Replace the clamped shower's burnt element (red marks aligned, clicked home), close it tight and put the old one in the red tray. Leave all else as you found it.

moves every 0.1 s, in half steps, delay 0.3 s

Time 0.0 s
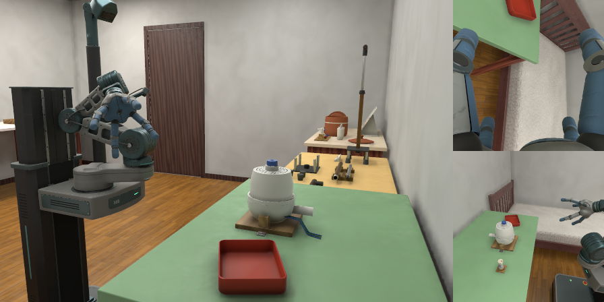C510 R426530503538554425421477443161t500407658i593500658m500593658r407500658e358529580

hold
R500496500
R500482500e500482500
R500466500e500466500
R500452500e503454501
R500456500e503458501
R500460500e501462502
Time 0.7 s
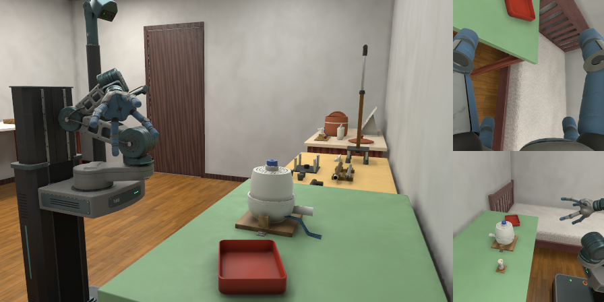C510 R427527503538554425421477443161t500407658i593500658m500593658r407500658e358528580

R499462498e500462500
R499462498e500462500
R500460500e500460500
R500462500e497462499
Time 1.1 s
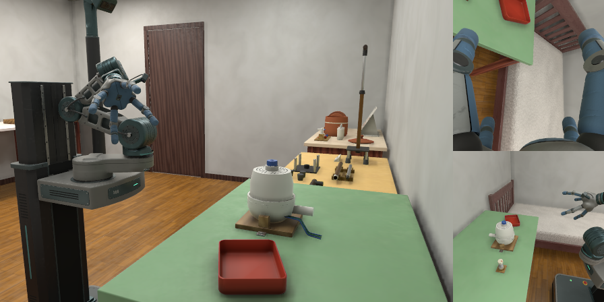C510 R427519503538554425421477443161t500407658i593500658m500593658r407500658e358519580

R500474500e495470498
R500490500e496486497
hold
hold
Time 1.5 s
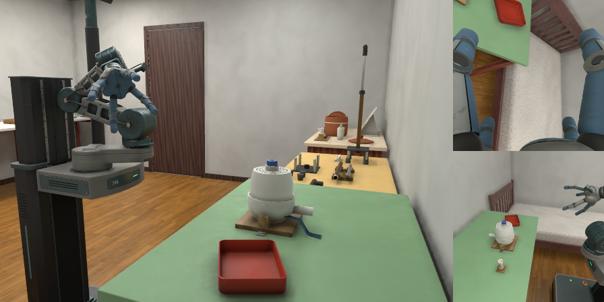C510 R426510503538554425421477443161t500407658i593500658m500593658r407500658e358510580

hold
hold
B502500500
B510500500
B522500500
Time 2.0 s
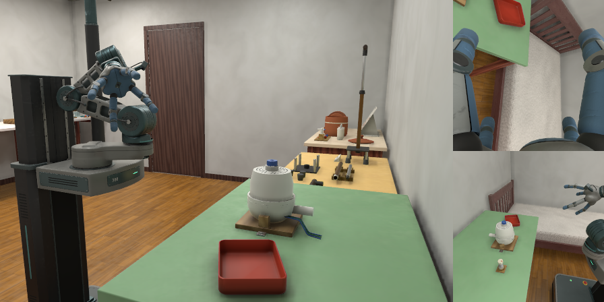C510 R426509503538554425421477443161t500407658i593500658m500593658r407500658e358509580

B536500500
B547500500
B555500500
B559500500
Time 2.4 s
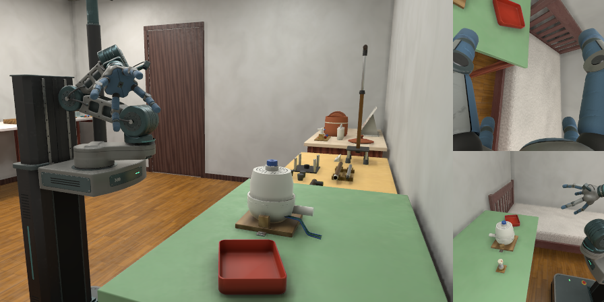C510 R430509501539554425421477443161t500407658i593500658m500593658r407500658e362509578

B559500500
B555500500
B548500500
B538500500
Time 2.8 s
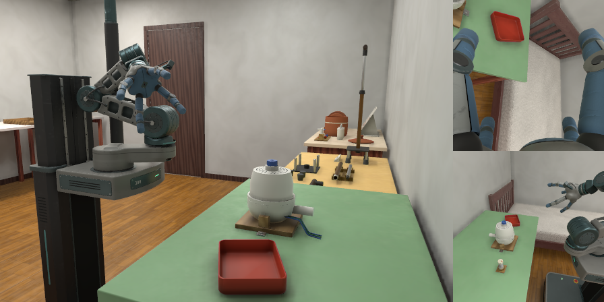C510 R452509492538554425421477443161t500407658i593500658m500593658r407500658e383509568

B526500500
B512500500
hold
hold
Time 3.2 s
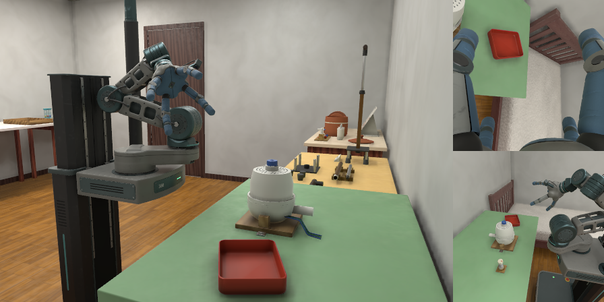C510 R472509483538554425421477443161t500407658i593500658m500593658r407500658e403508560

hold
hold
R516504501511502499500t500509500i491500500m500491500r509500500
R535506503521504497500t500512500i488500500m500488500r512500500
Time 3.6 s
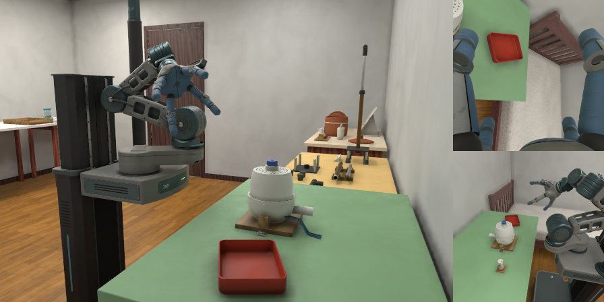C510 R475509482538554425421477443161t500407658i593500658m500593658r407500658e406508559

R557510504527506496500t500511500i489500500m500489500r511500500
R572516507531508496500t500511499i490500499m500490499r510500499
R582518509534510497500t500511500i489500500m500489500r511500500
R586518508537510498500t500511500i489500500m500489500r511500500
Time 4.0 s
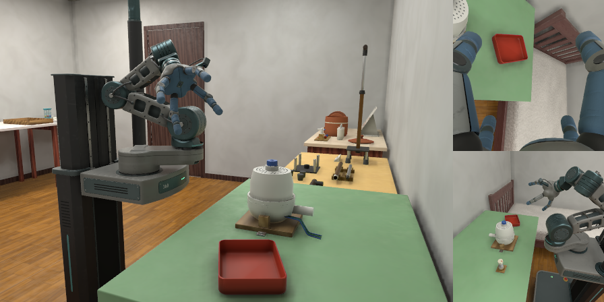C510 R478510483538559429420482443154t500414658i587500658m500587658r413500658e407504556

R588518509537510498500t500512500i489500500m500489500r511500500
R588520509534510497500t500511500i489500500m500489500r511500500
R588520509534510497500t500511500i489500500m500489500r511500500
R588518509535510499500t500512500i489500500m500489500r511500500
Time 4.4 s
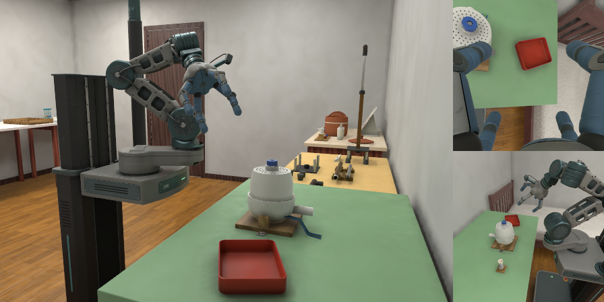C510 R495514485534574443416498446128t500428658i574500658m500574658r426500658e417486545

R583516507535510499500t500512500i489500500m500489500r511500500
R574514507533510500500t500512500i489500500m500489500r511500500
R555510505530510499500t500512500i488500500m500488500r512500500
R538506502524508500500t500512500i488500500m500488500r512500500
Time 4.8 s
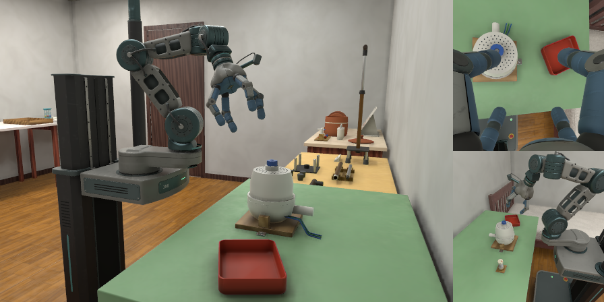C510 R513519487530587460411511455102t500441658i562500658m500562658r438500658e430473531

R518502500514504498500t500507500i488500500m500488500r512500500
Rt500506500i489500500m500489500r511500500
Ri494500500m500494500r506500500
R500498500i498500499m500498499r502500499
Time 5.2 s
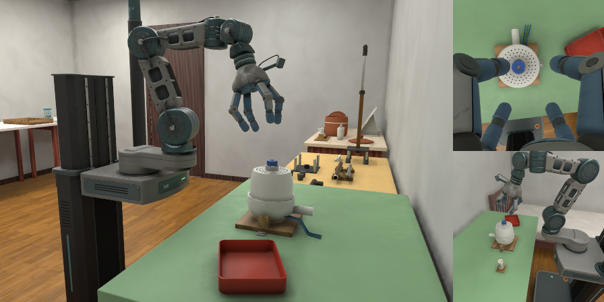C510 R525522488527593476408518465078t500454658i551500658m500551658r449500658e441466523

R502500499500500500500t500506499i492500498m500492498r508500498
Rt500501500i498500500m500498500r502500500
hold
R506506499504502505500t500501500i499500500m500499500r501500500
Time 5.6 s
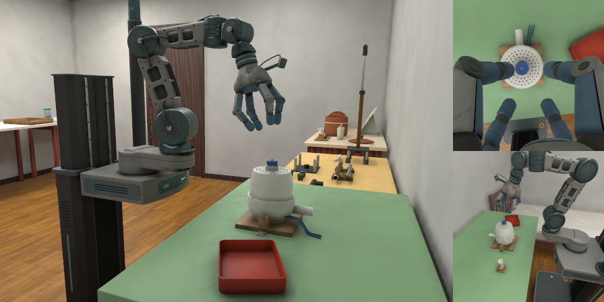C510 R526522488527594480408520467059t500462658i540500658m500540658r460500658e441465522

R516518497511504513500t500501500i499500500m500499500r501500500
R526538494517506521500t500501500i499500500m500499500r501500500
R530560492521508525500
R526572494521508525500t500499500
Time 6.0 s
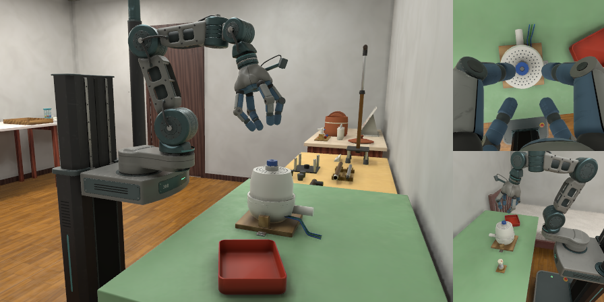C510 R527522488526595480407519468055t500464658i537500657m500537657r463500657e442465522

R517574494520508524500
R508566498515506517500
R502554499509502509500
R498540501
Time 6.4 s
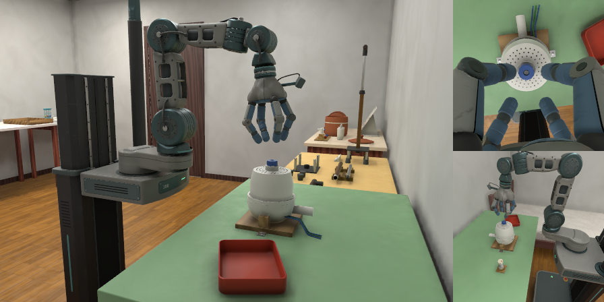C510 R532532487511599491404508474053t500465658i536500657m500536657r464500657e459462516

R498528501
R500518500
hold
hold
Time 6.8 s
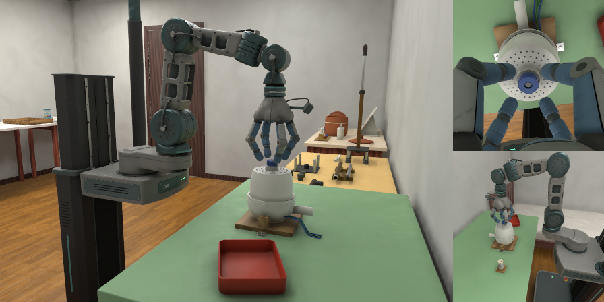C510 R533546487499600500403499477053t500464658i536500657m500536657r464500657e468462512

hold
Rt500505500i495500500m500495500r505500500
hold
Rt500505500i495500500m500495500r505500500
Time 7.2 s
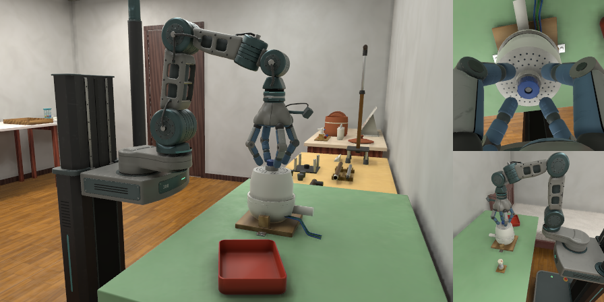C510 R533548487500600500403500477053t500464658i536500657m500536657r464500657e469462512

Rt500505500i495500500m500495500r505500500
Rt500505500i495500500m500495500r505500500
Rt500505500i495500500m500495500r505500500
Rt500505500i495500500m500495500r505500500
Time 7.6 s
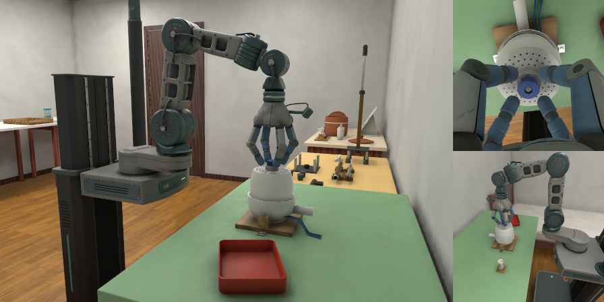C510 R533548487500600500403500477044t500469658i531500657m500531657r469500657e468462512

Rt500505500i495500500m500495500r505500500
Rt500505500i495500500m500495500r505500500
Rt500505500i495500500m500495500r505500500
Rt500500499i495500500m500495500r505500500
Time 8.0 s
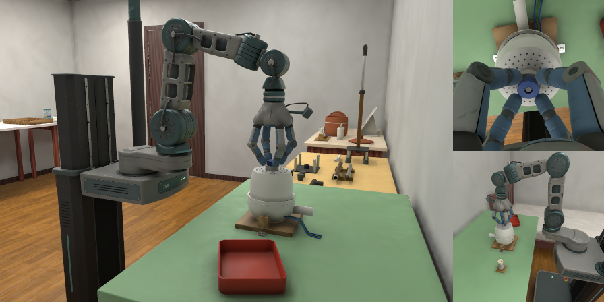C510 R533548487500600500403500477032t500475658i526500657m500526657r474500657e468462512

Rt500506497i491500496m500491496r509500496
Rt500517491i475500486m500475486r525500486
Rt500527484i462500473m500462473r538500473
R500500500500476500500t500529482i459500469m500459469r541500469
R500500500500434500500i460500470m500460470r540500470
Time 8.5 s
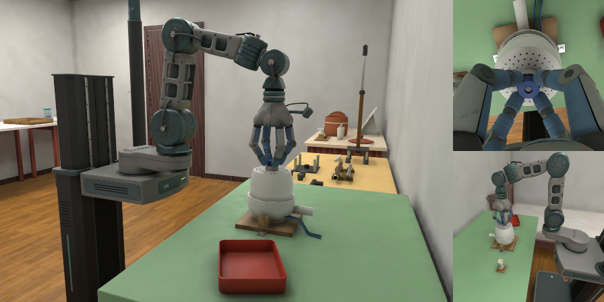C510 R533548487500600500403500477026t500477657i522500658m500522658r478500658e468462512

R500498500500402500500t500527483
R500498500500390500500
R500498500500388500500e489502477
R499498498502388499500
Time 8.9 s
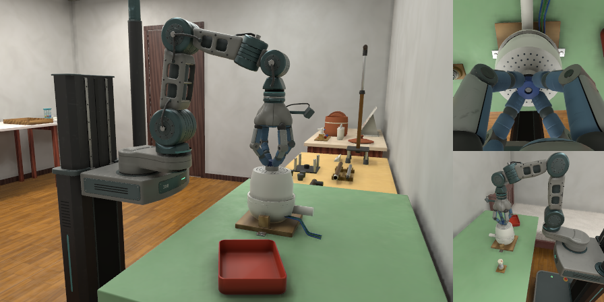C510 R533548487500600500410500457021t500480656i520500657m500520657r480500657e468462511

R499498498502388499500
R500498500500390500500
R500498500500390500500
R500498500502390499500
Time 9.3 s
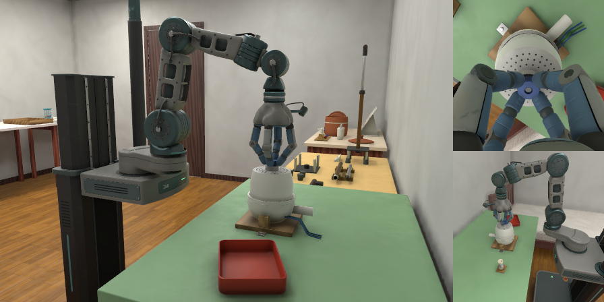C510 R533548487500600500469500405021t500480656i520500657m500520657r480500657e467463507

R499498498502388499500
R499498498500388500500
R500498500500390500500
R500498500500390500500
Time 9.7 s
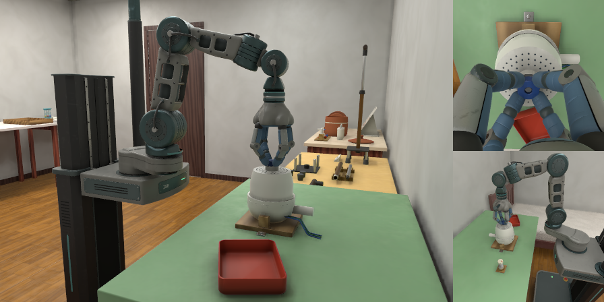C510 R533548487500600500548500412021t500480656i520500657m500520657r480500657e466463505

R500498500500390500500
R500498500500390500500
R500498500500388500500
R500498500500388500500
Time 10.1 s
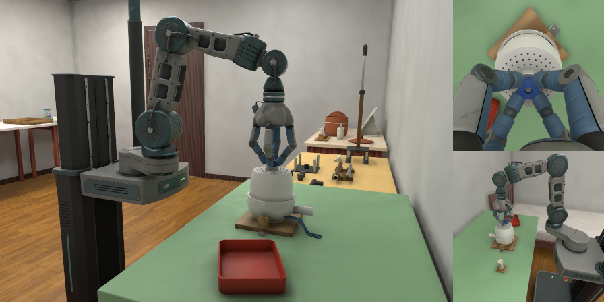C510 R533548487500600500597500475021t500480656i520500657m500520657r480500657e465463502

R500498500498388501500
R500498500498390501500
R500498500500390500500
R499498498500388500500
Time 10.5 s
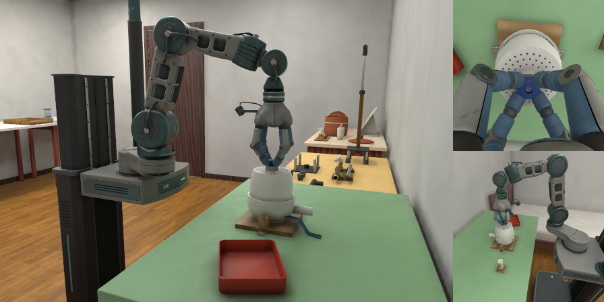C510 R533548487500600500590500544021t500480656i520500657m500520657r480500657e464464501

R500498500500388500500t500526484
R500498500500390500500
R500498500500414500500
R500498500500456500500
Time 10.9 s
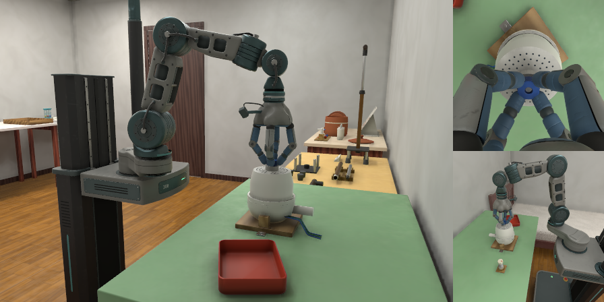C510 R533548487500600500520500598021t500480656i520500657m500520657r480500657e464464499

hold
hold
hold
hold
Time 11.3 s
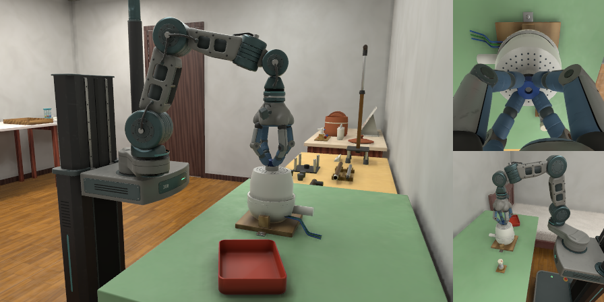C510 R533548487500600500461499592021t500480656i520500657m500520657r480500657e464465498

hold
R500496500
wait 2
Rt500514493i478500487m500478487r522500487
Rt500499500i499500500m500499500r499500500
Rt500498500i502500500m500502500r498500500
Rt500496500i504500500m500504500r496500500
Rt500496499i504500499m500504499r496500499
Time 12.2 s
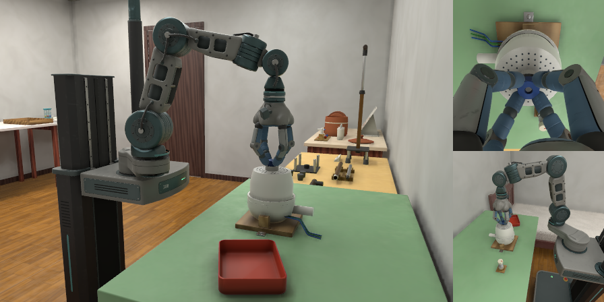C510 R533548487500600500461499592022t500480656i521500657m500521657r479500657e464465499

hold
Rt500498500i503500500m500503500r497500500
Rt500498501m500503500
R499502498500524500500i502500501m500502501r498500501
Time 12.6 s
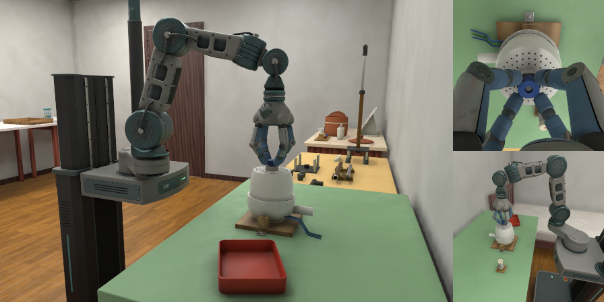C510 R533547487500600500461500592031t500475656i525500657m500525657r475500657e464465499

R499500498500566500500
R500500500500596500500t500499501e497500499
R501500502498606501500i501500500m500501500
R498500501500610500500r499500500
R500500500500610500500
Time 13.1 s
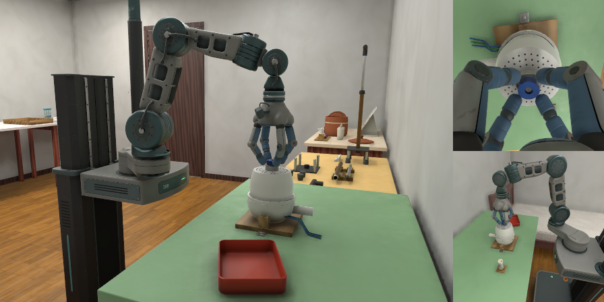C510 R533547487500600500482500598036t500473657i527500657m500528657r473500657e464465499

R500500500500608500500
R500500500500608500500
R500500500500610500500
R500500500500610500500
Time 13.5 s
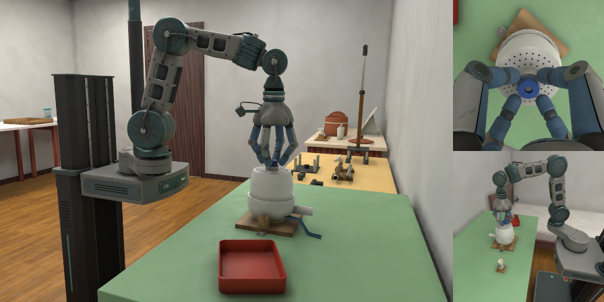C510 R533547487500600500549500587038t500472658i528500657m500528657r472500657e464464500

R500500500500608500500
R500500500500608500500
R500498500500608500500e502498504
R500500500500608500500
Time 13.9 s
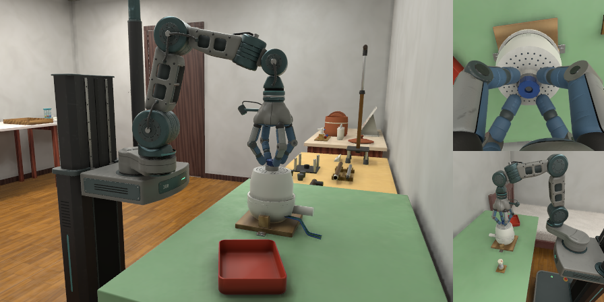C510 R533547487500600500599500516038t500472658i528500657m500529657r472500657e465464502

R499500498500608500500
R500500500502608499500
R500500500500608500500
R500500500500610500500
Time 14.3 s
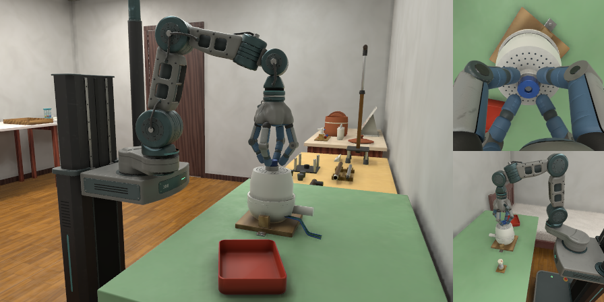C510 R533547487500600500586500449038t500472658i528500657m500529657r472500657e465463503

R501500502500610500500
R498500501500608500500
R499498498500608500500e501500511
R500498500500608500500
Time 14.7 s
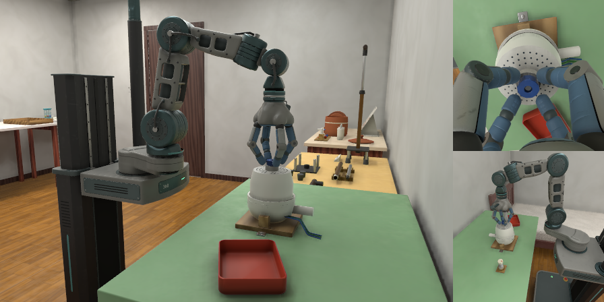C510 R533547487500600500514500401038t500472658i528500657m500529657r472500657e466463506

R500500500500608500500
R501500502500608500500
R500500500498586501500
R500500500498542501500
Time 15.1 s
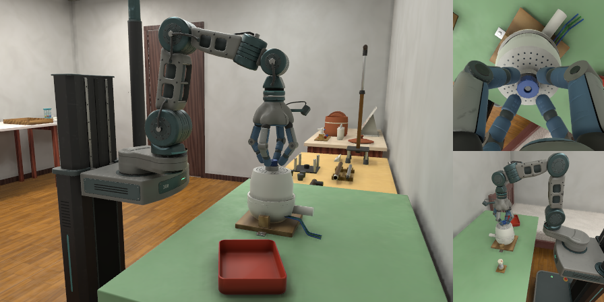C510 R533547487500600500439500421038t500472658i528500657m500529657r472500657e467463509

R500500500500510500500
hold
R499500498500500500500
Rt500505500i495500500m500495500r505500500
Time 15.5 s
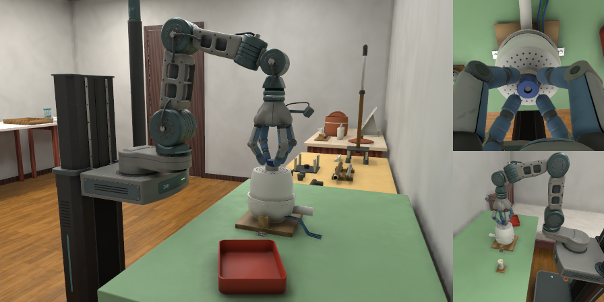C510 R533547487500600500405500468038t500472658i528500657m500529657r472500657e468462512

hold
Rt500505500m500495500
Rt500505500i495500500m500495500r505500500
Rt500505500i495500500m500495500r505500500
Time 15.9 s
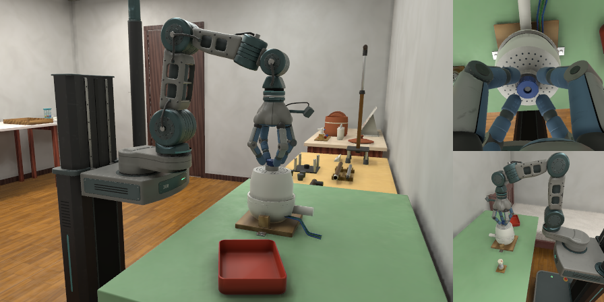C510 R533547487500600500405500468037t500473658i528500657m500528657r472500657e468462512

Rt500500499i495500500m500495500r505500500
Rt500502499i499500499m500499499r502500499
Rt500513494i483500491m500483491r518500491
Rt500524487i468500479m500468479r533500479
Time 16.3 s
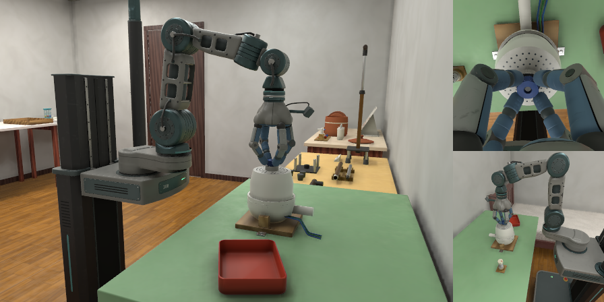C510 R533547487500600500405500468027t500477658i522500657m500523657r477500658e468462512

Rt500531481i458500469m500459469r542500468
R498498501500492500500i460500470m500460470r541500469
R498498501500454500500t500529482
R500498500500414500500
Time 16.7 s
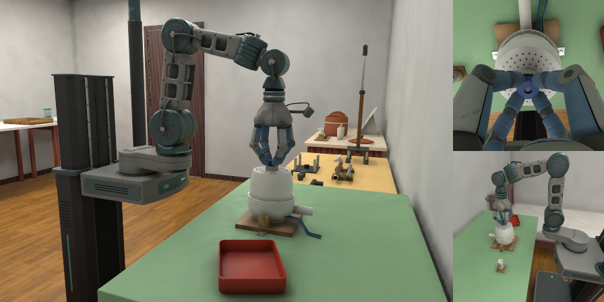C510 R533548487500600500405500468022t500480657i520500657m500520657r479500657e468462512

R500498500500394500500e491500477
R498498501500390500500
R497498499500388500500
R497498499500388500500
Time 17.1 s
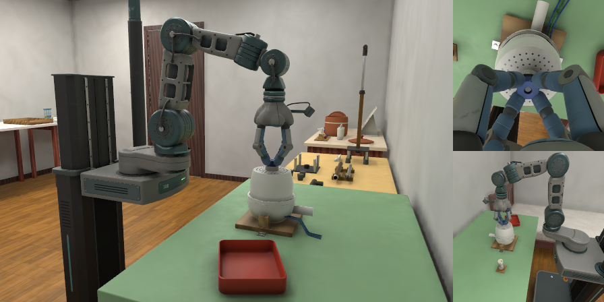C510 R533548487500600500426500432021t500480657i519500657m500520656r480500657e468462510

R497498499502390499500
R497498499500390500500
R497498499500390500500
R497498499501388502500
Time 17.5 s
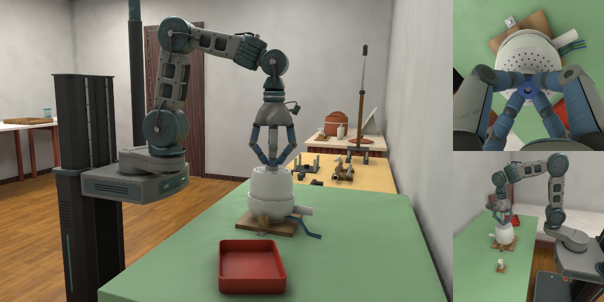C510 R533548487500600500499500400021t500480657i520500657m500520656r480500657e466463507

R497498499501388502500
R497498499500390500500
R497498499500390500500
R499498498500390500500
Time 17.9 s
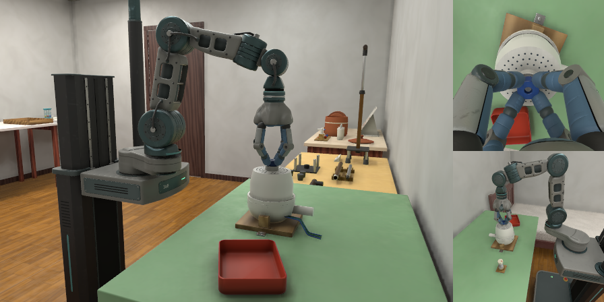C510 R533548487500600500565500424021t500480657i520500657m500520656r480500657e465463504

R499498498500390500500
R499498498500388500500
R499498498500388500500
R499498498500390500500
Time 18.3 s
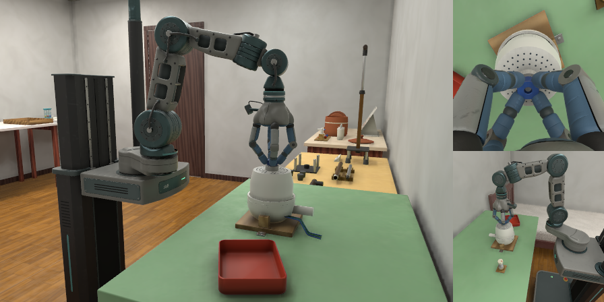C510 R533547487500600500600500504021t500480657i520500657m500520656r480500657e465463502

R499498498500390500500
R499498498500390500500
R499498498500388500500
R499498498499388498500
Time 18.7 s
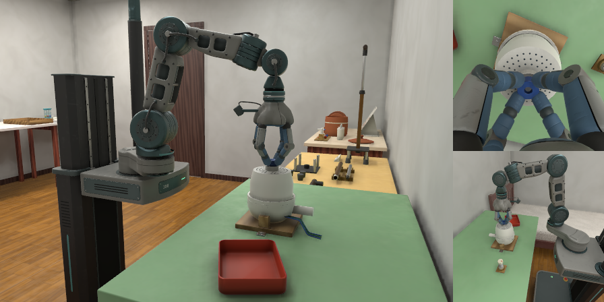C510 R533547487500600500565500576021t500480657i519500657m500520656r480500657e464464500

R499498498499390498500
R499498498500398500500
R499498498500434500500
R500498500500474500500
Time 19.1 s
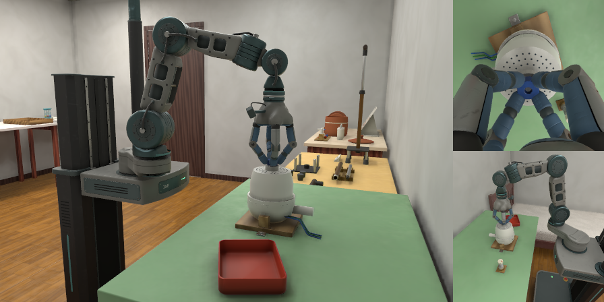C510 R533547487500600500489500599021t500480657i519500657m500520656r480500657e464464499

hold
hold
Rt500522488i468500479m500468480r532500479
Rt500508497i488500495m500488495r512500495
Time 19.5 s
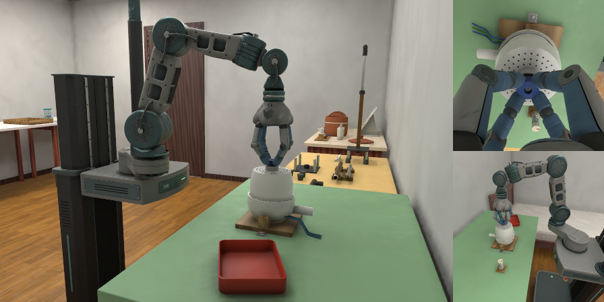C510 R533547487500600500452500587021t500480657i519500657m500520656r480500657e464465498

Rt500499500i501500500m500501500r499500500
Rt500497500i503500500m500503500r497500500
Rt500495499i505500499m500505499r495500499
Rt500494500i507500500m500506500r494500500
Rm500506500r495500500
Rm500504501
R500500500500508500500r499500500
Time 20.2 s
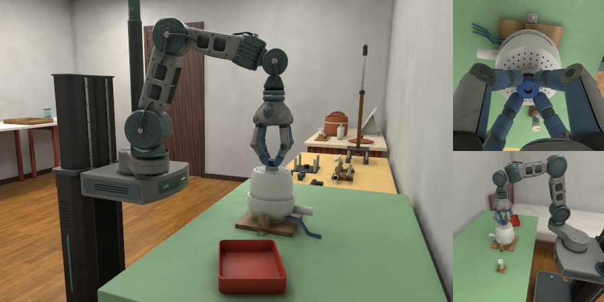C510 R533547487500600500452500588028t500477657i523500657m500523657r476500657e464465498

R500500500500546500500e498502496
R500500500500586500500
R499500498500606500500
R500500500500610500500
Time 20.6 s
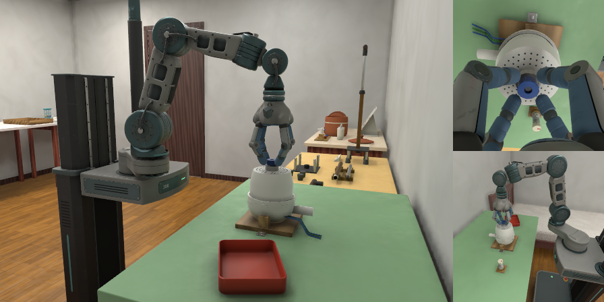C510 R533547487500600500454500589038t500472657i528500657m500529657r471500657e464465499

R501500502500610500500
R500498500500612500500
R500500500500612500500
R500500500500610500500
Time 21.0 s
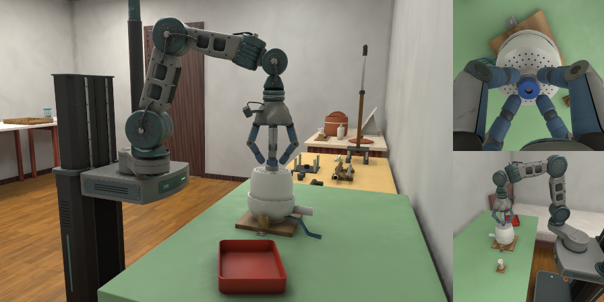C510 R533547487500600500522500598038t500472657i529500657m500529657r471500657e464464499

R500500500501610502500
R500500500501612502500e504500503
R500500500500612500500
R499500498500610500500
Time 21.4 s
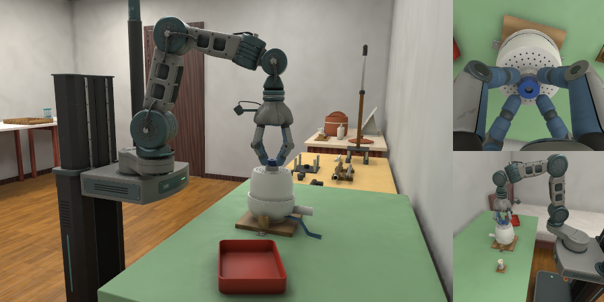C510 R533547487500600500586500551038t500472657i529500657m500529657r471500657e464464501

R500500500500610500500
R500500500500610500500
R500500500500612500500
R498500501500612500500
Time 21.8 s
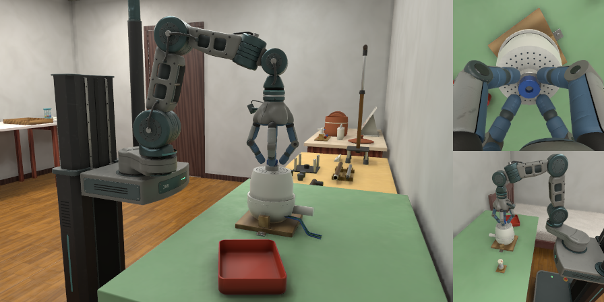C510 R533547487500600500596500472038t500472657i529500657m500529657r471500657e465463502

R500500500500610500500
R500500500500610500500e502498508
R500500500500610500500
R500500500500610500500
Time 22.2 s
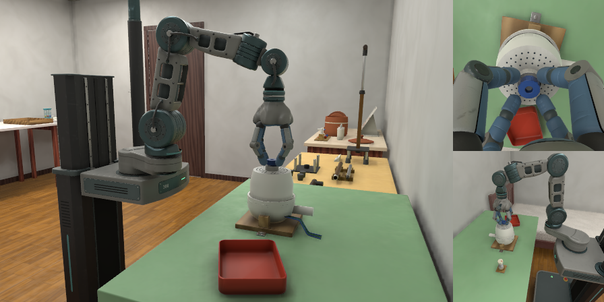C510 R533547487500600500545500411038t500472657i529500657m500529657r471500657e466463505

R500500500500612500500
R500500500500612500500
R500500500500610500500
R501500502498602501500
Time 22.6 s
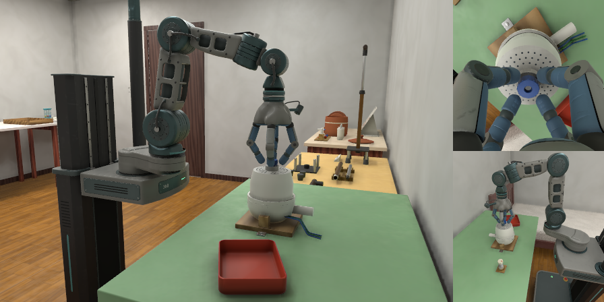C510 R533547487500600500477500403038t500472657i529500657m500529657r471500657e466463507

R501500502498566501500e501500506
hold
R498500496500504500500
hold
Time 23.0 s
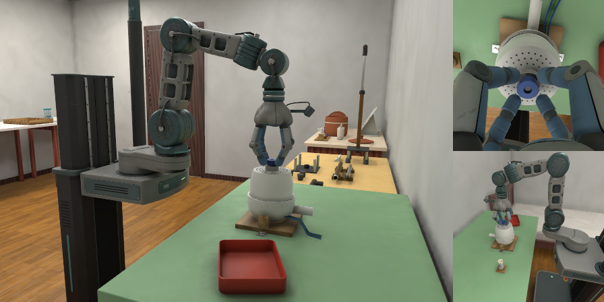C510 R533547487500600500409500458038t500472657i529500657m500529657r471500657e468462511

hold
hold
hold
hold
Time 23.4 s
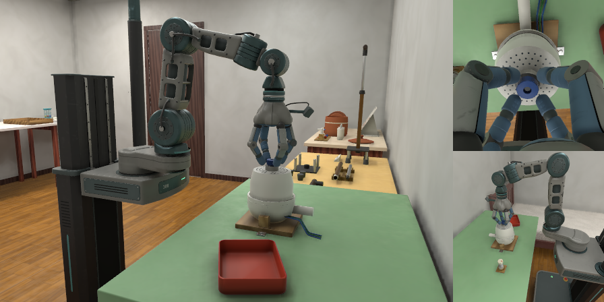C510 R533547487500600500405500468038t500472657i529500657m500529657r471500657e468462511

hold
Rt500505500i496500500m500495500r504500500
hold
Ri495500500m500495500r504500500
Rt500505500i495500500m500495500r504500500
Rt500505500i495500500m500495500r504500500
Rt500499500i495500500m500495500r504500500
Ri495500500m500499500r502500500
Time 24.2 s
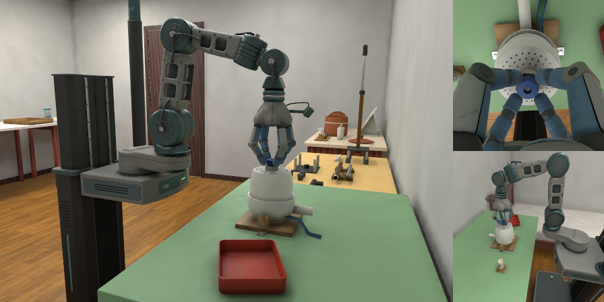C510 R533547487500600500405500468030t500476657i525500657m500525658r475500657e468462511

Rt500512494i485500492m500484491r515500492
Rt500524488i469500481m500469480r531500481
Rt500525486i466500477m500466477r534500478
R498500501500476500500t500522488i470500480m500469480r530500481
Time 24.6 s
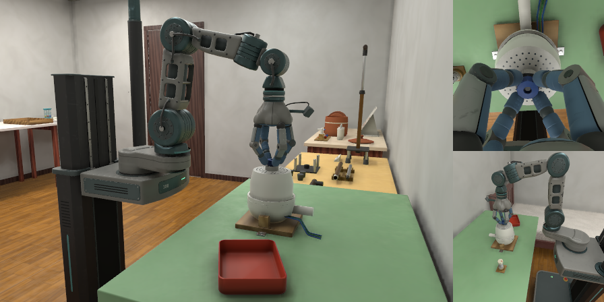C510 R533547487500600500405500468027t500476658i521500658m500521658r477500658e468462511

R498500501500432500500i469500480r531500481
R498498501500400500500t500523487i467500478m500467478r533500479
R498498501500390500500t500526485i464500474m500463474r536500475
R498498501500388500500t500528483i461500470m500460470r540500471
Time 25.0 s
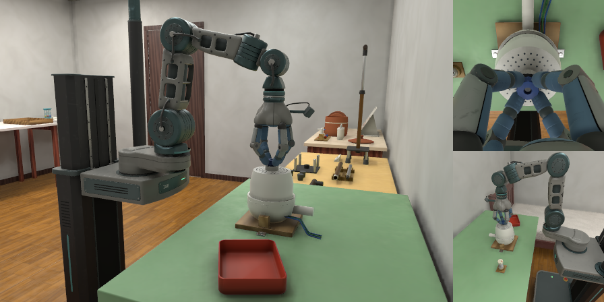C510 R533548487500600500410500456021t500479657i520500657m500520657r479500656e468462511

R498498501501388502500i460500470
R498498501501388502500
R497498499500388500500t500528483
R497498499502388499500
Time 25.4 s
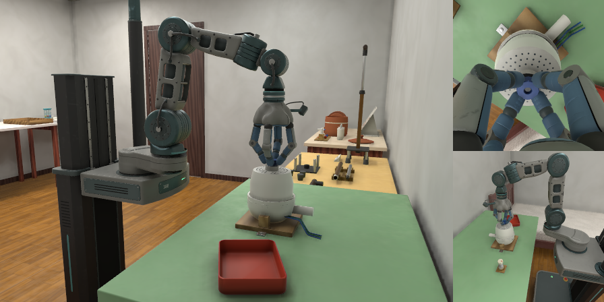C510 R533548487500600500468500405021t500479656i519500657m500519657r480500656e466463508

R497498499501388502500
R497498499501388502500
R497498499500388500500
R497498499500388500500
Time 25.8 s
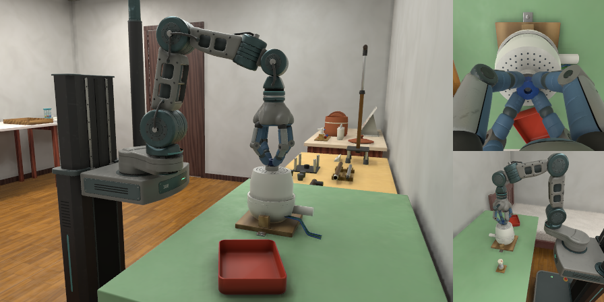C510 R533548487500600500547500412021t500480656i519500657m500519657r480500656e466463505

R497498499500388500500
R497498499500388500500e494504483
R497498499500390500500
R496498497500390500500
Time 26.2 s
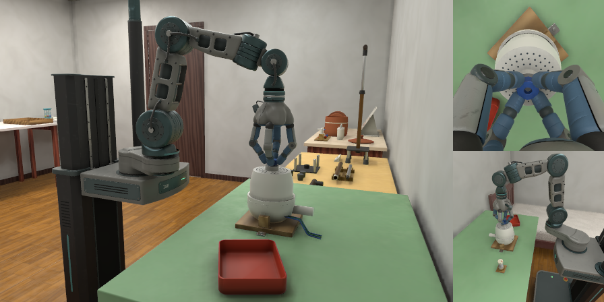C510 R533547487500600500597500474021t500480656i519500657m500519657r479500656e465463503

R499498498500390500500
R499498498500388500500
R499498498498388501500
R499498498498390501500
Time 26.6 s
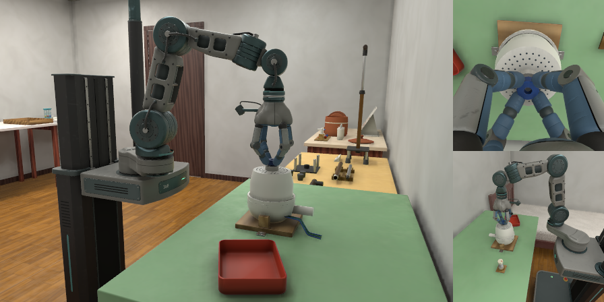C510 R533547487500600500585500553021t500480656i519500657m500519657r479500656e464464500

R499498498500390500500
R499498498500390500500
R499498498500388500500i461501470r540501471
R499498498500412500500i461501470r540501471
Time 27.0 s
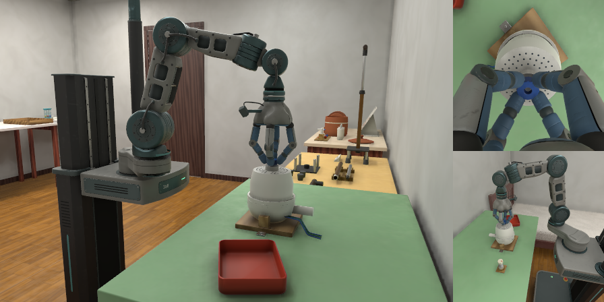C510 R533547487500600500520500598021t500480656i519500657m500519657r479500656e464465499

R499498498499456498500i461501470r540501471
Ri461501470r540501471
R499498498500500500500i461501470r540501471
Ri461502470r540502471
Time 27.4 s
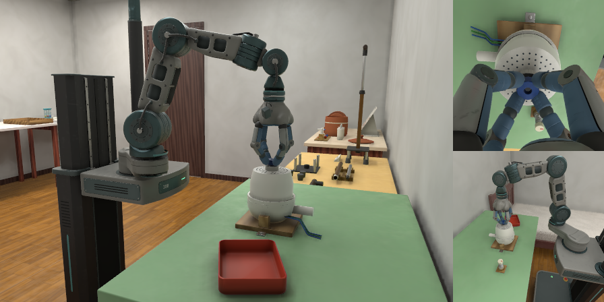C510 R533547487500600500453500588021t500480656i519500657m500519657r479500656e464465498

Ri461502470r540502471
Rt500522488i469501479m500468479r532501480
Rt500508497i488501495m500488495r512501495
Rt500499500i501500500m500501500r499500500
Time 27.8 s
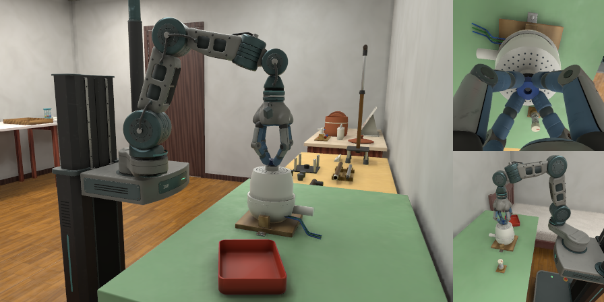C510 R533547487500600500452500588022t500479657i520500657m500520657r479500657e463465498

Rt500497500i503500500m500503500r497500500
Rt500495499i505500499m500505499r495500499
Rt500494500i507500500m500507500r494500500
R500500500m500507500
Rm500504501r497500501
R501500502500508500500
R500500500500546500500
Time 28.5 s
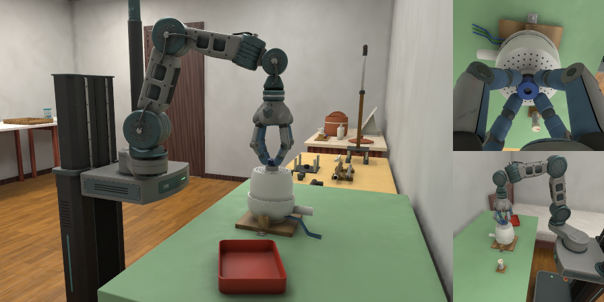C510 R533547487500600500452500588030t500475656i523500657m500524657r475500657e463465498

R500500500500586500500
R500500500500606500500
R501500502500610500500
R501500502500610500500e500500500
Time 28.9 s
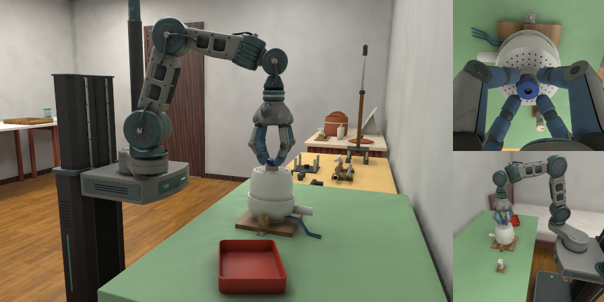C510 R533547487500600500464500593039t500472657i528500657m500529658r471500658e463465498

R500500500500612500500
R499500498500612500500
R500500500500610500500
R501500502500610500500
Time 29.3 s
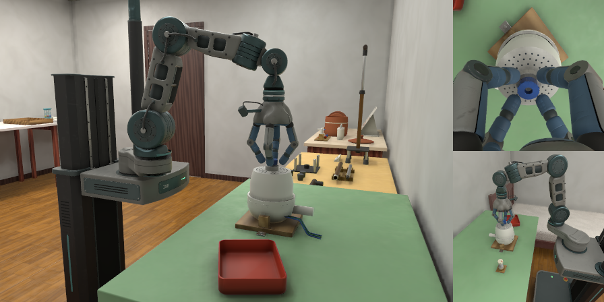C510 R533547487500600500541500591038t500472657i528500657m500529658r471500658e464464499

R500500500500612500500
R500500500500612500500
R500498500500610500500
R500498500500610500500
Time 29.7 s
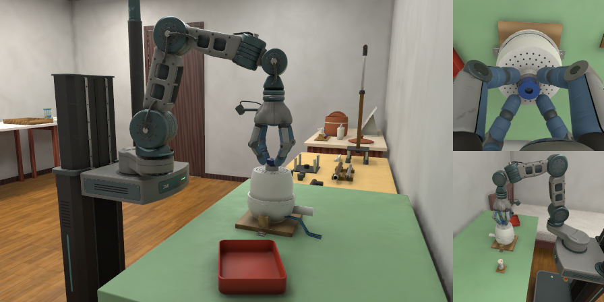C510 R533547487500600500591500542038t500472657i528500657m500529658r471500658e464464501

R500500500502610499500
R500500500502610499500
R500500500500612500500
R500500500500612500500e502498508
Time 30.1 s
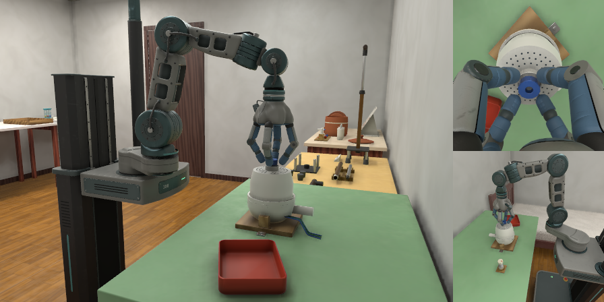C510 R533547487500600500588500453038t500472657i528500657m500529658r471500658e465463503

R500500500500610500500
R499500498500610500500
R501500502500610500500
R501498502500612500500
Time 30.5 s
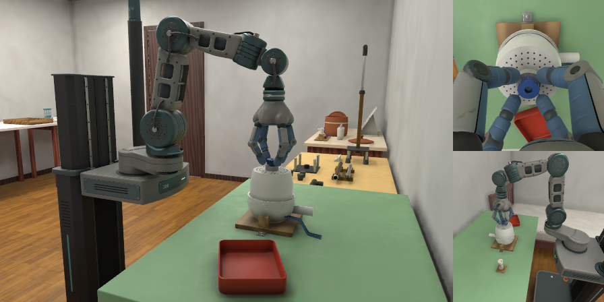C510 R533547487500600500526500404038t500472657i528500657m500529658r471500658e466463505

R500498500500612500500
R498500501500610500500e503500512
R500500500500602500500
R500500500500566500500
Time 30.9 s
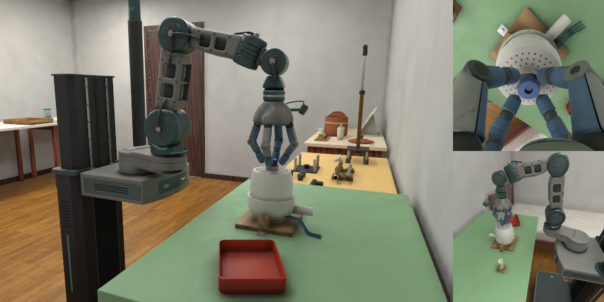C510 R533547487500600500448500415038t500472657i528500657m500529658r471500658e467462508

R500500500
hold
hold
R500500500500500500500t500504501i495500500m500494500r505500500
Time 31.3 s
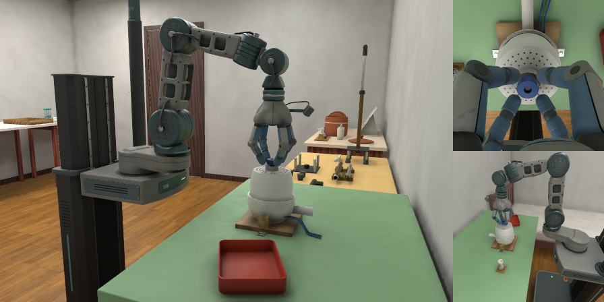C510 R533547487500600500406500467038t500472657i528500657m500529658r471500658e467462511

hold
Rt500504500i495500500m500494500r505500500
Rt500506500i495500500m500494500r506500500
Rt500506500i495500500m500494500r505500500
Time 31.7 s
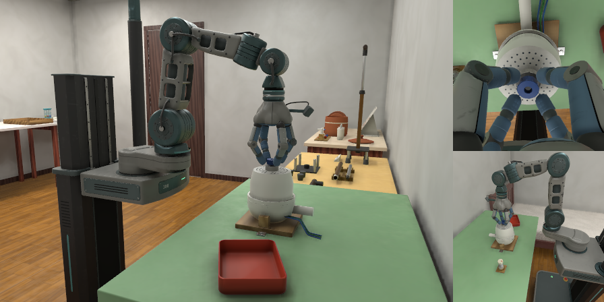C510 R533547487500600500405500468037t500472657i528500657m500528658r472500658e467462511

Rt500501500i499500500m500499500r506500500
Rt500506497i491500496m500490495r509500496
Rt500517490i474500485m500473484r526500485
R500500500t500527483i460500472m500460471r538500472
Rt500529482i458500469m500458468r541500469
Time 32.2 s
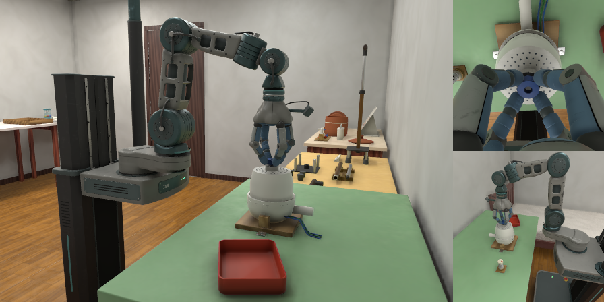C510 R533547487500600500405500468026t500477659i523500658m500522659r478500658e467462511

R500498500500476500500
R500496500500432500500t500527483m500459469
R500496500500400500500
R500496500500390500500
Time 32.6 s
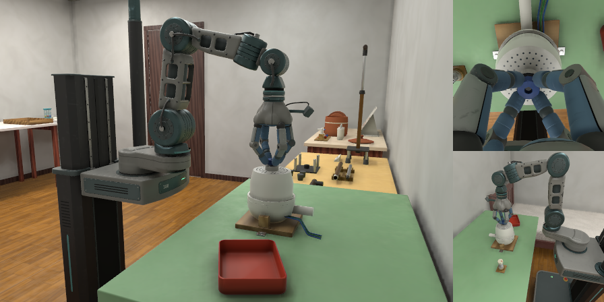C510 R533547487500600500405500468022t500479656i521500657m500520657r480500657e467462511

R500496500500390500500
R500496500500390500500
R500496500502388499500
R500496500502388499500
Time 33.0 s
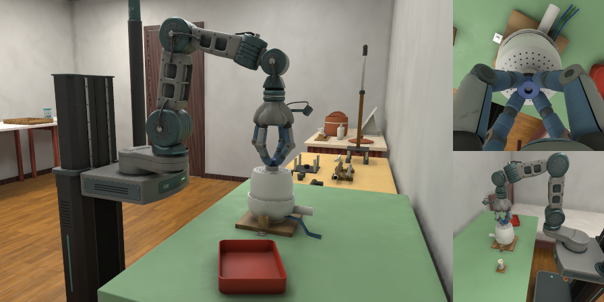C510 R533547487499600500442500419022t500479656i521500657m500520657r480500657e467463509

R500496500502390499500
R498496501500390500500e493502481
R498496501500388500500
R498496501500388500500
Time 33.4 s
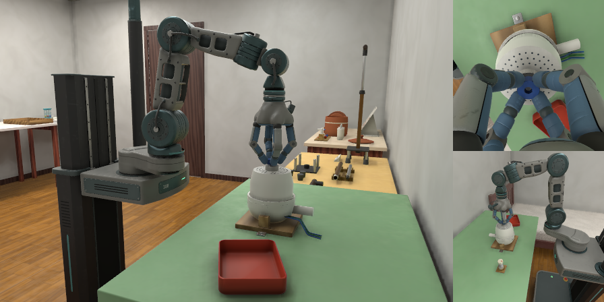C510 R533547487500600500509500400022t500479656i521500657m500520657r480500657e466463506

R498496501500390500500
R498496501500390500500
R498496501501388502500
R498496501501388502500
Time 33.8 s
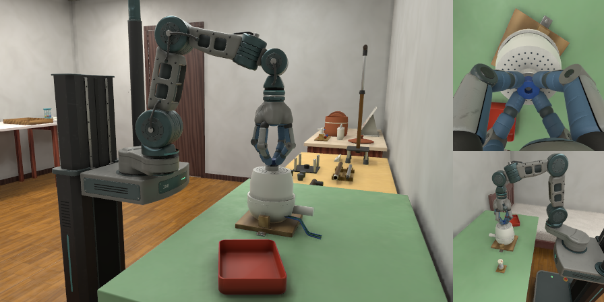C510 R533547487500600500585500447022t500480656i521500657m500520657r480500657e465463503

R498496501500390500500
R498496501500390500500
R497496499500390500500
R497496499500388500500
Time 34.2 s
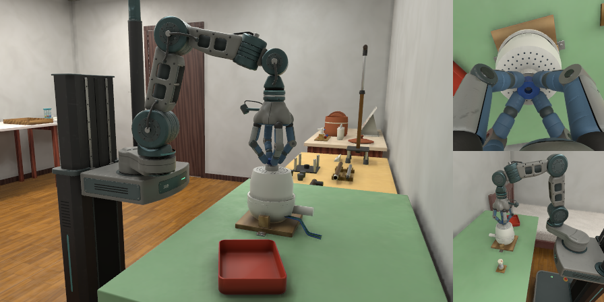C510 R533547487500600500597500525022t500480656i521500657m500520657r480500657e464464501

R497496499500388500500
R497496499498390501500
R497496499498390501500
R500498500500390500500
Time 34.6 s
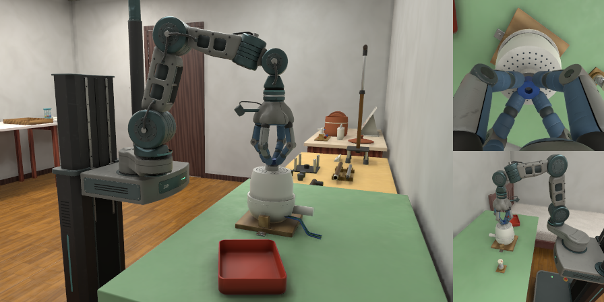C510 R533547487500600500548500587022t500480656i521500657m500520657r480500657e464464499

R500498500500414500500
R500494500500456500500
R498492501
hold
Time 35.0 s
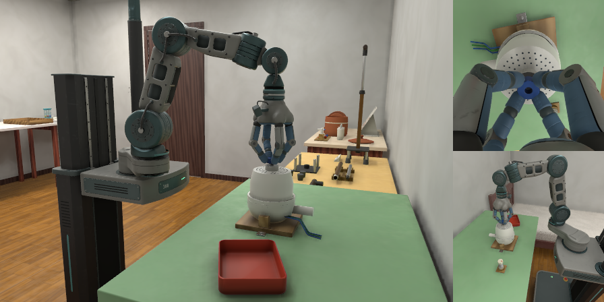C510 R533547487500600500470500595021t500480656i521500657m500520657r480500657e464465499

hold
hold
R499482498500504500500
R495466494500510500500
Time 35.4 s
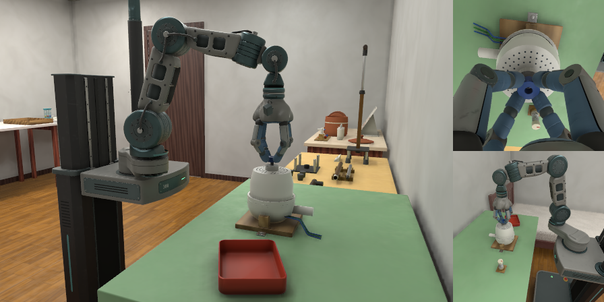C510 R533545487500600500452500588021t500480656i521500657m500520657r480500657e463465498

R479470484500522500500t500526485m501459469r540500469
R462488472500532500500
R443514456500538500500
R431536444500540500500
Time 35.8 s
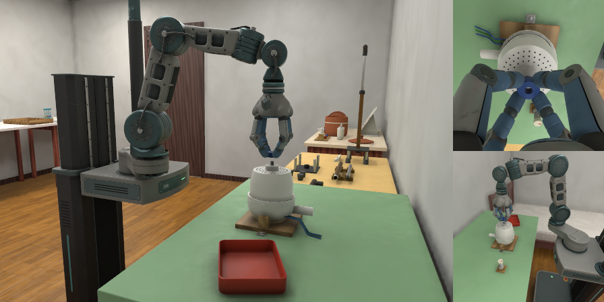C510 R532541486500600500457500590021t500480656i521500657m500520657r480500657e462464499

R426552442500538500500e450500479
R429562445500538500500
R433570448500538500500
R439576452500538500500
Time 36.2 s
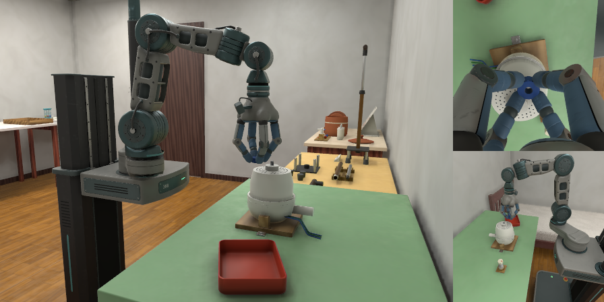C510 R519546477500600500483500599022t500480656i521500657m500520657r480500657e453463497

R443584456500538500500
R448590461500540500500
R458594469498540501500
R468594475498538501500
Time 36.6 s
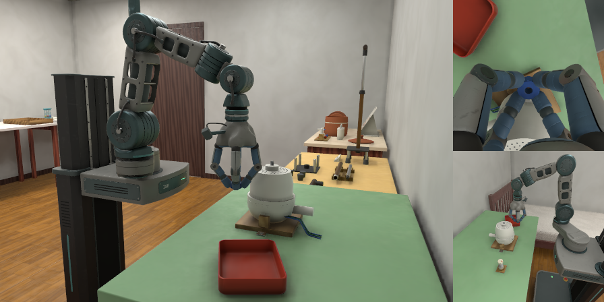C510 R506561466500600500511500599022t500480656i521500657m500520657r480500657e447463493

R480584485500538500500
R488570493500536500500i459501469m501459469
R496550497497526499500i459501469m501459469
R500532500497514499500i459501469m501459469
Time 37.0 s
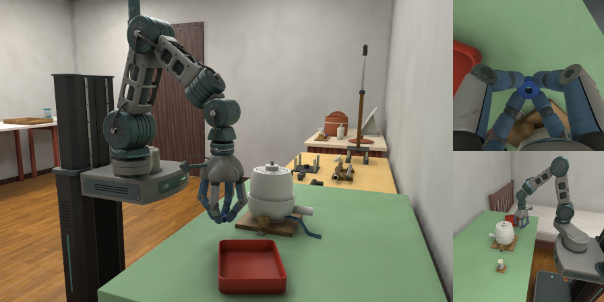C510 R497581460500600500539500592021t500480656i521500657m500520657r480500657e451466487

R500514500i459501469m501459469r540501468
R500504500500502500500m501459469r540501469
Ri459501469m501459469
Ri459501469m501459469
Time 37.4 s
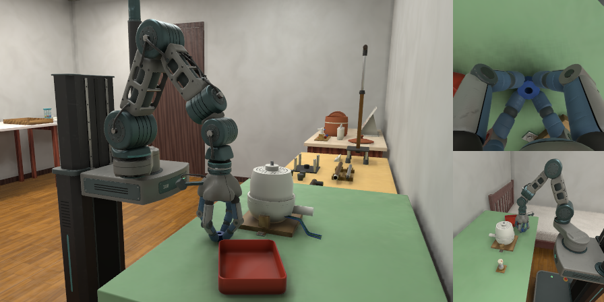C510 R496591459500600500554500584021t500479656i521500657m500520657r480500657e458469483

Ri459501469m501459469
Rt500514493i477500487m501477487r523500487
Rt500501500i501500500m500501500r501500500
Rt500498500i502500500m500502500r498500500
Rt500496500i504500500m500504500r496500500
Rt500490500i509500500m500511500r489500500
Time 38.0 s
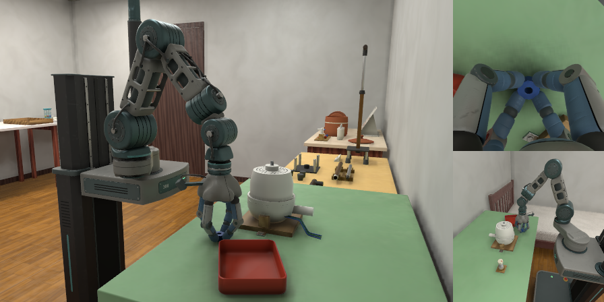C510 R496591459500600500554500584022t500479656i521500657m500520657r480500657e458469483

Rt500489500i511500500m500513500r487500500
Ri512500500m500513500r486500500
Rt500493500i510500500m500511500r489500500
R500490500500500500500t500496501i507500501m500507501
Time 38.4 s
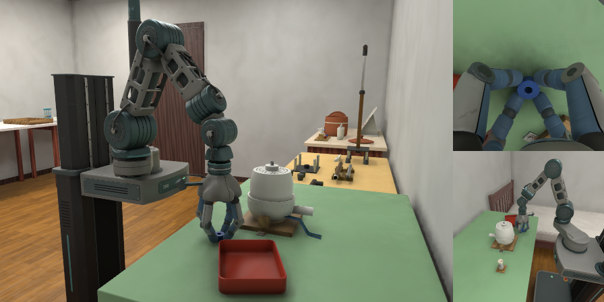C510 R496591459500600500555500584030t500474657i524500657m500523657r477500657e458469483

R500470500500504500500t500501500i498500500m500498500r503500500
R504444503500514500500t500512496i481500494m500481494r519500494
R511422508500526500500t500523491i465500485m500465485r535500485
R520408515500534500500t500501500i498500500m500498500r502500500
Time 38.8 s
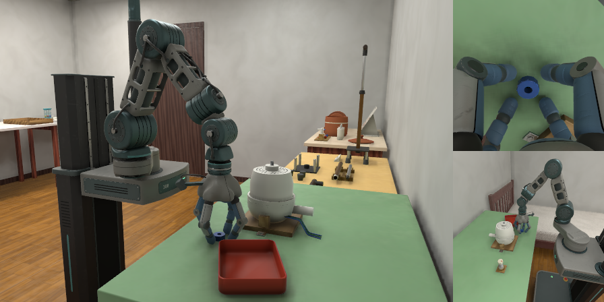C510 R496590459500600500555500584053t500464657i536500657m500537657r463500657e457469483

R528404522501536502500t500492504i511500505m500511505r489500505
R536408529501538502500
R545412534503538501500
R549416538502538499500
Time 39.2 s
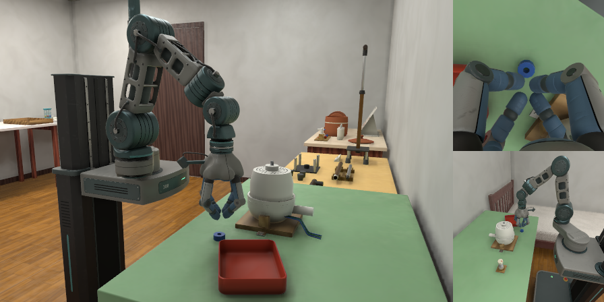C510 R498578460500600499565500576017t500480652i515500650m500515650r484500650e449464489

R556420542500536500500
R560426547501538502500e521500512
R564434549501538502500
R566444550500538500500
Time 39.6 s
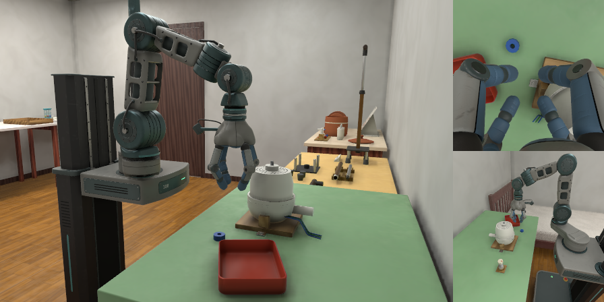C510 R507556468501600500585500552046t500468657i531500657m500532657r468500657e447462496

R572452557500536500500
R567472552502536499500
R555498540502538499500
R537518527500534500500
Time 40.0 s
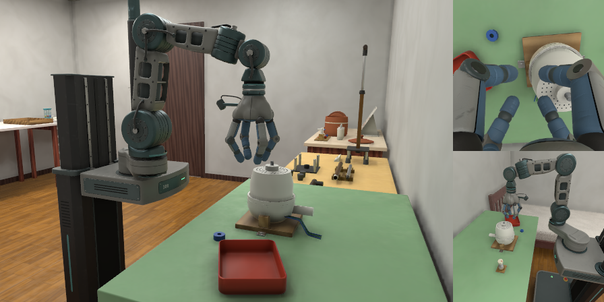C510 R520542477500600499596500526046t500468657i532500657m500532657r468500657e453462499

R521530516500528500500
R508528507500518500500
hold
R500504500
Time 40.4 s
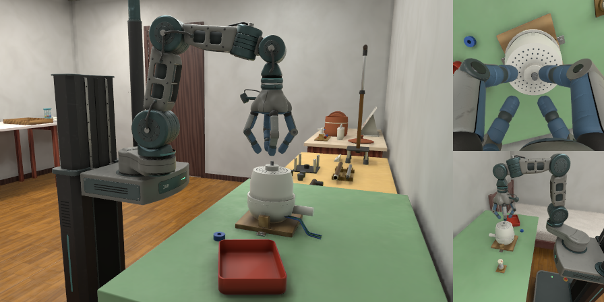C510 R531539486500600500600500503046t500468657i532500657m500532657r468500657e462463502

hold
hold
R500502500500504500500t500494500i507500500m500506500r494500500
R500504500500510500500t500482500i518500500m500518500r482500500
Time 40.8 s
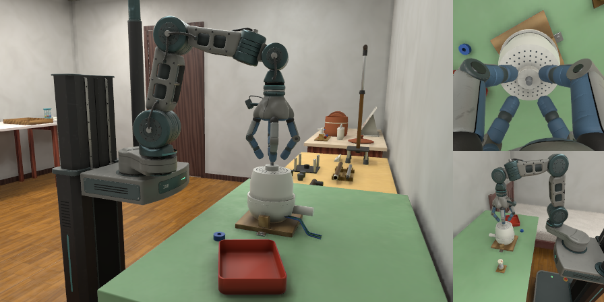C510 R533544487500600500600500492046t500468657i532500657m500532657r468500657e464463502

R500508500500512500500t500471500i529500500m500529500r471500500
R500512500500510500500t500467500i534500500m500534500r466500500
R500522500500510500500
R500534500500510500500
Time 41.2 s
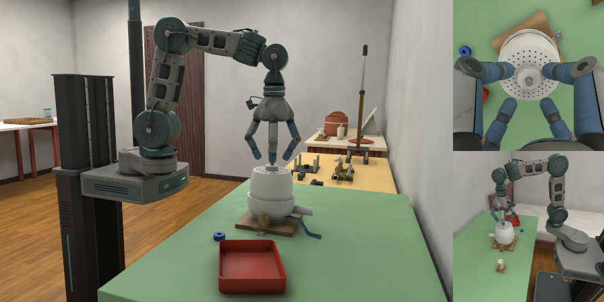C510 R533544487500600500599500487066t500457658i541500658m500542658r458500658e464463502

R500542500500512500500
R500546500500512500500
R500540500499510498500
R500530500499510498500
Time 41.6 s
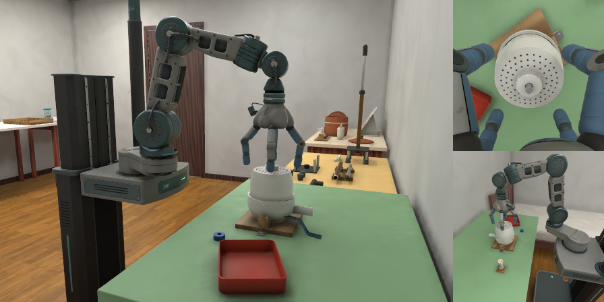C510 R533550487499600500598501480122t500429658i570500658m500570658r430500658e465464502

hold
R500504500
R500500500
hold
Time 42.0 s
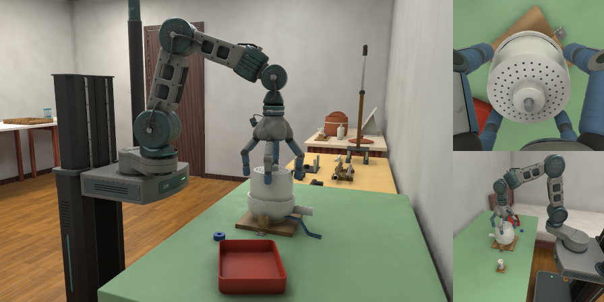C510 R533558487500600500596500472124t500429658i571500658m500571658r429500658e468464501

hold
Rt500504500i496500500m500496500r504500500
hold
Rt500504500i496500500m500496500r505500500
Rt500504500i495500500m500496500r505500500
Rt500504500m500495500r505500500
Rt500505500i495500500r505500500
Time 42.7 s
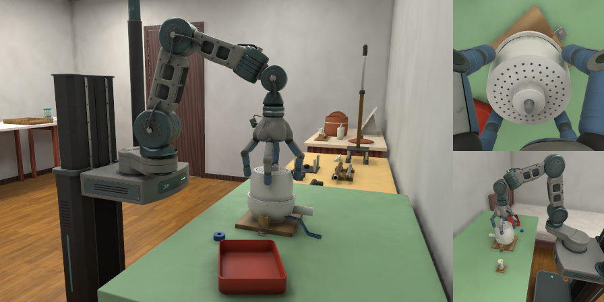C510 R533558487500600500596500472118t500432658i568500658m500568658r432500658e468464501

Rt500505500i500500499m500495500r505500500
Rt500506500i490500500m500490500r510500500
Rt500513500i479500499m500479499r521500499
Rt500519498i469500496m500470496r530500496
R500496500i471500496r529500496
R500486500
R500472500502502499500
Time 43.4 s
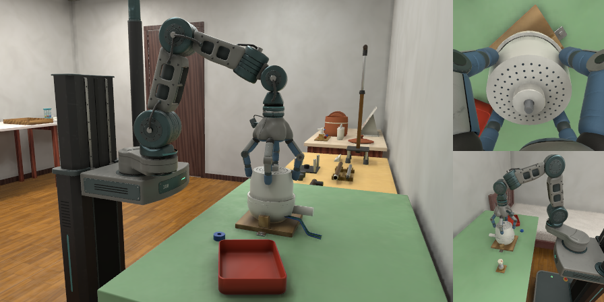C510 R533558487500600499596500472109t500436658i564500657m500564658r437500658e468464501

R500458500500504500500
R499440498500512500500
R500422500500524500500
R500412500500532500500
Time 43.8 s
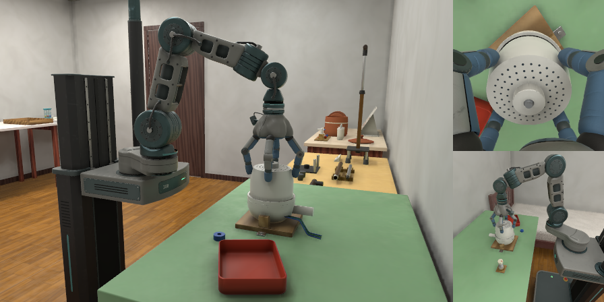C510 R533555487500600500596500472107t500437657i564500657m500564658r437500658e467464502

R500414500501536502500
R504426503501538502500
R510446506500538500500
R527470518500538500500
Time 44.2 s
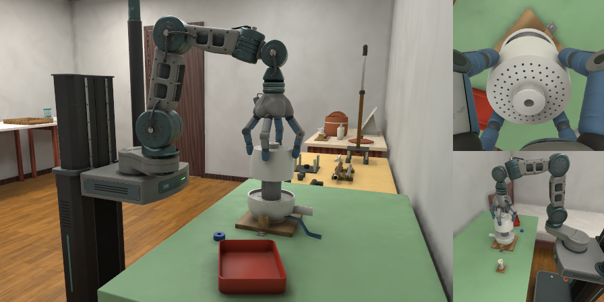C510 R533542487500600500592500460107t500437657i564500657m500564658r437500658e463463504

R550490531500538500500
R573510545500536500500
R583526553500536500500
R583540553500538500500
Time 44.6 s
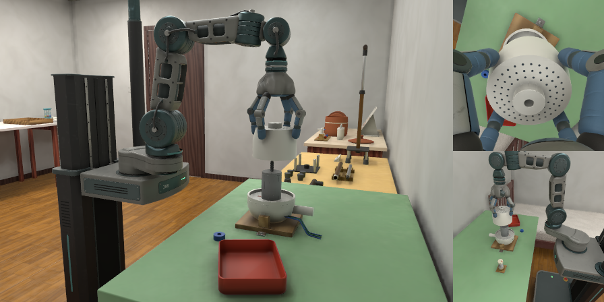C510 R535527489500600500575500434107t500437657i564500657m500564658r437500658e465463506

R581552552500538500500
R574564549499536498500e570524517
R570572544499536498500
R559580536499538498500
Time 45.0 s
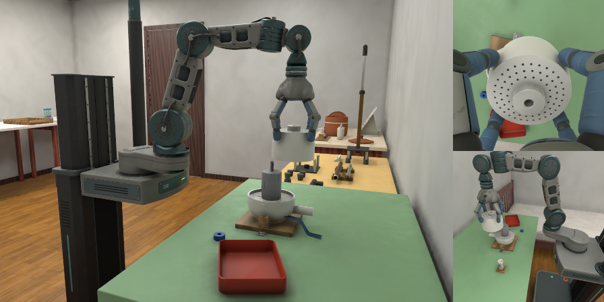C510 R552532499499600500554501416107t500437657i564500657m500564658r437500658e481466510

R553590532499538498500
R542596527499538498500
R529602519501536497500
R519596511501536497500
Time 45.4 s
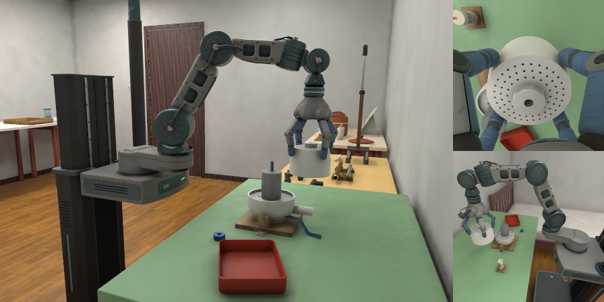C510 R566547508499600500529500404107t500437657i564500657m500564658r437500658e496471514

R509580505499536498500
R503558501499528498500
R499540498501516497500
R499522498
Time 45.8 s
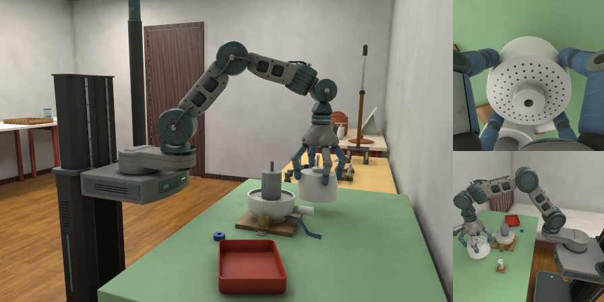C510 R574568513499600500502500400107t500437657i564500657m500564658r437500658e506478517

R499508498500502500500
hold
hold
hold
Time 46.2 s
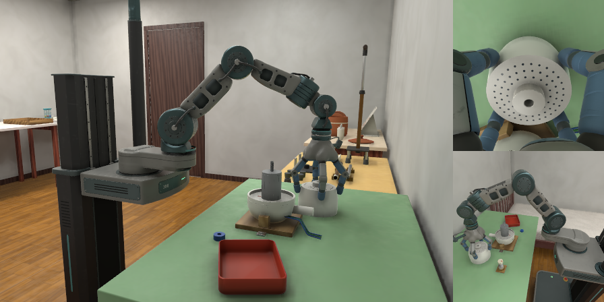C510 R574577513500600500487500401107t500437657i564500657m500564658r437500658e509480517

Rt500509499i485500499m500485499r514500499
Rt500500499i499500500m500501500r499500500
Rt500498500i502500500m500502500r498500500
Rt500496500i504500500m500504500r496500500
Rt500494501i505500500m500505500r495500500
Ri505500500m500505500r495500500
Ri503500500m500502500r497500500
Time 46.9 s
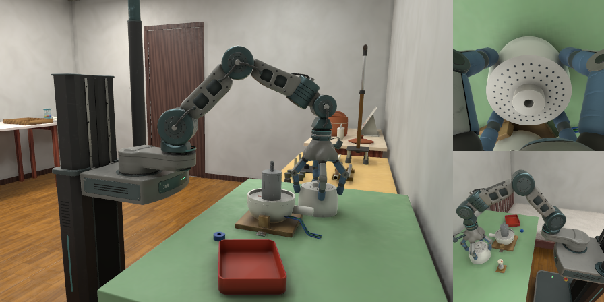C510 R574577513500600500487500401111t500436657i565500657m500565657r435500657e509481517

Ri501500500
R500494500500502500500t500501500
R500484500500506500500t500501500
R500472500500514500500
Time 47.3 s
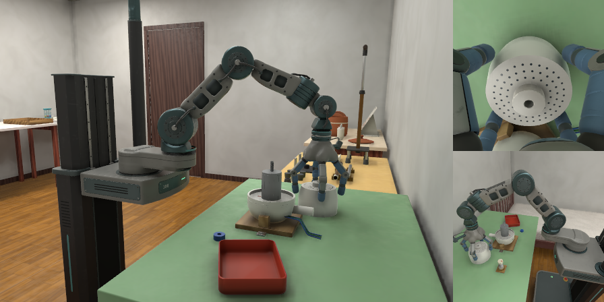C510 R574577513500600500487500401121t500430658i570500657m500570658r431500658e509481517

R500460500500524500500
R500456500500532500500
R500460500500532500500
R500472500500524500500
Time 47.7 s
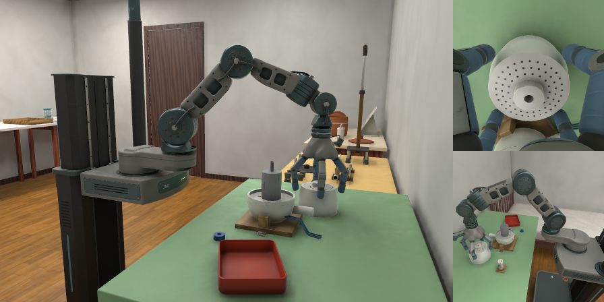C510 R574574513500600500482500402120t500431658i570500657m500570657r431500658e508479517

R500488500500512500500
hold
hold
R491482495500508500500t500505500i494500500m500494500r506500500
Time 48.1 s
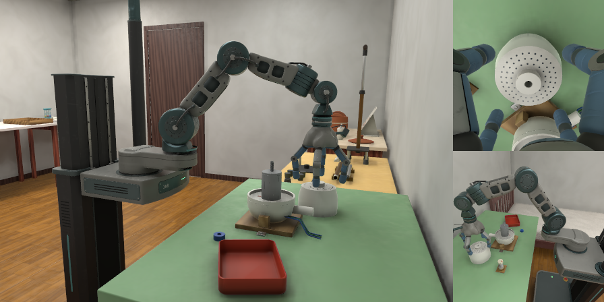C510 R574567513500600500463500407120t500431658i570500657m500570657r431500658e506477518

R481464487500518500500t500511500i488500500m500488500r512500500
R462446476500526500500t500511500i488500500m500488500
R448438465500532500500t500511500i488500500m500488500r512500500
R436436460500536500500t500512500i488500500m500488500r512500500e432466479
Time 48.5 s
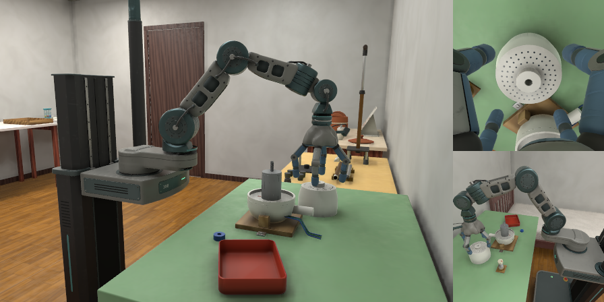C510 R573565513500600500458500409119t500431658i569500657m500569657r431500658e505476518

R430438456501536502500t500512500i488500500m500488500r512500500
R426444451501534502500t500505499i492500499m500492499r507500499
R423452450501534502500t500504500i496500500m500496500r504500500
R420462449501536502500t500505499i493500499m500493499r507500499
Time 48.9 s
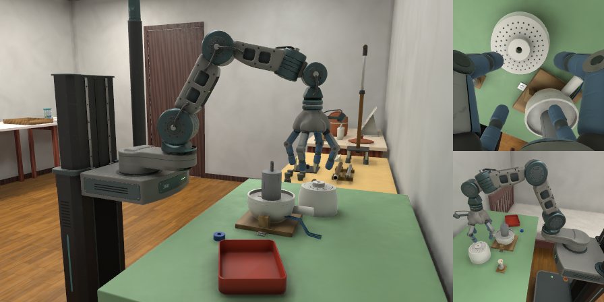C510 R563552506501600500439500421091t500445658i555500657m500555658r445500658e493469515

R419476448499536503500t500512498i485500497m500485497r516500497
R429498454499534503500t500503499i495500499m500495499r505500499
R442520463501534502500t500497501i503500501m500504501r496500501
R461548474501536502500i508500502
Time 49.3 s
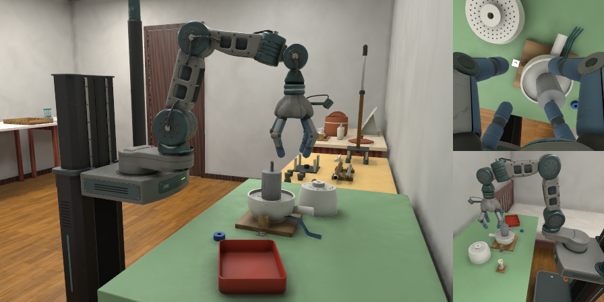C510 R547542496501600500421501439075t500453657i547500657m500547657r453500657e477464512

R475566485500534500500
R488568494498528501500
R496558497498522501500m500501500r499500500
R500542500500514500500
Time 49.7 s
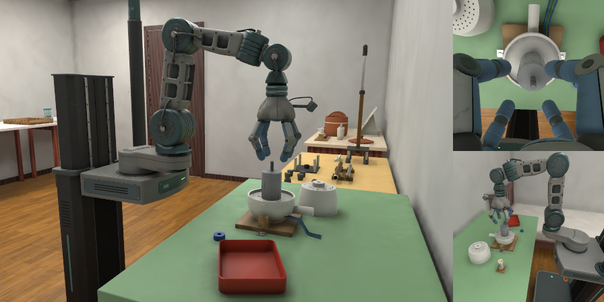C510 R534546488500600501408500462070t500455657i544500657m500544657r456500657e469462511

R500528500
R500514500
hold
hold
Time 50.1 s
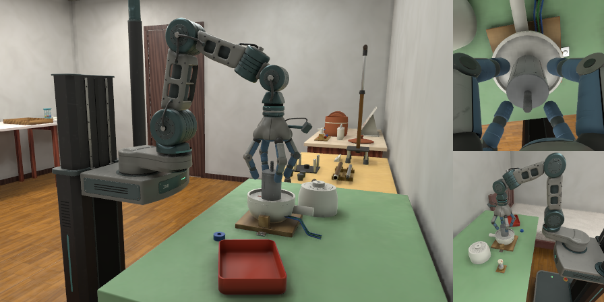C510 R533558487500600500402500478074t500454658i546500657m500546658r454500658e472463511

hold
R500500500t500505500i495500500m500495500r505500500
hold
Rt500505500m500495500r505500500
Rt500505500i495500500m500495500r505500500
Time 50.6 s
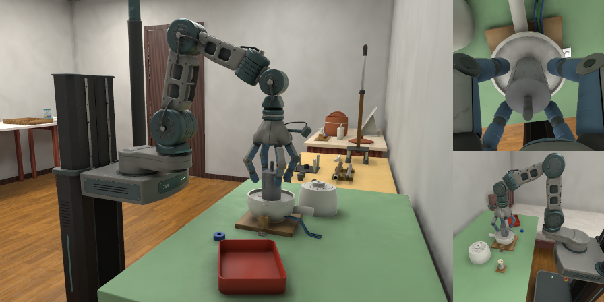C510 R533560487500600500402500478074t500454658i546500657m500546658r454500658e472463511

Rt500505500i495500500m500495500r505500500
Rt500505500m500495500r505500500
Rt500505500i495500500m500495500r505500500
Rt500503500i495500500m500495500r505500500
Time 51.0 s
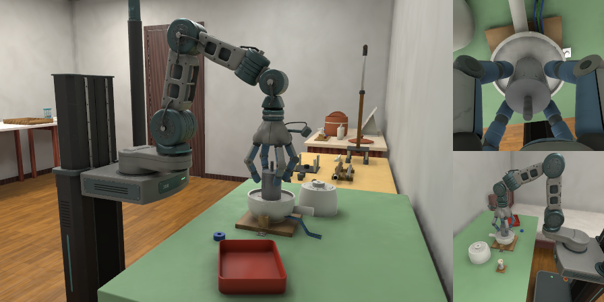C510 R533560487500600500402500478061t500461658i540500657m500540657r460500658e472463511

Rt500500499m500495500r505500500
Rt500502499i499500499m500499499r502500499
Rt500514495i482500493m500482493r518500493
Rt500525489i466500483m500467483r534500482
Rt500532484i456500474m500456474r544500473
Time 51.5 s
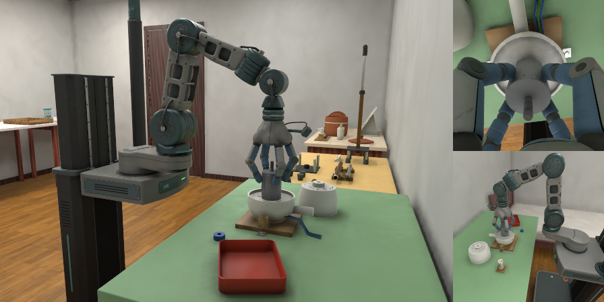C510 R533560487500600500402500478053t500463657i536500658m500535658r464500658e472463511

Ri457500475r543500474
R500498500500476500500t500530485
R500498500500432500500m500458475
R499498498500398500500e490502478
R499498498500388500500
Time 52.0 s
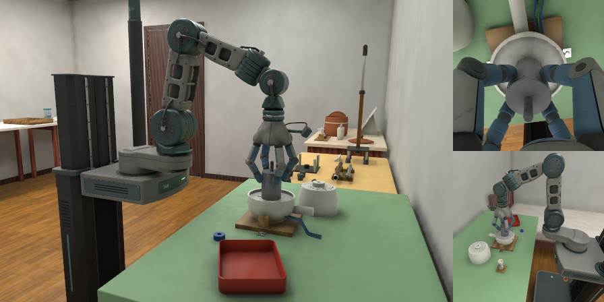C510 R533560487500600500403500477048t500466656i533500657m500533657r466500657e473463511

R499498498500386500500
R500498500500388500500
R499498498502388499500
R499498498502388499500
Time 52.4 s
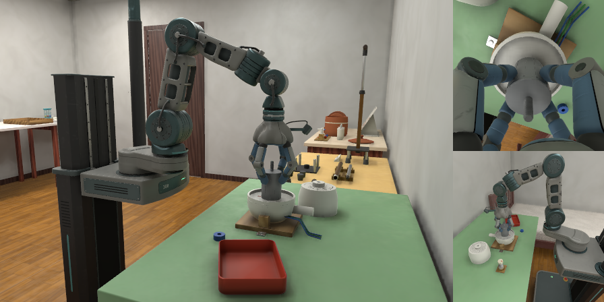C510 R533560487500600500434500425048t500466656i533500657m500533657r466500657e471463507

R498498501500388500500
R498498501500388500500
R499498498500386500500
R499498498500386500500
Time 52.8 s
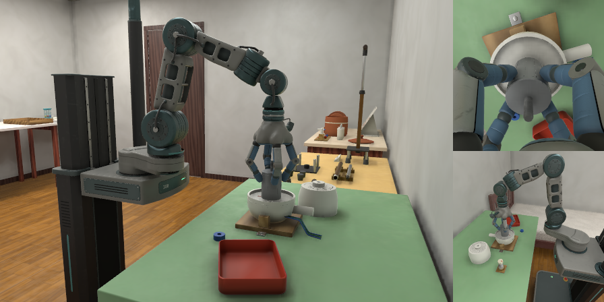C510 R533560487500600500520500402048t500466656i533500657m500533657r467500657e470464505

R499498498500388500500
R499498498500390500500
R499498498500388500500
R500498500498388501500
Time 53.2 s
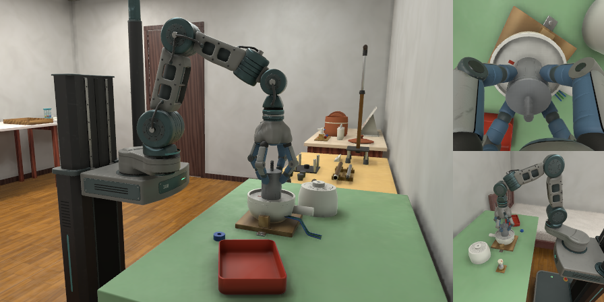C510 R533560487500600500586500449048t500467656i534500657m500533657r467500657e469464502

R499498498498388501500
R499498498500388500500
R499498498500388500500
R499498498500388500500
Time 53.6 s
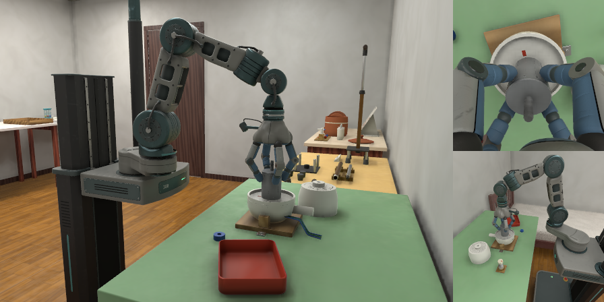C510 R533560487500600500596500527048t500467656i533500657m500533657r467500657e469465501

R499498498500388500500
R499498498500388500500
R500498500498388501500
R499498498497388499500
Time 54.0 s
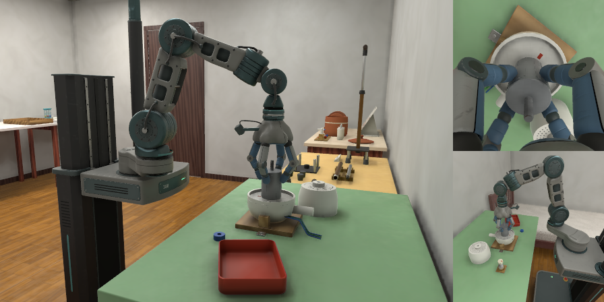C510 R533560487500600500545500589048t500467656i533500657m500533657r467500657e468465499

R499498498499412498500
R499498498500456500500
hold
Rt500529486m500457474
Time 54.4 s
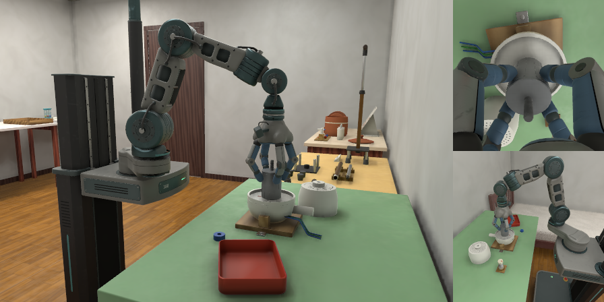C510 R533560487500600500467500594048t500467656i533500657m500533657r466500657e468466498

hold
Rt500522491i467500483m500466483r534500483
Rt500508498i488500496m500488496r512500496
Rt500499500i501500500m500501500r499500500
Rt500497500i503500500m500503500r497500500
Rt500495500i505500500m500505500r496500500
hold
Rt500498500r498500500
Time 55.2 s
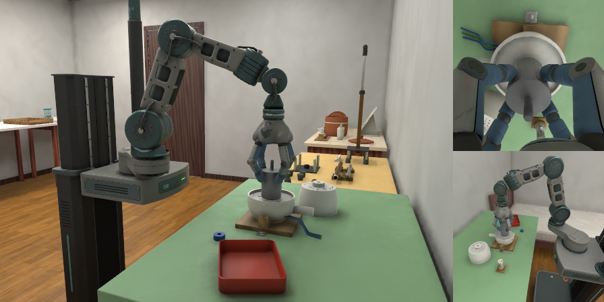C510 R533560487500600500457500590050t500465657i534500657m500535657r465500657e467466498

Rt500499500r498500500
R501500502500508500500t500499500i502500500m500502500r498500500
R501500502500544500500t500498500r498500500e498502496
R500500500500584500500
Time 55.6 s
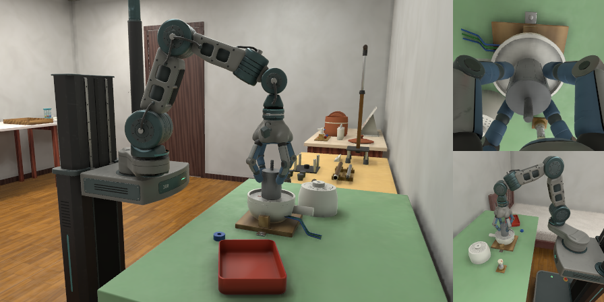C510 R533559487500600500457500590059t500461657i539500657m500539657r461500657e467466498

R497500499500606500500r499500500
R500500500500610500500
R501500502500610500500
R500498500500610500500
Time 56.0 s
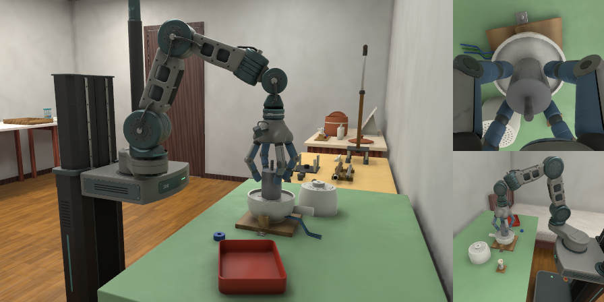C510 R533559487500600500487500599063t500459657i541500657m500541657r459500657e467466498

R500498500500610500500i501500500
R500500500500610500500
R500500500500610500500
R500500500500610500500
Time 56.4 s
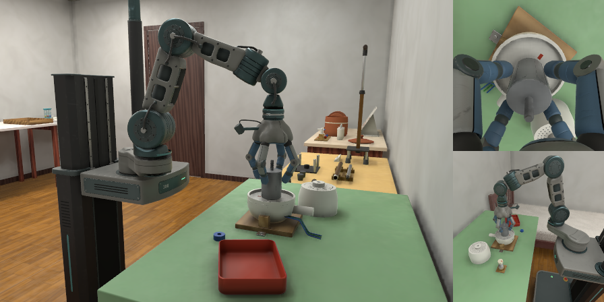C510 R533559487500600500563500578063t500459657i541500657m500541657r459500657e468465499

R500500500500610500500
R500500500500610500500e501500502
R500500500500610500500
R500500500500610500500
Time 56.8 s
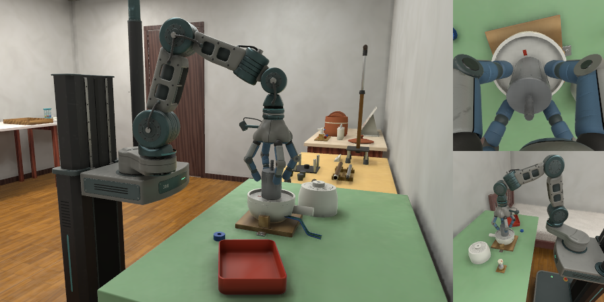C510 R533559487500600500600500508063t500459657i542500657m500541657r459500657e468465501

R501500502500610500500
R500500500500610500500
R499500498500612500500
R500498500499612498500
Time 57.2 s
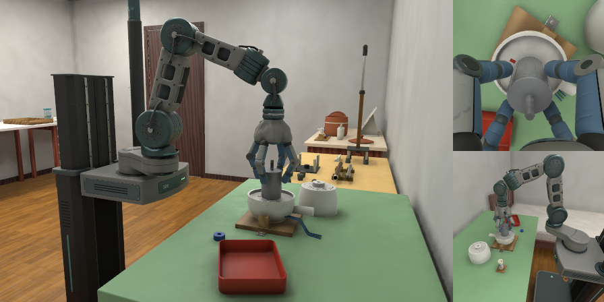C510 R533559487500600500575500434063t500459657i542500657m500541657r459500657e469464502

R501500502499610498500
R500500500500610500500
R500500500500610500500
R500500500500610500500e503498510
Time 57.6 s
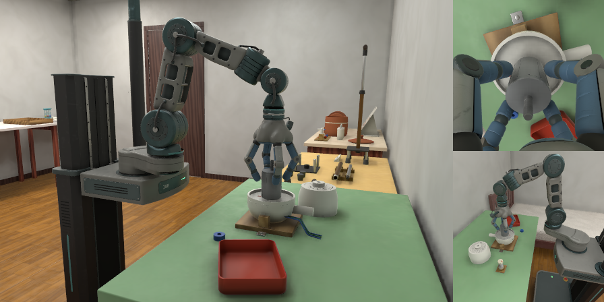C510 R533559487500600500503500400063t500459657i542500657m500541657r459500657e470464505

R498498501500610500500
R499500498500602500500
R500500500500564500500
R501500502500524500500
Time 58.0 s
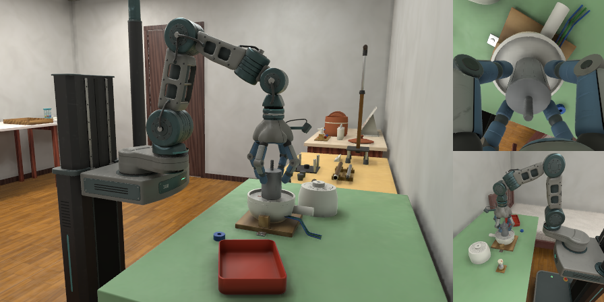C510 R533559487500600500429500429063t500459657i542500657m500541657r459500657e471463508

hold
hold
R500500500
Rt500504500i496500500m500496500r505500500
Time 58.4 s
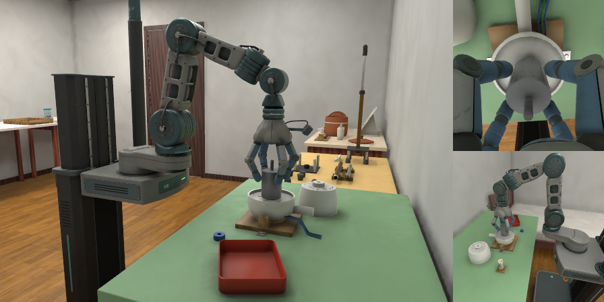C510 R533559487500600500404500471063t500459657i542500657m500541657r459500657e472463510

hold
Rm500496500
Rt500504500i496500500m500496500r504500500
Ri496500500m500496500r504500500
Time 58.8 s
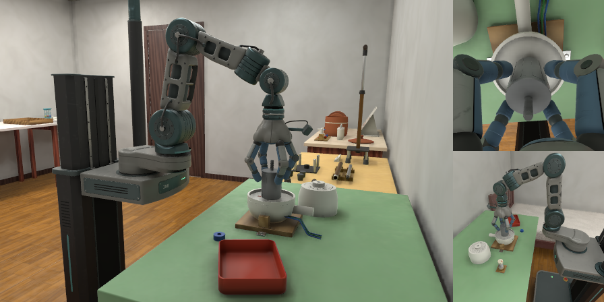C510 R533559487500600500404500471062t500460657i541500657m500541657r459500657e472463510

Rt500501500m500496500r499500500
Ri501500500m500500501r501500500
Rt500511496i484500494m500483494r518500493
Rt500523491i468500485m500467484r535500484
Rt500530485i456500475m500456473r545500473
R500498500500476500500t500529486i458500476m500457474r543500474
R500498500500432500500
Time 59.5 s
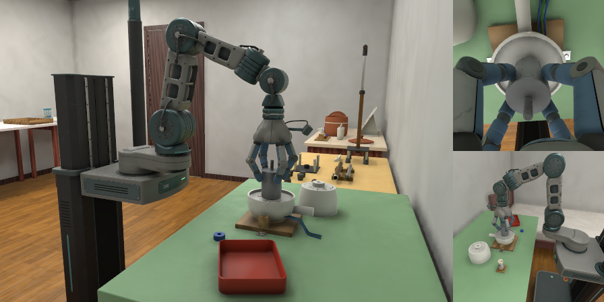C510 R533559487500600500404500471051t500465657i535500657m500534657r465500657e472463510

R500498500500400500500
R500498500500390500500
R500498500500388500500
R499498498500388500500
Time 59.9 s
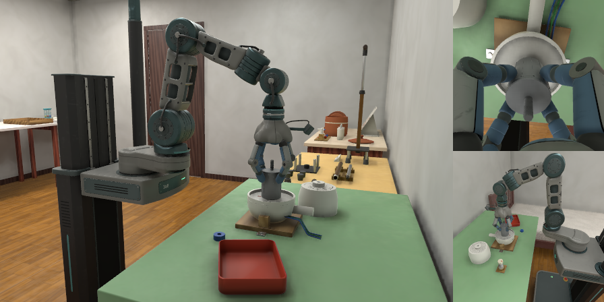C510 R533559487500600500413500450049t500466656i534500656m500533657r466500657e472463509

R499498498500388500500
R500498500500388500500e492502479
R500498500500388500500
R500498500502388499500
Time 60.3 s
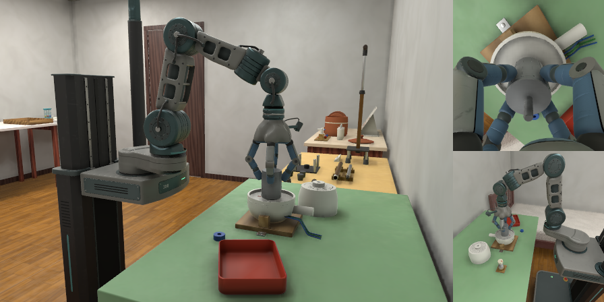C510 R533559487500600500487500401049t500466656i534500656m500533657r466500657e470463506

R500498500501388502500
R500498500500388500500
R498498501500388500500
R497498499500388500500
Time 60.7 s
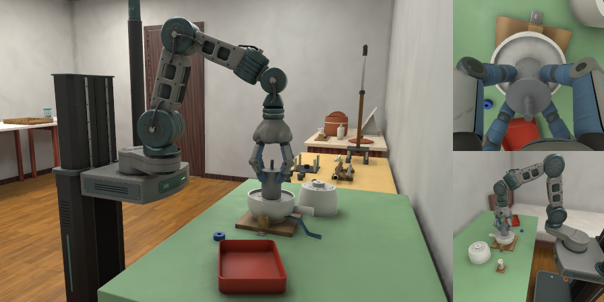C510 R533559487500600500564500423049t500466656i534500656m500534657r466500657e469464503

R499498498500388500500
R499498498500388500500
R499498498500388500500
R500498500498388501500
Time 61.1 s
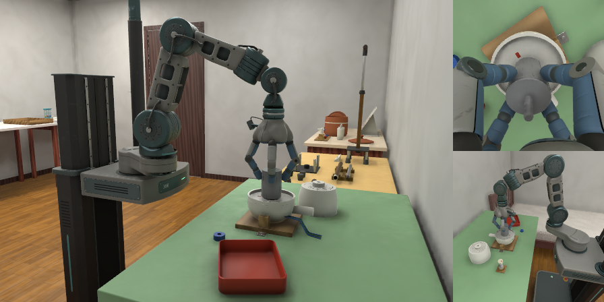C510 R533559487500600500600500494049t500466656i534500656m500534657r466500657e468464501

R500498500500388500500
R499498498500388500500
R499498498500388500500
R499498498500388500500
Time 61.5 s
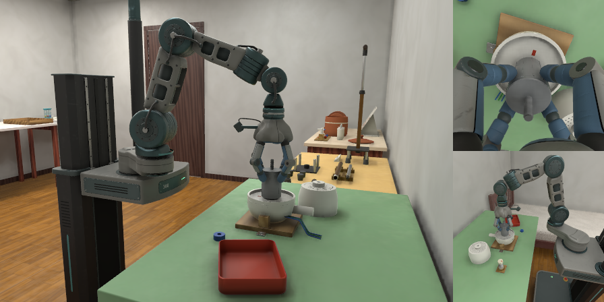C510 R533559487500600500572500569049t500466656i534500656m500533657r466500657e468465499

R499498498500388500500
R499498498499388498500
R500496500499412498500
R500492500500456500500
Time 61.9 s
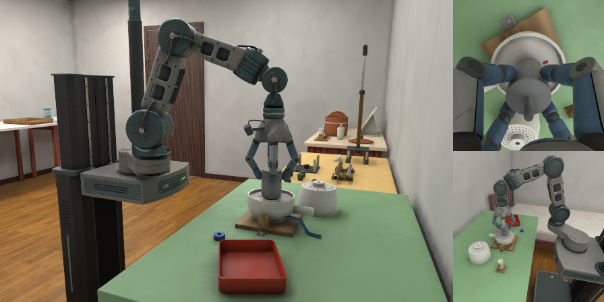C510 R533559487500600500508500600049t500466656i534500656m500534657r466500657e467466498

R500492500
hold
hold
hold
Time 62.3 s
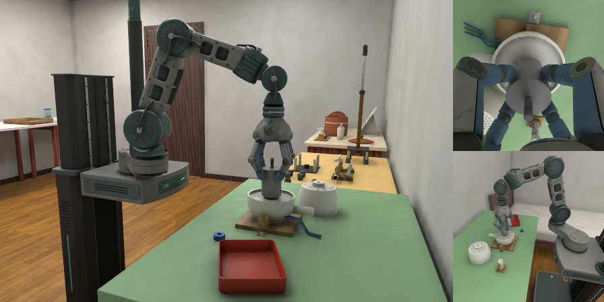C510 R533558487500600500450500587049t500466656i534500656m500534657r466500657e467466498

R500486500
R500468500
R500444500500504500500
R500428500500508500500
R501426497500512500500
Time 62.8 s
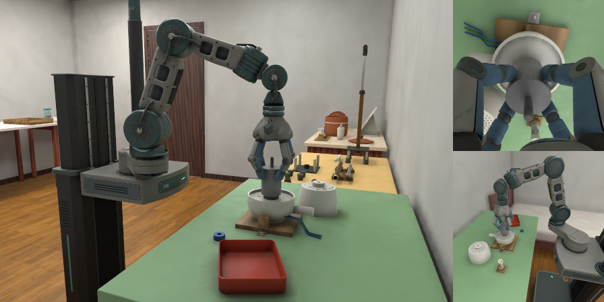C510 R533557487500600500450500587049t500466656i534500656m500534657r466500657e466466498

R502438490498514501500
R509464472498514501500
R515492448500514500500e519512480
R521520423501514502500
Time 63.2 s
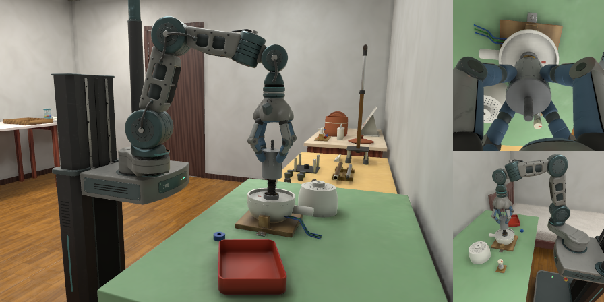C510 R533545487500600500454500589049t500466656i534500656m500534657r466500657e463464499

R523540409500514500500t500527487r542500475
R525556408500514500500
R524564411499516498500
R523572414499516498500
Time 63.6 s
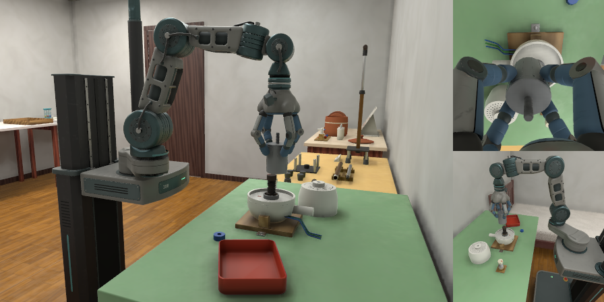C510 R536540477500600500465500594049t500466656i534500656m500534657r466500657e467466495

R522578421499516498500
R520586431499514498500
R516590441497514499500
R511584459497514499500
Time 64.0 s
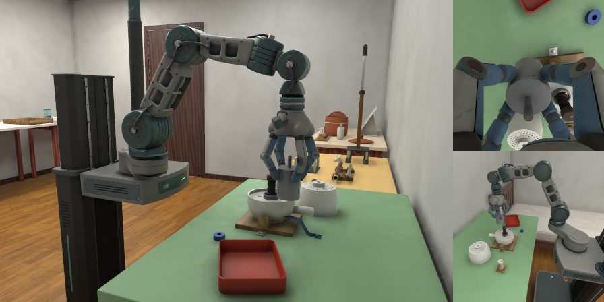C510 R540551460500600500474499597049t500466656i534500656m500533657r466500657e476473486

R508570479499514498500
R503550492499510498500
R501534497497506499500
R500516500
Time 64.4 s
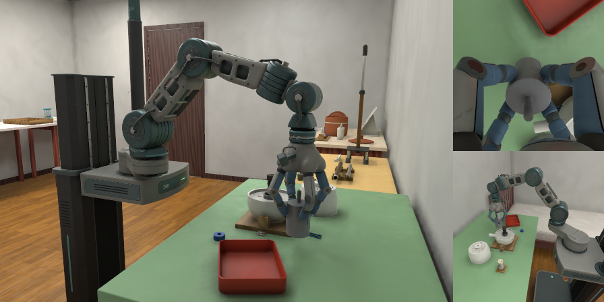C510 R544571445499600500486499599049t500466656i534500656m500533657r466500657e485482478

R501504502
hold
hold
Rt500514495i477500491m500476490r523500491
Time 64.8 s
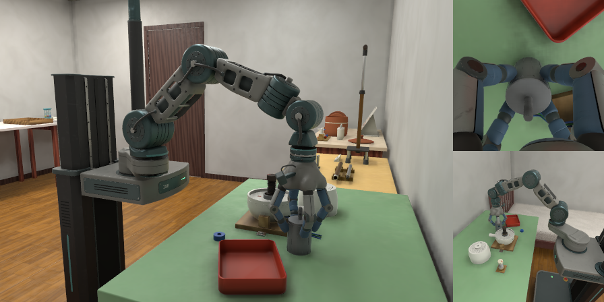C510 R544579444500600500491500600049t500466656i534500656m500533657r466500657e487484477

Rt500501500i499500500m500499500r501500500
Rt500498500i502500500m500502500r498500500
Rt500496500i504500500m500504500r496500500
Rt500496500i504500500m500504500r496500500
R500502500
Rm500504500r497500500
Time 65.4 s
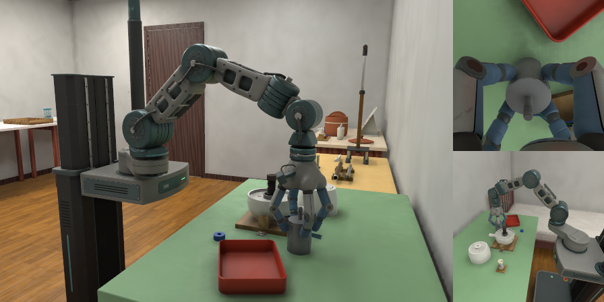C510 R544579444500600500491500600052t500464657i536500657m500535657r464500657e487484477

Rt500498500i502500500r497500500
R500488500i502500500
R500468500t500498501i502500500
R500446500m500501500
R500434500502500499500
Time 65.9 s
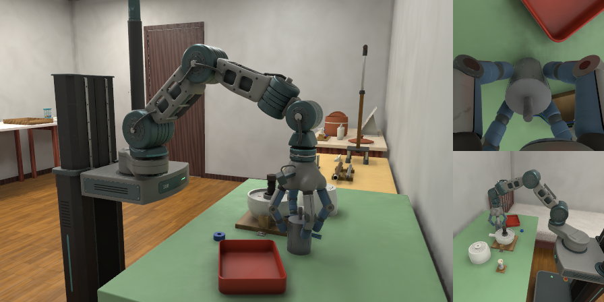C510 R544579444500600500491500600061t500460657i539500657m500540657r460500657e487484477

R498432505499494494500
R493440514496488482500
R485444534494482474500
R478440555494478469500
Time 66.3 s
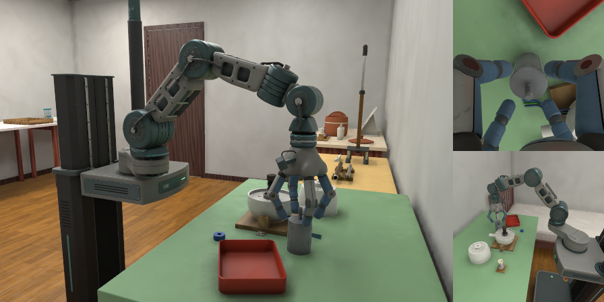C510 R544569444500600500491500600064t500458657i541500657m500541657r459500657e485481478

R474440575492476469500
R471444587492478469500
R471452592490478469500e384466545
R470464594488478470500
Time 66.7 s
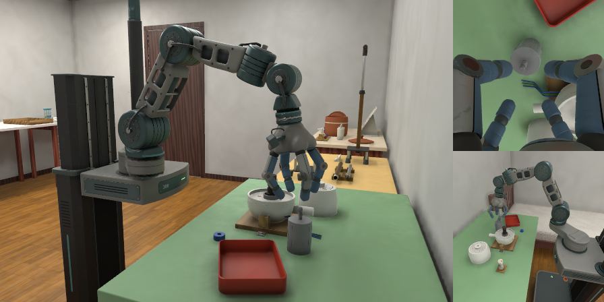C510 R542557451518598496479507598065t500458658i541500657m500542657r458500657e470471484

R467482593487480468500
R472502589485480469500
R475528574484480470500
R481556553484480470500
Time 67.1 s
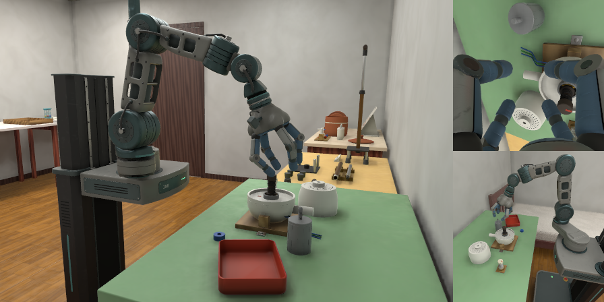C510 R537546470541591493467522592065t500458658i541500657m500542657r458500657e446463495

R488568530486484476500
R493566514490488483500
R498554505493494490500e535506494
R498538501e526510494
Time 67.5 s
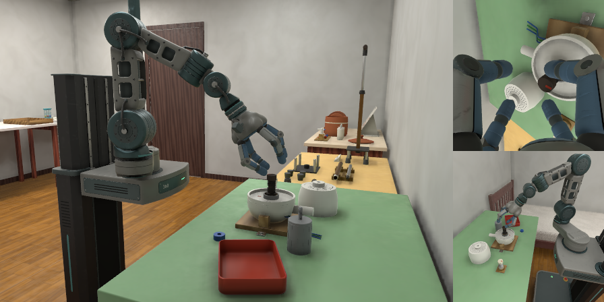C510 R532551486561578489462541583065t500458658i541500657m500542657r458500657e432462498

R496522500
hold
R503504501
hold
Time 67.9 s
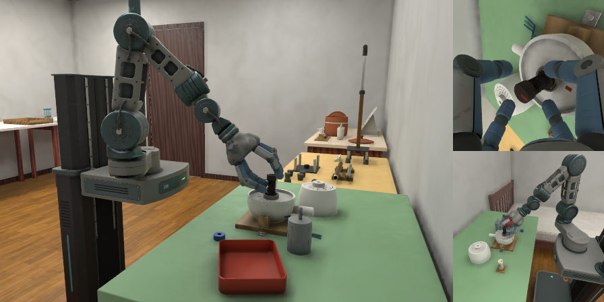C510 R532562487568572488461549578065t500458658i541500657m500542657r458500657e438463498

hold
hold
hold
Rt500505500i496500500m500495500r505500500
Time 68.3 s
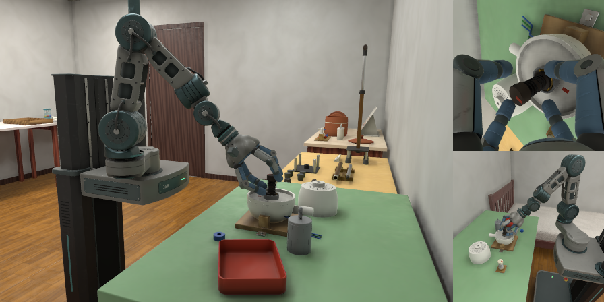C510 R532564487568572489461549578065t500458658i541500657m500542657r458500657e439463498

hold
Rt500505500
Rt500505500i496500500m500496500r504500500
Rt500505500m500496500r504500500
Rt500505500i496500500m500496500r504500500
Rt500505500i496500500m500496500r504500500
Rt500505500m500496500r504500500
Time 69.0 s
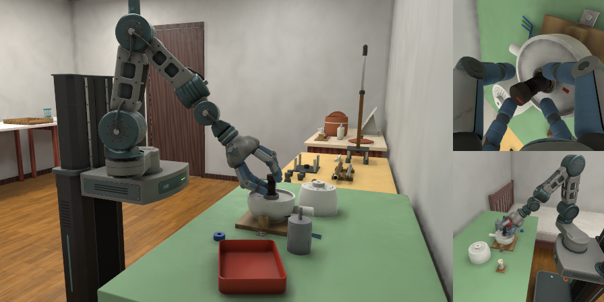C510 R532564487568572489461549578054t500464658i537500657m500537657r463500657e439463498

Rt500505500i496500500m500496500r504500500
Rt500505500i496500501m500496500r504500500
Rt500505500m500496500r504500500
Rt500505500i496500500m500496500r504500500
Rt500500499i495500500m500496500r504500500
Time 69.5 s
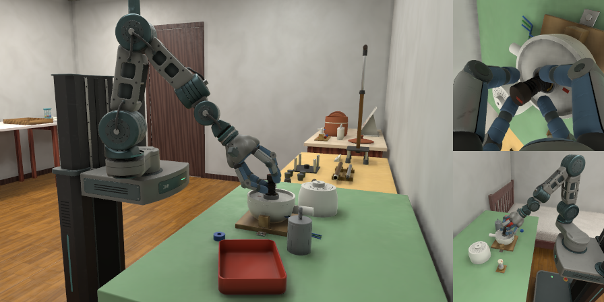C510 R532564487568572489461549578040t500472658i532500657m500531657r469500657e439463498

Rt500499499i495500499m500501500r504500500
Ri495500500r499500500
Ri495500500r499500500
hold
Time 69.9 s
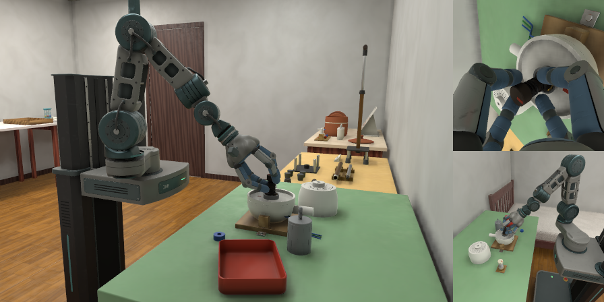C510 R532564487568572489461549578033t500476658i529500658m500527657r473500657e439463498

Ri495500500
Ri499500500m500499500r502500500
Rt500509496i486500493m500486494r515500493
Rt500514494i479500488m500478490r523500489
Rt500516493i475500486m500476488r526500487
R500494500t500516492i473500484m500478488r528500485
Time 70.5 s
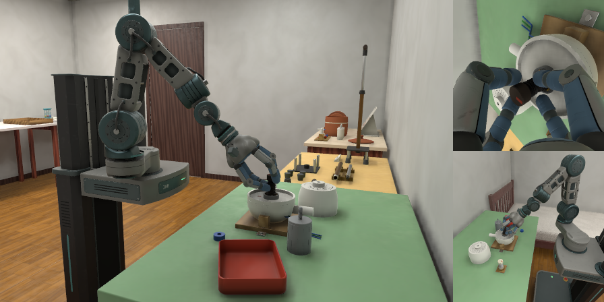C510 R532564487568572489461549578036t500474657i522500658m500529657r472500658e439463498

R502486499t500517491i471500482m500476487r529500483
R502478499
R502474499t500519490i468500479m500473484r533500480
R501472497500502500500t500518491i469500480r531500482
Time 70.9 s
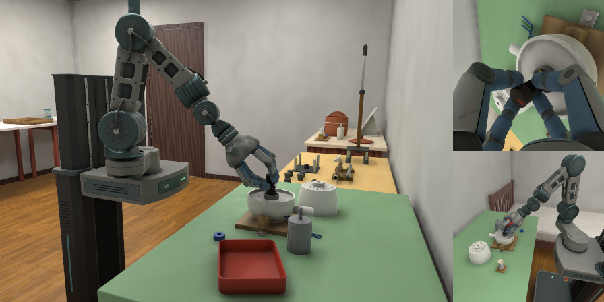C510 R531563487568572489461549578025t500478656i519500656m500521654r476500656e438463498

R499468494501506502500t500515492i472500482m500476486r528500484
R496472478502514504500
R493484448503522505500
R489496421503528507500
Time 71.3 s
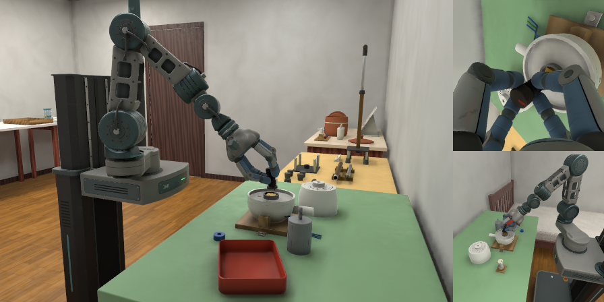C510 R532558487568572488462549578024t500479655i519500656m500521655r477500656e434462498

R484506401503530507500
R482512393503530505500e515510484
R483516391502530504500e519512480
R479518392502532504500t500518491i468500479m501472483r532500481e523514478
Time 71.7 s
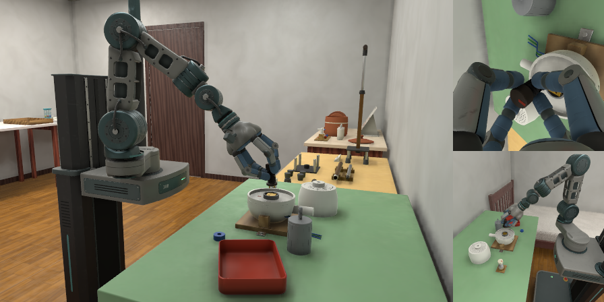C510 R530555477563575480471546584024t500478655i519500656m500521655r477500656e432462497

R485520394501532502500t500521489i465500475m501469479r536500477e528512475
R484522392498530501500t500518491i468500479m501472483r532500481
R481522391497530499500t500520489i465500475m501469479r535500477
R483524395497530499500t500523487i461500471m501465475r539500473
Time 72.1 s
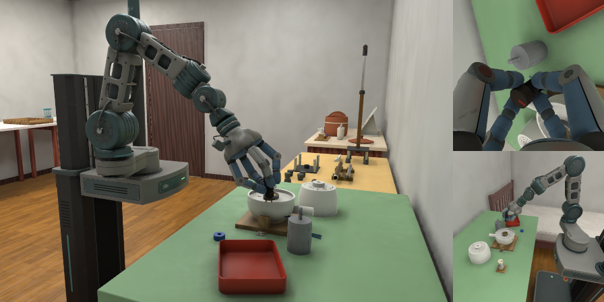C510 R526558454554578469489543589024t500479655i519500656m500521655r477500656e436464493

R485522399497532499500m501465475
R487518413495528498500i462500471m501465475
R491514435495524498500m501466475
R494508461496516497500
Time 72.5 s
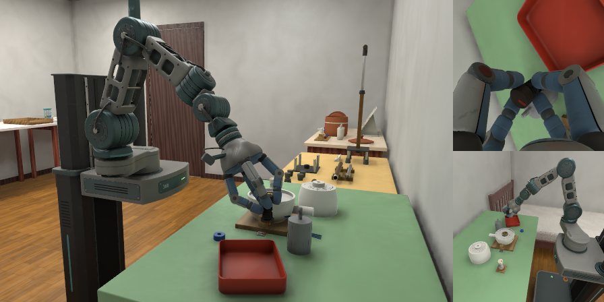C510 R522563431546578457509544589023t500479655i519500656m500521655r477500656e443467487

R498504486
Rt500518491i468500478m501471482r532500480
Rt500514493i472500482m501476485r528500484
Rm501476485
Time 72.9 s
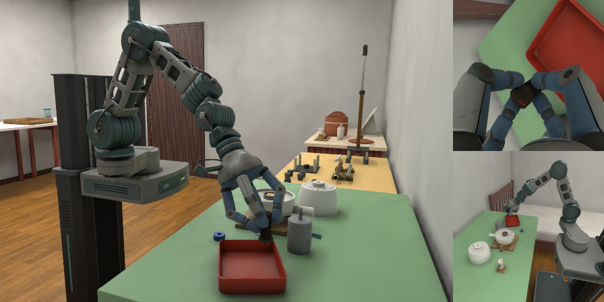C510 R519566416539576448525546585023t500479655i519500656m500521654r477500656e449471481

Rm501476485
Rm501476485
R500510500m501476485
R500532500m501476485
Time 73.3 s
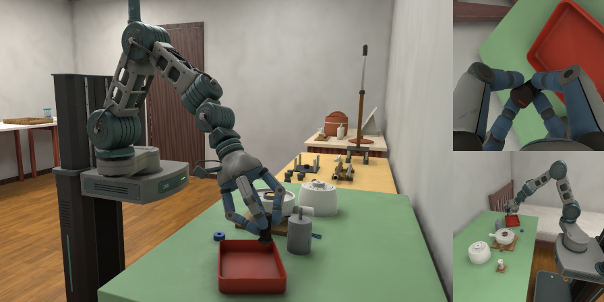C510 R519566415539576448525546585023t500479655i519500656m500521655r477500656e449471481

R502552499500498500500m501476485
R500564500500496500500m501476485
R500560500m502476485
R498546501500498500500t500517491i468500479m502472482r532500481
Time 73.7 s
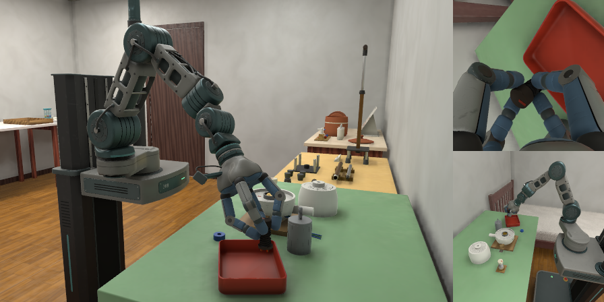C510 R519570415539576448525546585023t500479655i519500656m500521655r477500656e450472481

R498526501t500516492i469500480m502473483r531500482
R498510501500498500500t500514493i472500482m502475485r528500484
Rm502475485
Rm502475485
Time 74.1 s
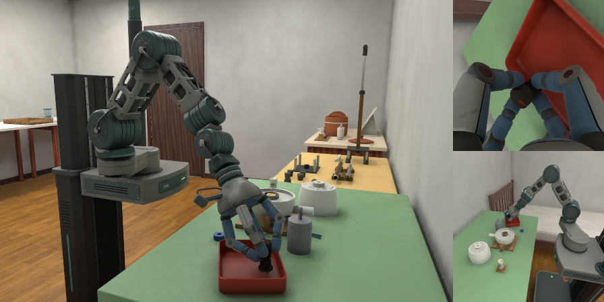C510 R519581415540576448524546586023t500479655i519500656m500521655r477500656e456477477

Rm502475485
Rt500511495i478500487m501481489r522500489
Rt500504499i492500497m501493497r508500497
Rt500499500i501500500m500501500r499500500
Rt500497500i503500500m500503500r497500500
Rt500495500i505500500m500505500r496500500
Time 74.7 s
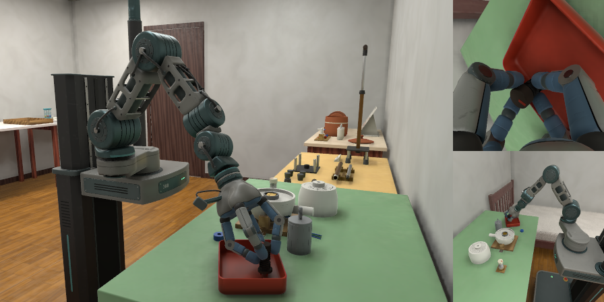C510 R519582415540576449523546586024t500478655i519500656m500521655r477500656e456477476

Rt500491501i512500500m500509501r493500500
Ri513500501m500509502r493500501
Rt500495502i509500501m500506502r495500501
R500496500t500498501
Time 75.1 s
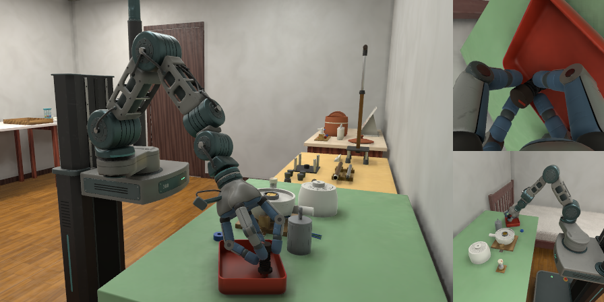C510 R519582416540576449523546586029t500476655i521500657m500523655r474500657e456477476

R500478500m500501501
R500454500
R500440500501500502500m500501500e465478519
R502438504
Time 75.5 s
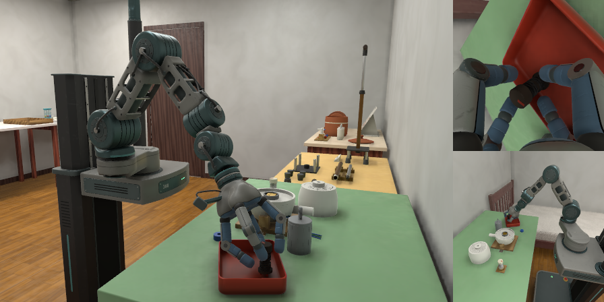C510 R519582415540576449523546586046t500468657i533500657m500532657r467500657e456477476

R504448522506504504500
R509460547512506503500
R516472575516508506500
R519480595516508506500
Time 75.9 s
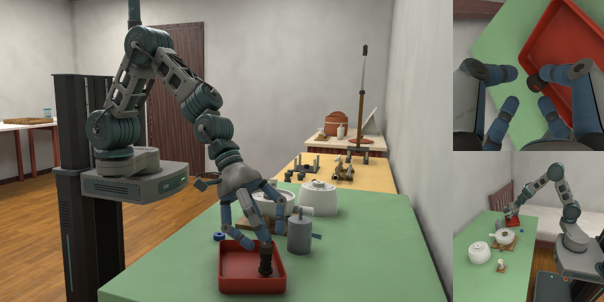C510 R519571416540576449523546586047t500467657i533500658m500533657r467500657e450473480

R523486609517508507500
R522492611517508507500
R522496611517510507500
R522496611517510507500
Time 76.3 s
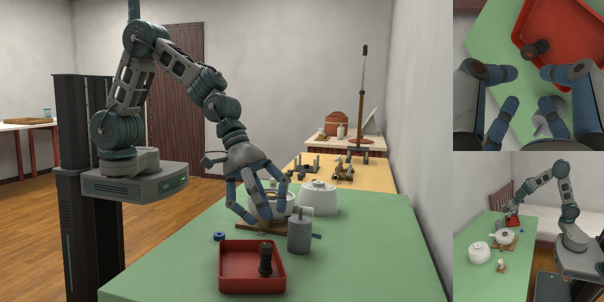C510 R522564430535582455526537589047t500467657i533500658m500533657r467500657e448468487

R522498611517510507500
R521500609517510507500
R521502609518510509500
R522500611518510509500
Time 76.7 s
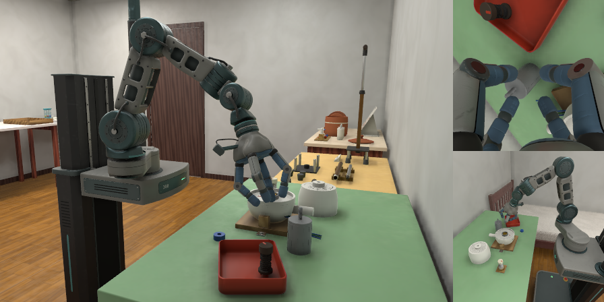C510 R527563454528589463530528591047t500467657i533500658m500533657r467500657e451466494

R522500611517508507500
R521502609515508508500
R521504609515510508500e536512525
R522504611515510508500
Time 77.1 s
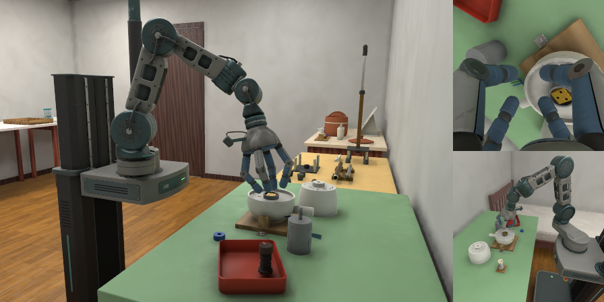C510 R530563474522593471535520591047t500467657i533500658m500533657r467500657e456465500

R519502609516510510500
R521504609516510510500
R523506609516510510500
R521504608515510508500
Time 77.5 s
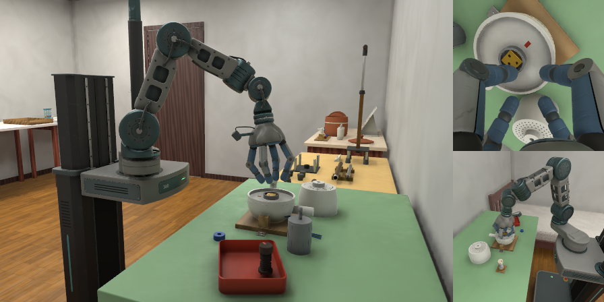C510 R535563501514597482542511590047t500467657i533500658m500533657r467500657e463467505

R521504605515510508500
R519506600515510508500
R515506577512506507500
R510502553507504505500
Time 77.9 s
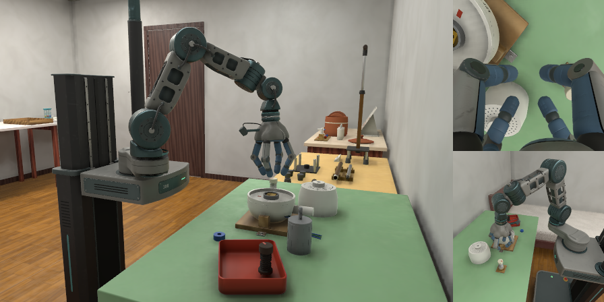C510 R540564525506599491548505588047t500467657i533500658m500533657r467500657e473469512

R506500526
hold
R500500500502500499500
hold
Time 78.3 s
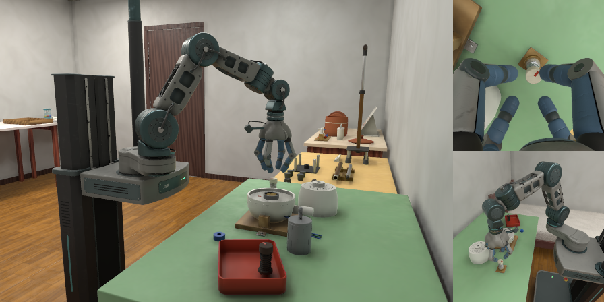C510 R543565542500600499553501585047t500467657i533500658m500533657r467500657e481472518

hold
R497518499
R495534498
R495546498
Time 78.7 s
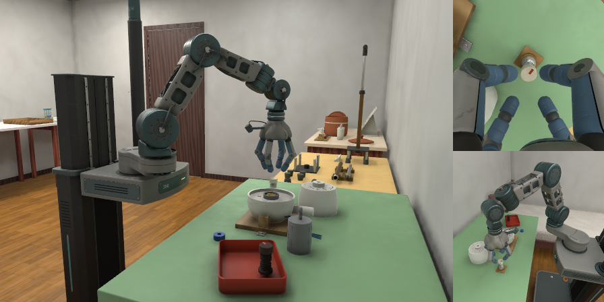C510 R543565543500600500553500585047t500467657i533500658m500533657r467500657e482472518

R497546499500502500500
R497538499e507518501
R500526500e502514499
Re503504501
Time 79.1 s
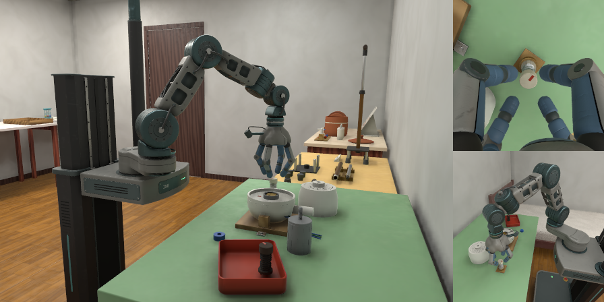C510 R543570543500600500553500585047t500467657i533500658m500533657r467500657e483473519

R501504502
hold
R499500498
hold
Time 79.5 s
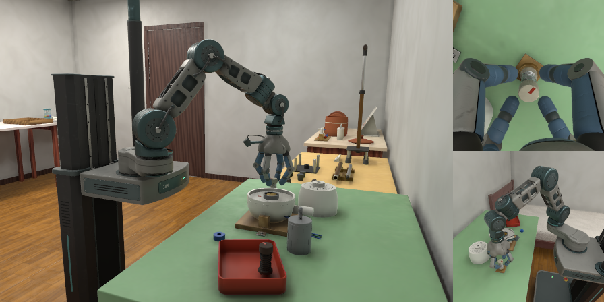C510 R542577543500600500554500584047t500467657i533500658m500533657r467500657e485476519

Rt500504500i495500500m500496500r505500500
hold
Rt500504500i495500500r505500500
Rt500504500i495500500m500496500r505500500
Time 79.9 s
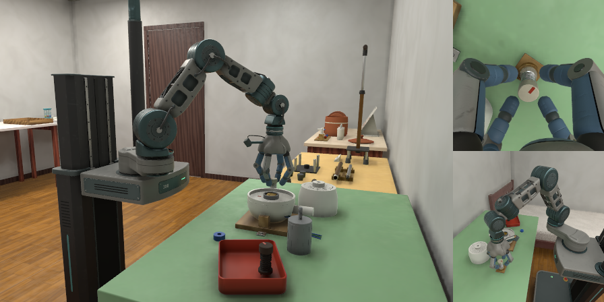C510 R542577543500600500554500584047t500467657i533500658m500533657r467500657e485476519

Rt500504500i495500500m500496500r505500500
Rt500504500i495500500m500496500r505500500
Rt500504500i495500500m500496500r505500500
Rt500504500i495500500m500496500r505500500
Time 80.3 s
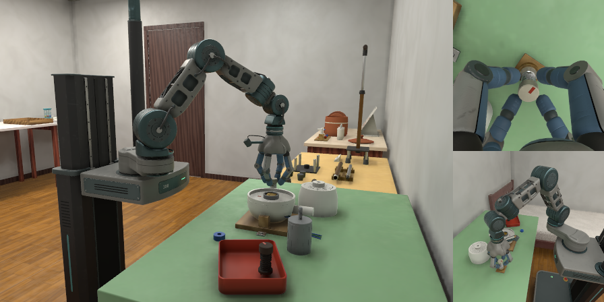C510 R542577543500600500554500584039t500472657i528500658m500529657r472500657e485476519

Rt500504500i495500500m500496500r505500500
Rt500505500i499500500m500496500r501500500
Rt500505500m500496500
Rt500505498i490500496m500493497r510500496
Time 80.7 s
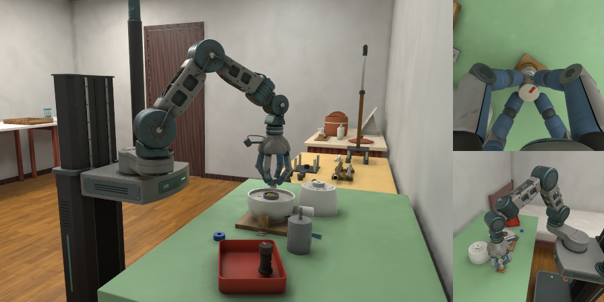C510 R542577543500600500554500584028t500477657i522500658m500524657r478500658e485476519

Rt500515491i472500485m500476487r527500485
Rt500525484i459500472m500462474r541500472
R500488500t500527481i457500467m500459469r543500467
R499468498t500526483m500460470r542500468
R497450484i458500468
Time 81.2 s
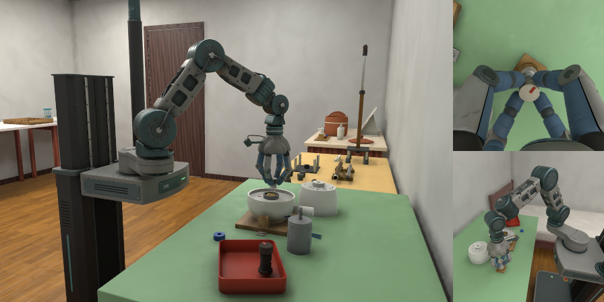C510 R542577543500600500554500584023t500480657i521500658m500522657r479500658e485476519

R494438459
R489436430
R484442410
R483450400
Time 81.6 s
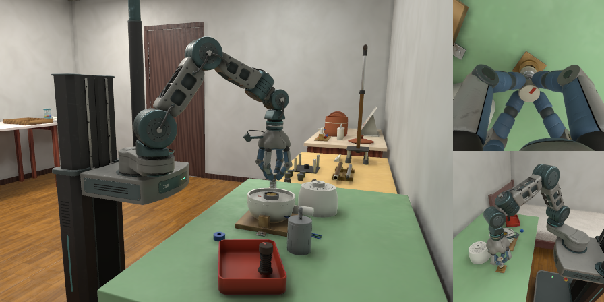C510 R542571542500600500554500584021t500481656i520500657m500521657r480500657e482473518

R483456395
R484464392
R483468391
R481476391
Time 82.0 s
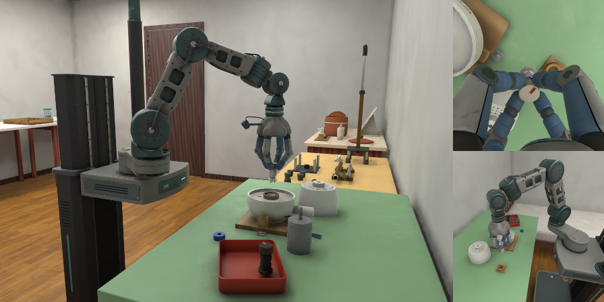C510 R539559524500600500554500584021t500481656i520500657m500521657r480500657e473469509

R483482395500498500500
R485496414
R491512440
R495522467
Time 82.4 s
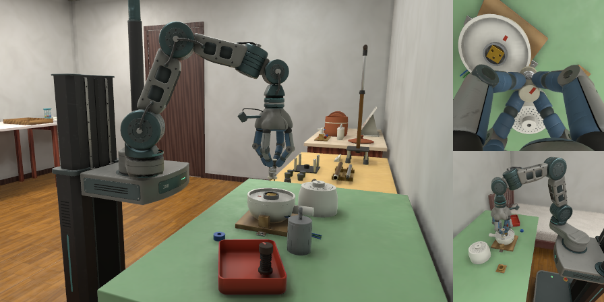C510 R535552501500600500554500584021t500481656i520500657m500521657r480500657e466467500

R498526487
R499522498
hold
hold
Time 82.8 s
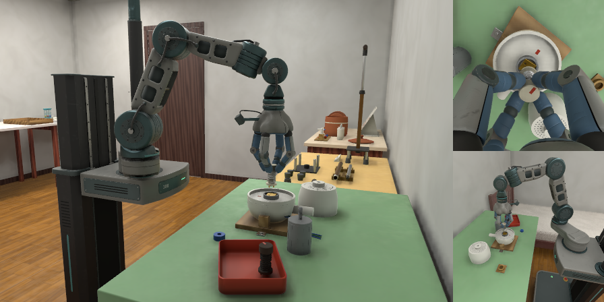C510 R533554487500600500553499585021t500481656i520500657m500521657r480500657e464467496

R500500500
hold
hold
R500504500502502499500t500525484i458501468m500460469r542501468
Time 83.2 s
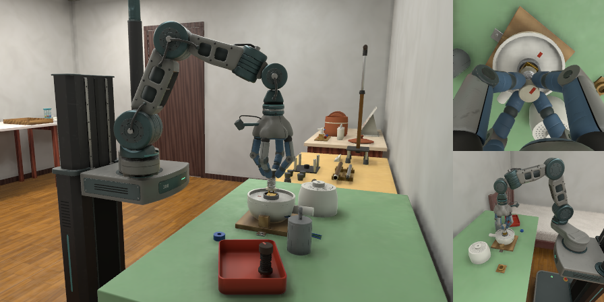C510 R533557487500600500553500585021t500481656i520500657m500521657r480500657e465468496

R500508500504504498500
R501512497504504498500e500508491
R499514498e501510493
R500510500
hold
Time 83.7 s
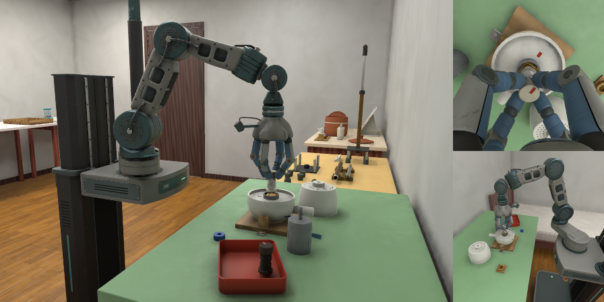C510 R533558487501600502554498584021t500481656i520500657m500521657r480500657e465468495

hold
hold
R500506500
R500514500
R500518500
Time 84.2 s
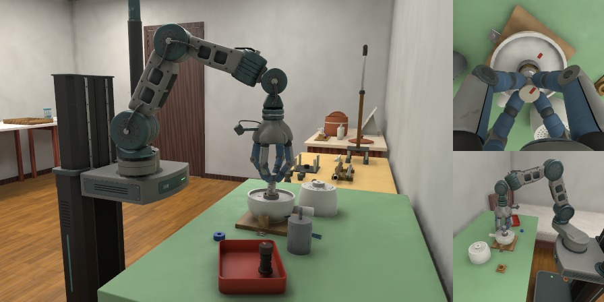C510 R533560487501600502555498584021t500481656i520500657m500521657r480500657e465469494

R500526500
R500532500m500461471
R500538500
R500538500
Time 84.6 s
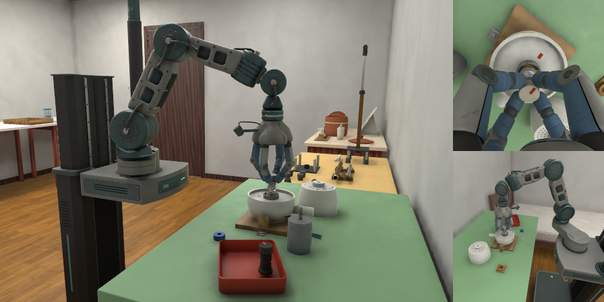C510 R533560487502600502555497584020t500481656i520500657m500521656r481500657e465469494

hold
hold
R500526500
R500516500
R500506500
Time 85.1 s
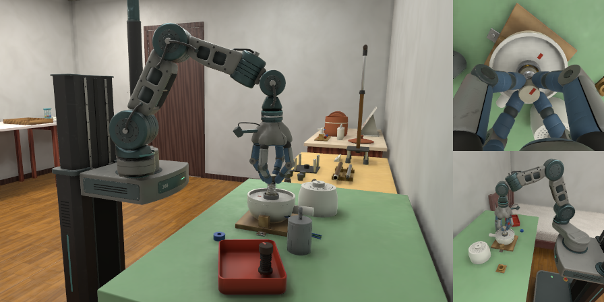C510 R533561487503600502555497584020t500481655i520500657m500521656r481500657e465469494

R500498500
R500496500
hold
hold
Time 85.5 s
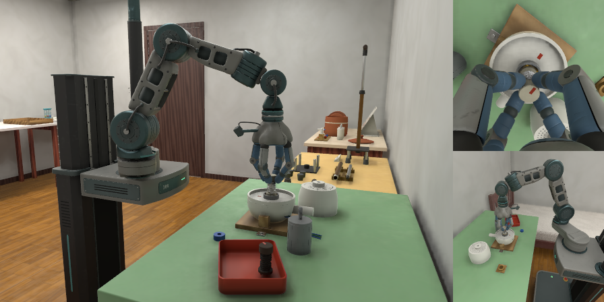C510 R533560487501600502555497584021t500481655i520500657m500521656r481500657e465469494

Rt500514493i477500487m500478488r523500487
Rt500501500i499500500m500501500r499500500
Rt500498500i502500500m500502500r498500500
Rt500496500i504500500m500504500r496500500
Rt500489500i512500500m500510500r489500500
Rt500474500i525500499m500524500r475500499
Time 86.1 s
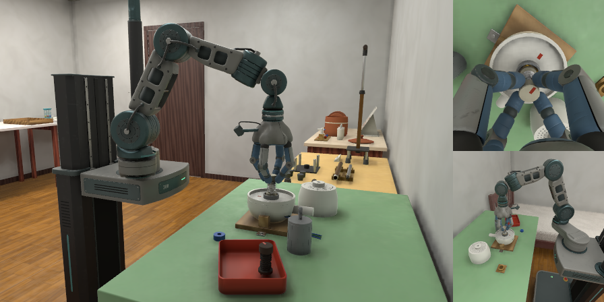C510 R533560487501600502555498584024t500480656i521500658m500522657r479500657e465469494

Rt500479501i521500500m500519501r479500500
Rt500487501i513500500m500513500r486500500
Ri504500500
Rr499500500
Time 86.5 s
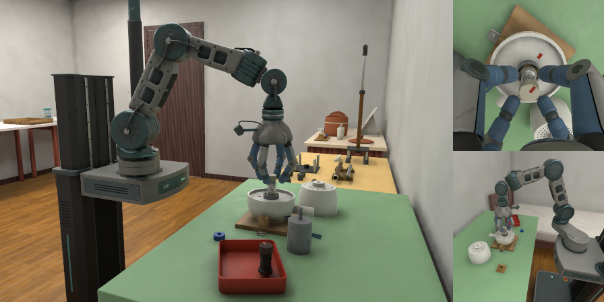C510 R533560487501600502555498584044t500469656i531500658m500532657r469500658e465469494

R500488500500498500500
R500466500500494500500
R504456489500488500500
R509460472498482501500
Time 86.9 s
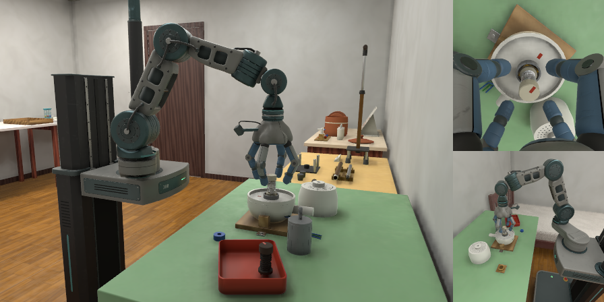C510 R533560487501600502555498584070t500456657i544500658m500544657r456500657e465469494

R515476444498478501500
R522496416498476501500
R526514397498476501500
R530526390498476501500
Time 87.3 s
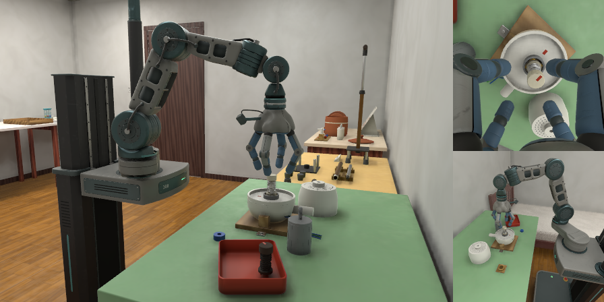C510 R534551483501600501546498589070t500456657i544500658m500544657r456500657e464468494

R529532393497476499500
R529536398497476499500
R524532411497478499500
R517526434497480499500
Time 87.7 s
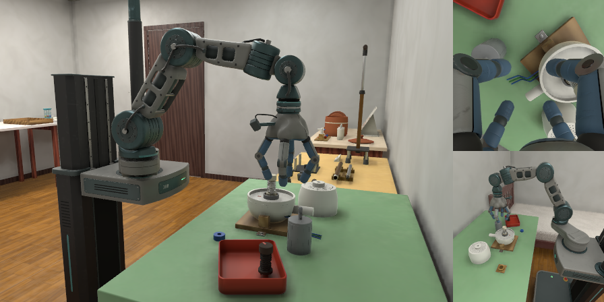C510 R539554461500600501529499596070t500456657i544500658m500544657r456500657e472474486

R510516462497486499500
R506508484
R503502496499498498500
hold
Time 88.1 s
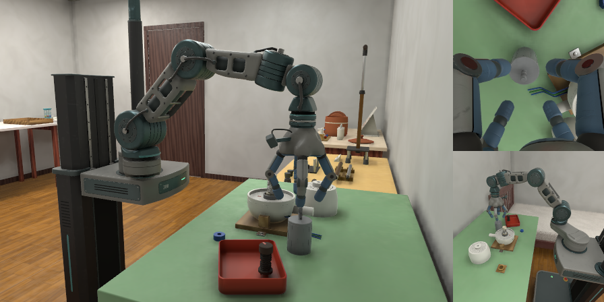C510 R544561445500600501513500599070t500456657i544500658m500544657r455500657e480482478

hold
R499524503500492500500
R499550503500484500500e503518492
R499568503500478500500
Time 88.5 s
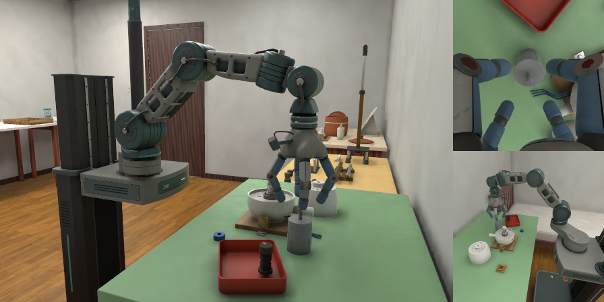C510 R544561444500600500512500599070t500456657i544500658m500544657r455500657e481483477

R500570500500476500500
R501558502500478500500
R501540502500480500500
R498518501
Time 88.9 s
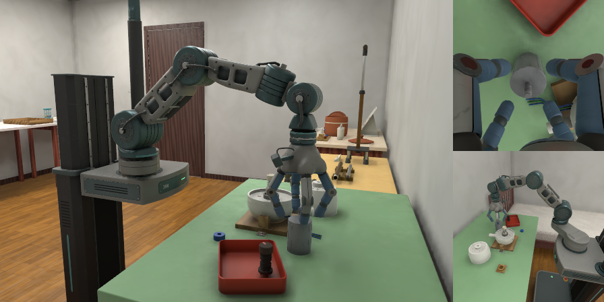C510 R544570444500600500502500600070t500456657i544500658m500544657r455500657e482486476

hold
R500500500
hold
hold
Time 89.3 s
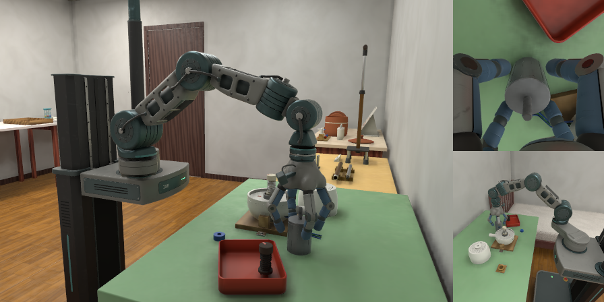C510 R544579444500600500488500599070t500456657i544500658m500544657r455500657e484489475

Rt500505500i495500500m500496500r505500500
hold
Rt500505500i495500500m500496500r505500500
R500500500500498500500t500505500i495500500m500496500r505500500
Rt500505500i495500500m500496500r505500500
Rt500505500i495500500m500496500r505500500
Rt500505500i495500500m500496500r505500500
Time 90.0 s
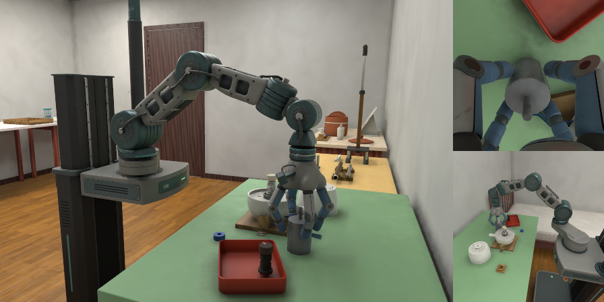C510 R544579444500600500488500599062t500460657i540500658m500541657r460500657e484489475

Rt500499500i495500500m500496500r500500499
Rt500501499i499500499m500500501r501500499
Rt500512495i482500493m500483494r518500493
Rt500524490i467500484m500468485r536500484
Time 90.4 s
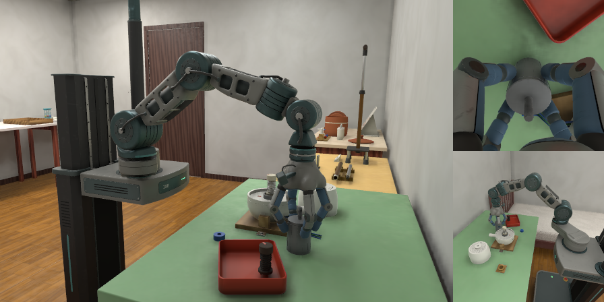C510 R544579444500600500487500599053t500465658i535500658m500537657r464500658e484489475

Rt500531485i456500474m500456474r546500474
R500488500
R498466501r544500474
R496440511500496500500
R493420528500494500500
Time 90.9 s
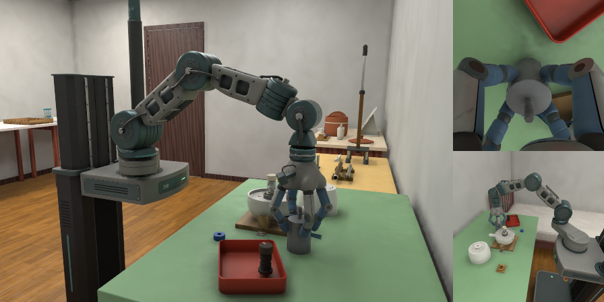C510 R544579444500600500487500599049t500467656i533500657m500535657r466500657e484489475

R488412545500492500500
R485412561500492500500
R482418569500490500500
R479424577501490502500
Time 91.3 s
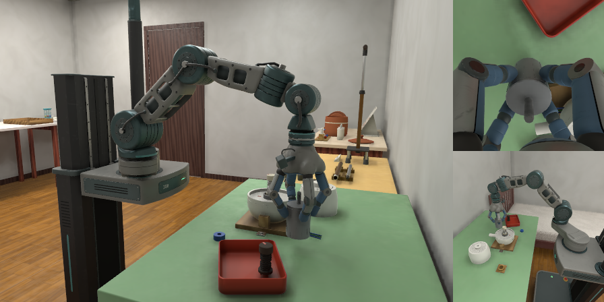C510 R543568447500600500485500599048t500467656i533500657m500534657r466500657e480484477

R477432582501492502500
R477438586501492502500
R476448589501490502500
R476458589501490502500
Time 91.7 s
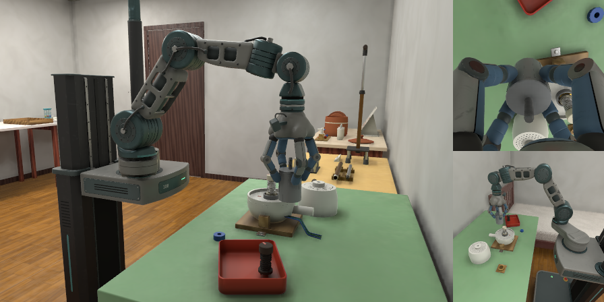C510 R540550461501600500479500598048t500467656i533500657m500534657r466500657e472474486

R479480577501492502500
R487504555501492502500
R493528532503490501500e492504502
R497548512502490499500e500508496
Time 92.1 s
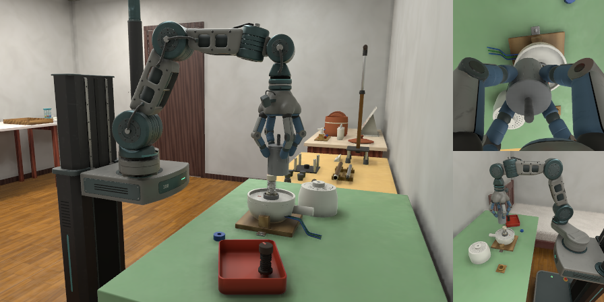C510 R535539479500600499472501596048t500467656i533500657m500534657r466500657e464468494

R498558501500492500500e506512495
R500558500500496500500e509510496
R501548502
R500536500
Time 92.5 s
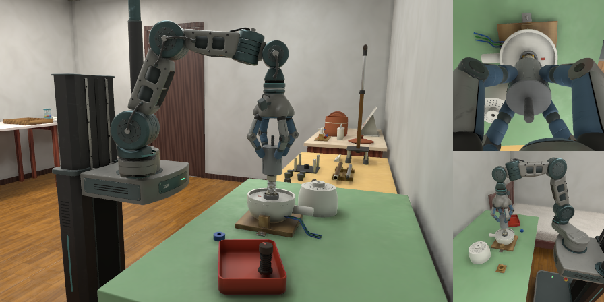C510 R533544487500600500466500594048t500467656i533500657m500534657r466500657e462468495

R500522500
hold
hold
hold
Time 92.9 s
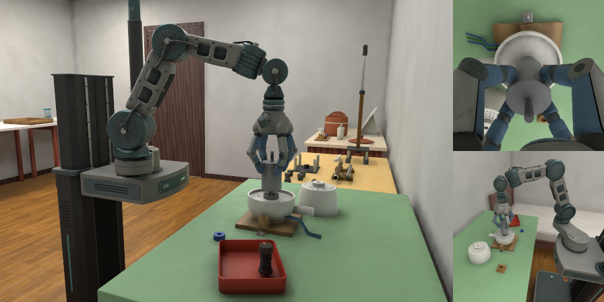C510 R533554487500600500464500593048t500467656i533500657m500534657r466500657e464469495

R501504497500486500500
R501510497500474500500
R499512498500468500500
R500512500500464500500
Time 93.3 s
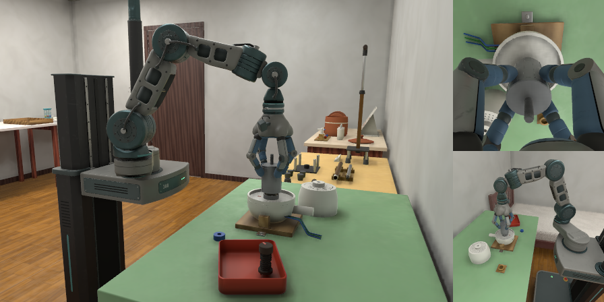C510 R533556487500600500464500593048t500467656i533500657m500534657r466500657e464470495

R500510500500466500500
R500510500500478500500
R500506500500526500500
R500502500500578500500
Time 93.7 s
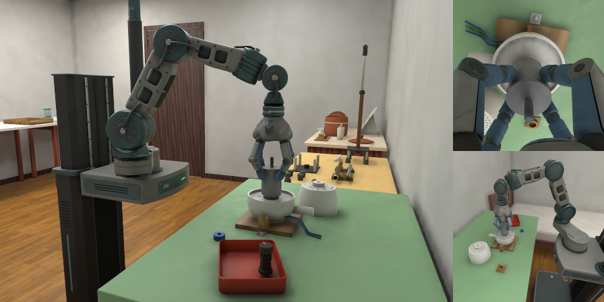C510 R533558487500600500444500583048t500467656i533500657m500534657r466500657e465470495

R500502500500604500500
R500502500499610498500
R500502500500612500500
R500502500500612500500
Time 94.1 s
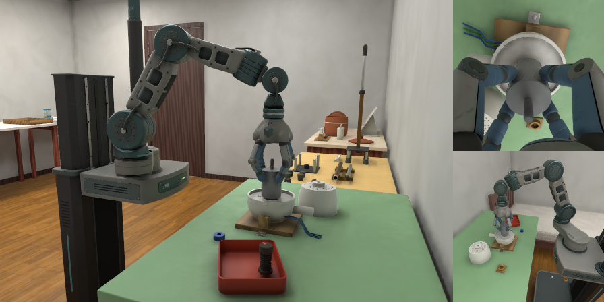C510 R533559487500600500459500591048t500467656i533500657m500534657r466500657e465470494

R500502500498610501500t500528487m499457474e501504502
R502502499498610501500
R502502499500610500500
R501502497500610500500
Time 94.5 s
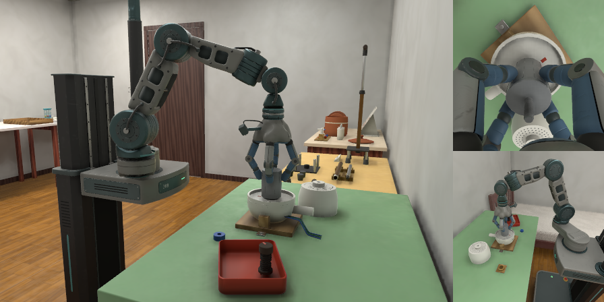C510 R533559487500600500538499593048t500467656i533500657m500534657r466500657e465469495

R501502497500608500500
R501502497500610500500
R501502497500610500500
R501502497500610500500m499458474
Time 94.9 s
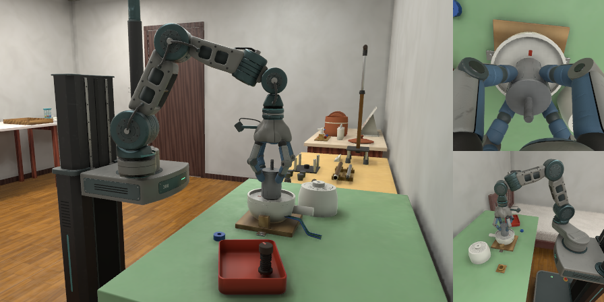C510 R533559487500600500589500546048t500467656i533500657m500534657r466500657e465469495

R501502497500610500500i457499474m499458474r543499475
R501502497500610500500i457499474m499458474r543499475
R498502496500610500500i457499474m499458475r543499475e501502497
R498502496500610500500i457499474m499458475r543499475
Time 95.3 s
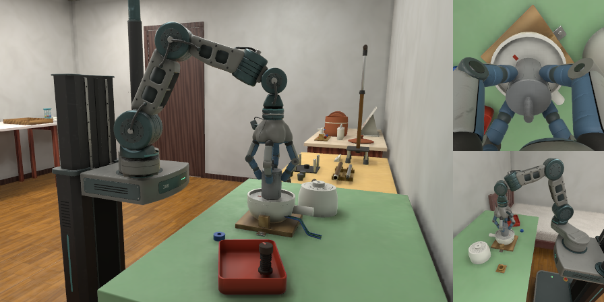C510 R533559487500600500591500460048t500467656i533500657m500534657r466500657e466468496

R498502496500610500500i457499474m499458475r543499475
R498502496501610502500i457499474m499458474r543499475
R498502496502610499500i457499474m499458474r543499475
R496502497500610500500i457499474m499458474r543499475
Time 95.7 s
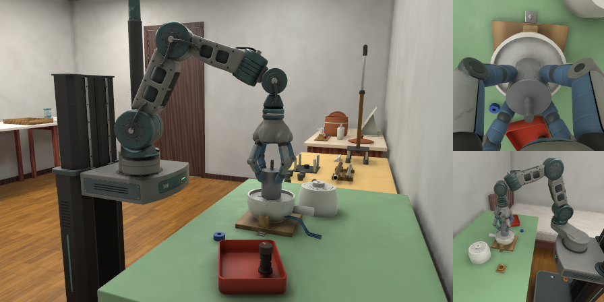C510 R533560487500600500534499406048t500467656i533500657m500534657r466500657e466468496

R497502499500610500500i457499474m499458475r543499475
R497502499500602500500i457499474m499458475r543499475
R497500499500564500500i457499474m499458475r543499475
R497500499500524500500i457499474m499458475r543499475
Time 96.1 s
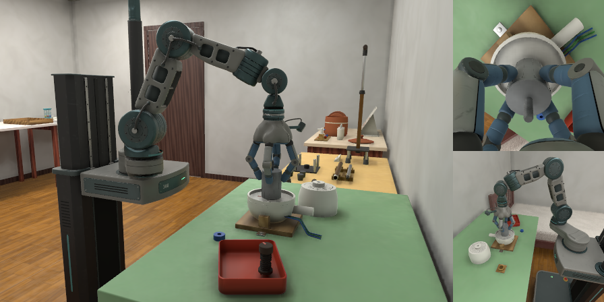C510 R533560487500600500456500410048t500467656i533500657m500534656r466500657e467467497

R497500499500504500500i457499474m498458474r543499475
Ri457499474m498458474r543499475
Ri457499474m498458474r543499475
Rt500515495i476499490m499477490r524499490
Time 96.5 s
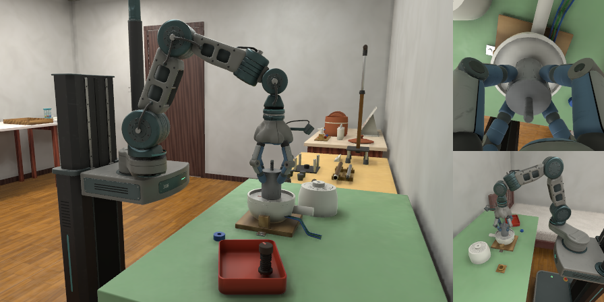C510 R533560487500600500419500441048t500467656i533500657m500534657r466500657e467466497

Rt500499500i501500500m500500501r501500500
Rt500498500i502500500m500502500r498500500
R497502499t500496500i504500500m500504500r496500500
Rt500495500i506500500m500505500r495500500
Rt500494500i507500500m500506500r494500500
Ri505500500m500503500r497500500
Rt500498500i502500500
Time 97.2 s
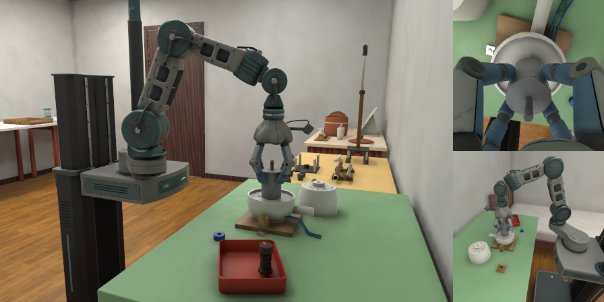C510 R533560487500600500419500442054t500464657i536500657m500536657r463500657e467466497

R500498500500476500500e497506495
R500498500500432500500
R500500500500400500500
R500500500500390500500
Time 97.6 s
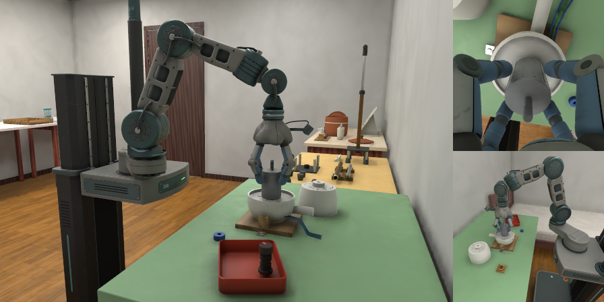C510 R533560487500600500419500441064t500458657i542500657m500541657r459500657e467466497

R500500500500390500500
R499500498500390500500
R500500500500390500500
R501500502501388502500
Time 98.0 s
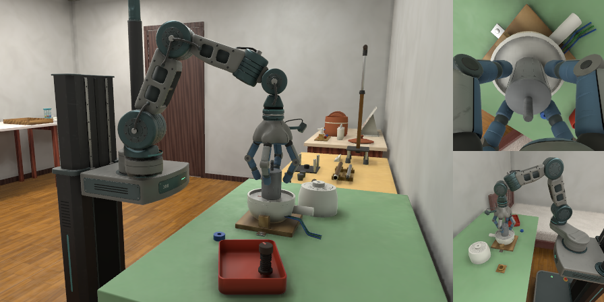C510 R533560487500600500469500405064t500458657i542500657m500541657r459500657e466467496

R500500500501388502500
R500500500500390500500e496508495
R500500500500390500500
R498498501500390500500
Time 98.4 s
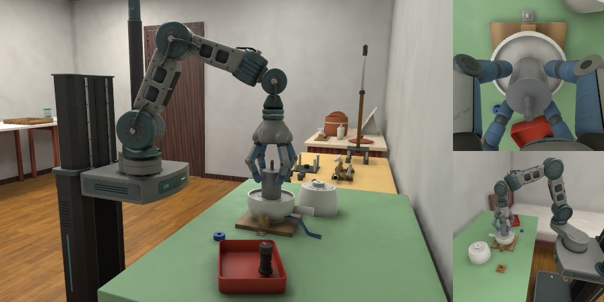C510 R533560487500600500538500408064t500458657i542500657m500541657r459500657e466468496

R501500502500388500500
R500500500500388500500
R499500498500390500500
R500500500500390500500
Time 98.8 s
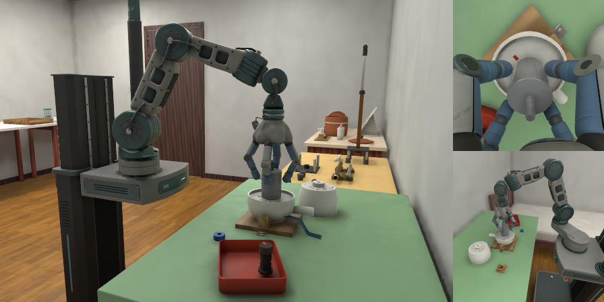C510 R533560487500600500597500474064t500458657i542500657m500541657r459500657e466469495

R500500500500390500500
R500498500500390500500
R500498500500390500500
R500500500500388500500
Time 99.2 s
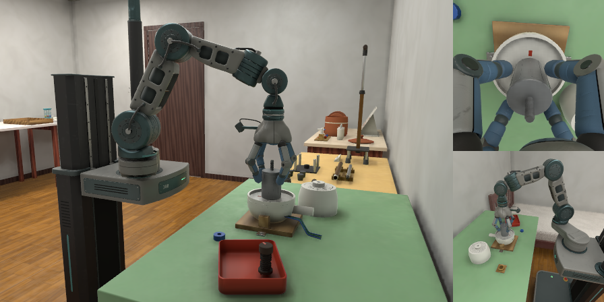C510 R533560487500600500590500544064t500458657i542500657m500541657r459500657e466469495

R500500500500388500500e498508496
R500500500499390498500
R498500501499390498500
R501500502500390500500
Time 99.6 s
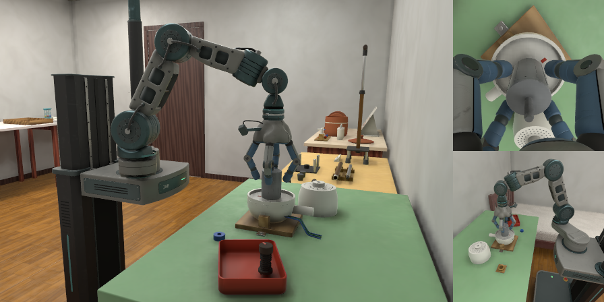C510 R533560487500600500520500598064t500458657i542500657m500541657r459500657e466469495

R500500500500414500500
R499500498500456500500
hold
hold
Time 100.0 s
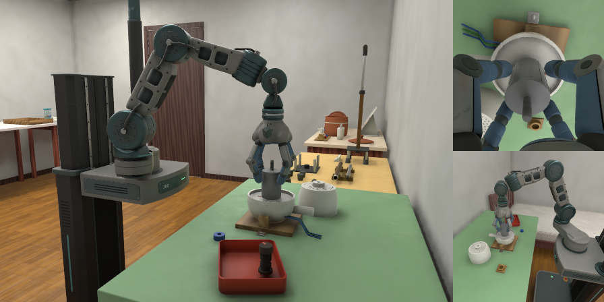C510 R533560487500600500443500582064t500458657i542500657m500541657r459500657e465470495

hold
Rt500504500i495500500m500496500r504500500
hold
Ri495500500r504500500
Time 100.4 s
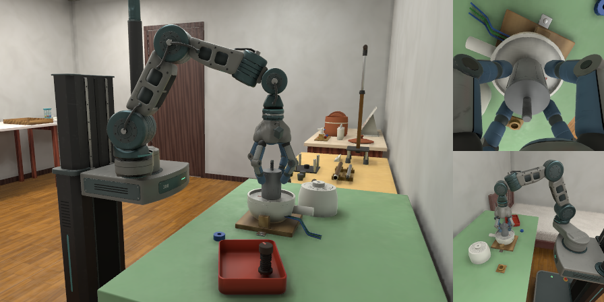C510 R533560487500600500428500569064t500458657i542500657m500541657r459500657e465470495

Rt500504500i495500500m500496500r504500500
Ri495500500m500496500r504500500
Rt500504500i495500500r499500500
Rt500499500i499500500m500501500r501500500
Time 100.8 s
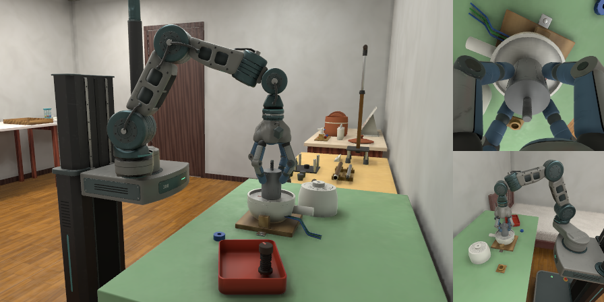C510 R533560487500600500428500570057t500462657i538500657m500538657r462500657e465470495

R500500500t500510497i483500494m500484495r518500494
Rt500522491i467500484m500467485r535500484
Rt500530485i457500473m500456474r545500473
R500500500500524500500m500458475r544500474
R500500500500566500500t500528486i458500474
R500498500500598500500t500527487r543500475
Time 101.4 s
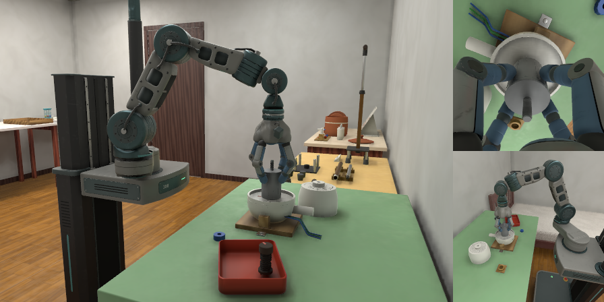C510 R533560487500600500428500570050t500465657i533500657m500534657r464500657e465470495

R500498500500608500500
R500498500500610500500e497502499
R500498500498610501500
R501498497498610501500
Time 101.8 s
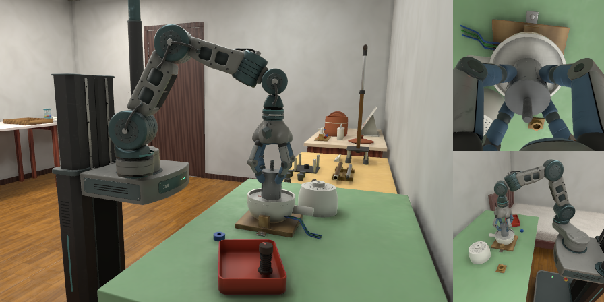C510 R533560487500600500462500593048t500466656i532500657m500534657r465500657e465470495

R501498497500610500500
R499498498500610500500
R499498498500610500500
R498498496498610501500
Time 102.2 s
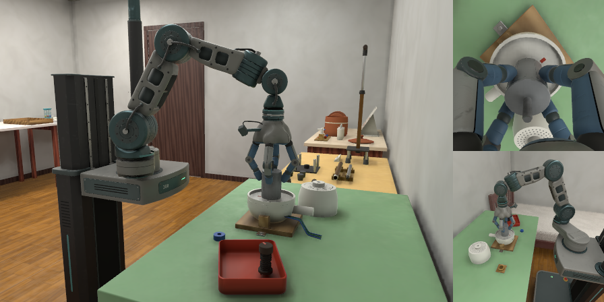C510 R533560487500600500540500592048t500466656i532500657m500534657r465500657e466470495

R498498496498608501500
R498498496500610500500e501502497
R498498496500610500500
R498498496500610500500
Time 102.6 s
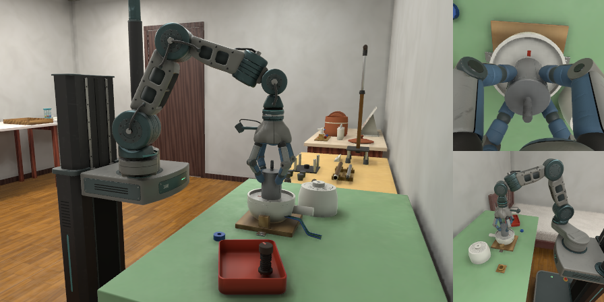C510 R533560488500600500594500535048t500466656i532500657m500534657r465500657e466469495

R496498497501610502500
R496498497501610502500
R496498497500610500500
R496498497500610500500
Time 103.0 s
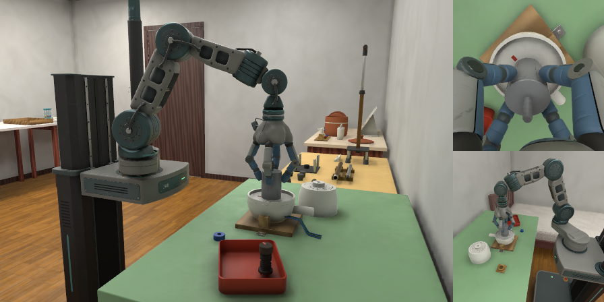C510 R533560488500600500590500457048t500466656i532500657m500533657r465500657e466469495

R495498498501610502500
R495498498501610502500e499502498
R495498498500610500500
R496498500500604500500
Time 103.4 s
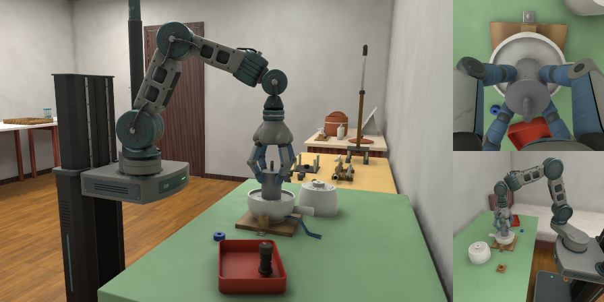C510 R533560487500600500532500405048t500466656i532500657m500533657r465500657e467468496

R496498500500592500500
R496498500500572500500
R496498500500550500500
R496498500502528499500
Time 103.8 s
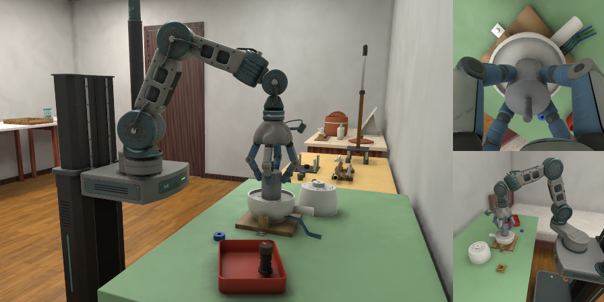C510 R533560487500600500455500411048t500466656i532500657m500533657r465500657e467468496

R496498500502514499500
hold
hold
Rt500521491i467500482m499467483r534500483
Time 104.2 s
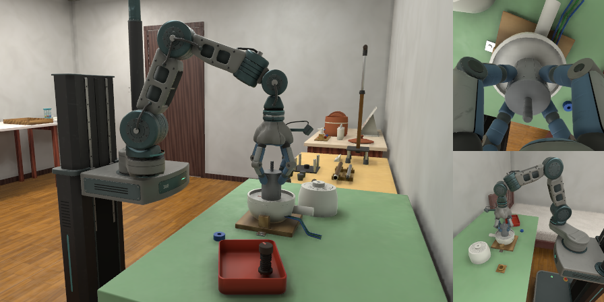C510 R533560487500600500426500433048t500466656i532500657m500533657r465500657e467467497

Rt500507498i488500496m500488496r512500496
Rt500499500i501500500m500501500r499500500
Rt500497500i503500500m500503500r497500500
Rt500495500i504500500m500505500r495500500
Rt500482500i519500499m500519500r482500500
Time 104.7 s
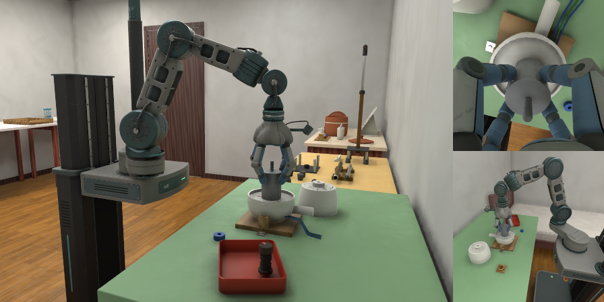C510 R533560487500600500425500433050t500465656i533500657m500534657r465500657e467467497

R500500500t500466499i535500498m500529500r472500500
Rt500469500i534500499m500532500r469500500
Rt500481500i522500500m500522500r478500500
Rt500494501
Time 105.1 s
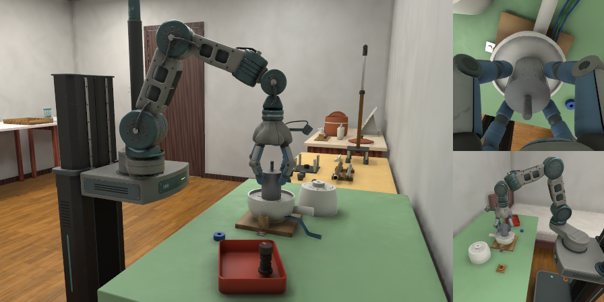C510 R533560487500600500423500436062t500459657i539500657m500540657r459500657e467467497

hold
hold
R500496500
R500476500500496500500
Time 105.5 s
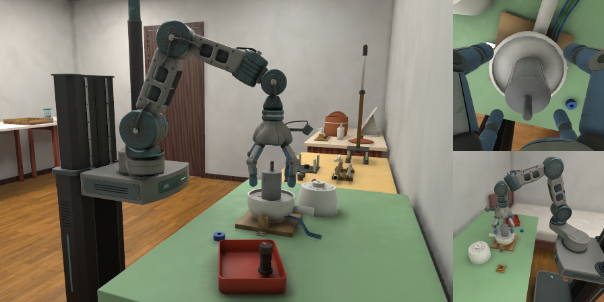C510 R533560487500600500423501436122t500429657i571500657m500570657r430500657e467467497

R500454500500490500500
R498436501498478501500
R501430502498470501500
R510444506500466500500
R522470514501464502500
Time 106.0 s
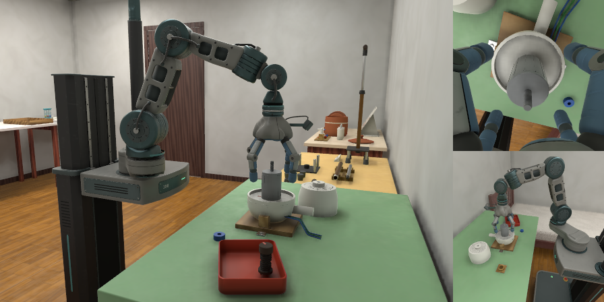C510 R533555487501600500425501434124t500429658i572500657m500571657r429500657e465466497

R546498527501464502500
R567520543500466500500
R582536551500466500500
R586542554500464500500e585536519
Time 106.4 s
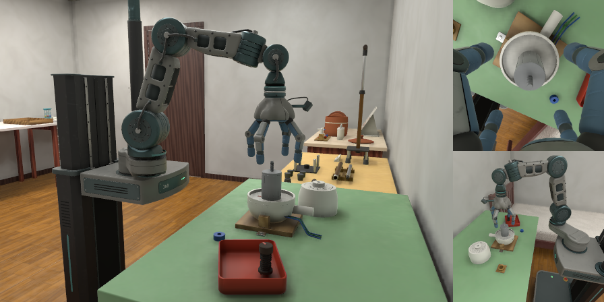C510 R535544488500600500443500418124t500429658i572500657m500571657r429500657e464465498

R587548556500464500500e586542523
R584550555499464498500e585544528
R583550553499466498500
R579548549499466498500
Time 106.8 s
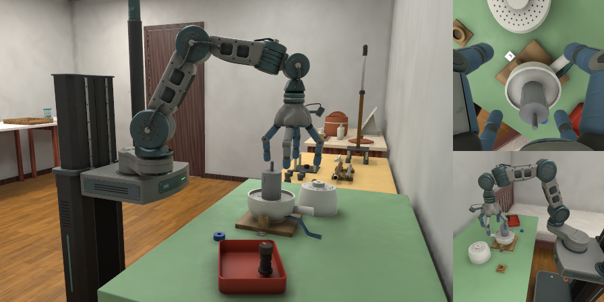C510 R548549497500600500464500407124t500429658i572500657m500571657r429500657e481471502

R561538539501470497500
R542526527501478497500
R521512512499488498500
hold
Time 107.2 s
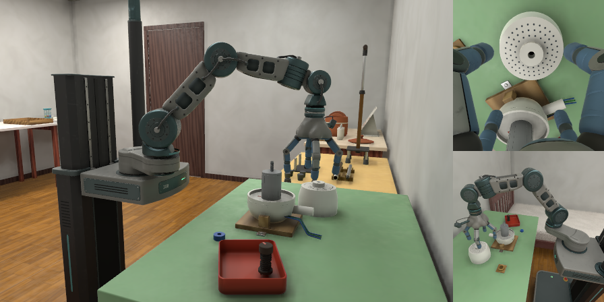C510 R568561509499600500492500400124t500429658i572500657m500571657r429500657e498480508

hold
hold
hold
R500518500502498499500
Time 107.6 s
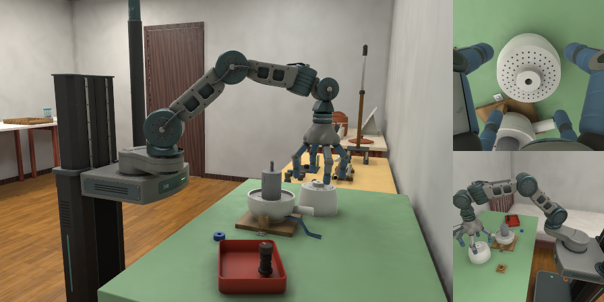C510 R574564513499600500503500400124t500429658i572500657m500571657r429500657e504484511

R497536499502496499500
R497548499500496500500
R500548500500494500500
R501542502
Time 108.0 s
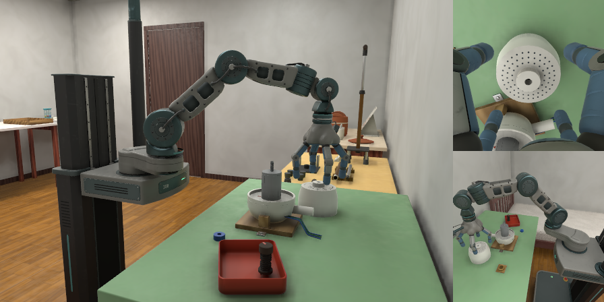C510 R574566513500600500504500400124t500429658i572500657m500571657r429500657e504484510

R500528500500496500500
R500514500
hold
hold
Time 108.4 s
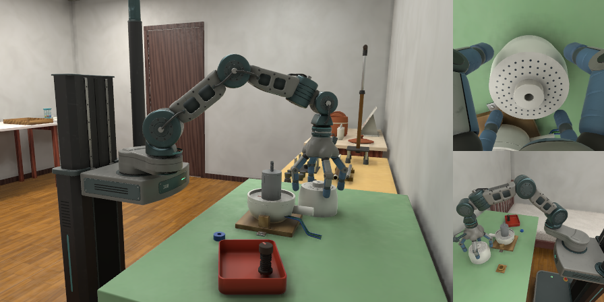C510 R574575513500600500507500400124t500429658i572500657m500571657r429500657e506487510

hold
Rt500505500i495500500m500495500r505500500
hold
Ri495500500m500495500r505500500
Rt500505500i495500500m500495500r505500500
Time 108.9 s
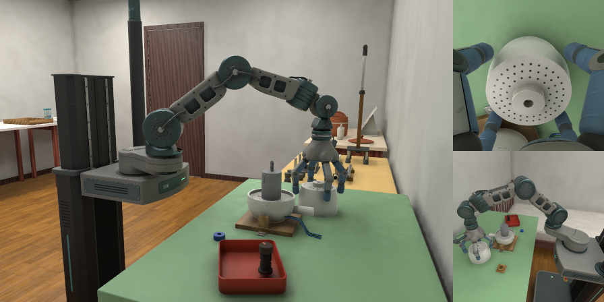C510 R574577513500600500508500400124t500429658i572500657m500571657r429500657e506488510

Rt500505500i495500500m500495500r505500500
Rt500505500i495500500m500495500r505500500
Rt500501500i499500500m500499500r501500500
Rt500507500i489500500m500488500r511500500
Rt500514499i478500498m500477498r522500498
Rt500520498i469500496m500469496r531500496
R500496500
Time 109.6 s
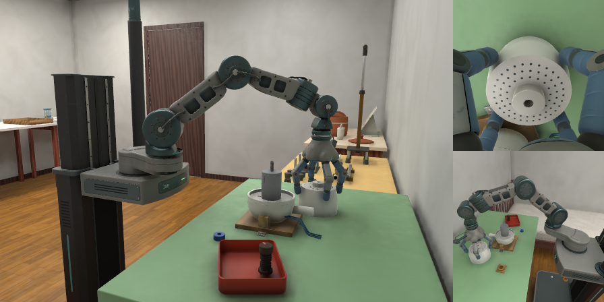C510 R574577513500600500508500400109t500436658i564500657m500564657r436500657e506488510

R499478498500498500500r529500496
R497454499500494500500
R492428497500488500500
R488410493500482500500
R478402486500478500500
R468404480500476500500e457470485
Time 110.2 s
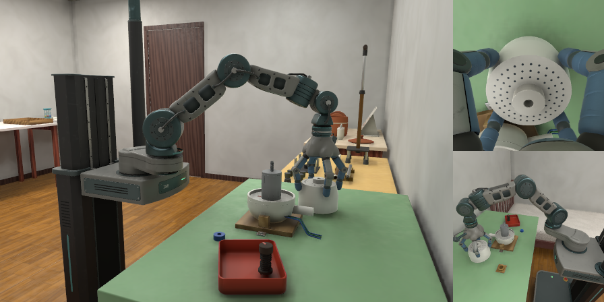C510 R574573513500600500510500401107t500437657i563500657m500563657r437500657e505486510

R458408472500476500500
R448414465501476502500
R439422461501476502500
R433430457498476501500
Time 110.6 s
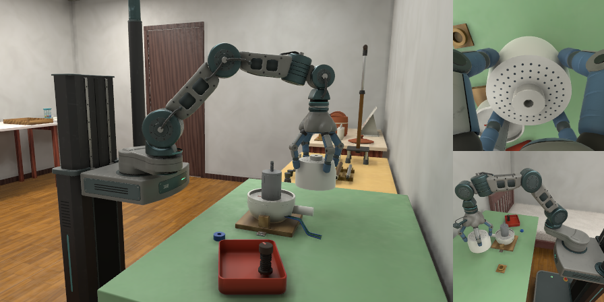C510 R570555511500600500523500403107t500437657i563500657m500563657r437500657e497479508

R427440453498476501500
R421450451501476502500
R419462448501476502500
R419474446501476502500
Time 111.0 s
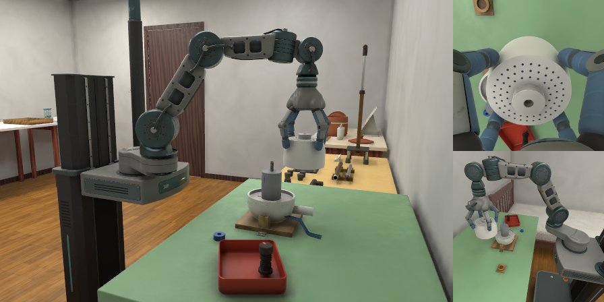C510 R557536502501600500542500409107t500437657i563500657m500563657r437500657e484472504

R430490456499476503500
R447508468499476503500
R472528483501476502500
R490544494500476500500
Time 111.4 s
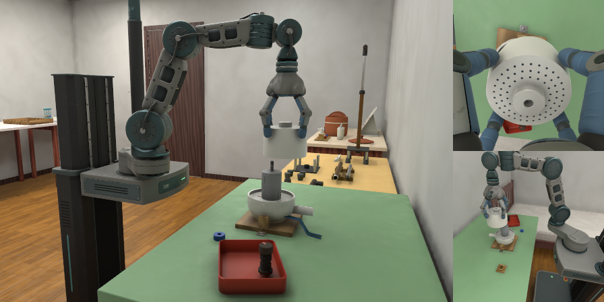C510 R540527492501600500558500418107t500437657i563500657m500563657r437500657e468466499

R499554498500478500500
R501560502500482500500
R500558500500490500500
R500552500500496500500
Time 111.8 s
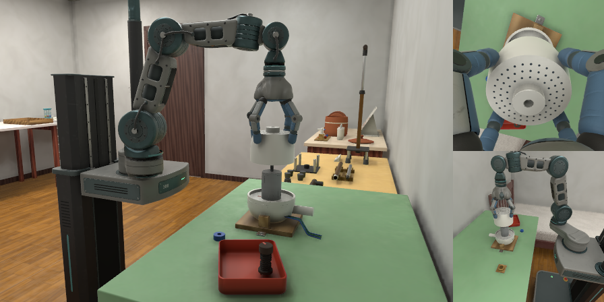C510 R533532487500600500571500430107t500437657i563500657m500563657r437500657e461465497

R500540500
R500528500
R500514500
hold
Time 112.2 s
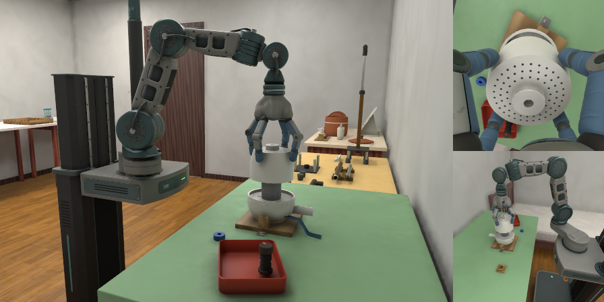C510 R533545487500600500577500437107t500437657i563500657m500563657r437500657e463466496

hold
hold
R500504500500488500500
R502512499500476500500
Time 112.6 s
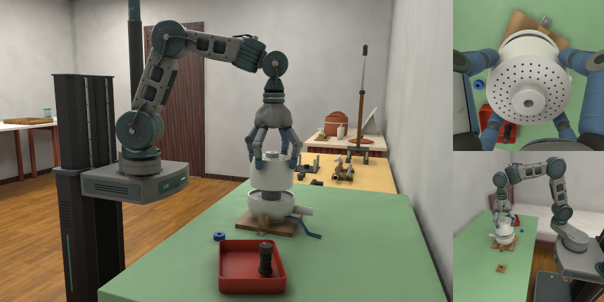C510 R533549487500600500577500437107t500437657i563500657m500563657r437500657e463467496

R502516499500472500500
R500514500500474500500
R498508501500484500500
R500502500
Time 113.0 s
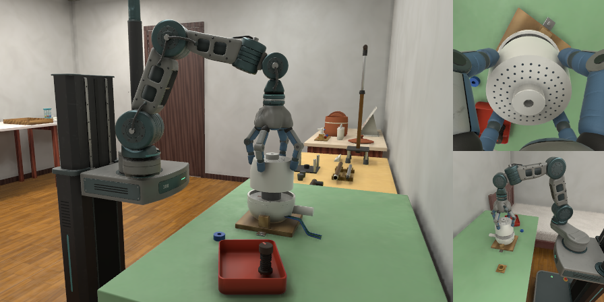C510 R533550487500600500584500446107t500437657i563500657m500563657r437500657e464467496

hold
hold
hold
R500508500500486500500
R500518500500470500500
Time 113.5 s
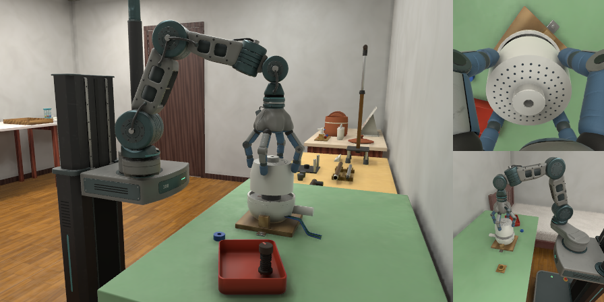C510 R533552487500600500589500454107t500437657i563500657m500563657r437500657e464467496

R500524500500462500500
R498522501500462500500
R500518500500464500500e502510495
R500514500500468500500
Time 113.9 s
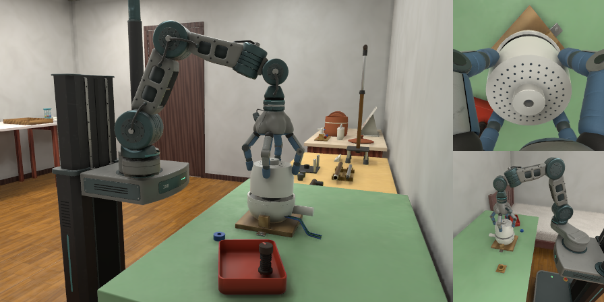C510 R533554487500600500593500463107t500437657i563500657m500563657r437500657e465467496

R499508498500480500500
R500504500
hold
hold
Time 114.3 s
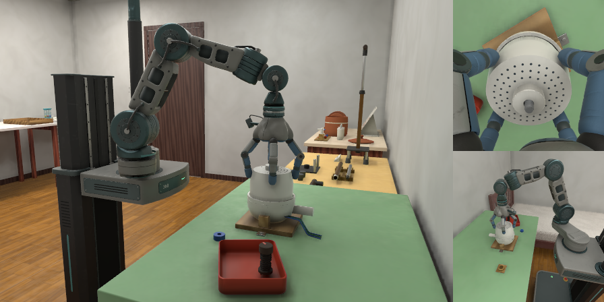C510 R533558487500600500600500491107t500437657i563500657m500563657r437500657e465469495

R500502500500500500500t500509499i485500499m500485499r515500499
Rt500499500i499500500m500499500r499500500
Rt500498500i502500500m500502500r498500500
Rt500496500i504500500m500504500r496500500
Rt500494500i506500500m500506500r495500500
Rm500506500r494500500
Rt500497500i503500500m500503500r497500500
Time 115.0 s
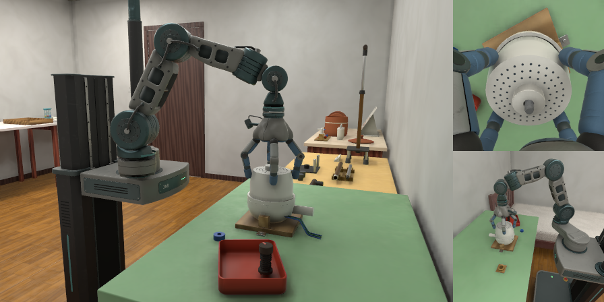C510 R533558487500600500600500493111t500435657i565500657m500565657r435500657e465469495

hold
R500492500500498500500t500501500m500499500
R500478500500492500500
R500462500500484500500i499500500
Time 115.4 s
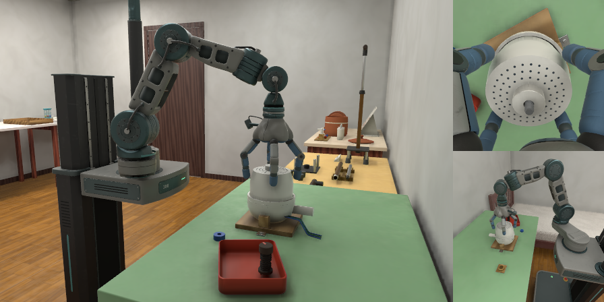C510 R533558487500600500600500493121t500430657i570500657m500570657r431500657e465469495

R500450500500476500500
R500448500500470500500
R501452502500468500500
R500466500500476500500
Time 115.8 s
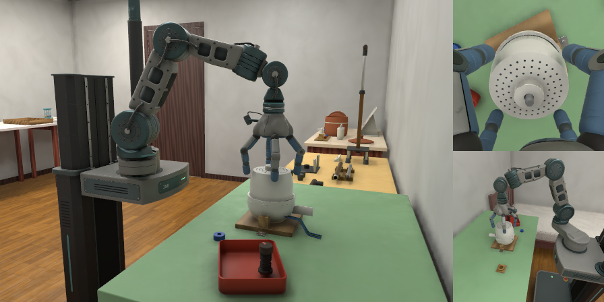C510 R533554487500600500600500499121t500431657i570500657m500570657r430500657e464468495

R500484500
R500496500
hold
hold
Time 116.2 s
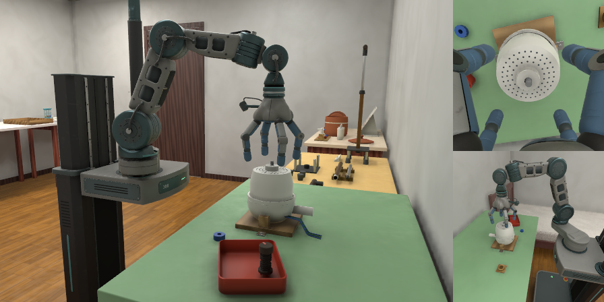C510 R533544487500600500598500519120t500431657i569500657m500570657r430500657e462467496

R485494487500492500500t500513500i487500500m500488500r512500500
R467486474500482500500
R445480460500474500500t500513500i487500500m500488500r512500500
R431480449500470500500t500512500i488500500m500488500r512500500
R423490441500468500500t500512500i488500500m500488500r512500500
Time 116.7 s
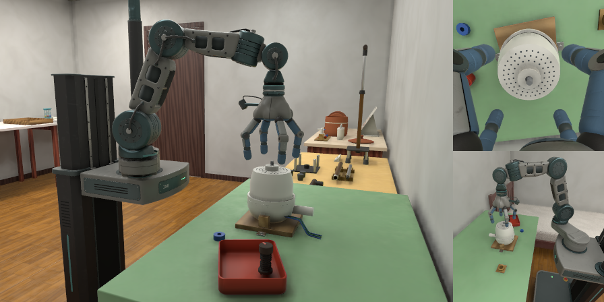C510 R532543486500600500597500522117t500433657i568500657m500568657r432500657e461467496

R420502439501468502500t500512500i488500500m500488500r512500500
R423522441499468503500t500512500i488500500m500488500r512500500
R428542443498468501500t500512500i488500500m500488500r512500500
R439562452500468500500t500510500i488500500m500488500r512500500
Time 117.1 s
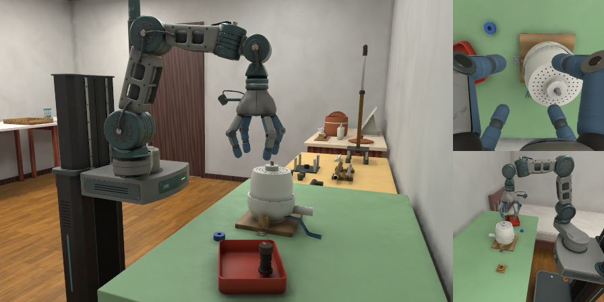C510 R518540476501600500591499542084t500450657i552500657m500553657r447500658e449464493

R448576461500468500500t500505500i495500500m500490500r510500500
R462588472498468501500t500503500i495500500m500495500r505500500
R473594482498468501500m500498499r502500499
R483596488500468500500t500507498i489500497m500491497r509500497
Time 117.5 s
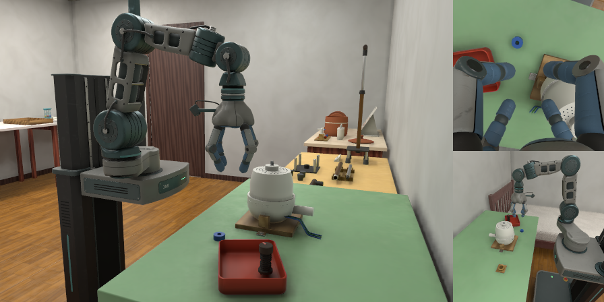C510 R503548464500600500578499563056t500464657i538500657m500539658r461500658e439464491

R489588492500470500500t500502499i497500499m500496499r504500499e525522479
R496568495497474499500t500506498i490500497m500489497r511500497
R497548499497480499500t500497502i503500502m500503502r497500502
R501524502500488500500
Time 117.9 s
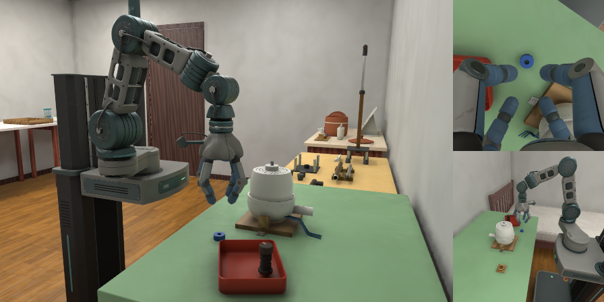C510 R497568460500600501561500579046t500468657i533500657m500533657r467500657e441466488

Rr494500502
Rt500498500m500503501
hold
R500500500i501500500
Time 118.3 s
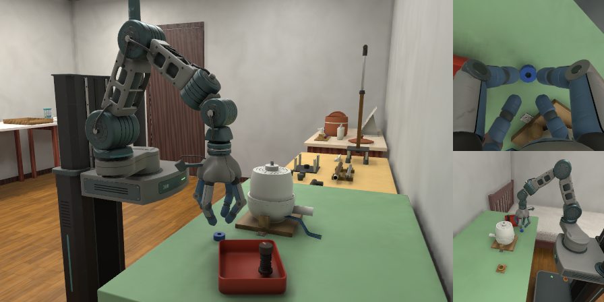C510 R496579459500600500549500587039t500470657i528500656m500528656r472500656e446469485

R499510498500494500500
R499524498500482500500
R499538498500472500500
R500544500499468498500
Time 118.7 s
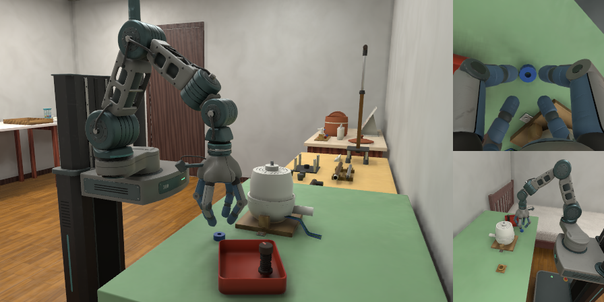C510 R496579459500600500548500588046t500467657i532500658m500532658r467500657e446469485

R500540500499468498500
R500530500500468500500
R500520500500476500500
hold
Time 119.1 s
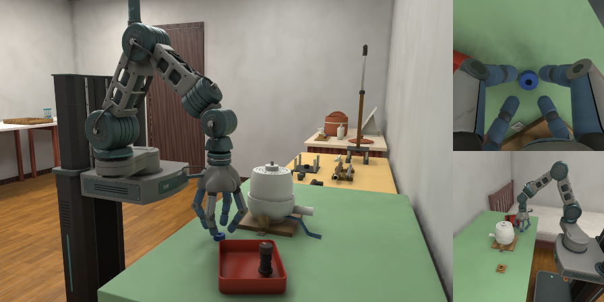C510 R496586459500600500532500595046t500467657i532500658m500532658r467500657e449472483

hold
R500500500500500500500
hold
Rt500505500i495500500m500495500r505500500
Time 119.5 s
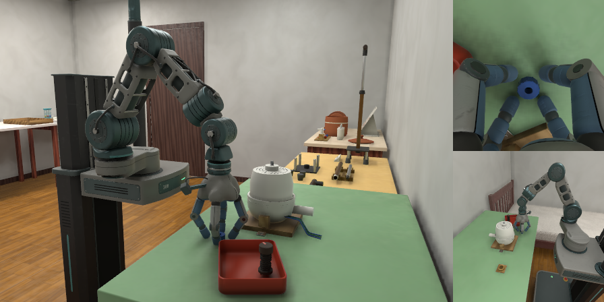C510 R496591459500600500515500599046t500467657i532500658m500532658r467500657e451473482

hold
Rt500505500i495500500m500495500
Rt500505500i494500500m500495500r505500500
Rt500505500i495500500m500495500r505500500
Rt500505500i495500500m500495500r505500500
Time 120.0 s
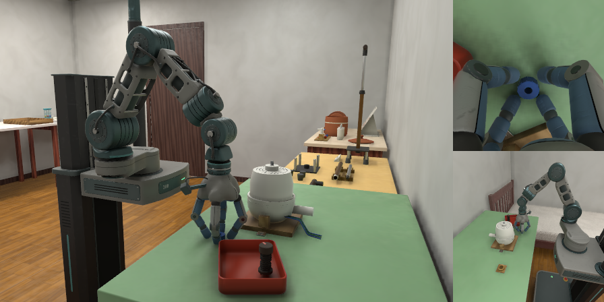C510 R496591459500600500515500599038t500471657i529500658m500529658r471500657e451473482

Rt500505500i495500500m500495500r505500500
Rt500505500i495500500m500495500r505500500
Rt500501500i499500500m500499500r501500500
Rt500504497i492500496m500492496r507500496
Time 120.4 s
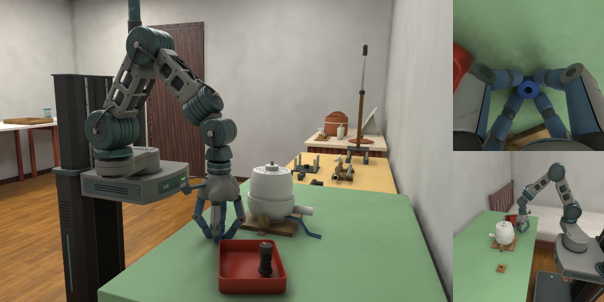C510 R496591459500600500515500599028t500477657i523500658m500524658r476500657e451473482

Rt500509495i486500492m500485492r514500493
Rt500512494i481500490m500481490r519500490
R500496500
R500478500500498500500
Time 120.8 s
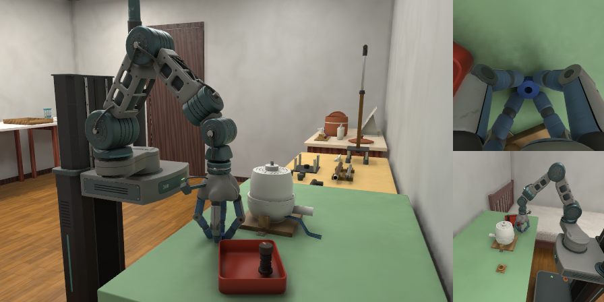C510 R496590459500600500515500599025t500478657i521500658m500522658r478500657e451473482

R503456501500494500500i483500492r517500492
R508432507500488500500
R518414514500482500500
R528408522500478500500
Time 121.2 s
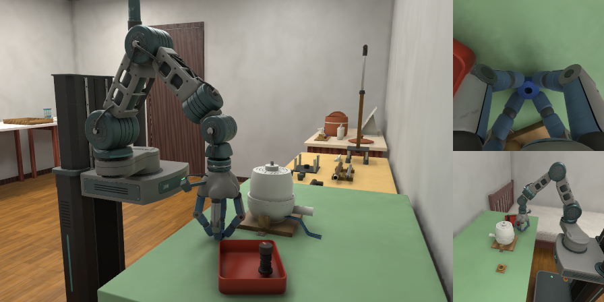C510 R496587459500600500514500599023t500479657i520500657m500521657r478500657e450473482

R538408528500476500500
R546412536501476502500
R552416539501478502500
R557422544500478500500
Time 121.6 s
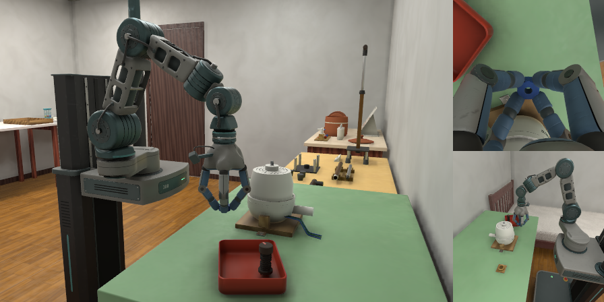C510 R499572462501600500503500600023t500479657i520500657m500521657r478500657e444467487

R560428547500478500500
R566434550501476502500
R569440551501476502500
R570452553500478500500
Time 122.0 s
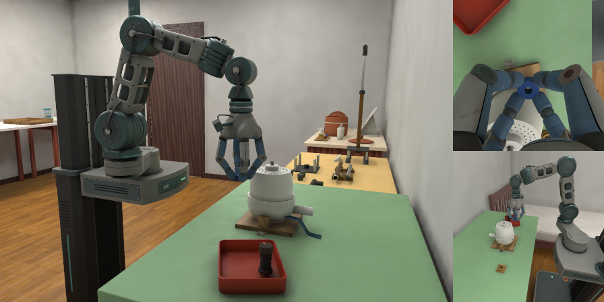C510 R510554470501600500486500599023t500479657i520500657m500521657r478500657e445465491

R567464552500478500500
R556486542500478500500
R539508530500478500500
R519522516502484499500e516512497
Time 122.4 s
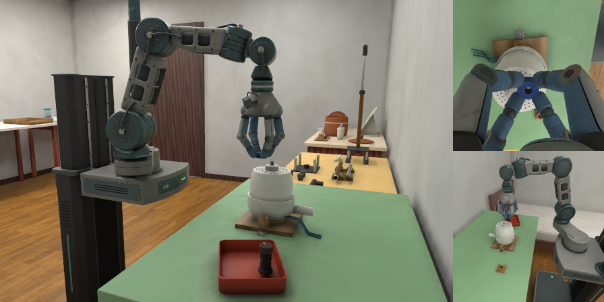C510 R526540482500600500468500595023t500479657i520500657m500521657r479500657e454466494

R506524504502490499500
R499518498
hold
hold
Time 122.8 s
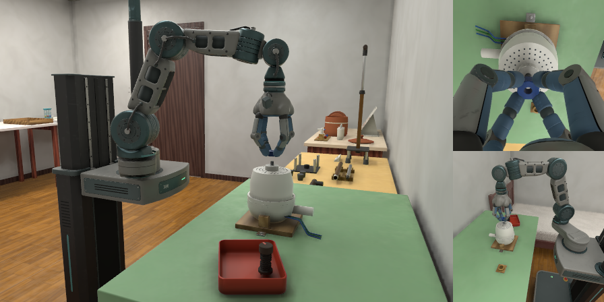C510 R533542487500600500455500589023t500479657i520500657m500521657r479500657e462468496

hold
hold
R500506500500488500500t500518490i473500483m500472483r527500484
R500510500500476500500t500527484i461500471m500460471r539500472
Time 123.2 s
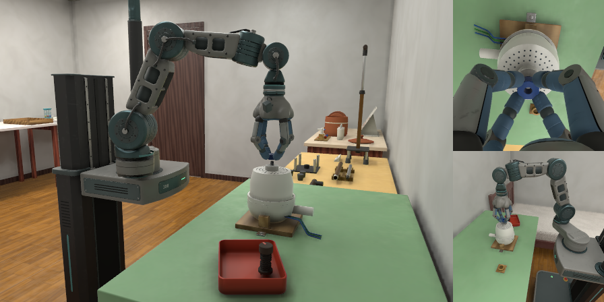C510 R533543487500600500454500589023t500479657i520500657m500521657r479500657e462468495

R502512499500468500500t500527483i460500470m500459470r540500471
R502512499500466500500
R500512500500468500500
R500514500500480500500t500526484
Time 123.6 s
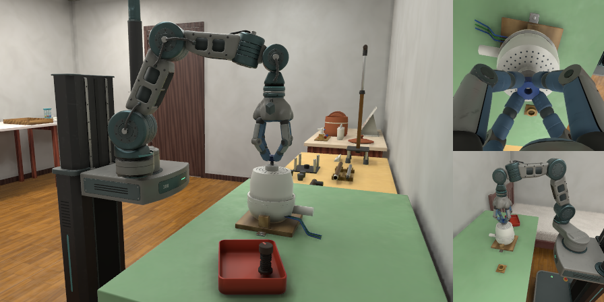C510 R533545487500600500445500583022t500480656i520500656m500520657r479500656e462468495

R500508500500530500500
R500502500499582498500
R500502500500608500500
R500502500500614500500
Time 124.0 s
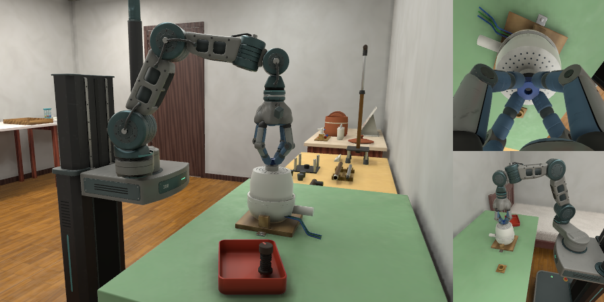C510 R533547487500600500432499573021t500480656i520500656m500520657r479500656e463469495

R502502499498616501500
R502502499498616501500
R502502499500614500500e499504498
R501502497500614500500
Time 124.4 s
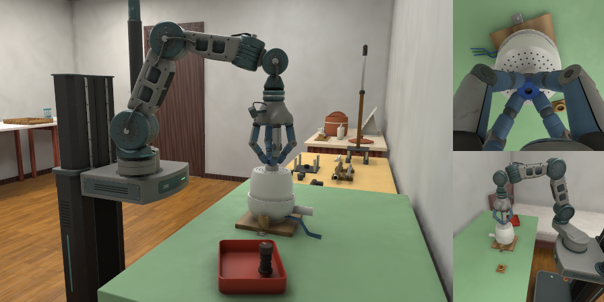C510 R533547487500600500502500600021t500480656i520500656m500520657r479500656e462468495

R499502498500614500500
R502502499500614500500
R501502497500614500500
R501502497500614500500
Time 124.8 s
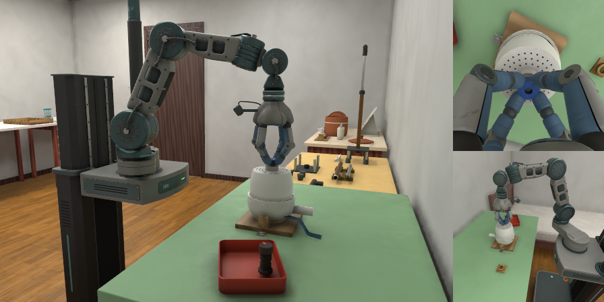C510 R533547487500600500576500565021t500480656i520500656m500520657r479500656e463468495

R499502498501616502500
R499502498501616502500
R499500498501614502500
R499500498500614500500e499502498
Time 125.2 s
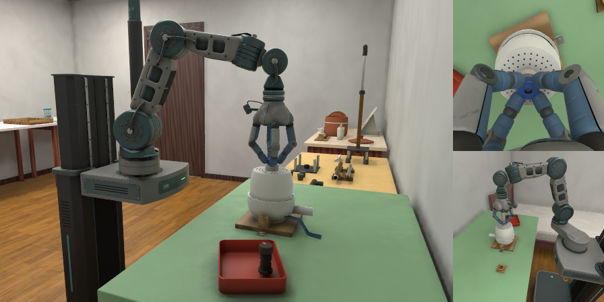C510 R533547487501600500599499488021t500480656i520500656m500520657r479500656e463467496

R499502498500614500500
R499500498500614500500
R499500498501614502500
R499500498500614500500
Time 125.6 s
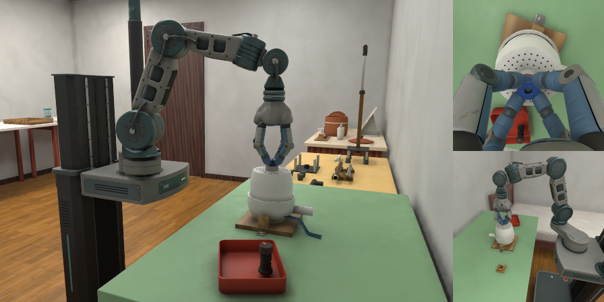C510 R533547487500600500557500418021t500480656i520500656m500520657r479500656e463467496

R497500499500614500500
R497500499500614500500
R497500499502614499500
R497500499500606500500e499500498
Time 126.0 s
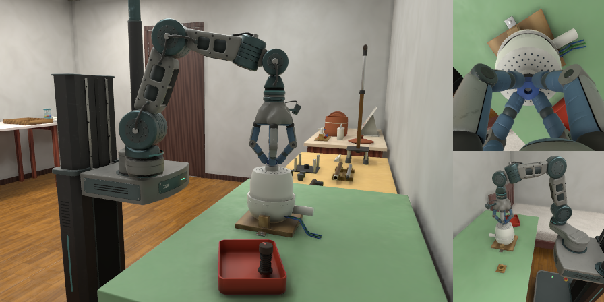C510 R533547487500600500478500403021t500480656i520500656m500520657r479500656e463466497

R497500499500568500500
R497500499500526500500
hold
hold
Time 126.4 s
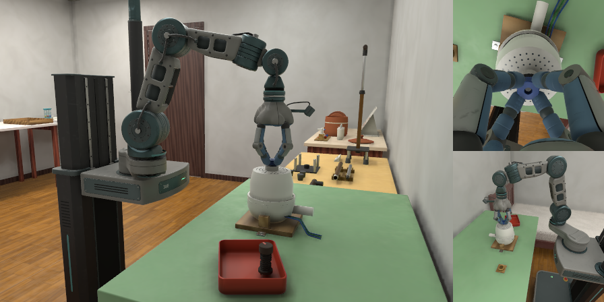C510 R533547487500600500420500441021t500480656i520500656m500520657r479500656e464465498

Rt500520489i469500480m500468479r532500480
Rt500507497i489500495m500488495r512500495
Rt500499500i501500500m500501500r499500500
Rt500497500i503500500m500503500r497500500
R500502500t500496500i504500500m500505500r496500500
hold
R500500500
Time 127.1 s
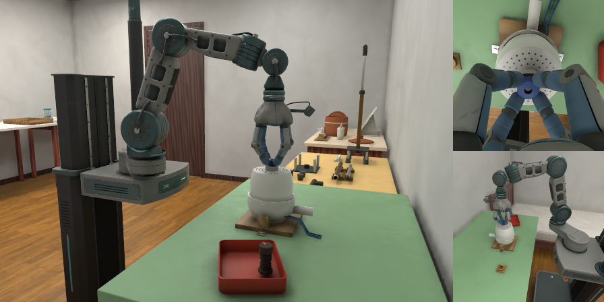C510 R533547487500600500413500451025t500478657i521500657m500522657r478500657e463465497

Rt500499500i503500500m500502500r498500500
R500500500500492500500t500498500i503500500m500502500r498500500
R500500500500454500500i503500500m500502500r498500500
R500500500500412500500t500498501
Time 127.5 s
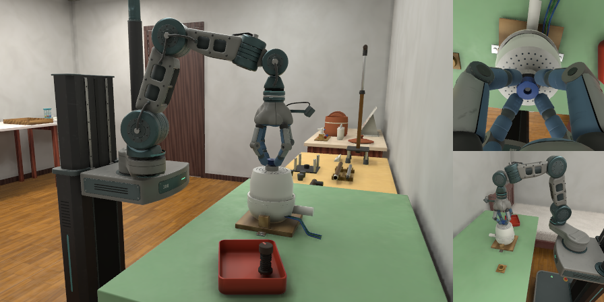C510 R533547487500600500413500450032t500475656i525500657m500526657r475500657e463465497

R500498500500390500500r498500500
R500498500500386500500t500499501
R500500500500386500500m500501500
R500500500500386500500
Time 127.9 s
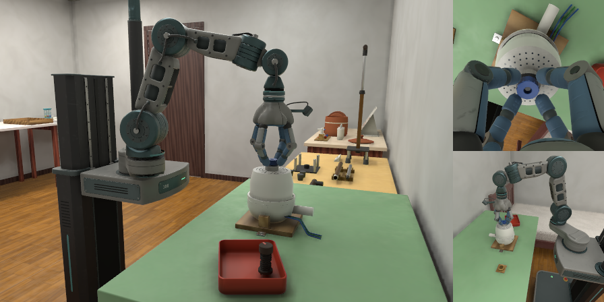C510 R533547487500600500442500419036t500473657i528500657m500528657r473500657e463466497

R500500500500386500500
R500500500500386500500
R500500500501386502500
R500500500501386502500e499508494
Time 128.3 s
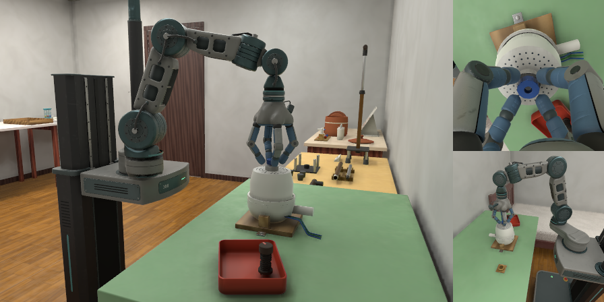C510 R533547487500600500511500401038t500472658i528500657m500528657r471500657e463466497

R500500500500386500500i501500501
R498500501500386500500
R501500502500386500500
R502500499500386500500
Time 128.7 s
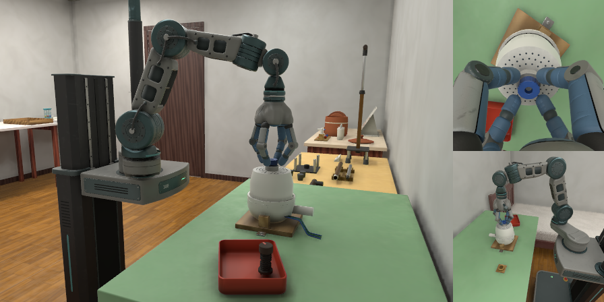C510 R533547487500600500587500450038t500472658i528500657m500529657r471500657e463467496

R499500498500386500500
R498500501500386500500
R501500502500386500500
R500498500500386500500
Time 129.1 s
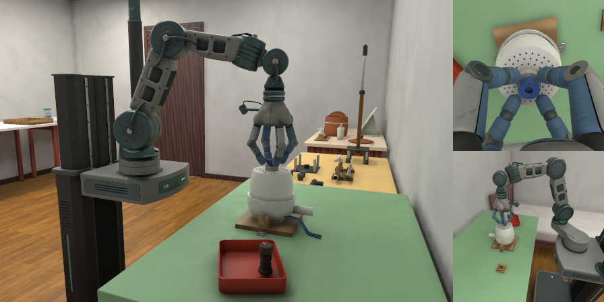C510 R533547487500600500595500531038t500472658i529500658m500529657r471500657e463467496

R500498500500386500500
R500500500500386500500
R500500500500386500500e496508495
R500500500500386500500
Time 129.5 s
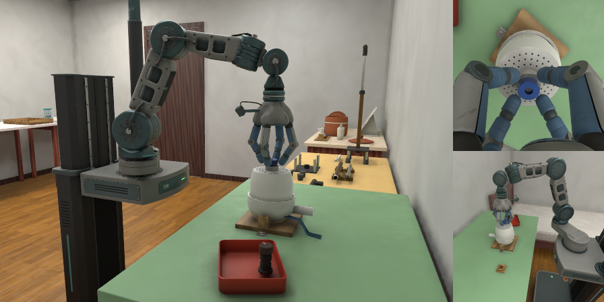C510 R533547487500600500540500592038t500472658i529500658m500529657r471500657e463467496

R498500501499386498500
R501500502499394498500
R500500500500432500500
hold
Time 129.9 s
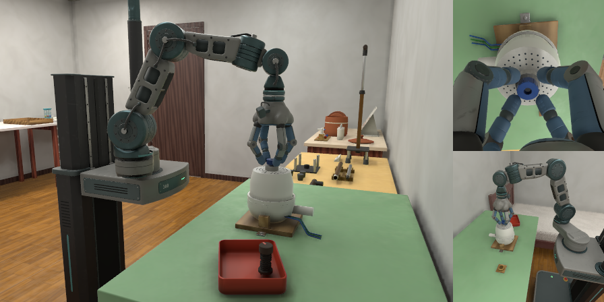C510 R533547487500600500459500591038t500472658i529500658m500529657r471500657e463469495

hold
hold
Rt500505500i494500500m500496501r504500501
hold
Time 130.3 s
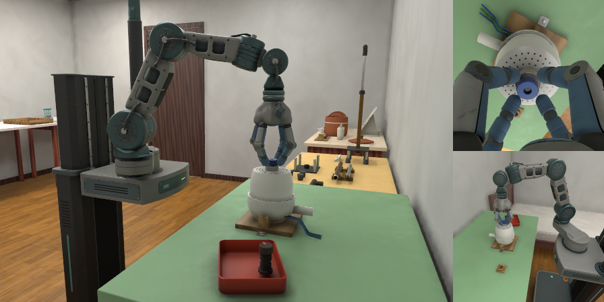C510 R533547487500600500426500568038t500472658i529500658m500529657r471500657e462469495

Rt500505500i494500499m500495500r504500500
Rt500505500i494500500m500494500r505500500
Rt500501500i494500500m500494500r506500500
Ri498500500m500494500r502500500
Rt500507496i491500495m500491495r509500495
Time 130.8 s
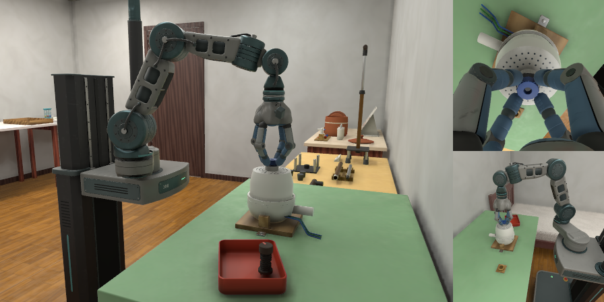C510 R533547487500600500427500568029t500476658i523500658m500525658r475500658e462469495

Rt500520490i474500485m500475485r526500485
Rt500529483i461500472m500462472r539500473
R500498500t500530482i459500469m500459469r541500470
R500498500500508500500m500460470
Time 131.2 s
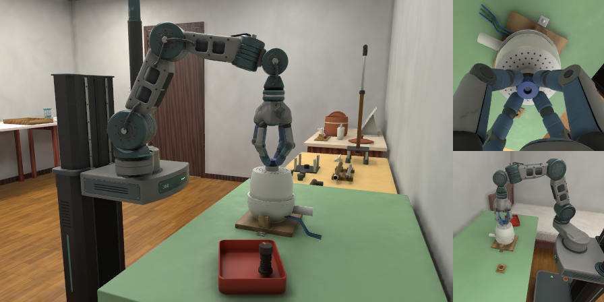C510 R533547487500600500427500568026t500477658i522500658m500522659r476500658e462468495

R500498500500546500500
R500498500500588500500
R500498500500610500500
R500498500500614500500
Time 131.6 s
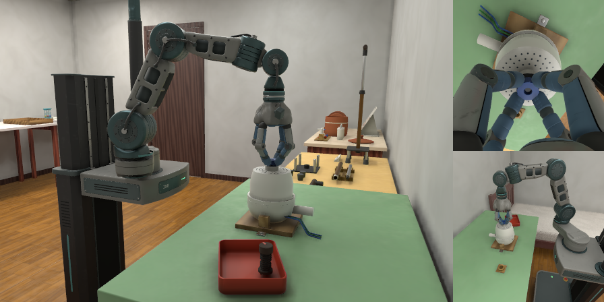C510 R533547487500600500428500569022t500479657i519500657m500520657r479500657e462469495

R500498500500614500500
R500498500500614500500e499502498
R500498500500614500500
R499498498500614500500
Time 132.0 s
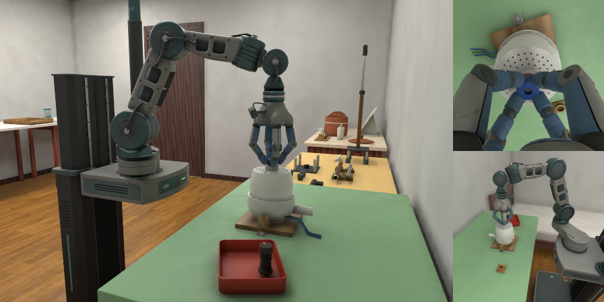C510 R533548487500600500502500600022t500479657i520500657m500520657r479500656e463468495

R499498498500614500500
R499498498500614500500
R499498498500614500500
R499498498500614500500
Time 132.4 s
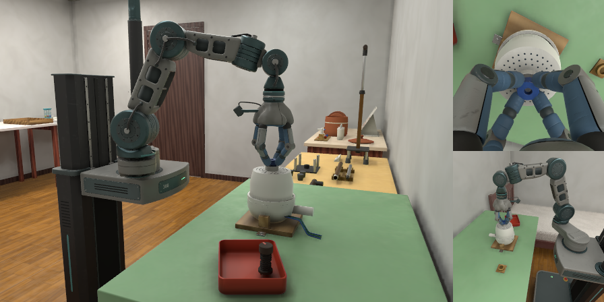C510 R533548487500600500575500566022t500479657i520500657m500520657r479500656e463468495

R499498498500614500500
R499498498500614500500e499502498
R499498498500614500500
R496498497500614500500
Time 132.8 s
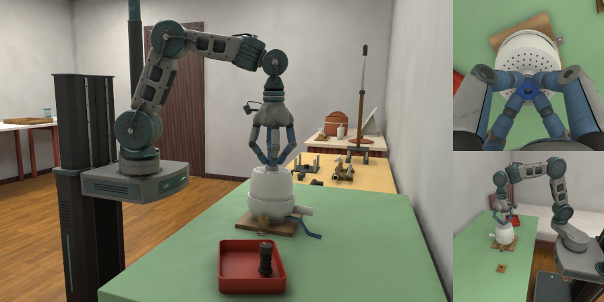C510 R533548487500600500599500489022t500479657i520500657m500520657r479500656e463467496

R497498499500616500500
R497498499500614500500
R497498499500614500500
R497498499500614500500
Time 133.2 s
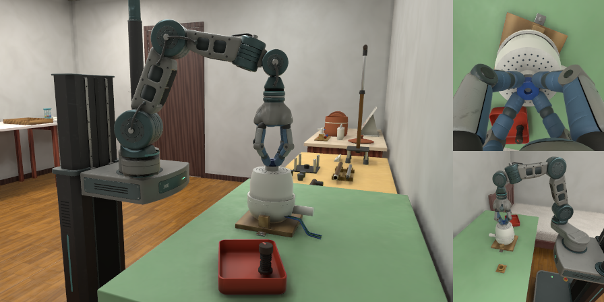C510 R533548487500600500558500419022t500479657i520500657m500520657r479500656e463467496

R497498499500614500500
R497498499500614500500
R497498499500614500500e497502499
R497498499500606500500
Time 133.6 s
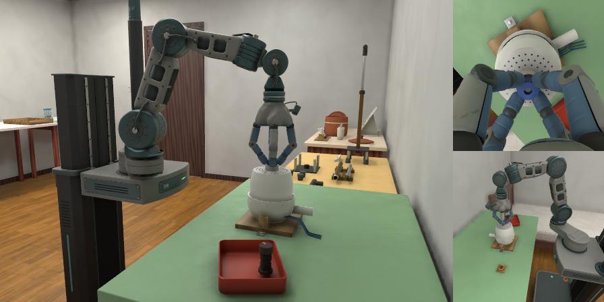C510 R533548487500600500478500402022t500479657i520500657m500520657r479500656e463466497

R497496499502568499500
R498496501500526500500
R498496501500504500500
hold
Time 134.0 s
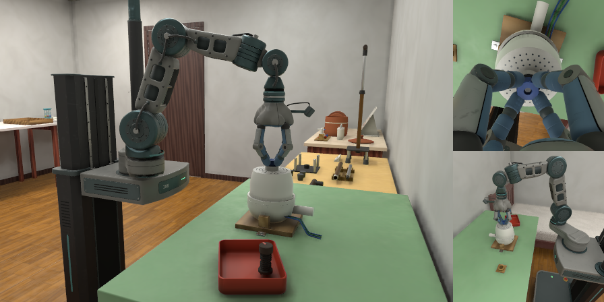C510 R533548487500600500420500440022t500479657i520500657m500520657r479500656e463466497

hold
Rt500515493i477499487m500478487r522499488
Rt500501500i501500500m500501500r501500500
Rt500498500i502500500m500502500r498500500
R498498501t500496500i504500500m500504500r496500500
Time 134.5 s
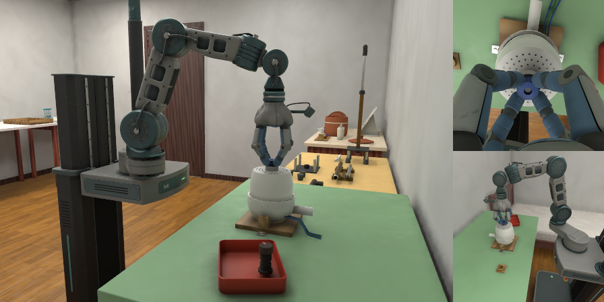C510 R533548487500600500414500450022t500479657i520500657m500520657r479500656e463466497

Rt500495499i506500499m500505499r495500499
Rt500494500i506500500m500506500r494500500
Rt500496500m500504500r497500500
Rt500499501r499500501
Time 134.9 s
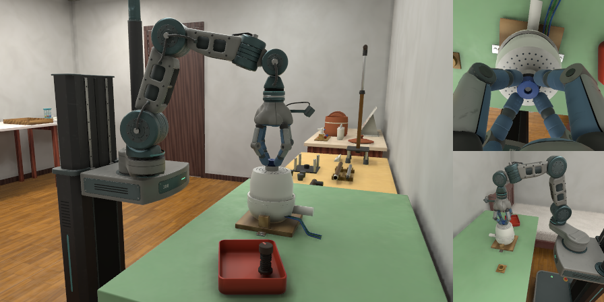C510 R533547487500600500414500450028t500476657i523500657m500523657r476500657e463465497

R500500500500476500500i501500500
R500500500500430500500
R500500500500398500500
R500500500500388500500
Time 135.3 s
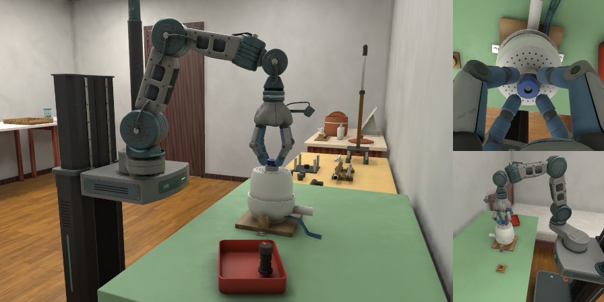C510 R533547487500600500415500448038t500471657i528500657m500528657r472500657e463465497

R500500500500386500500
R500500500500386500500
R500500500500386500500
R500500500500386500500
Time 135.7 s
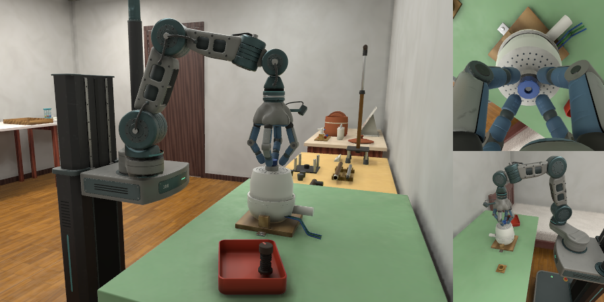C510 R533547487500600500470500404037t500472658i529500657m500528657r472500658e463466497

R500500500500386500500
R500500500500386500500
R500500500500386500500
R500498500500386500500e497508495
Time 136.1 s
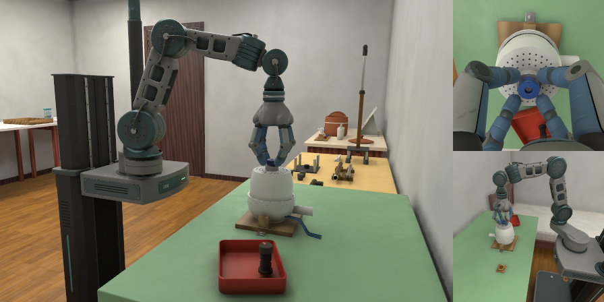C510 R533547487500600500542500409037t500472658i529500657m500528657r472500658e463466497

R500498500500386500500
R497500499500386500500
R500500500500386500500
R501500502500386500500
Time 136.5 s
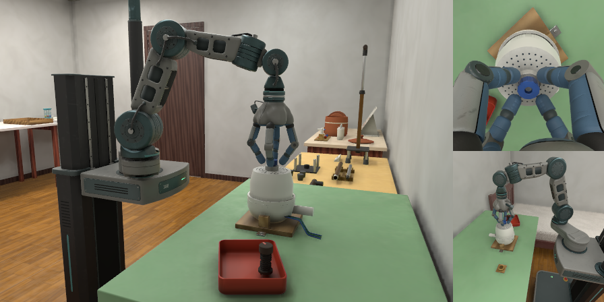C510 R533547487500600500595500470037t500472658i529500657m500528657r472500658e463467496

R500500500500386500500
R500500500500386500500
R500500500499386498500
R500500500499386498500
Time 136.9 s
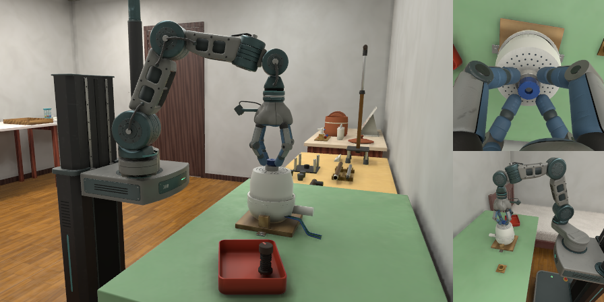C510 R533547487500600500580500560037t500472658i529500657m500528657r472500658e463468496

R500500500500386500500
R501500502498386501500
R500500500498386501500
R498500501500386500500e496508495
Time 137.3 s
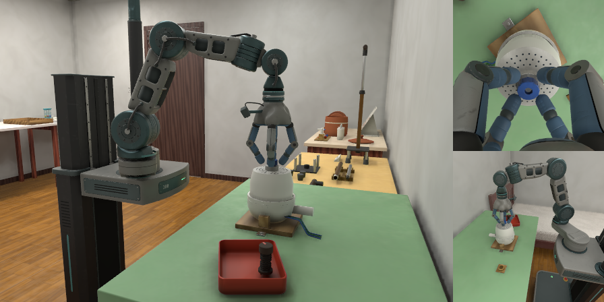C510 R533547487500600500510500600037t500472658i529500657m500528657r472500658e462468495

R500500500500412500500
R499500498500456500500
hold
hold
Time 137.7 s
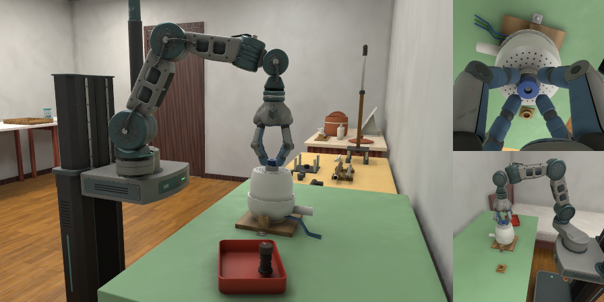C510 R533548487500600500434500575037t500472658i529500657m500528657r472500658e462469495

hold
Rt500506500i496500500m500496500r505500500
hold
Rt500506500r505500500
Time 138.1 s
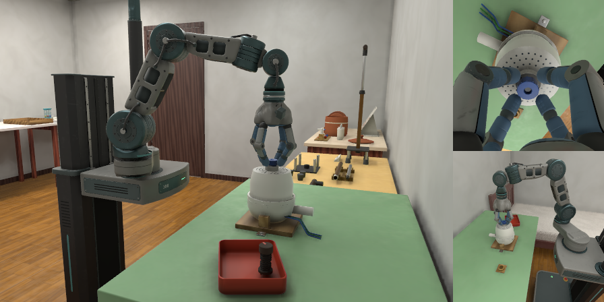C510 R533547487500600500426500567037t500472658i529500657m500528657r472500658e462469495

Rt500506500i496500501m500496501r505500500
Rt500501500i496500501m500496501r505500500
Ri495500500m500496500r501500499
Ri494500499r500500499
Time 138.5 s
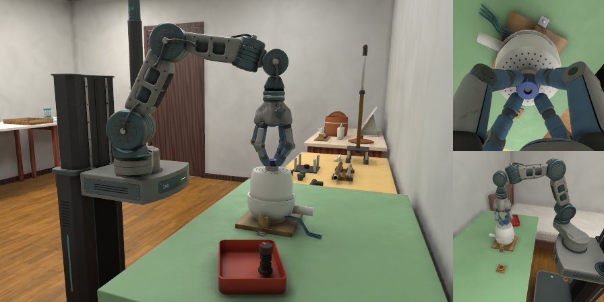C510 R533547487500600500426500567028t500477658i525500657m500525657r476500658e462469495

Ri494500499m500499499
Rt500508497i491500496m500490496r512500496
Rt500519491i476500487m500474486r528500486
R500500500500506500500t500523487i469500480m500467480r535500480
R500500500500546500500
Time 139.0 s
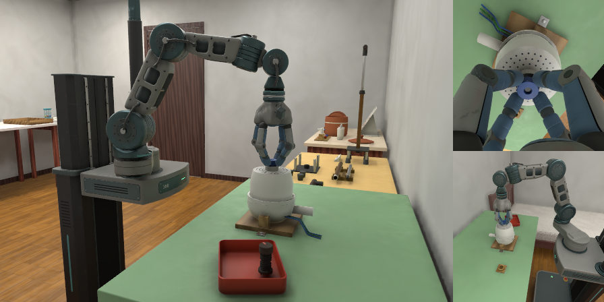C510 R533547487500600500426500568026t500478658i521500658m500522658r476500658e462469495

R500498500500588500500t500522487i469500479r533500479
R500498500500610500500t500523486i467500477m500466477r535500477
R500498500500614500500t500526484i463500474m500462473r539500473
R500498500500614500500t500528482i460500470m500459469r542500469
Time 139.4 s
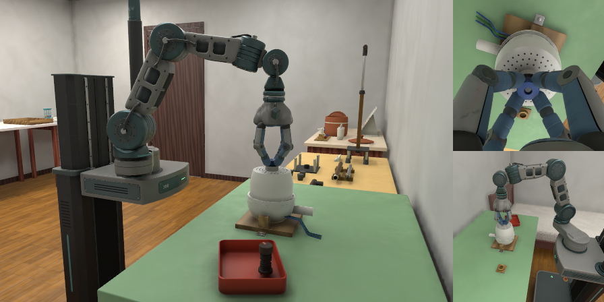C510 R533548487500600500443500582021t500480657i519500657m500520657r479500657e462469495

R500498500500614500500i460500469m500458469r543500468
R500498500498614501500
R500498500498614501500e500504500
R500498500500614500500
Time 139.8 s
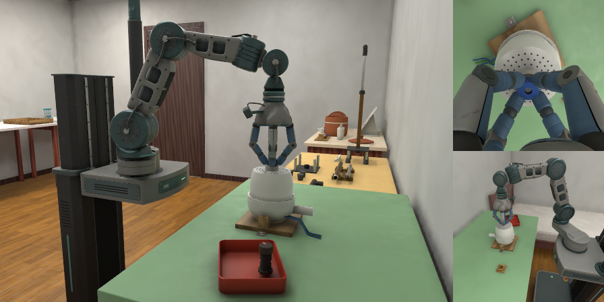C510 R533548487500600500512500599021t500480657i519500657m500520657r479500657e463468495

R499498498500614500500
R499498498500614500500
R499498498500614500500
R499498498500614500500
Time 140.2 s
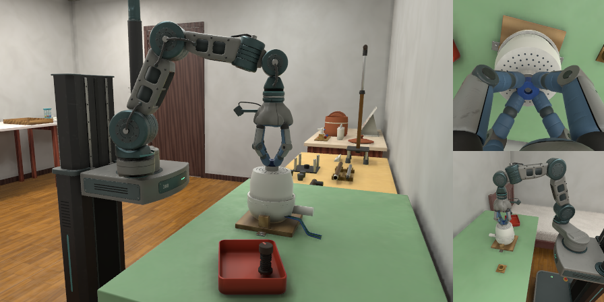C510 R533548487500600500587500549021t500480657i519500657m500520657r479500657e462468495

R499498498501614502500
R499498498500614500500
R497498499500614500500
R497498499500614500500
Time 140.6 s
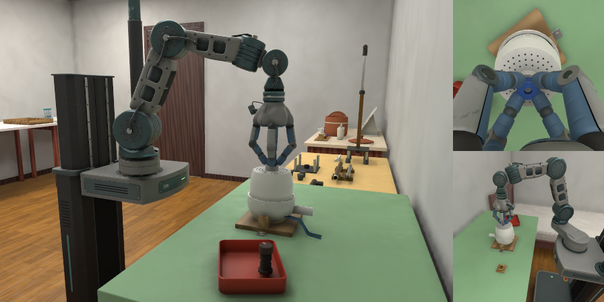C510 R533548487500600500595500469021t500480657i519500657m500520657r479500657e463467496

R497498499501614502500
R497498499500614500500e499502498
R497498499500614500500
R497498499502614499500
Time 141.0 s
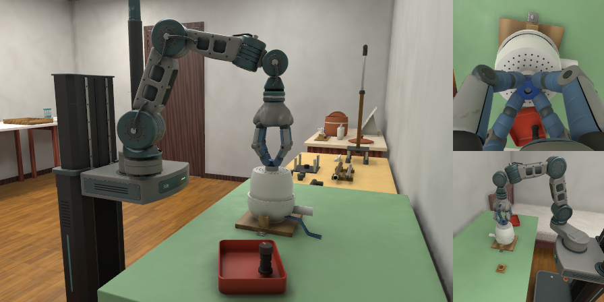C510 R533548487500600500541500409021t500480657i519500657m500520657r479500657e463466497

R497498499502614499500
R497498499500614500500
R497498499500608500500
R498498501500568500500
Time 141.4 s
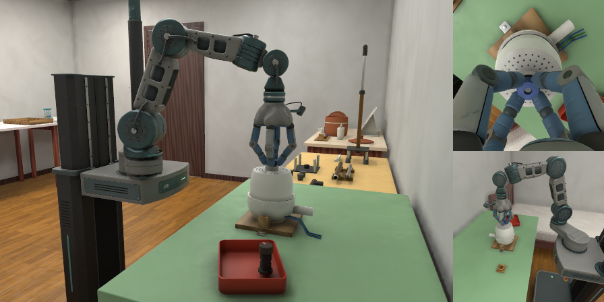C510 R533548487500600500460500409021t500480657i519500657m500520657r479500657e463466497

R498498501500526500500
hold
Rm499459469
Rm499459469
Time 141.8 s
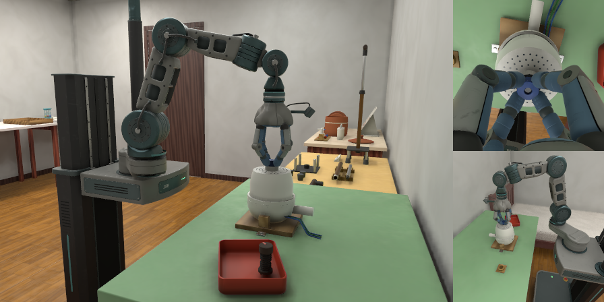C510 R533548487500600500414500449021t500480657i519500657m500520657r479500657e464465498

Rt500515492i477500487m499477487r524500487
Rt500499500i501500500m500500501r501500500
Rt500498500i502500500m500502500r498500500
Rt500496500i504500500m500504500r496500500
R498500501t500494499i507500499m500507499r493500499
Rt500493499i508500499m500507499r493500499
Rt500496500i505500500m500505500r496500500
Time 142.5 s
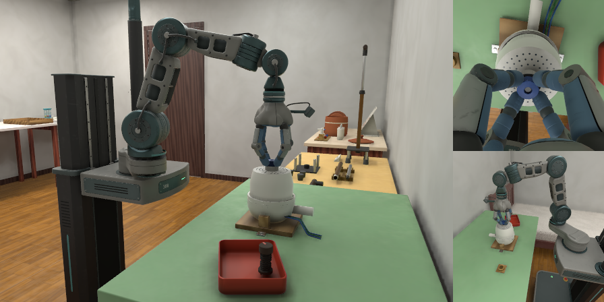C510 R533548487500600500414500449026t500477657i522500658m500522658r477500658e464465498

Rm500502500
R500500500500474500500
R500500500500430500500
R500500500500398500500
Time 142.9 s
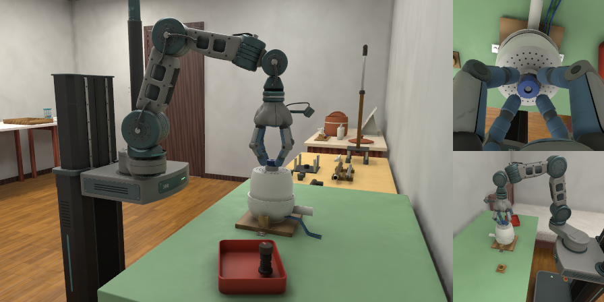C510 R533548487500600500414500449038t500471657i529500657m500528657r471500657e463465498

R500500500500388500500
R500500500500386500500
R500500500500386500500e498508492
R500498500500386500500
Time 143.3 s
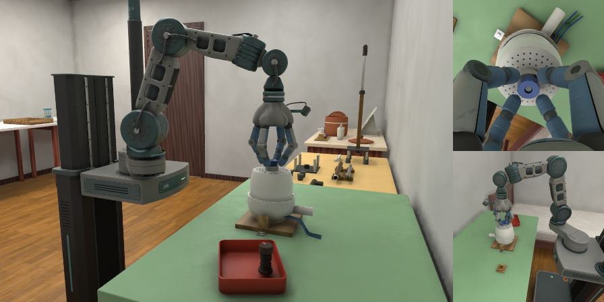C510 R533548487500600500443500418038t500471657i529500657m500529657r471500658e463465497

R499498498500386500500
R500500500500386500500
R501502502500386500500
R500500500500386500500
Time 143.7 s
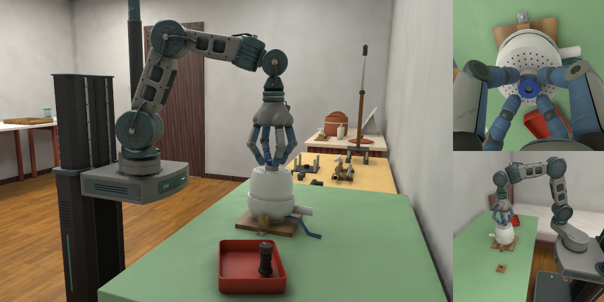C510 R533548487500600500533500406038t500471657i529500657m500529657r471500658e463466496

R500500500500386500500
R500500500500386500500
R500500500500386500500
R500500500498386501500
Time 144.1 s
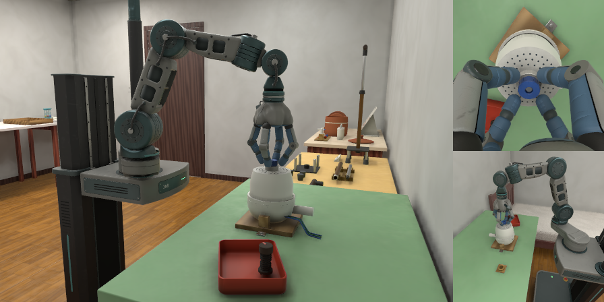C510 R533548487500600500592500461038t500471657i529500657m500529657r471500658e463467496

R500500500498386501500
R500498500500386500500e497508495
R500500500500386500500
R497500499500386500500
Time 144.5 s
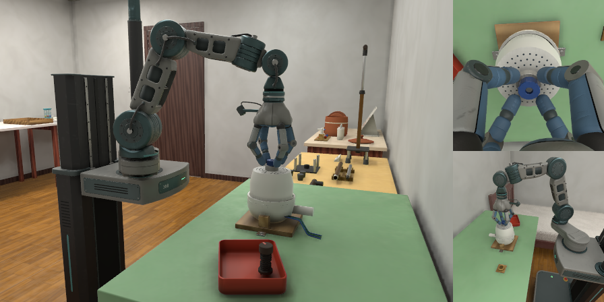C510 R533548487500600500590500543038t500471657i529500657m500529657r471500658e463467496

R501500502500386500500
R501498502500386500500
R500498500500386500500
R500500500500386500500
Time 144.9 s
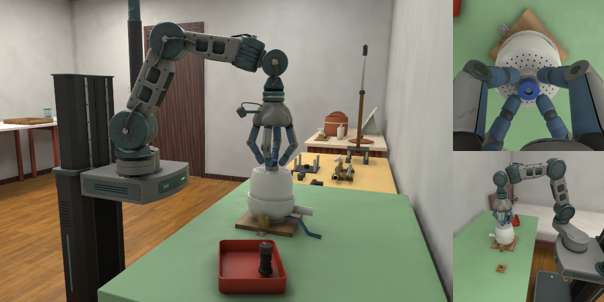C510 R533548487500600500529500596038t500471657i529500657m500529657r471500658e462468495

R500500500500386500500
R500500500499412498500
R500500500499456498500
R500500500500488500500
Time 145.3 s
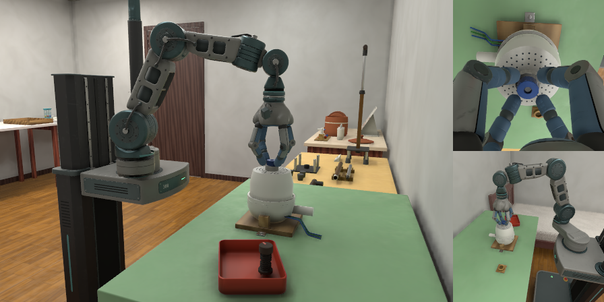C510 R533548487500600500448500586038t500471657i529500657m500529657r471500658e463468495

R500500500
hold
Rt500504500i495500500m500496500r505500500
hold
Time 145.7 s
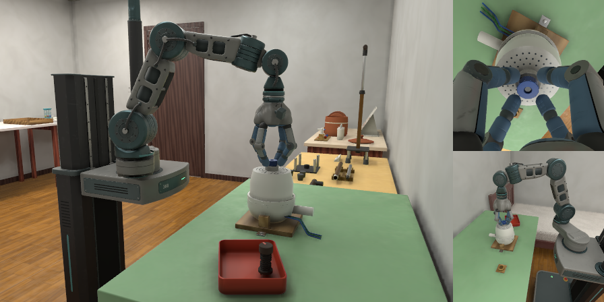C510 R533548487500600500425500566038t500471657i529500657m500529657r471500658e462468495

Rt500504500i495500500m500496500r505500500
Rt500504500i495500500m500496500r505500500
Rt500504500i495500500m500496500r505500500
Rt500499500i495500500m500496500r501500500
Ri500500499m500498500
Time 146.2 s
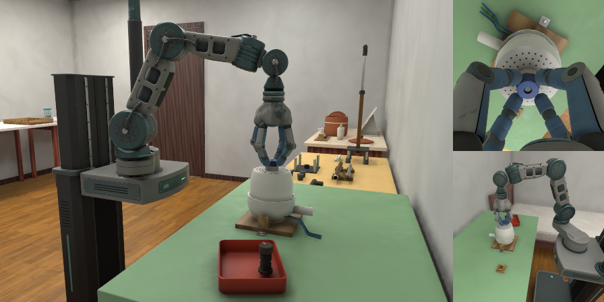C510 R533548487500600500425500566031t500475657i525500657m500525657r475500658e462468495

Rt500511495i483500491m500484492r518500491
Rt500523489i468500480m500469481r534500480
Rt500530482i457500468m500459469r544500467
R500498500500508500500t500528483i459500469m500460470r543500468
R500498500500546500500i460500470m500461471
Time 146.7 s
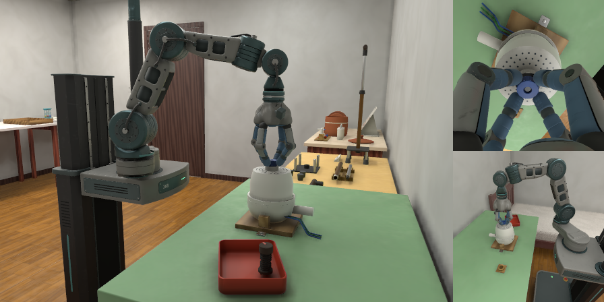C510 R533548487500600500425500567027t500476657i522500657m500522657r477500658e462468495

R500498500500588500500r542500469e499504498
R500498500500610500500
R499498498500614500500
R499498498500614500500
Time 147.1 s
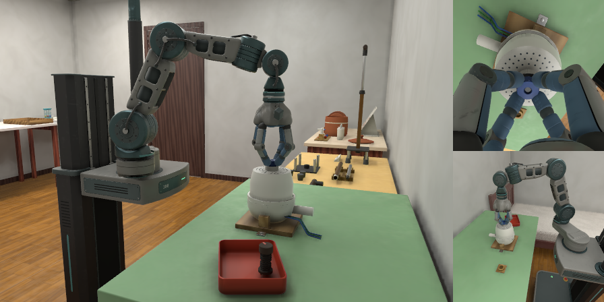C510 R533548487500600500435500576022t500479656i520500657m500520656r479500657e462468495

R499498498500614500500
R499498498500614500500
R499498498500614500500
R499498498500614500500
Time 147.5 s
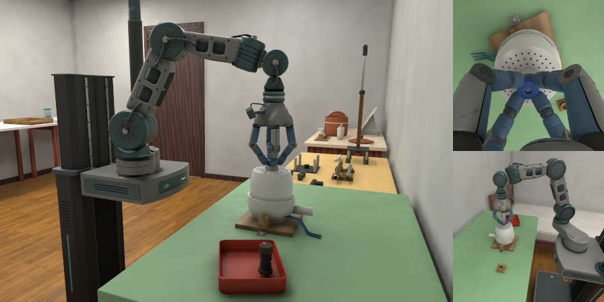C510 R533548487500600500511500599022t500479656i520500657m500520656r479500657e462468495

R497498499501614502500e499502498
R497498499501614502500
R497498499500614500500
R497498499500614500500
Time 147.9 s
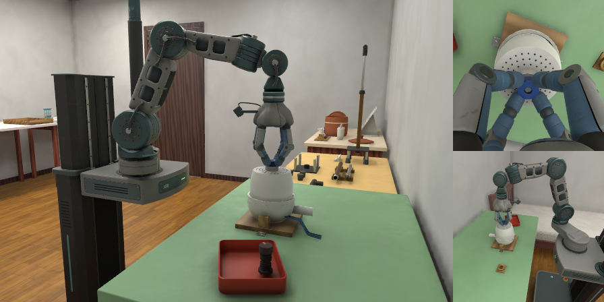C510 R533548487501600500574500567022t500479656i520500657m500520656r479500657e463467496

R497498499500614500500
R497498499501614502500
R497498499501614502500
R497498499500614500500
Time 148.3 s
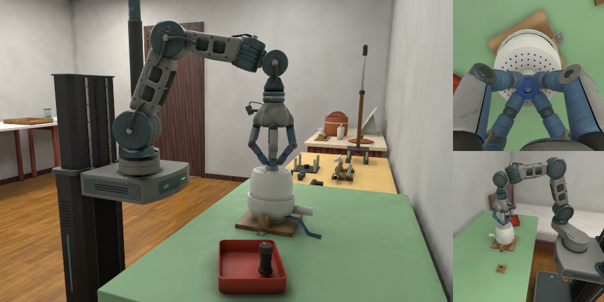C510 R533548487501600500600499490022t500479656i520500657m500520656r479500657e463467496

R497498499500614500500e497502499
R497498499500614500500
R497498499500614500500
R498498501500614500500t500526484i459501470r542501469
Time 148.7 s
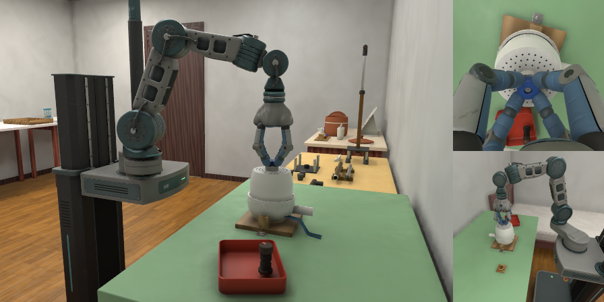C510 R533548487500600500560500420022t500479656i520500657m500520656r479500657e463466497

R498498501500612500500i460501470r542501469
R498498501500604500500i460501470r542501469
R498498501500590500500i460501470r542501469
R498498501500564500500i460501470r542501469
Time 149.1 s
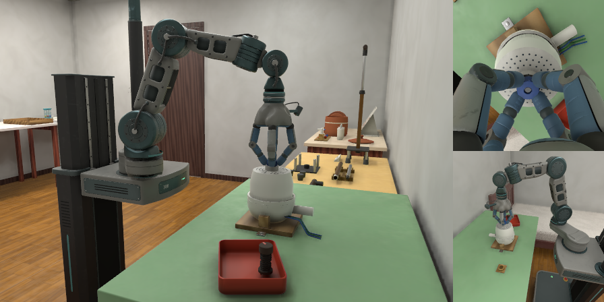C510 R533548487500600500470500405022t500479656i520500657m500520656r479500657e463466497

R498498501500540500500i459501469r541501469
R498498501500520500500i459502470r541502470
Ri459502470r541502470
Ri459502470r541502470
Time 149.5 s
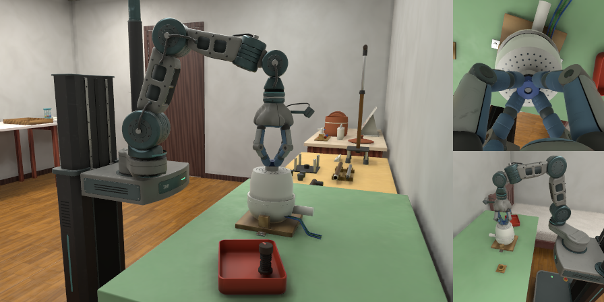C510 R533548487500600500420500441022t500479656i520500657m500520656r480500657e464465498

Ri459502470r541502470
Ri459502469r541502469
Rt500513493i477501487m500479488r523501487
Rt500499500i500500501m500499500r500500501
Rt500498500i502500500m500502500r498500500
Rt500496500i504500500m500504500r496500500
R500500500t500490500i512500499m500512500r487500499
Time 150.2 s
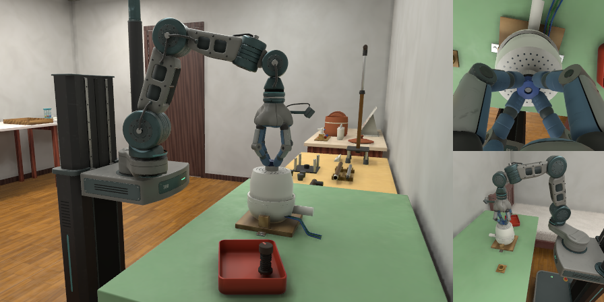C510 R533548487500600500415500447022t500479656i520500657m500520656r480500657e464465498

Rt500481501i519500499m500519500r481500499
Rt500486501i515500500m500515501r485500500
Rt500493501
Ri502500501
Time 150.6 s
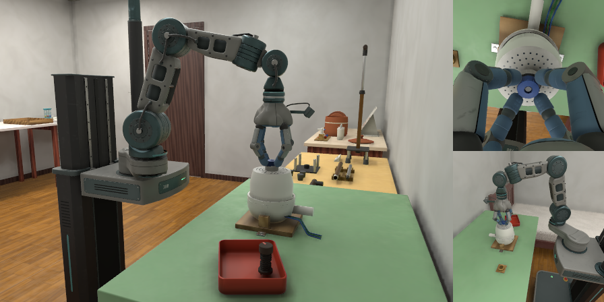C510 R533548487500600500415500448037t500472656i528500657m500527657r472500657e464465498

hold
R500494500
R500486500
R500478500501500497500
R500472500500498496500
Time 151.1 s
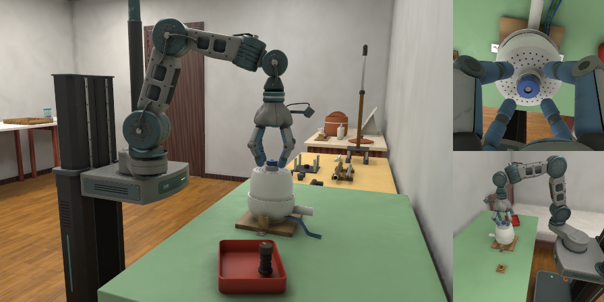C510 R533548487500600500415500448059t500461657i540500658m500539657r461500657e464465498

R494466501497494490500
R487462502496490482500
R477462502494486474500
R467462505494482469500
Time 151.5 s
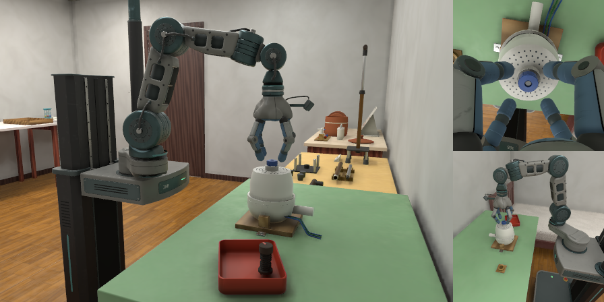C510 R533543487502600500415502447059t500461657i539500658m500539657r461500657e462465498

R459466506492482469500e386492495
R451468508492484469500
R445472506492484470500
R444476509491484471500
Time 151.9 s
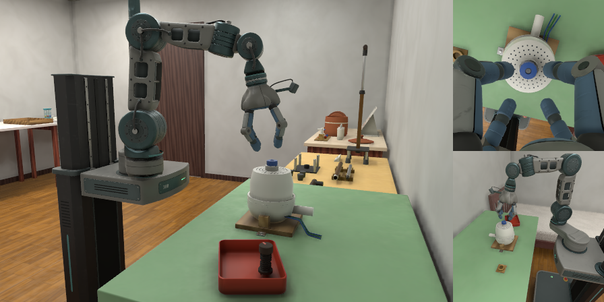C510 R528535488522597496423515438059t500461657i539500658m500539657r461500657e446462499

R446482508489484472500
R446486508488484470500
R451488508486484471500
R459492506486486471500
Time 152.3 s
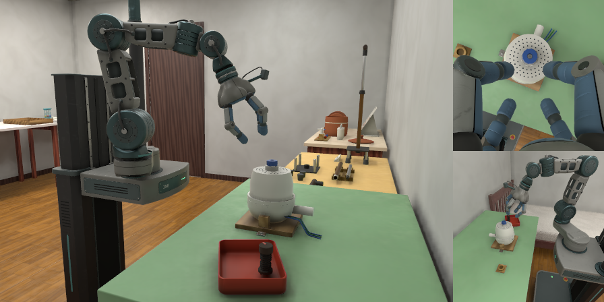C510 R517529490544590493436526428059t500461657i539500658m500539657r461500657e420463499

R469496504488488475500e423528477
R477498502488490479500e443514478
R486498502491494486500e464504486
R494500501497496493500
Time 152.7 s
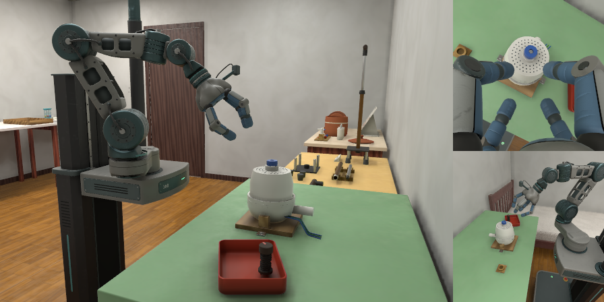C510 R508527491563577490451530418059t500461657i539500658m500539657r461500657e397470496

R500500500
R500500500500500500500
hold
hold
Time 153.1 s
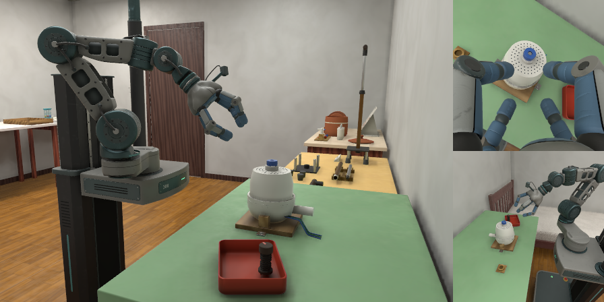C510 R506526491570570489457530415059t500461657i539500658m500539657r461500657e389472493

hold
hold
hold
hold
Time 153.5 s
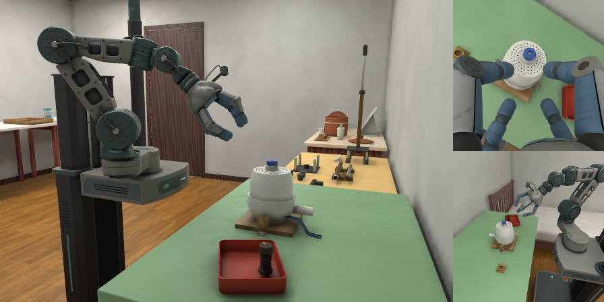C510 R506526491570571489457530415059t500461657i539500658m500539657r461500657e389472493

hold
hold
hold
hold
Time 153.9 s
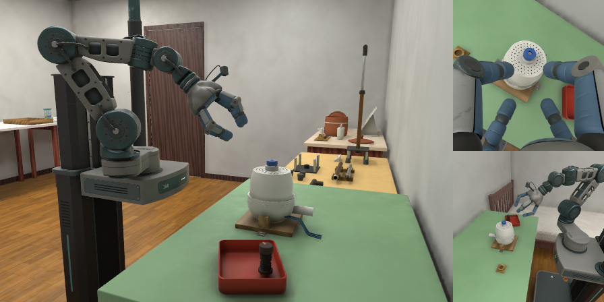C510 R506526491570571489457530415059t500461657i539500658m500539657r461500657e389472493

hold
hold
hold
hold
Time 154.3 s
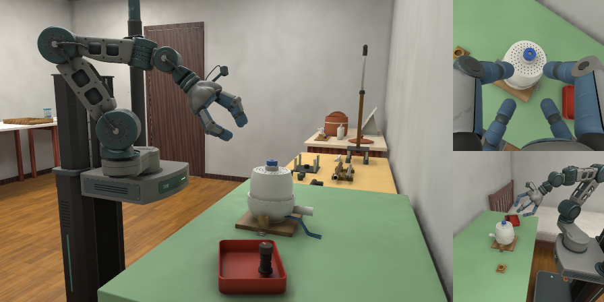C510 R506526491570571489457530415059t500461657i539500658m500539657r461500657e389472493

done
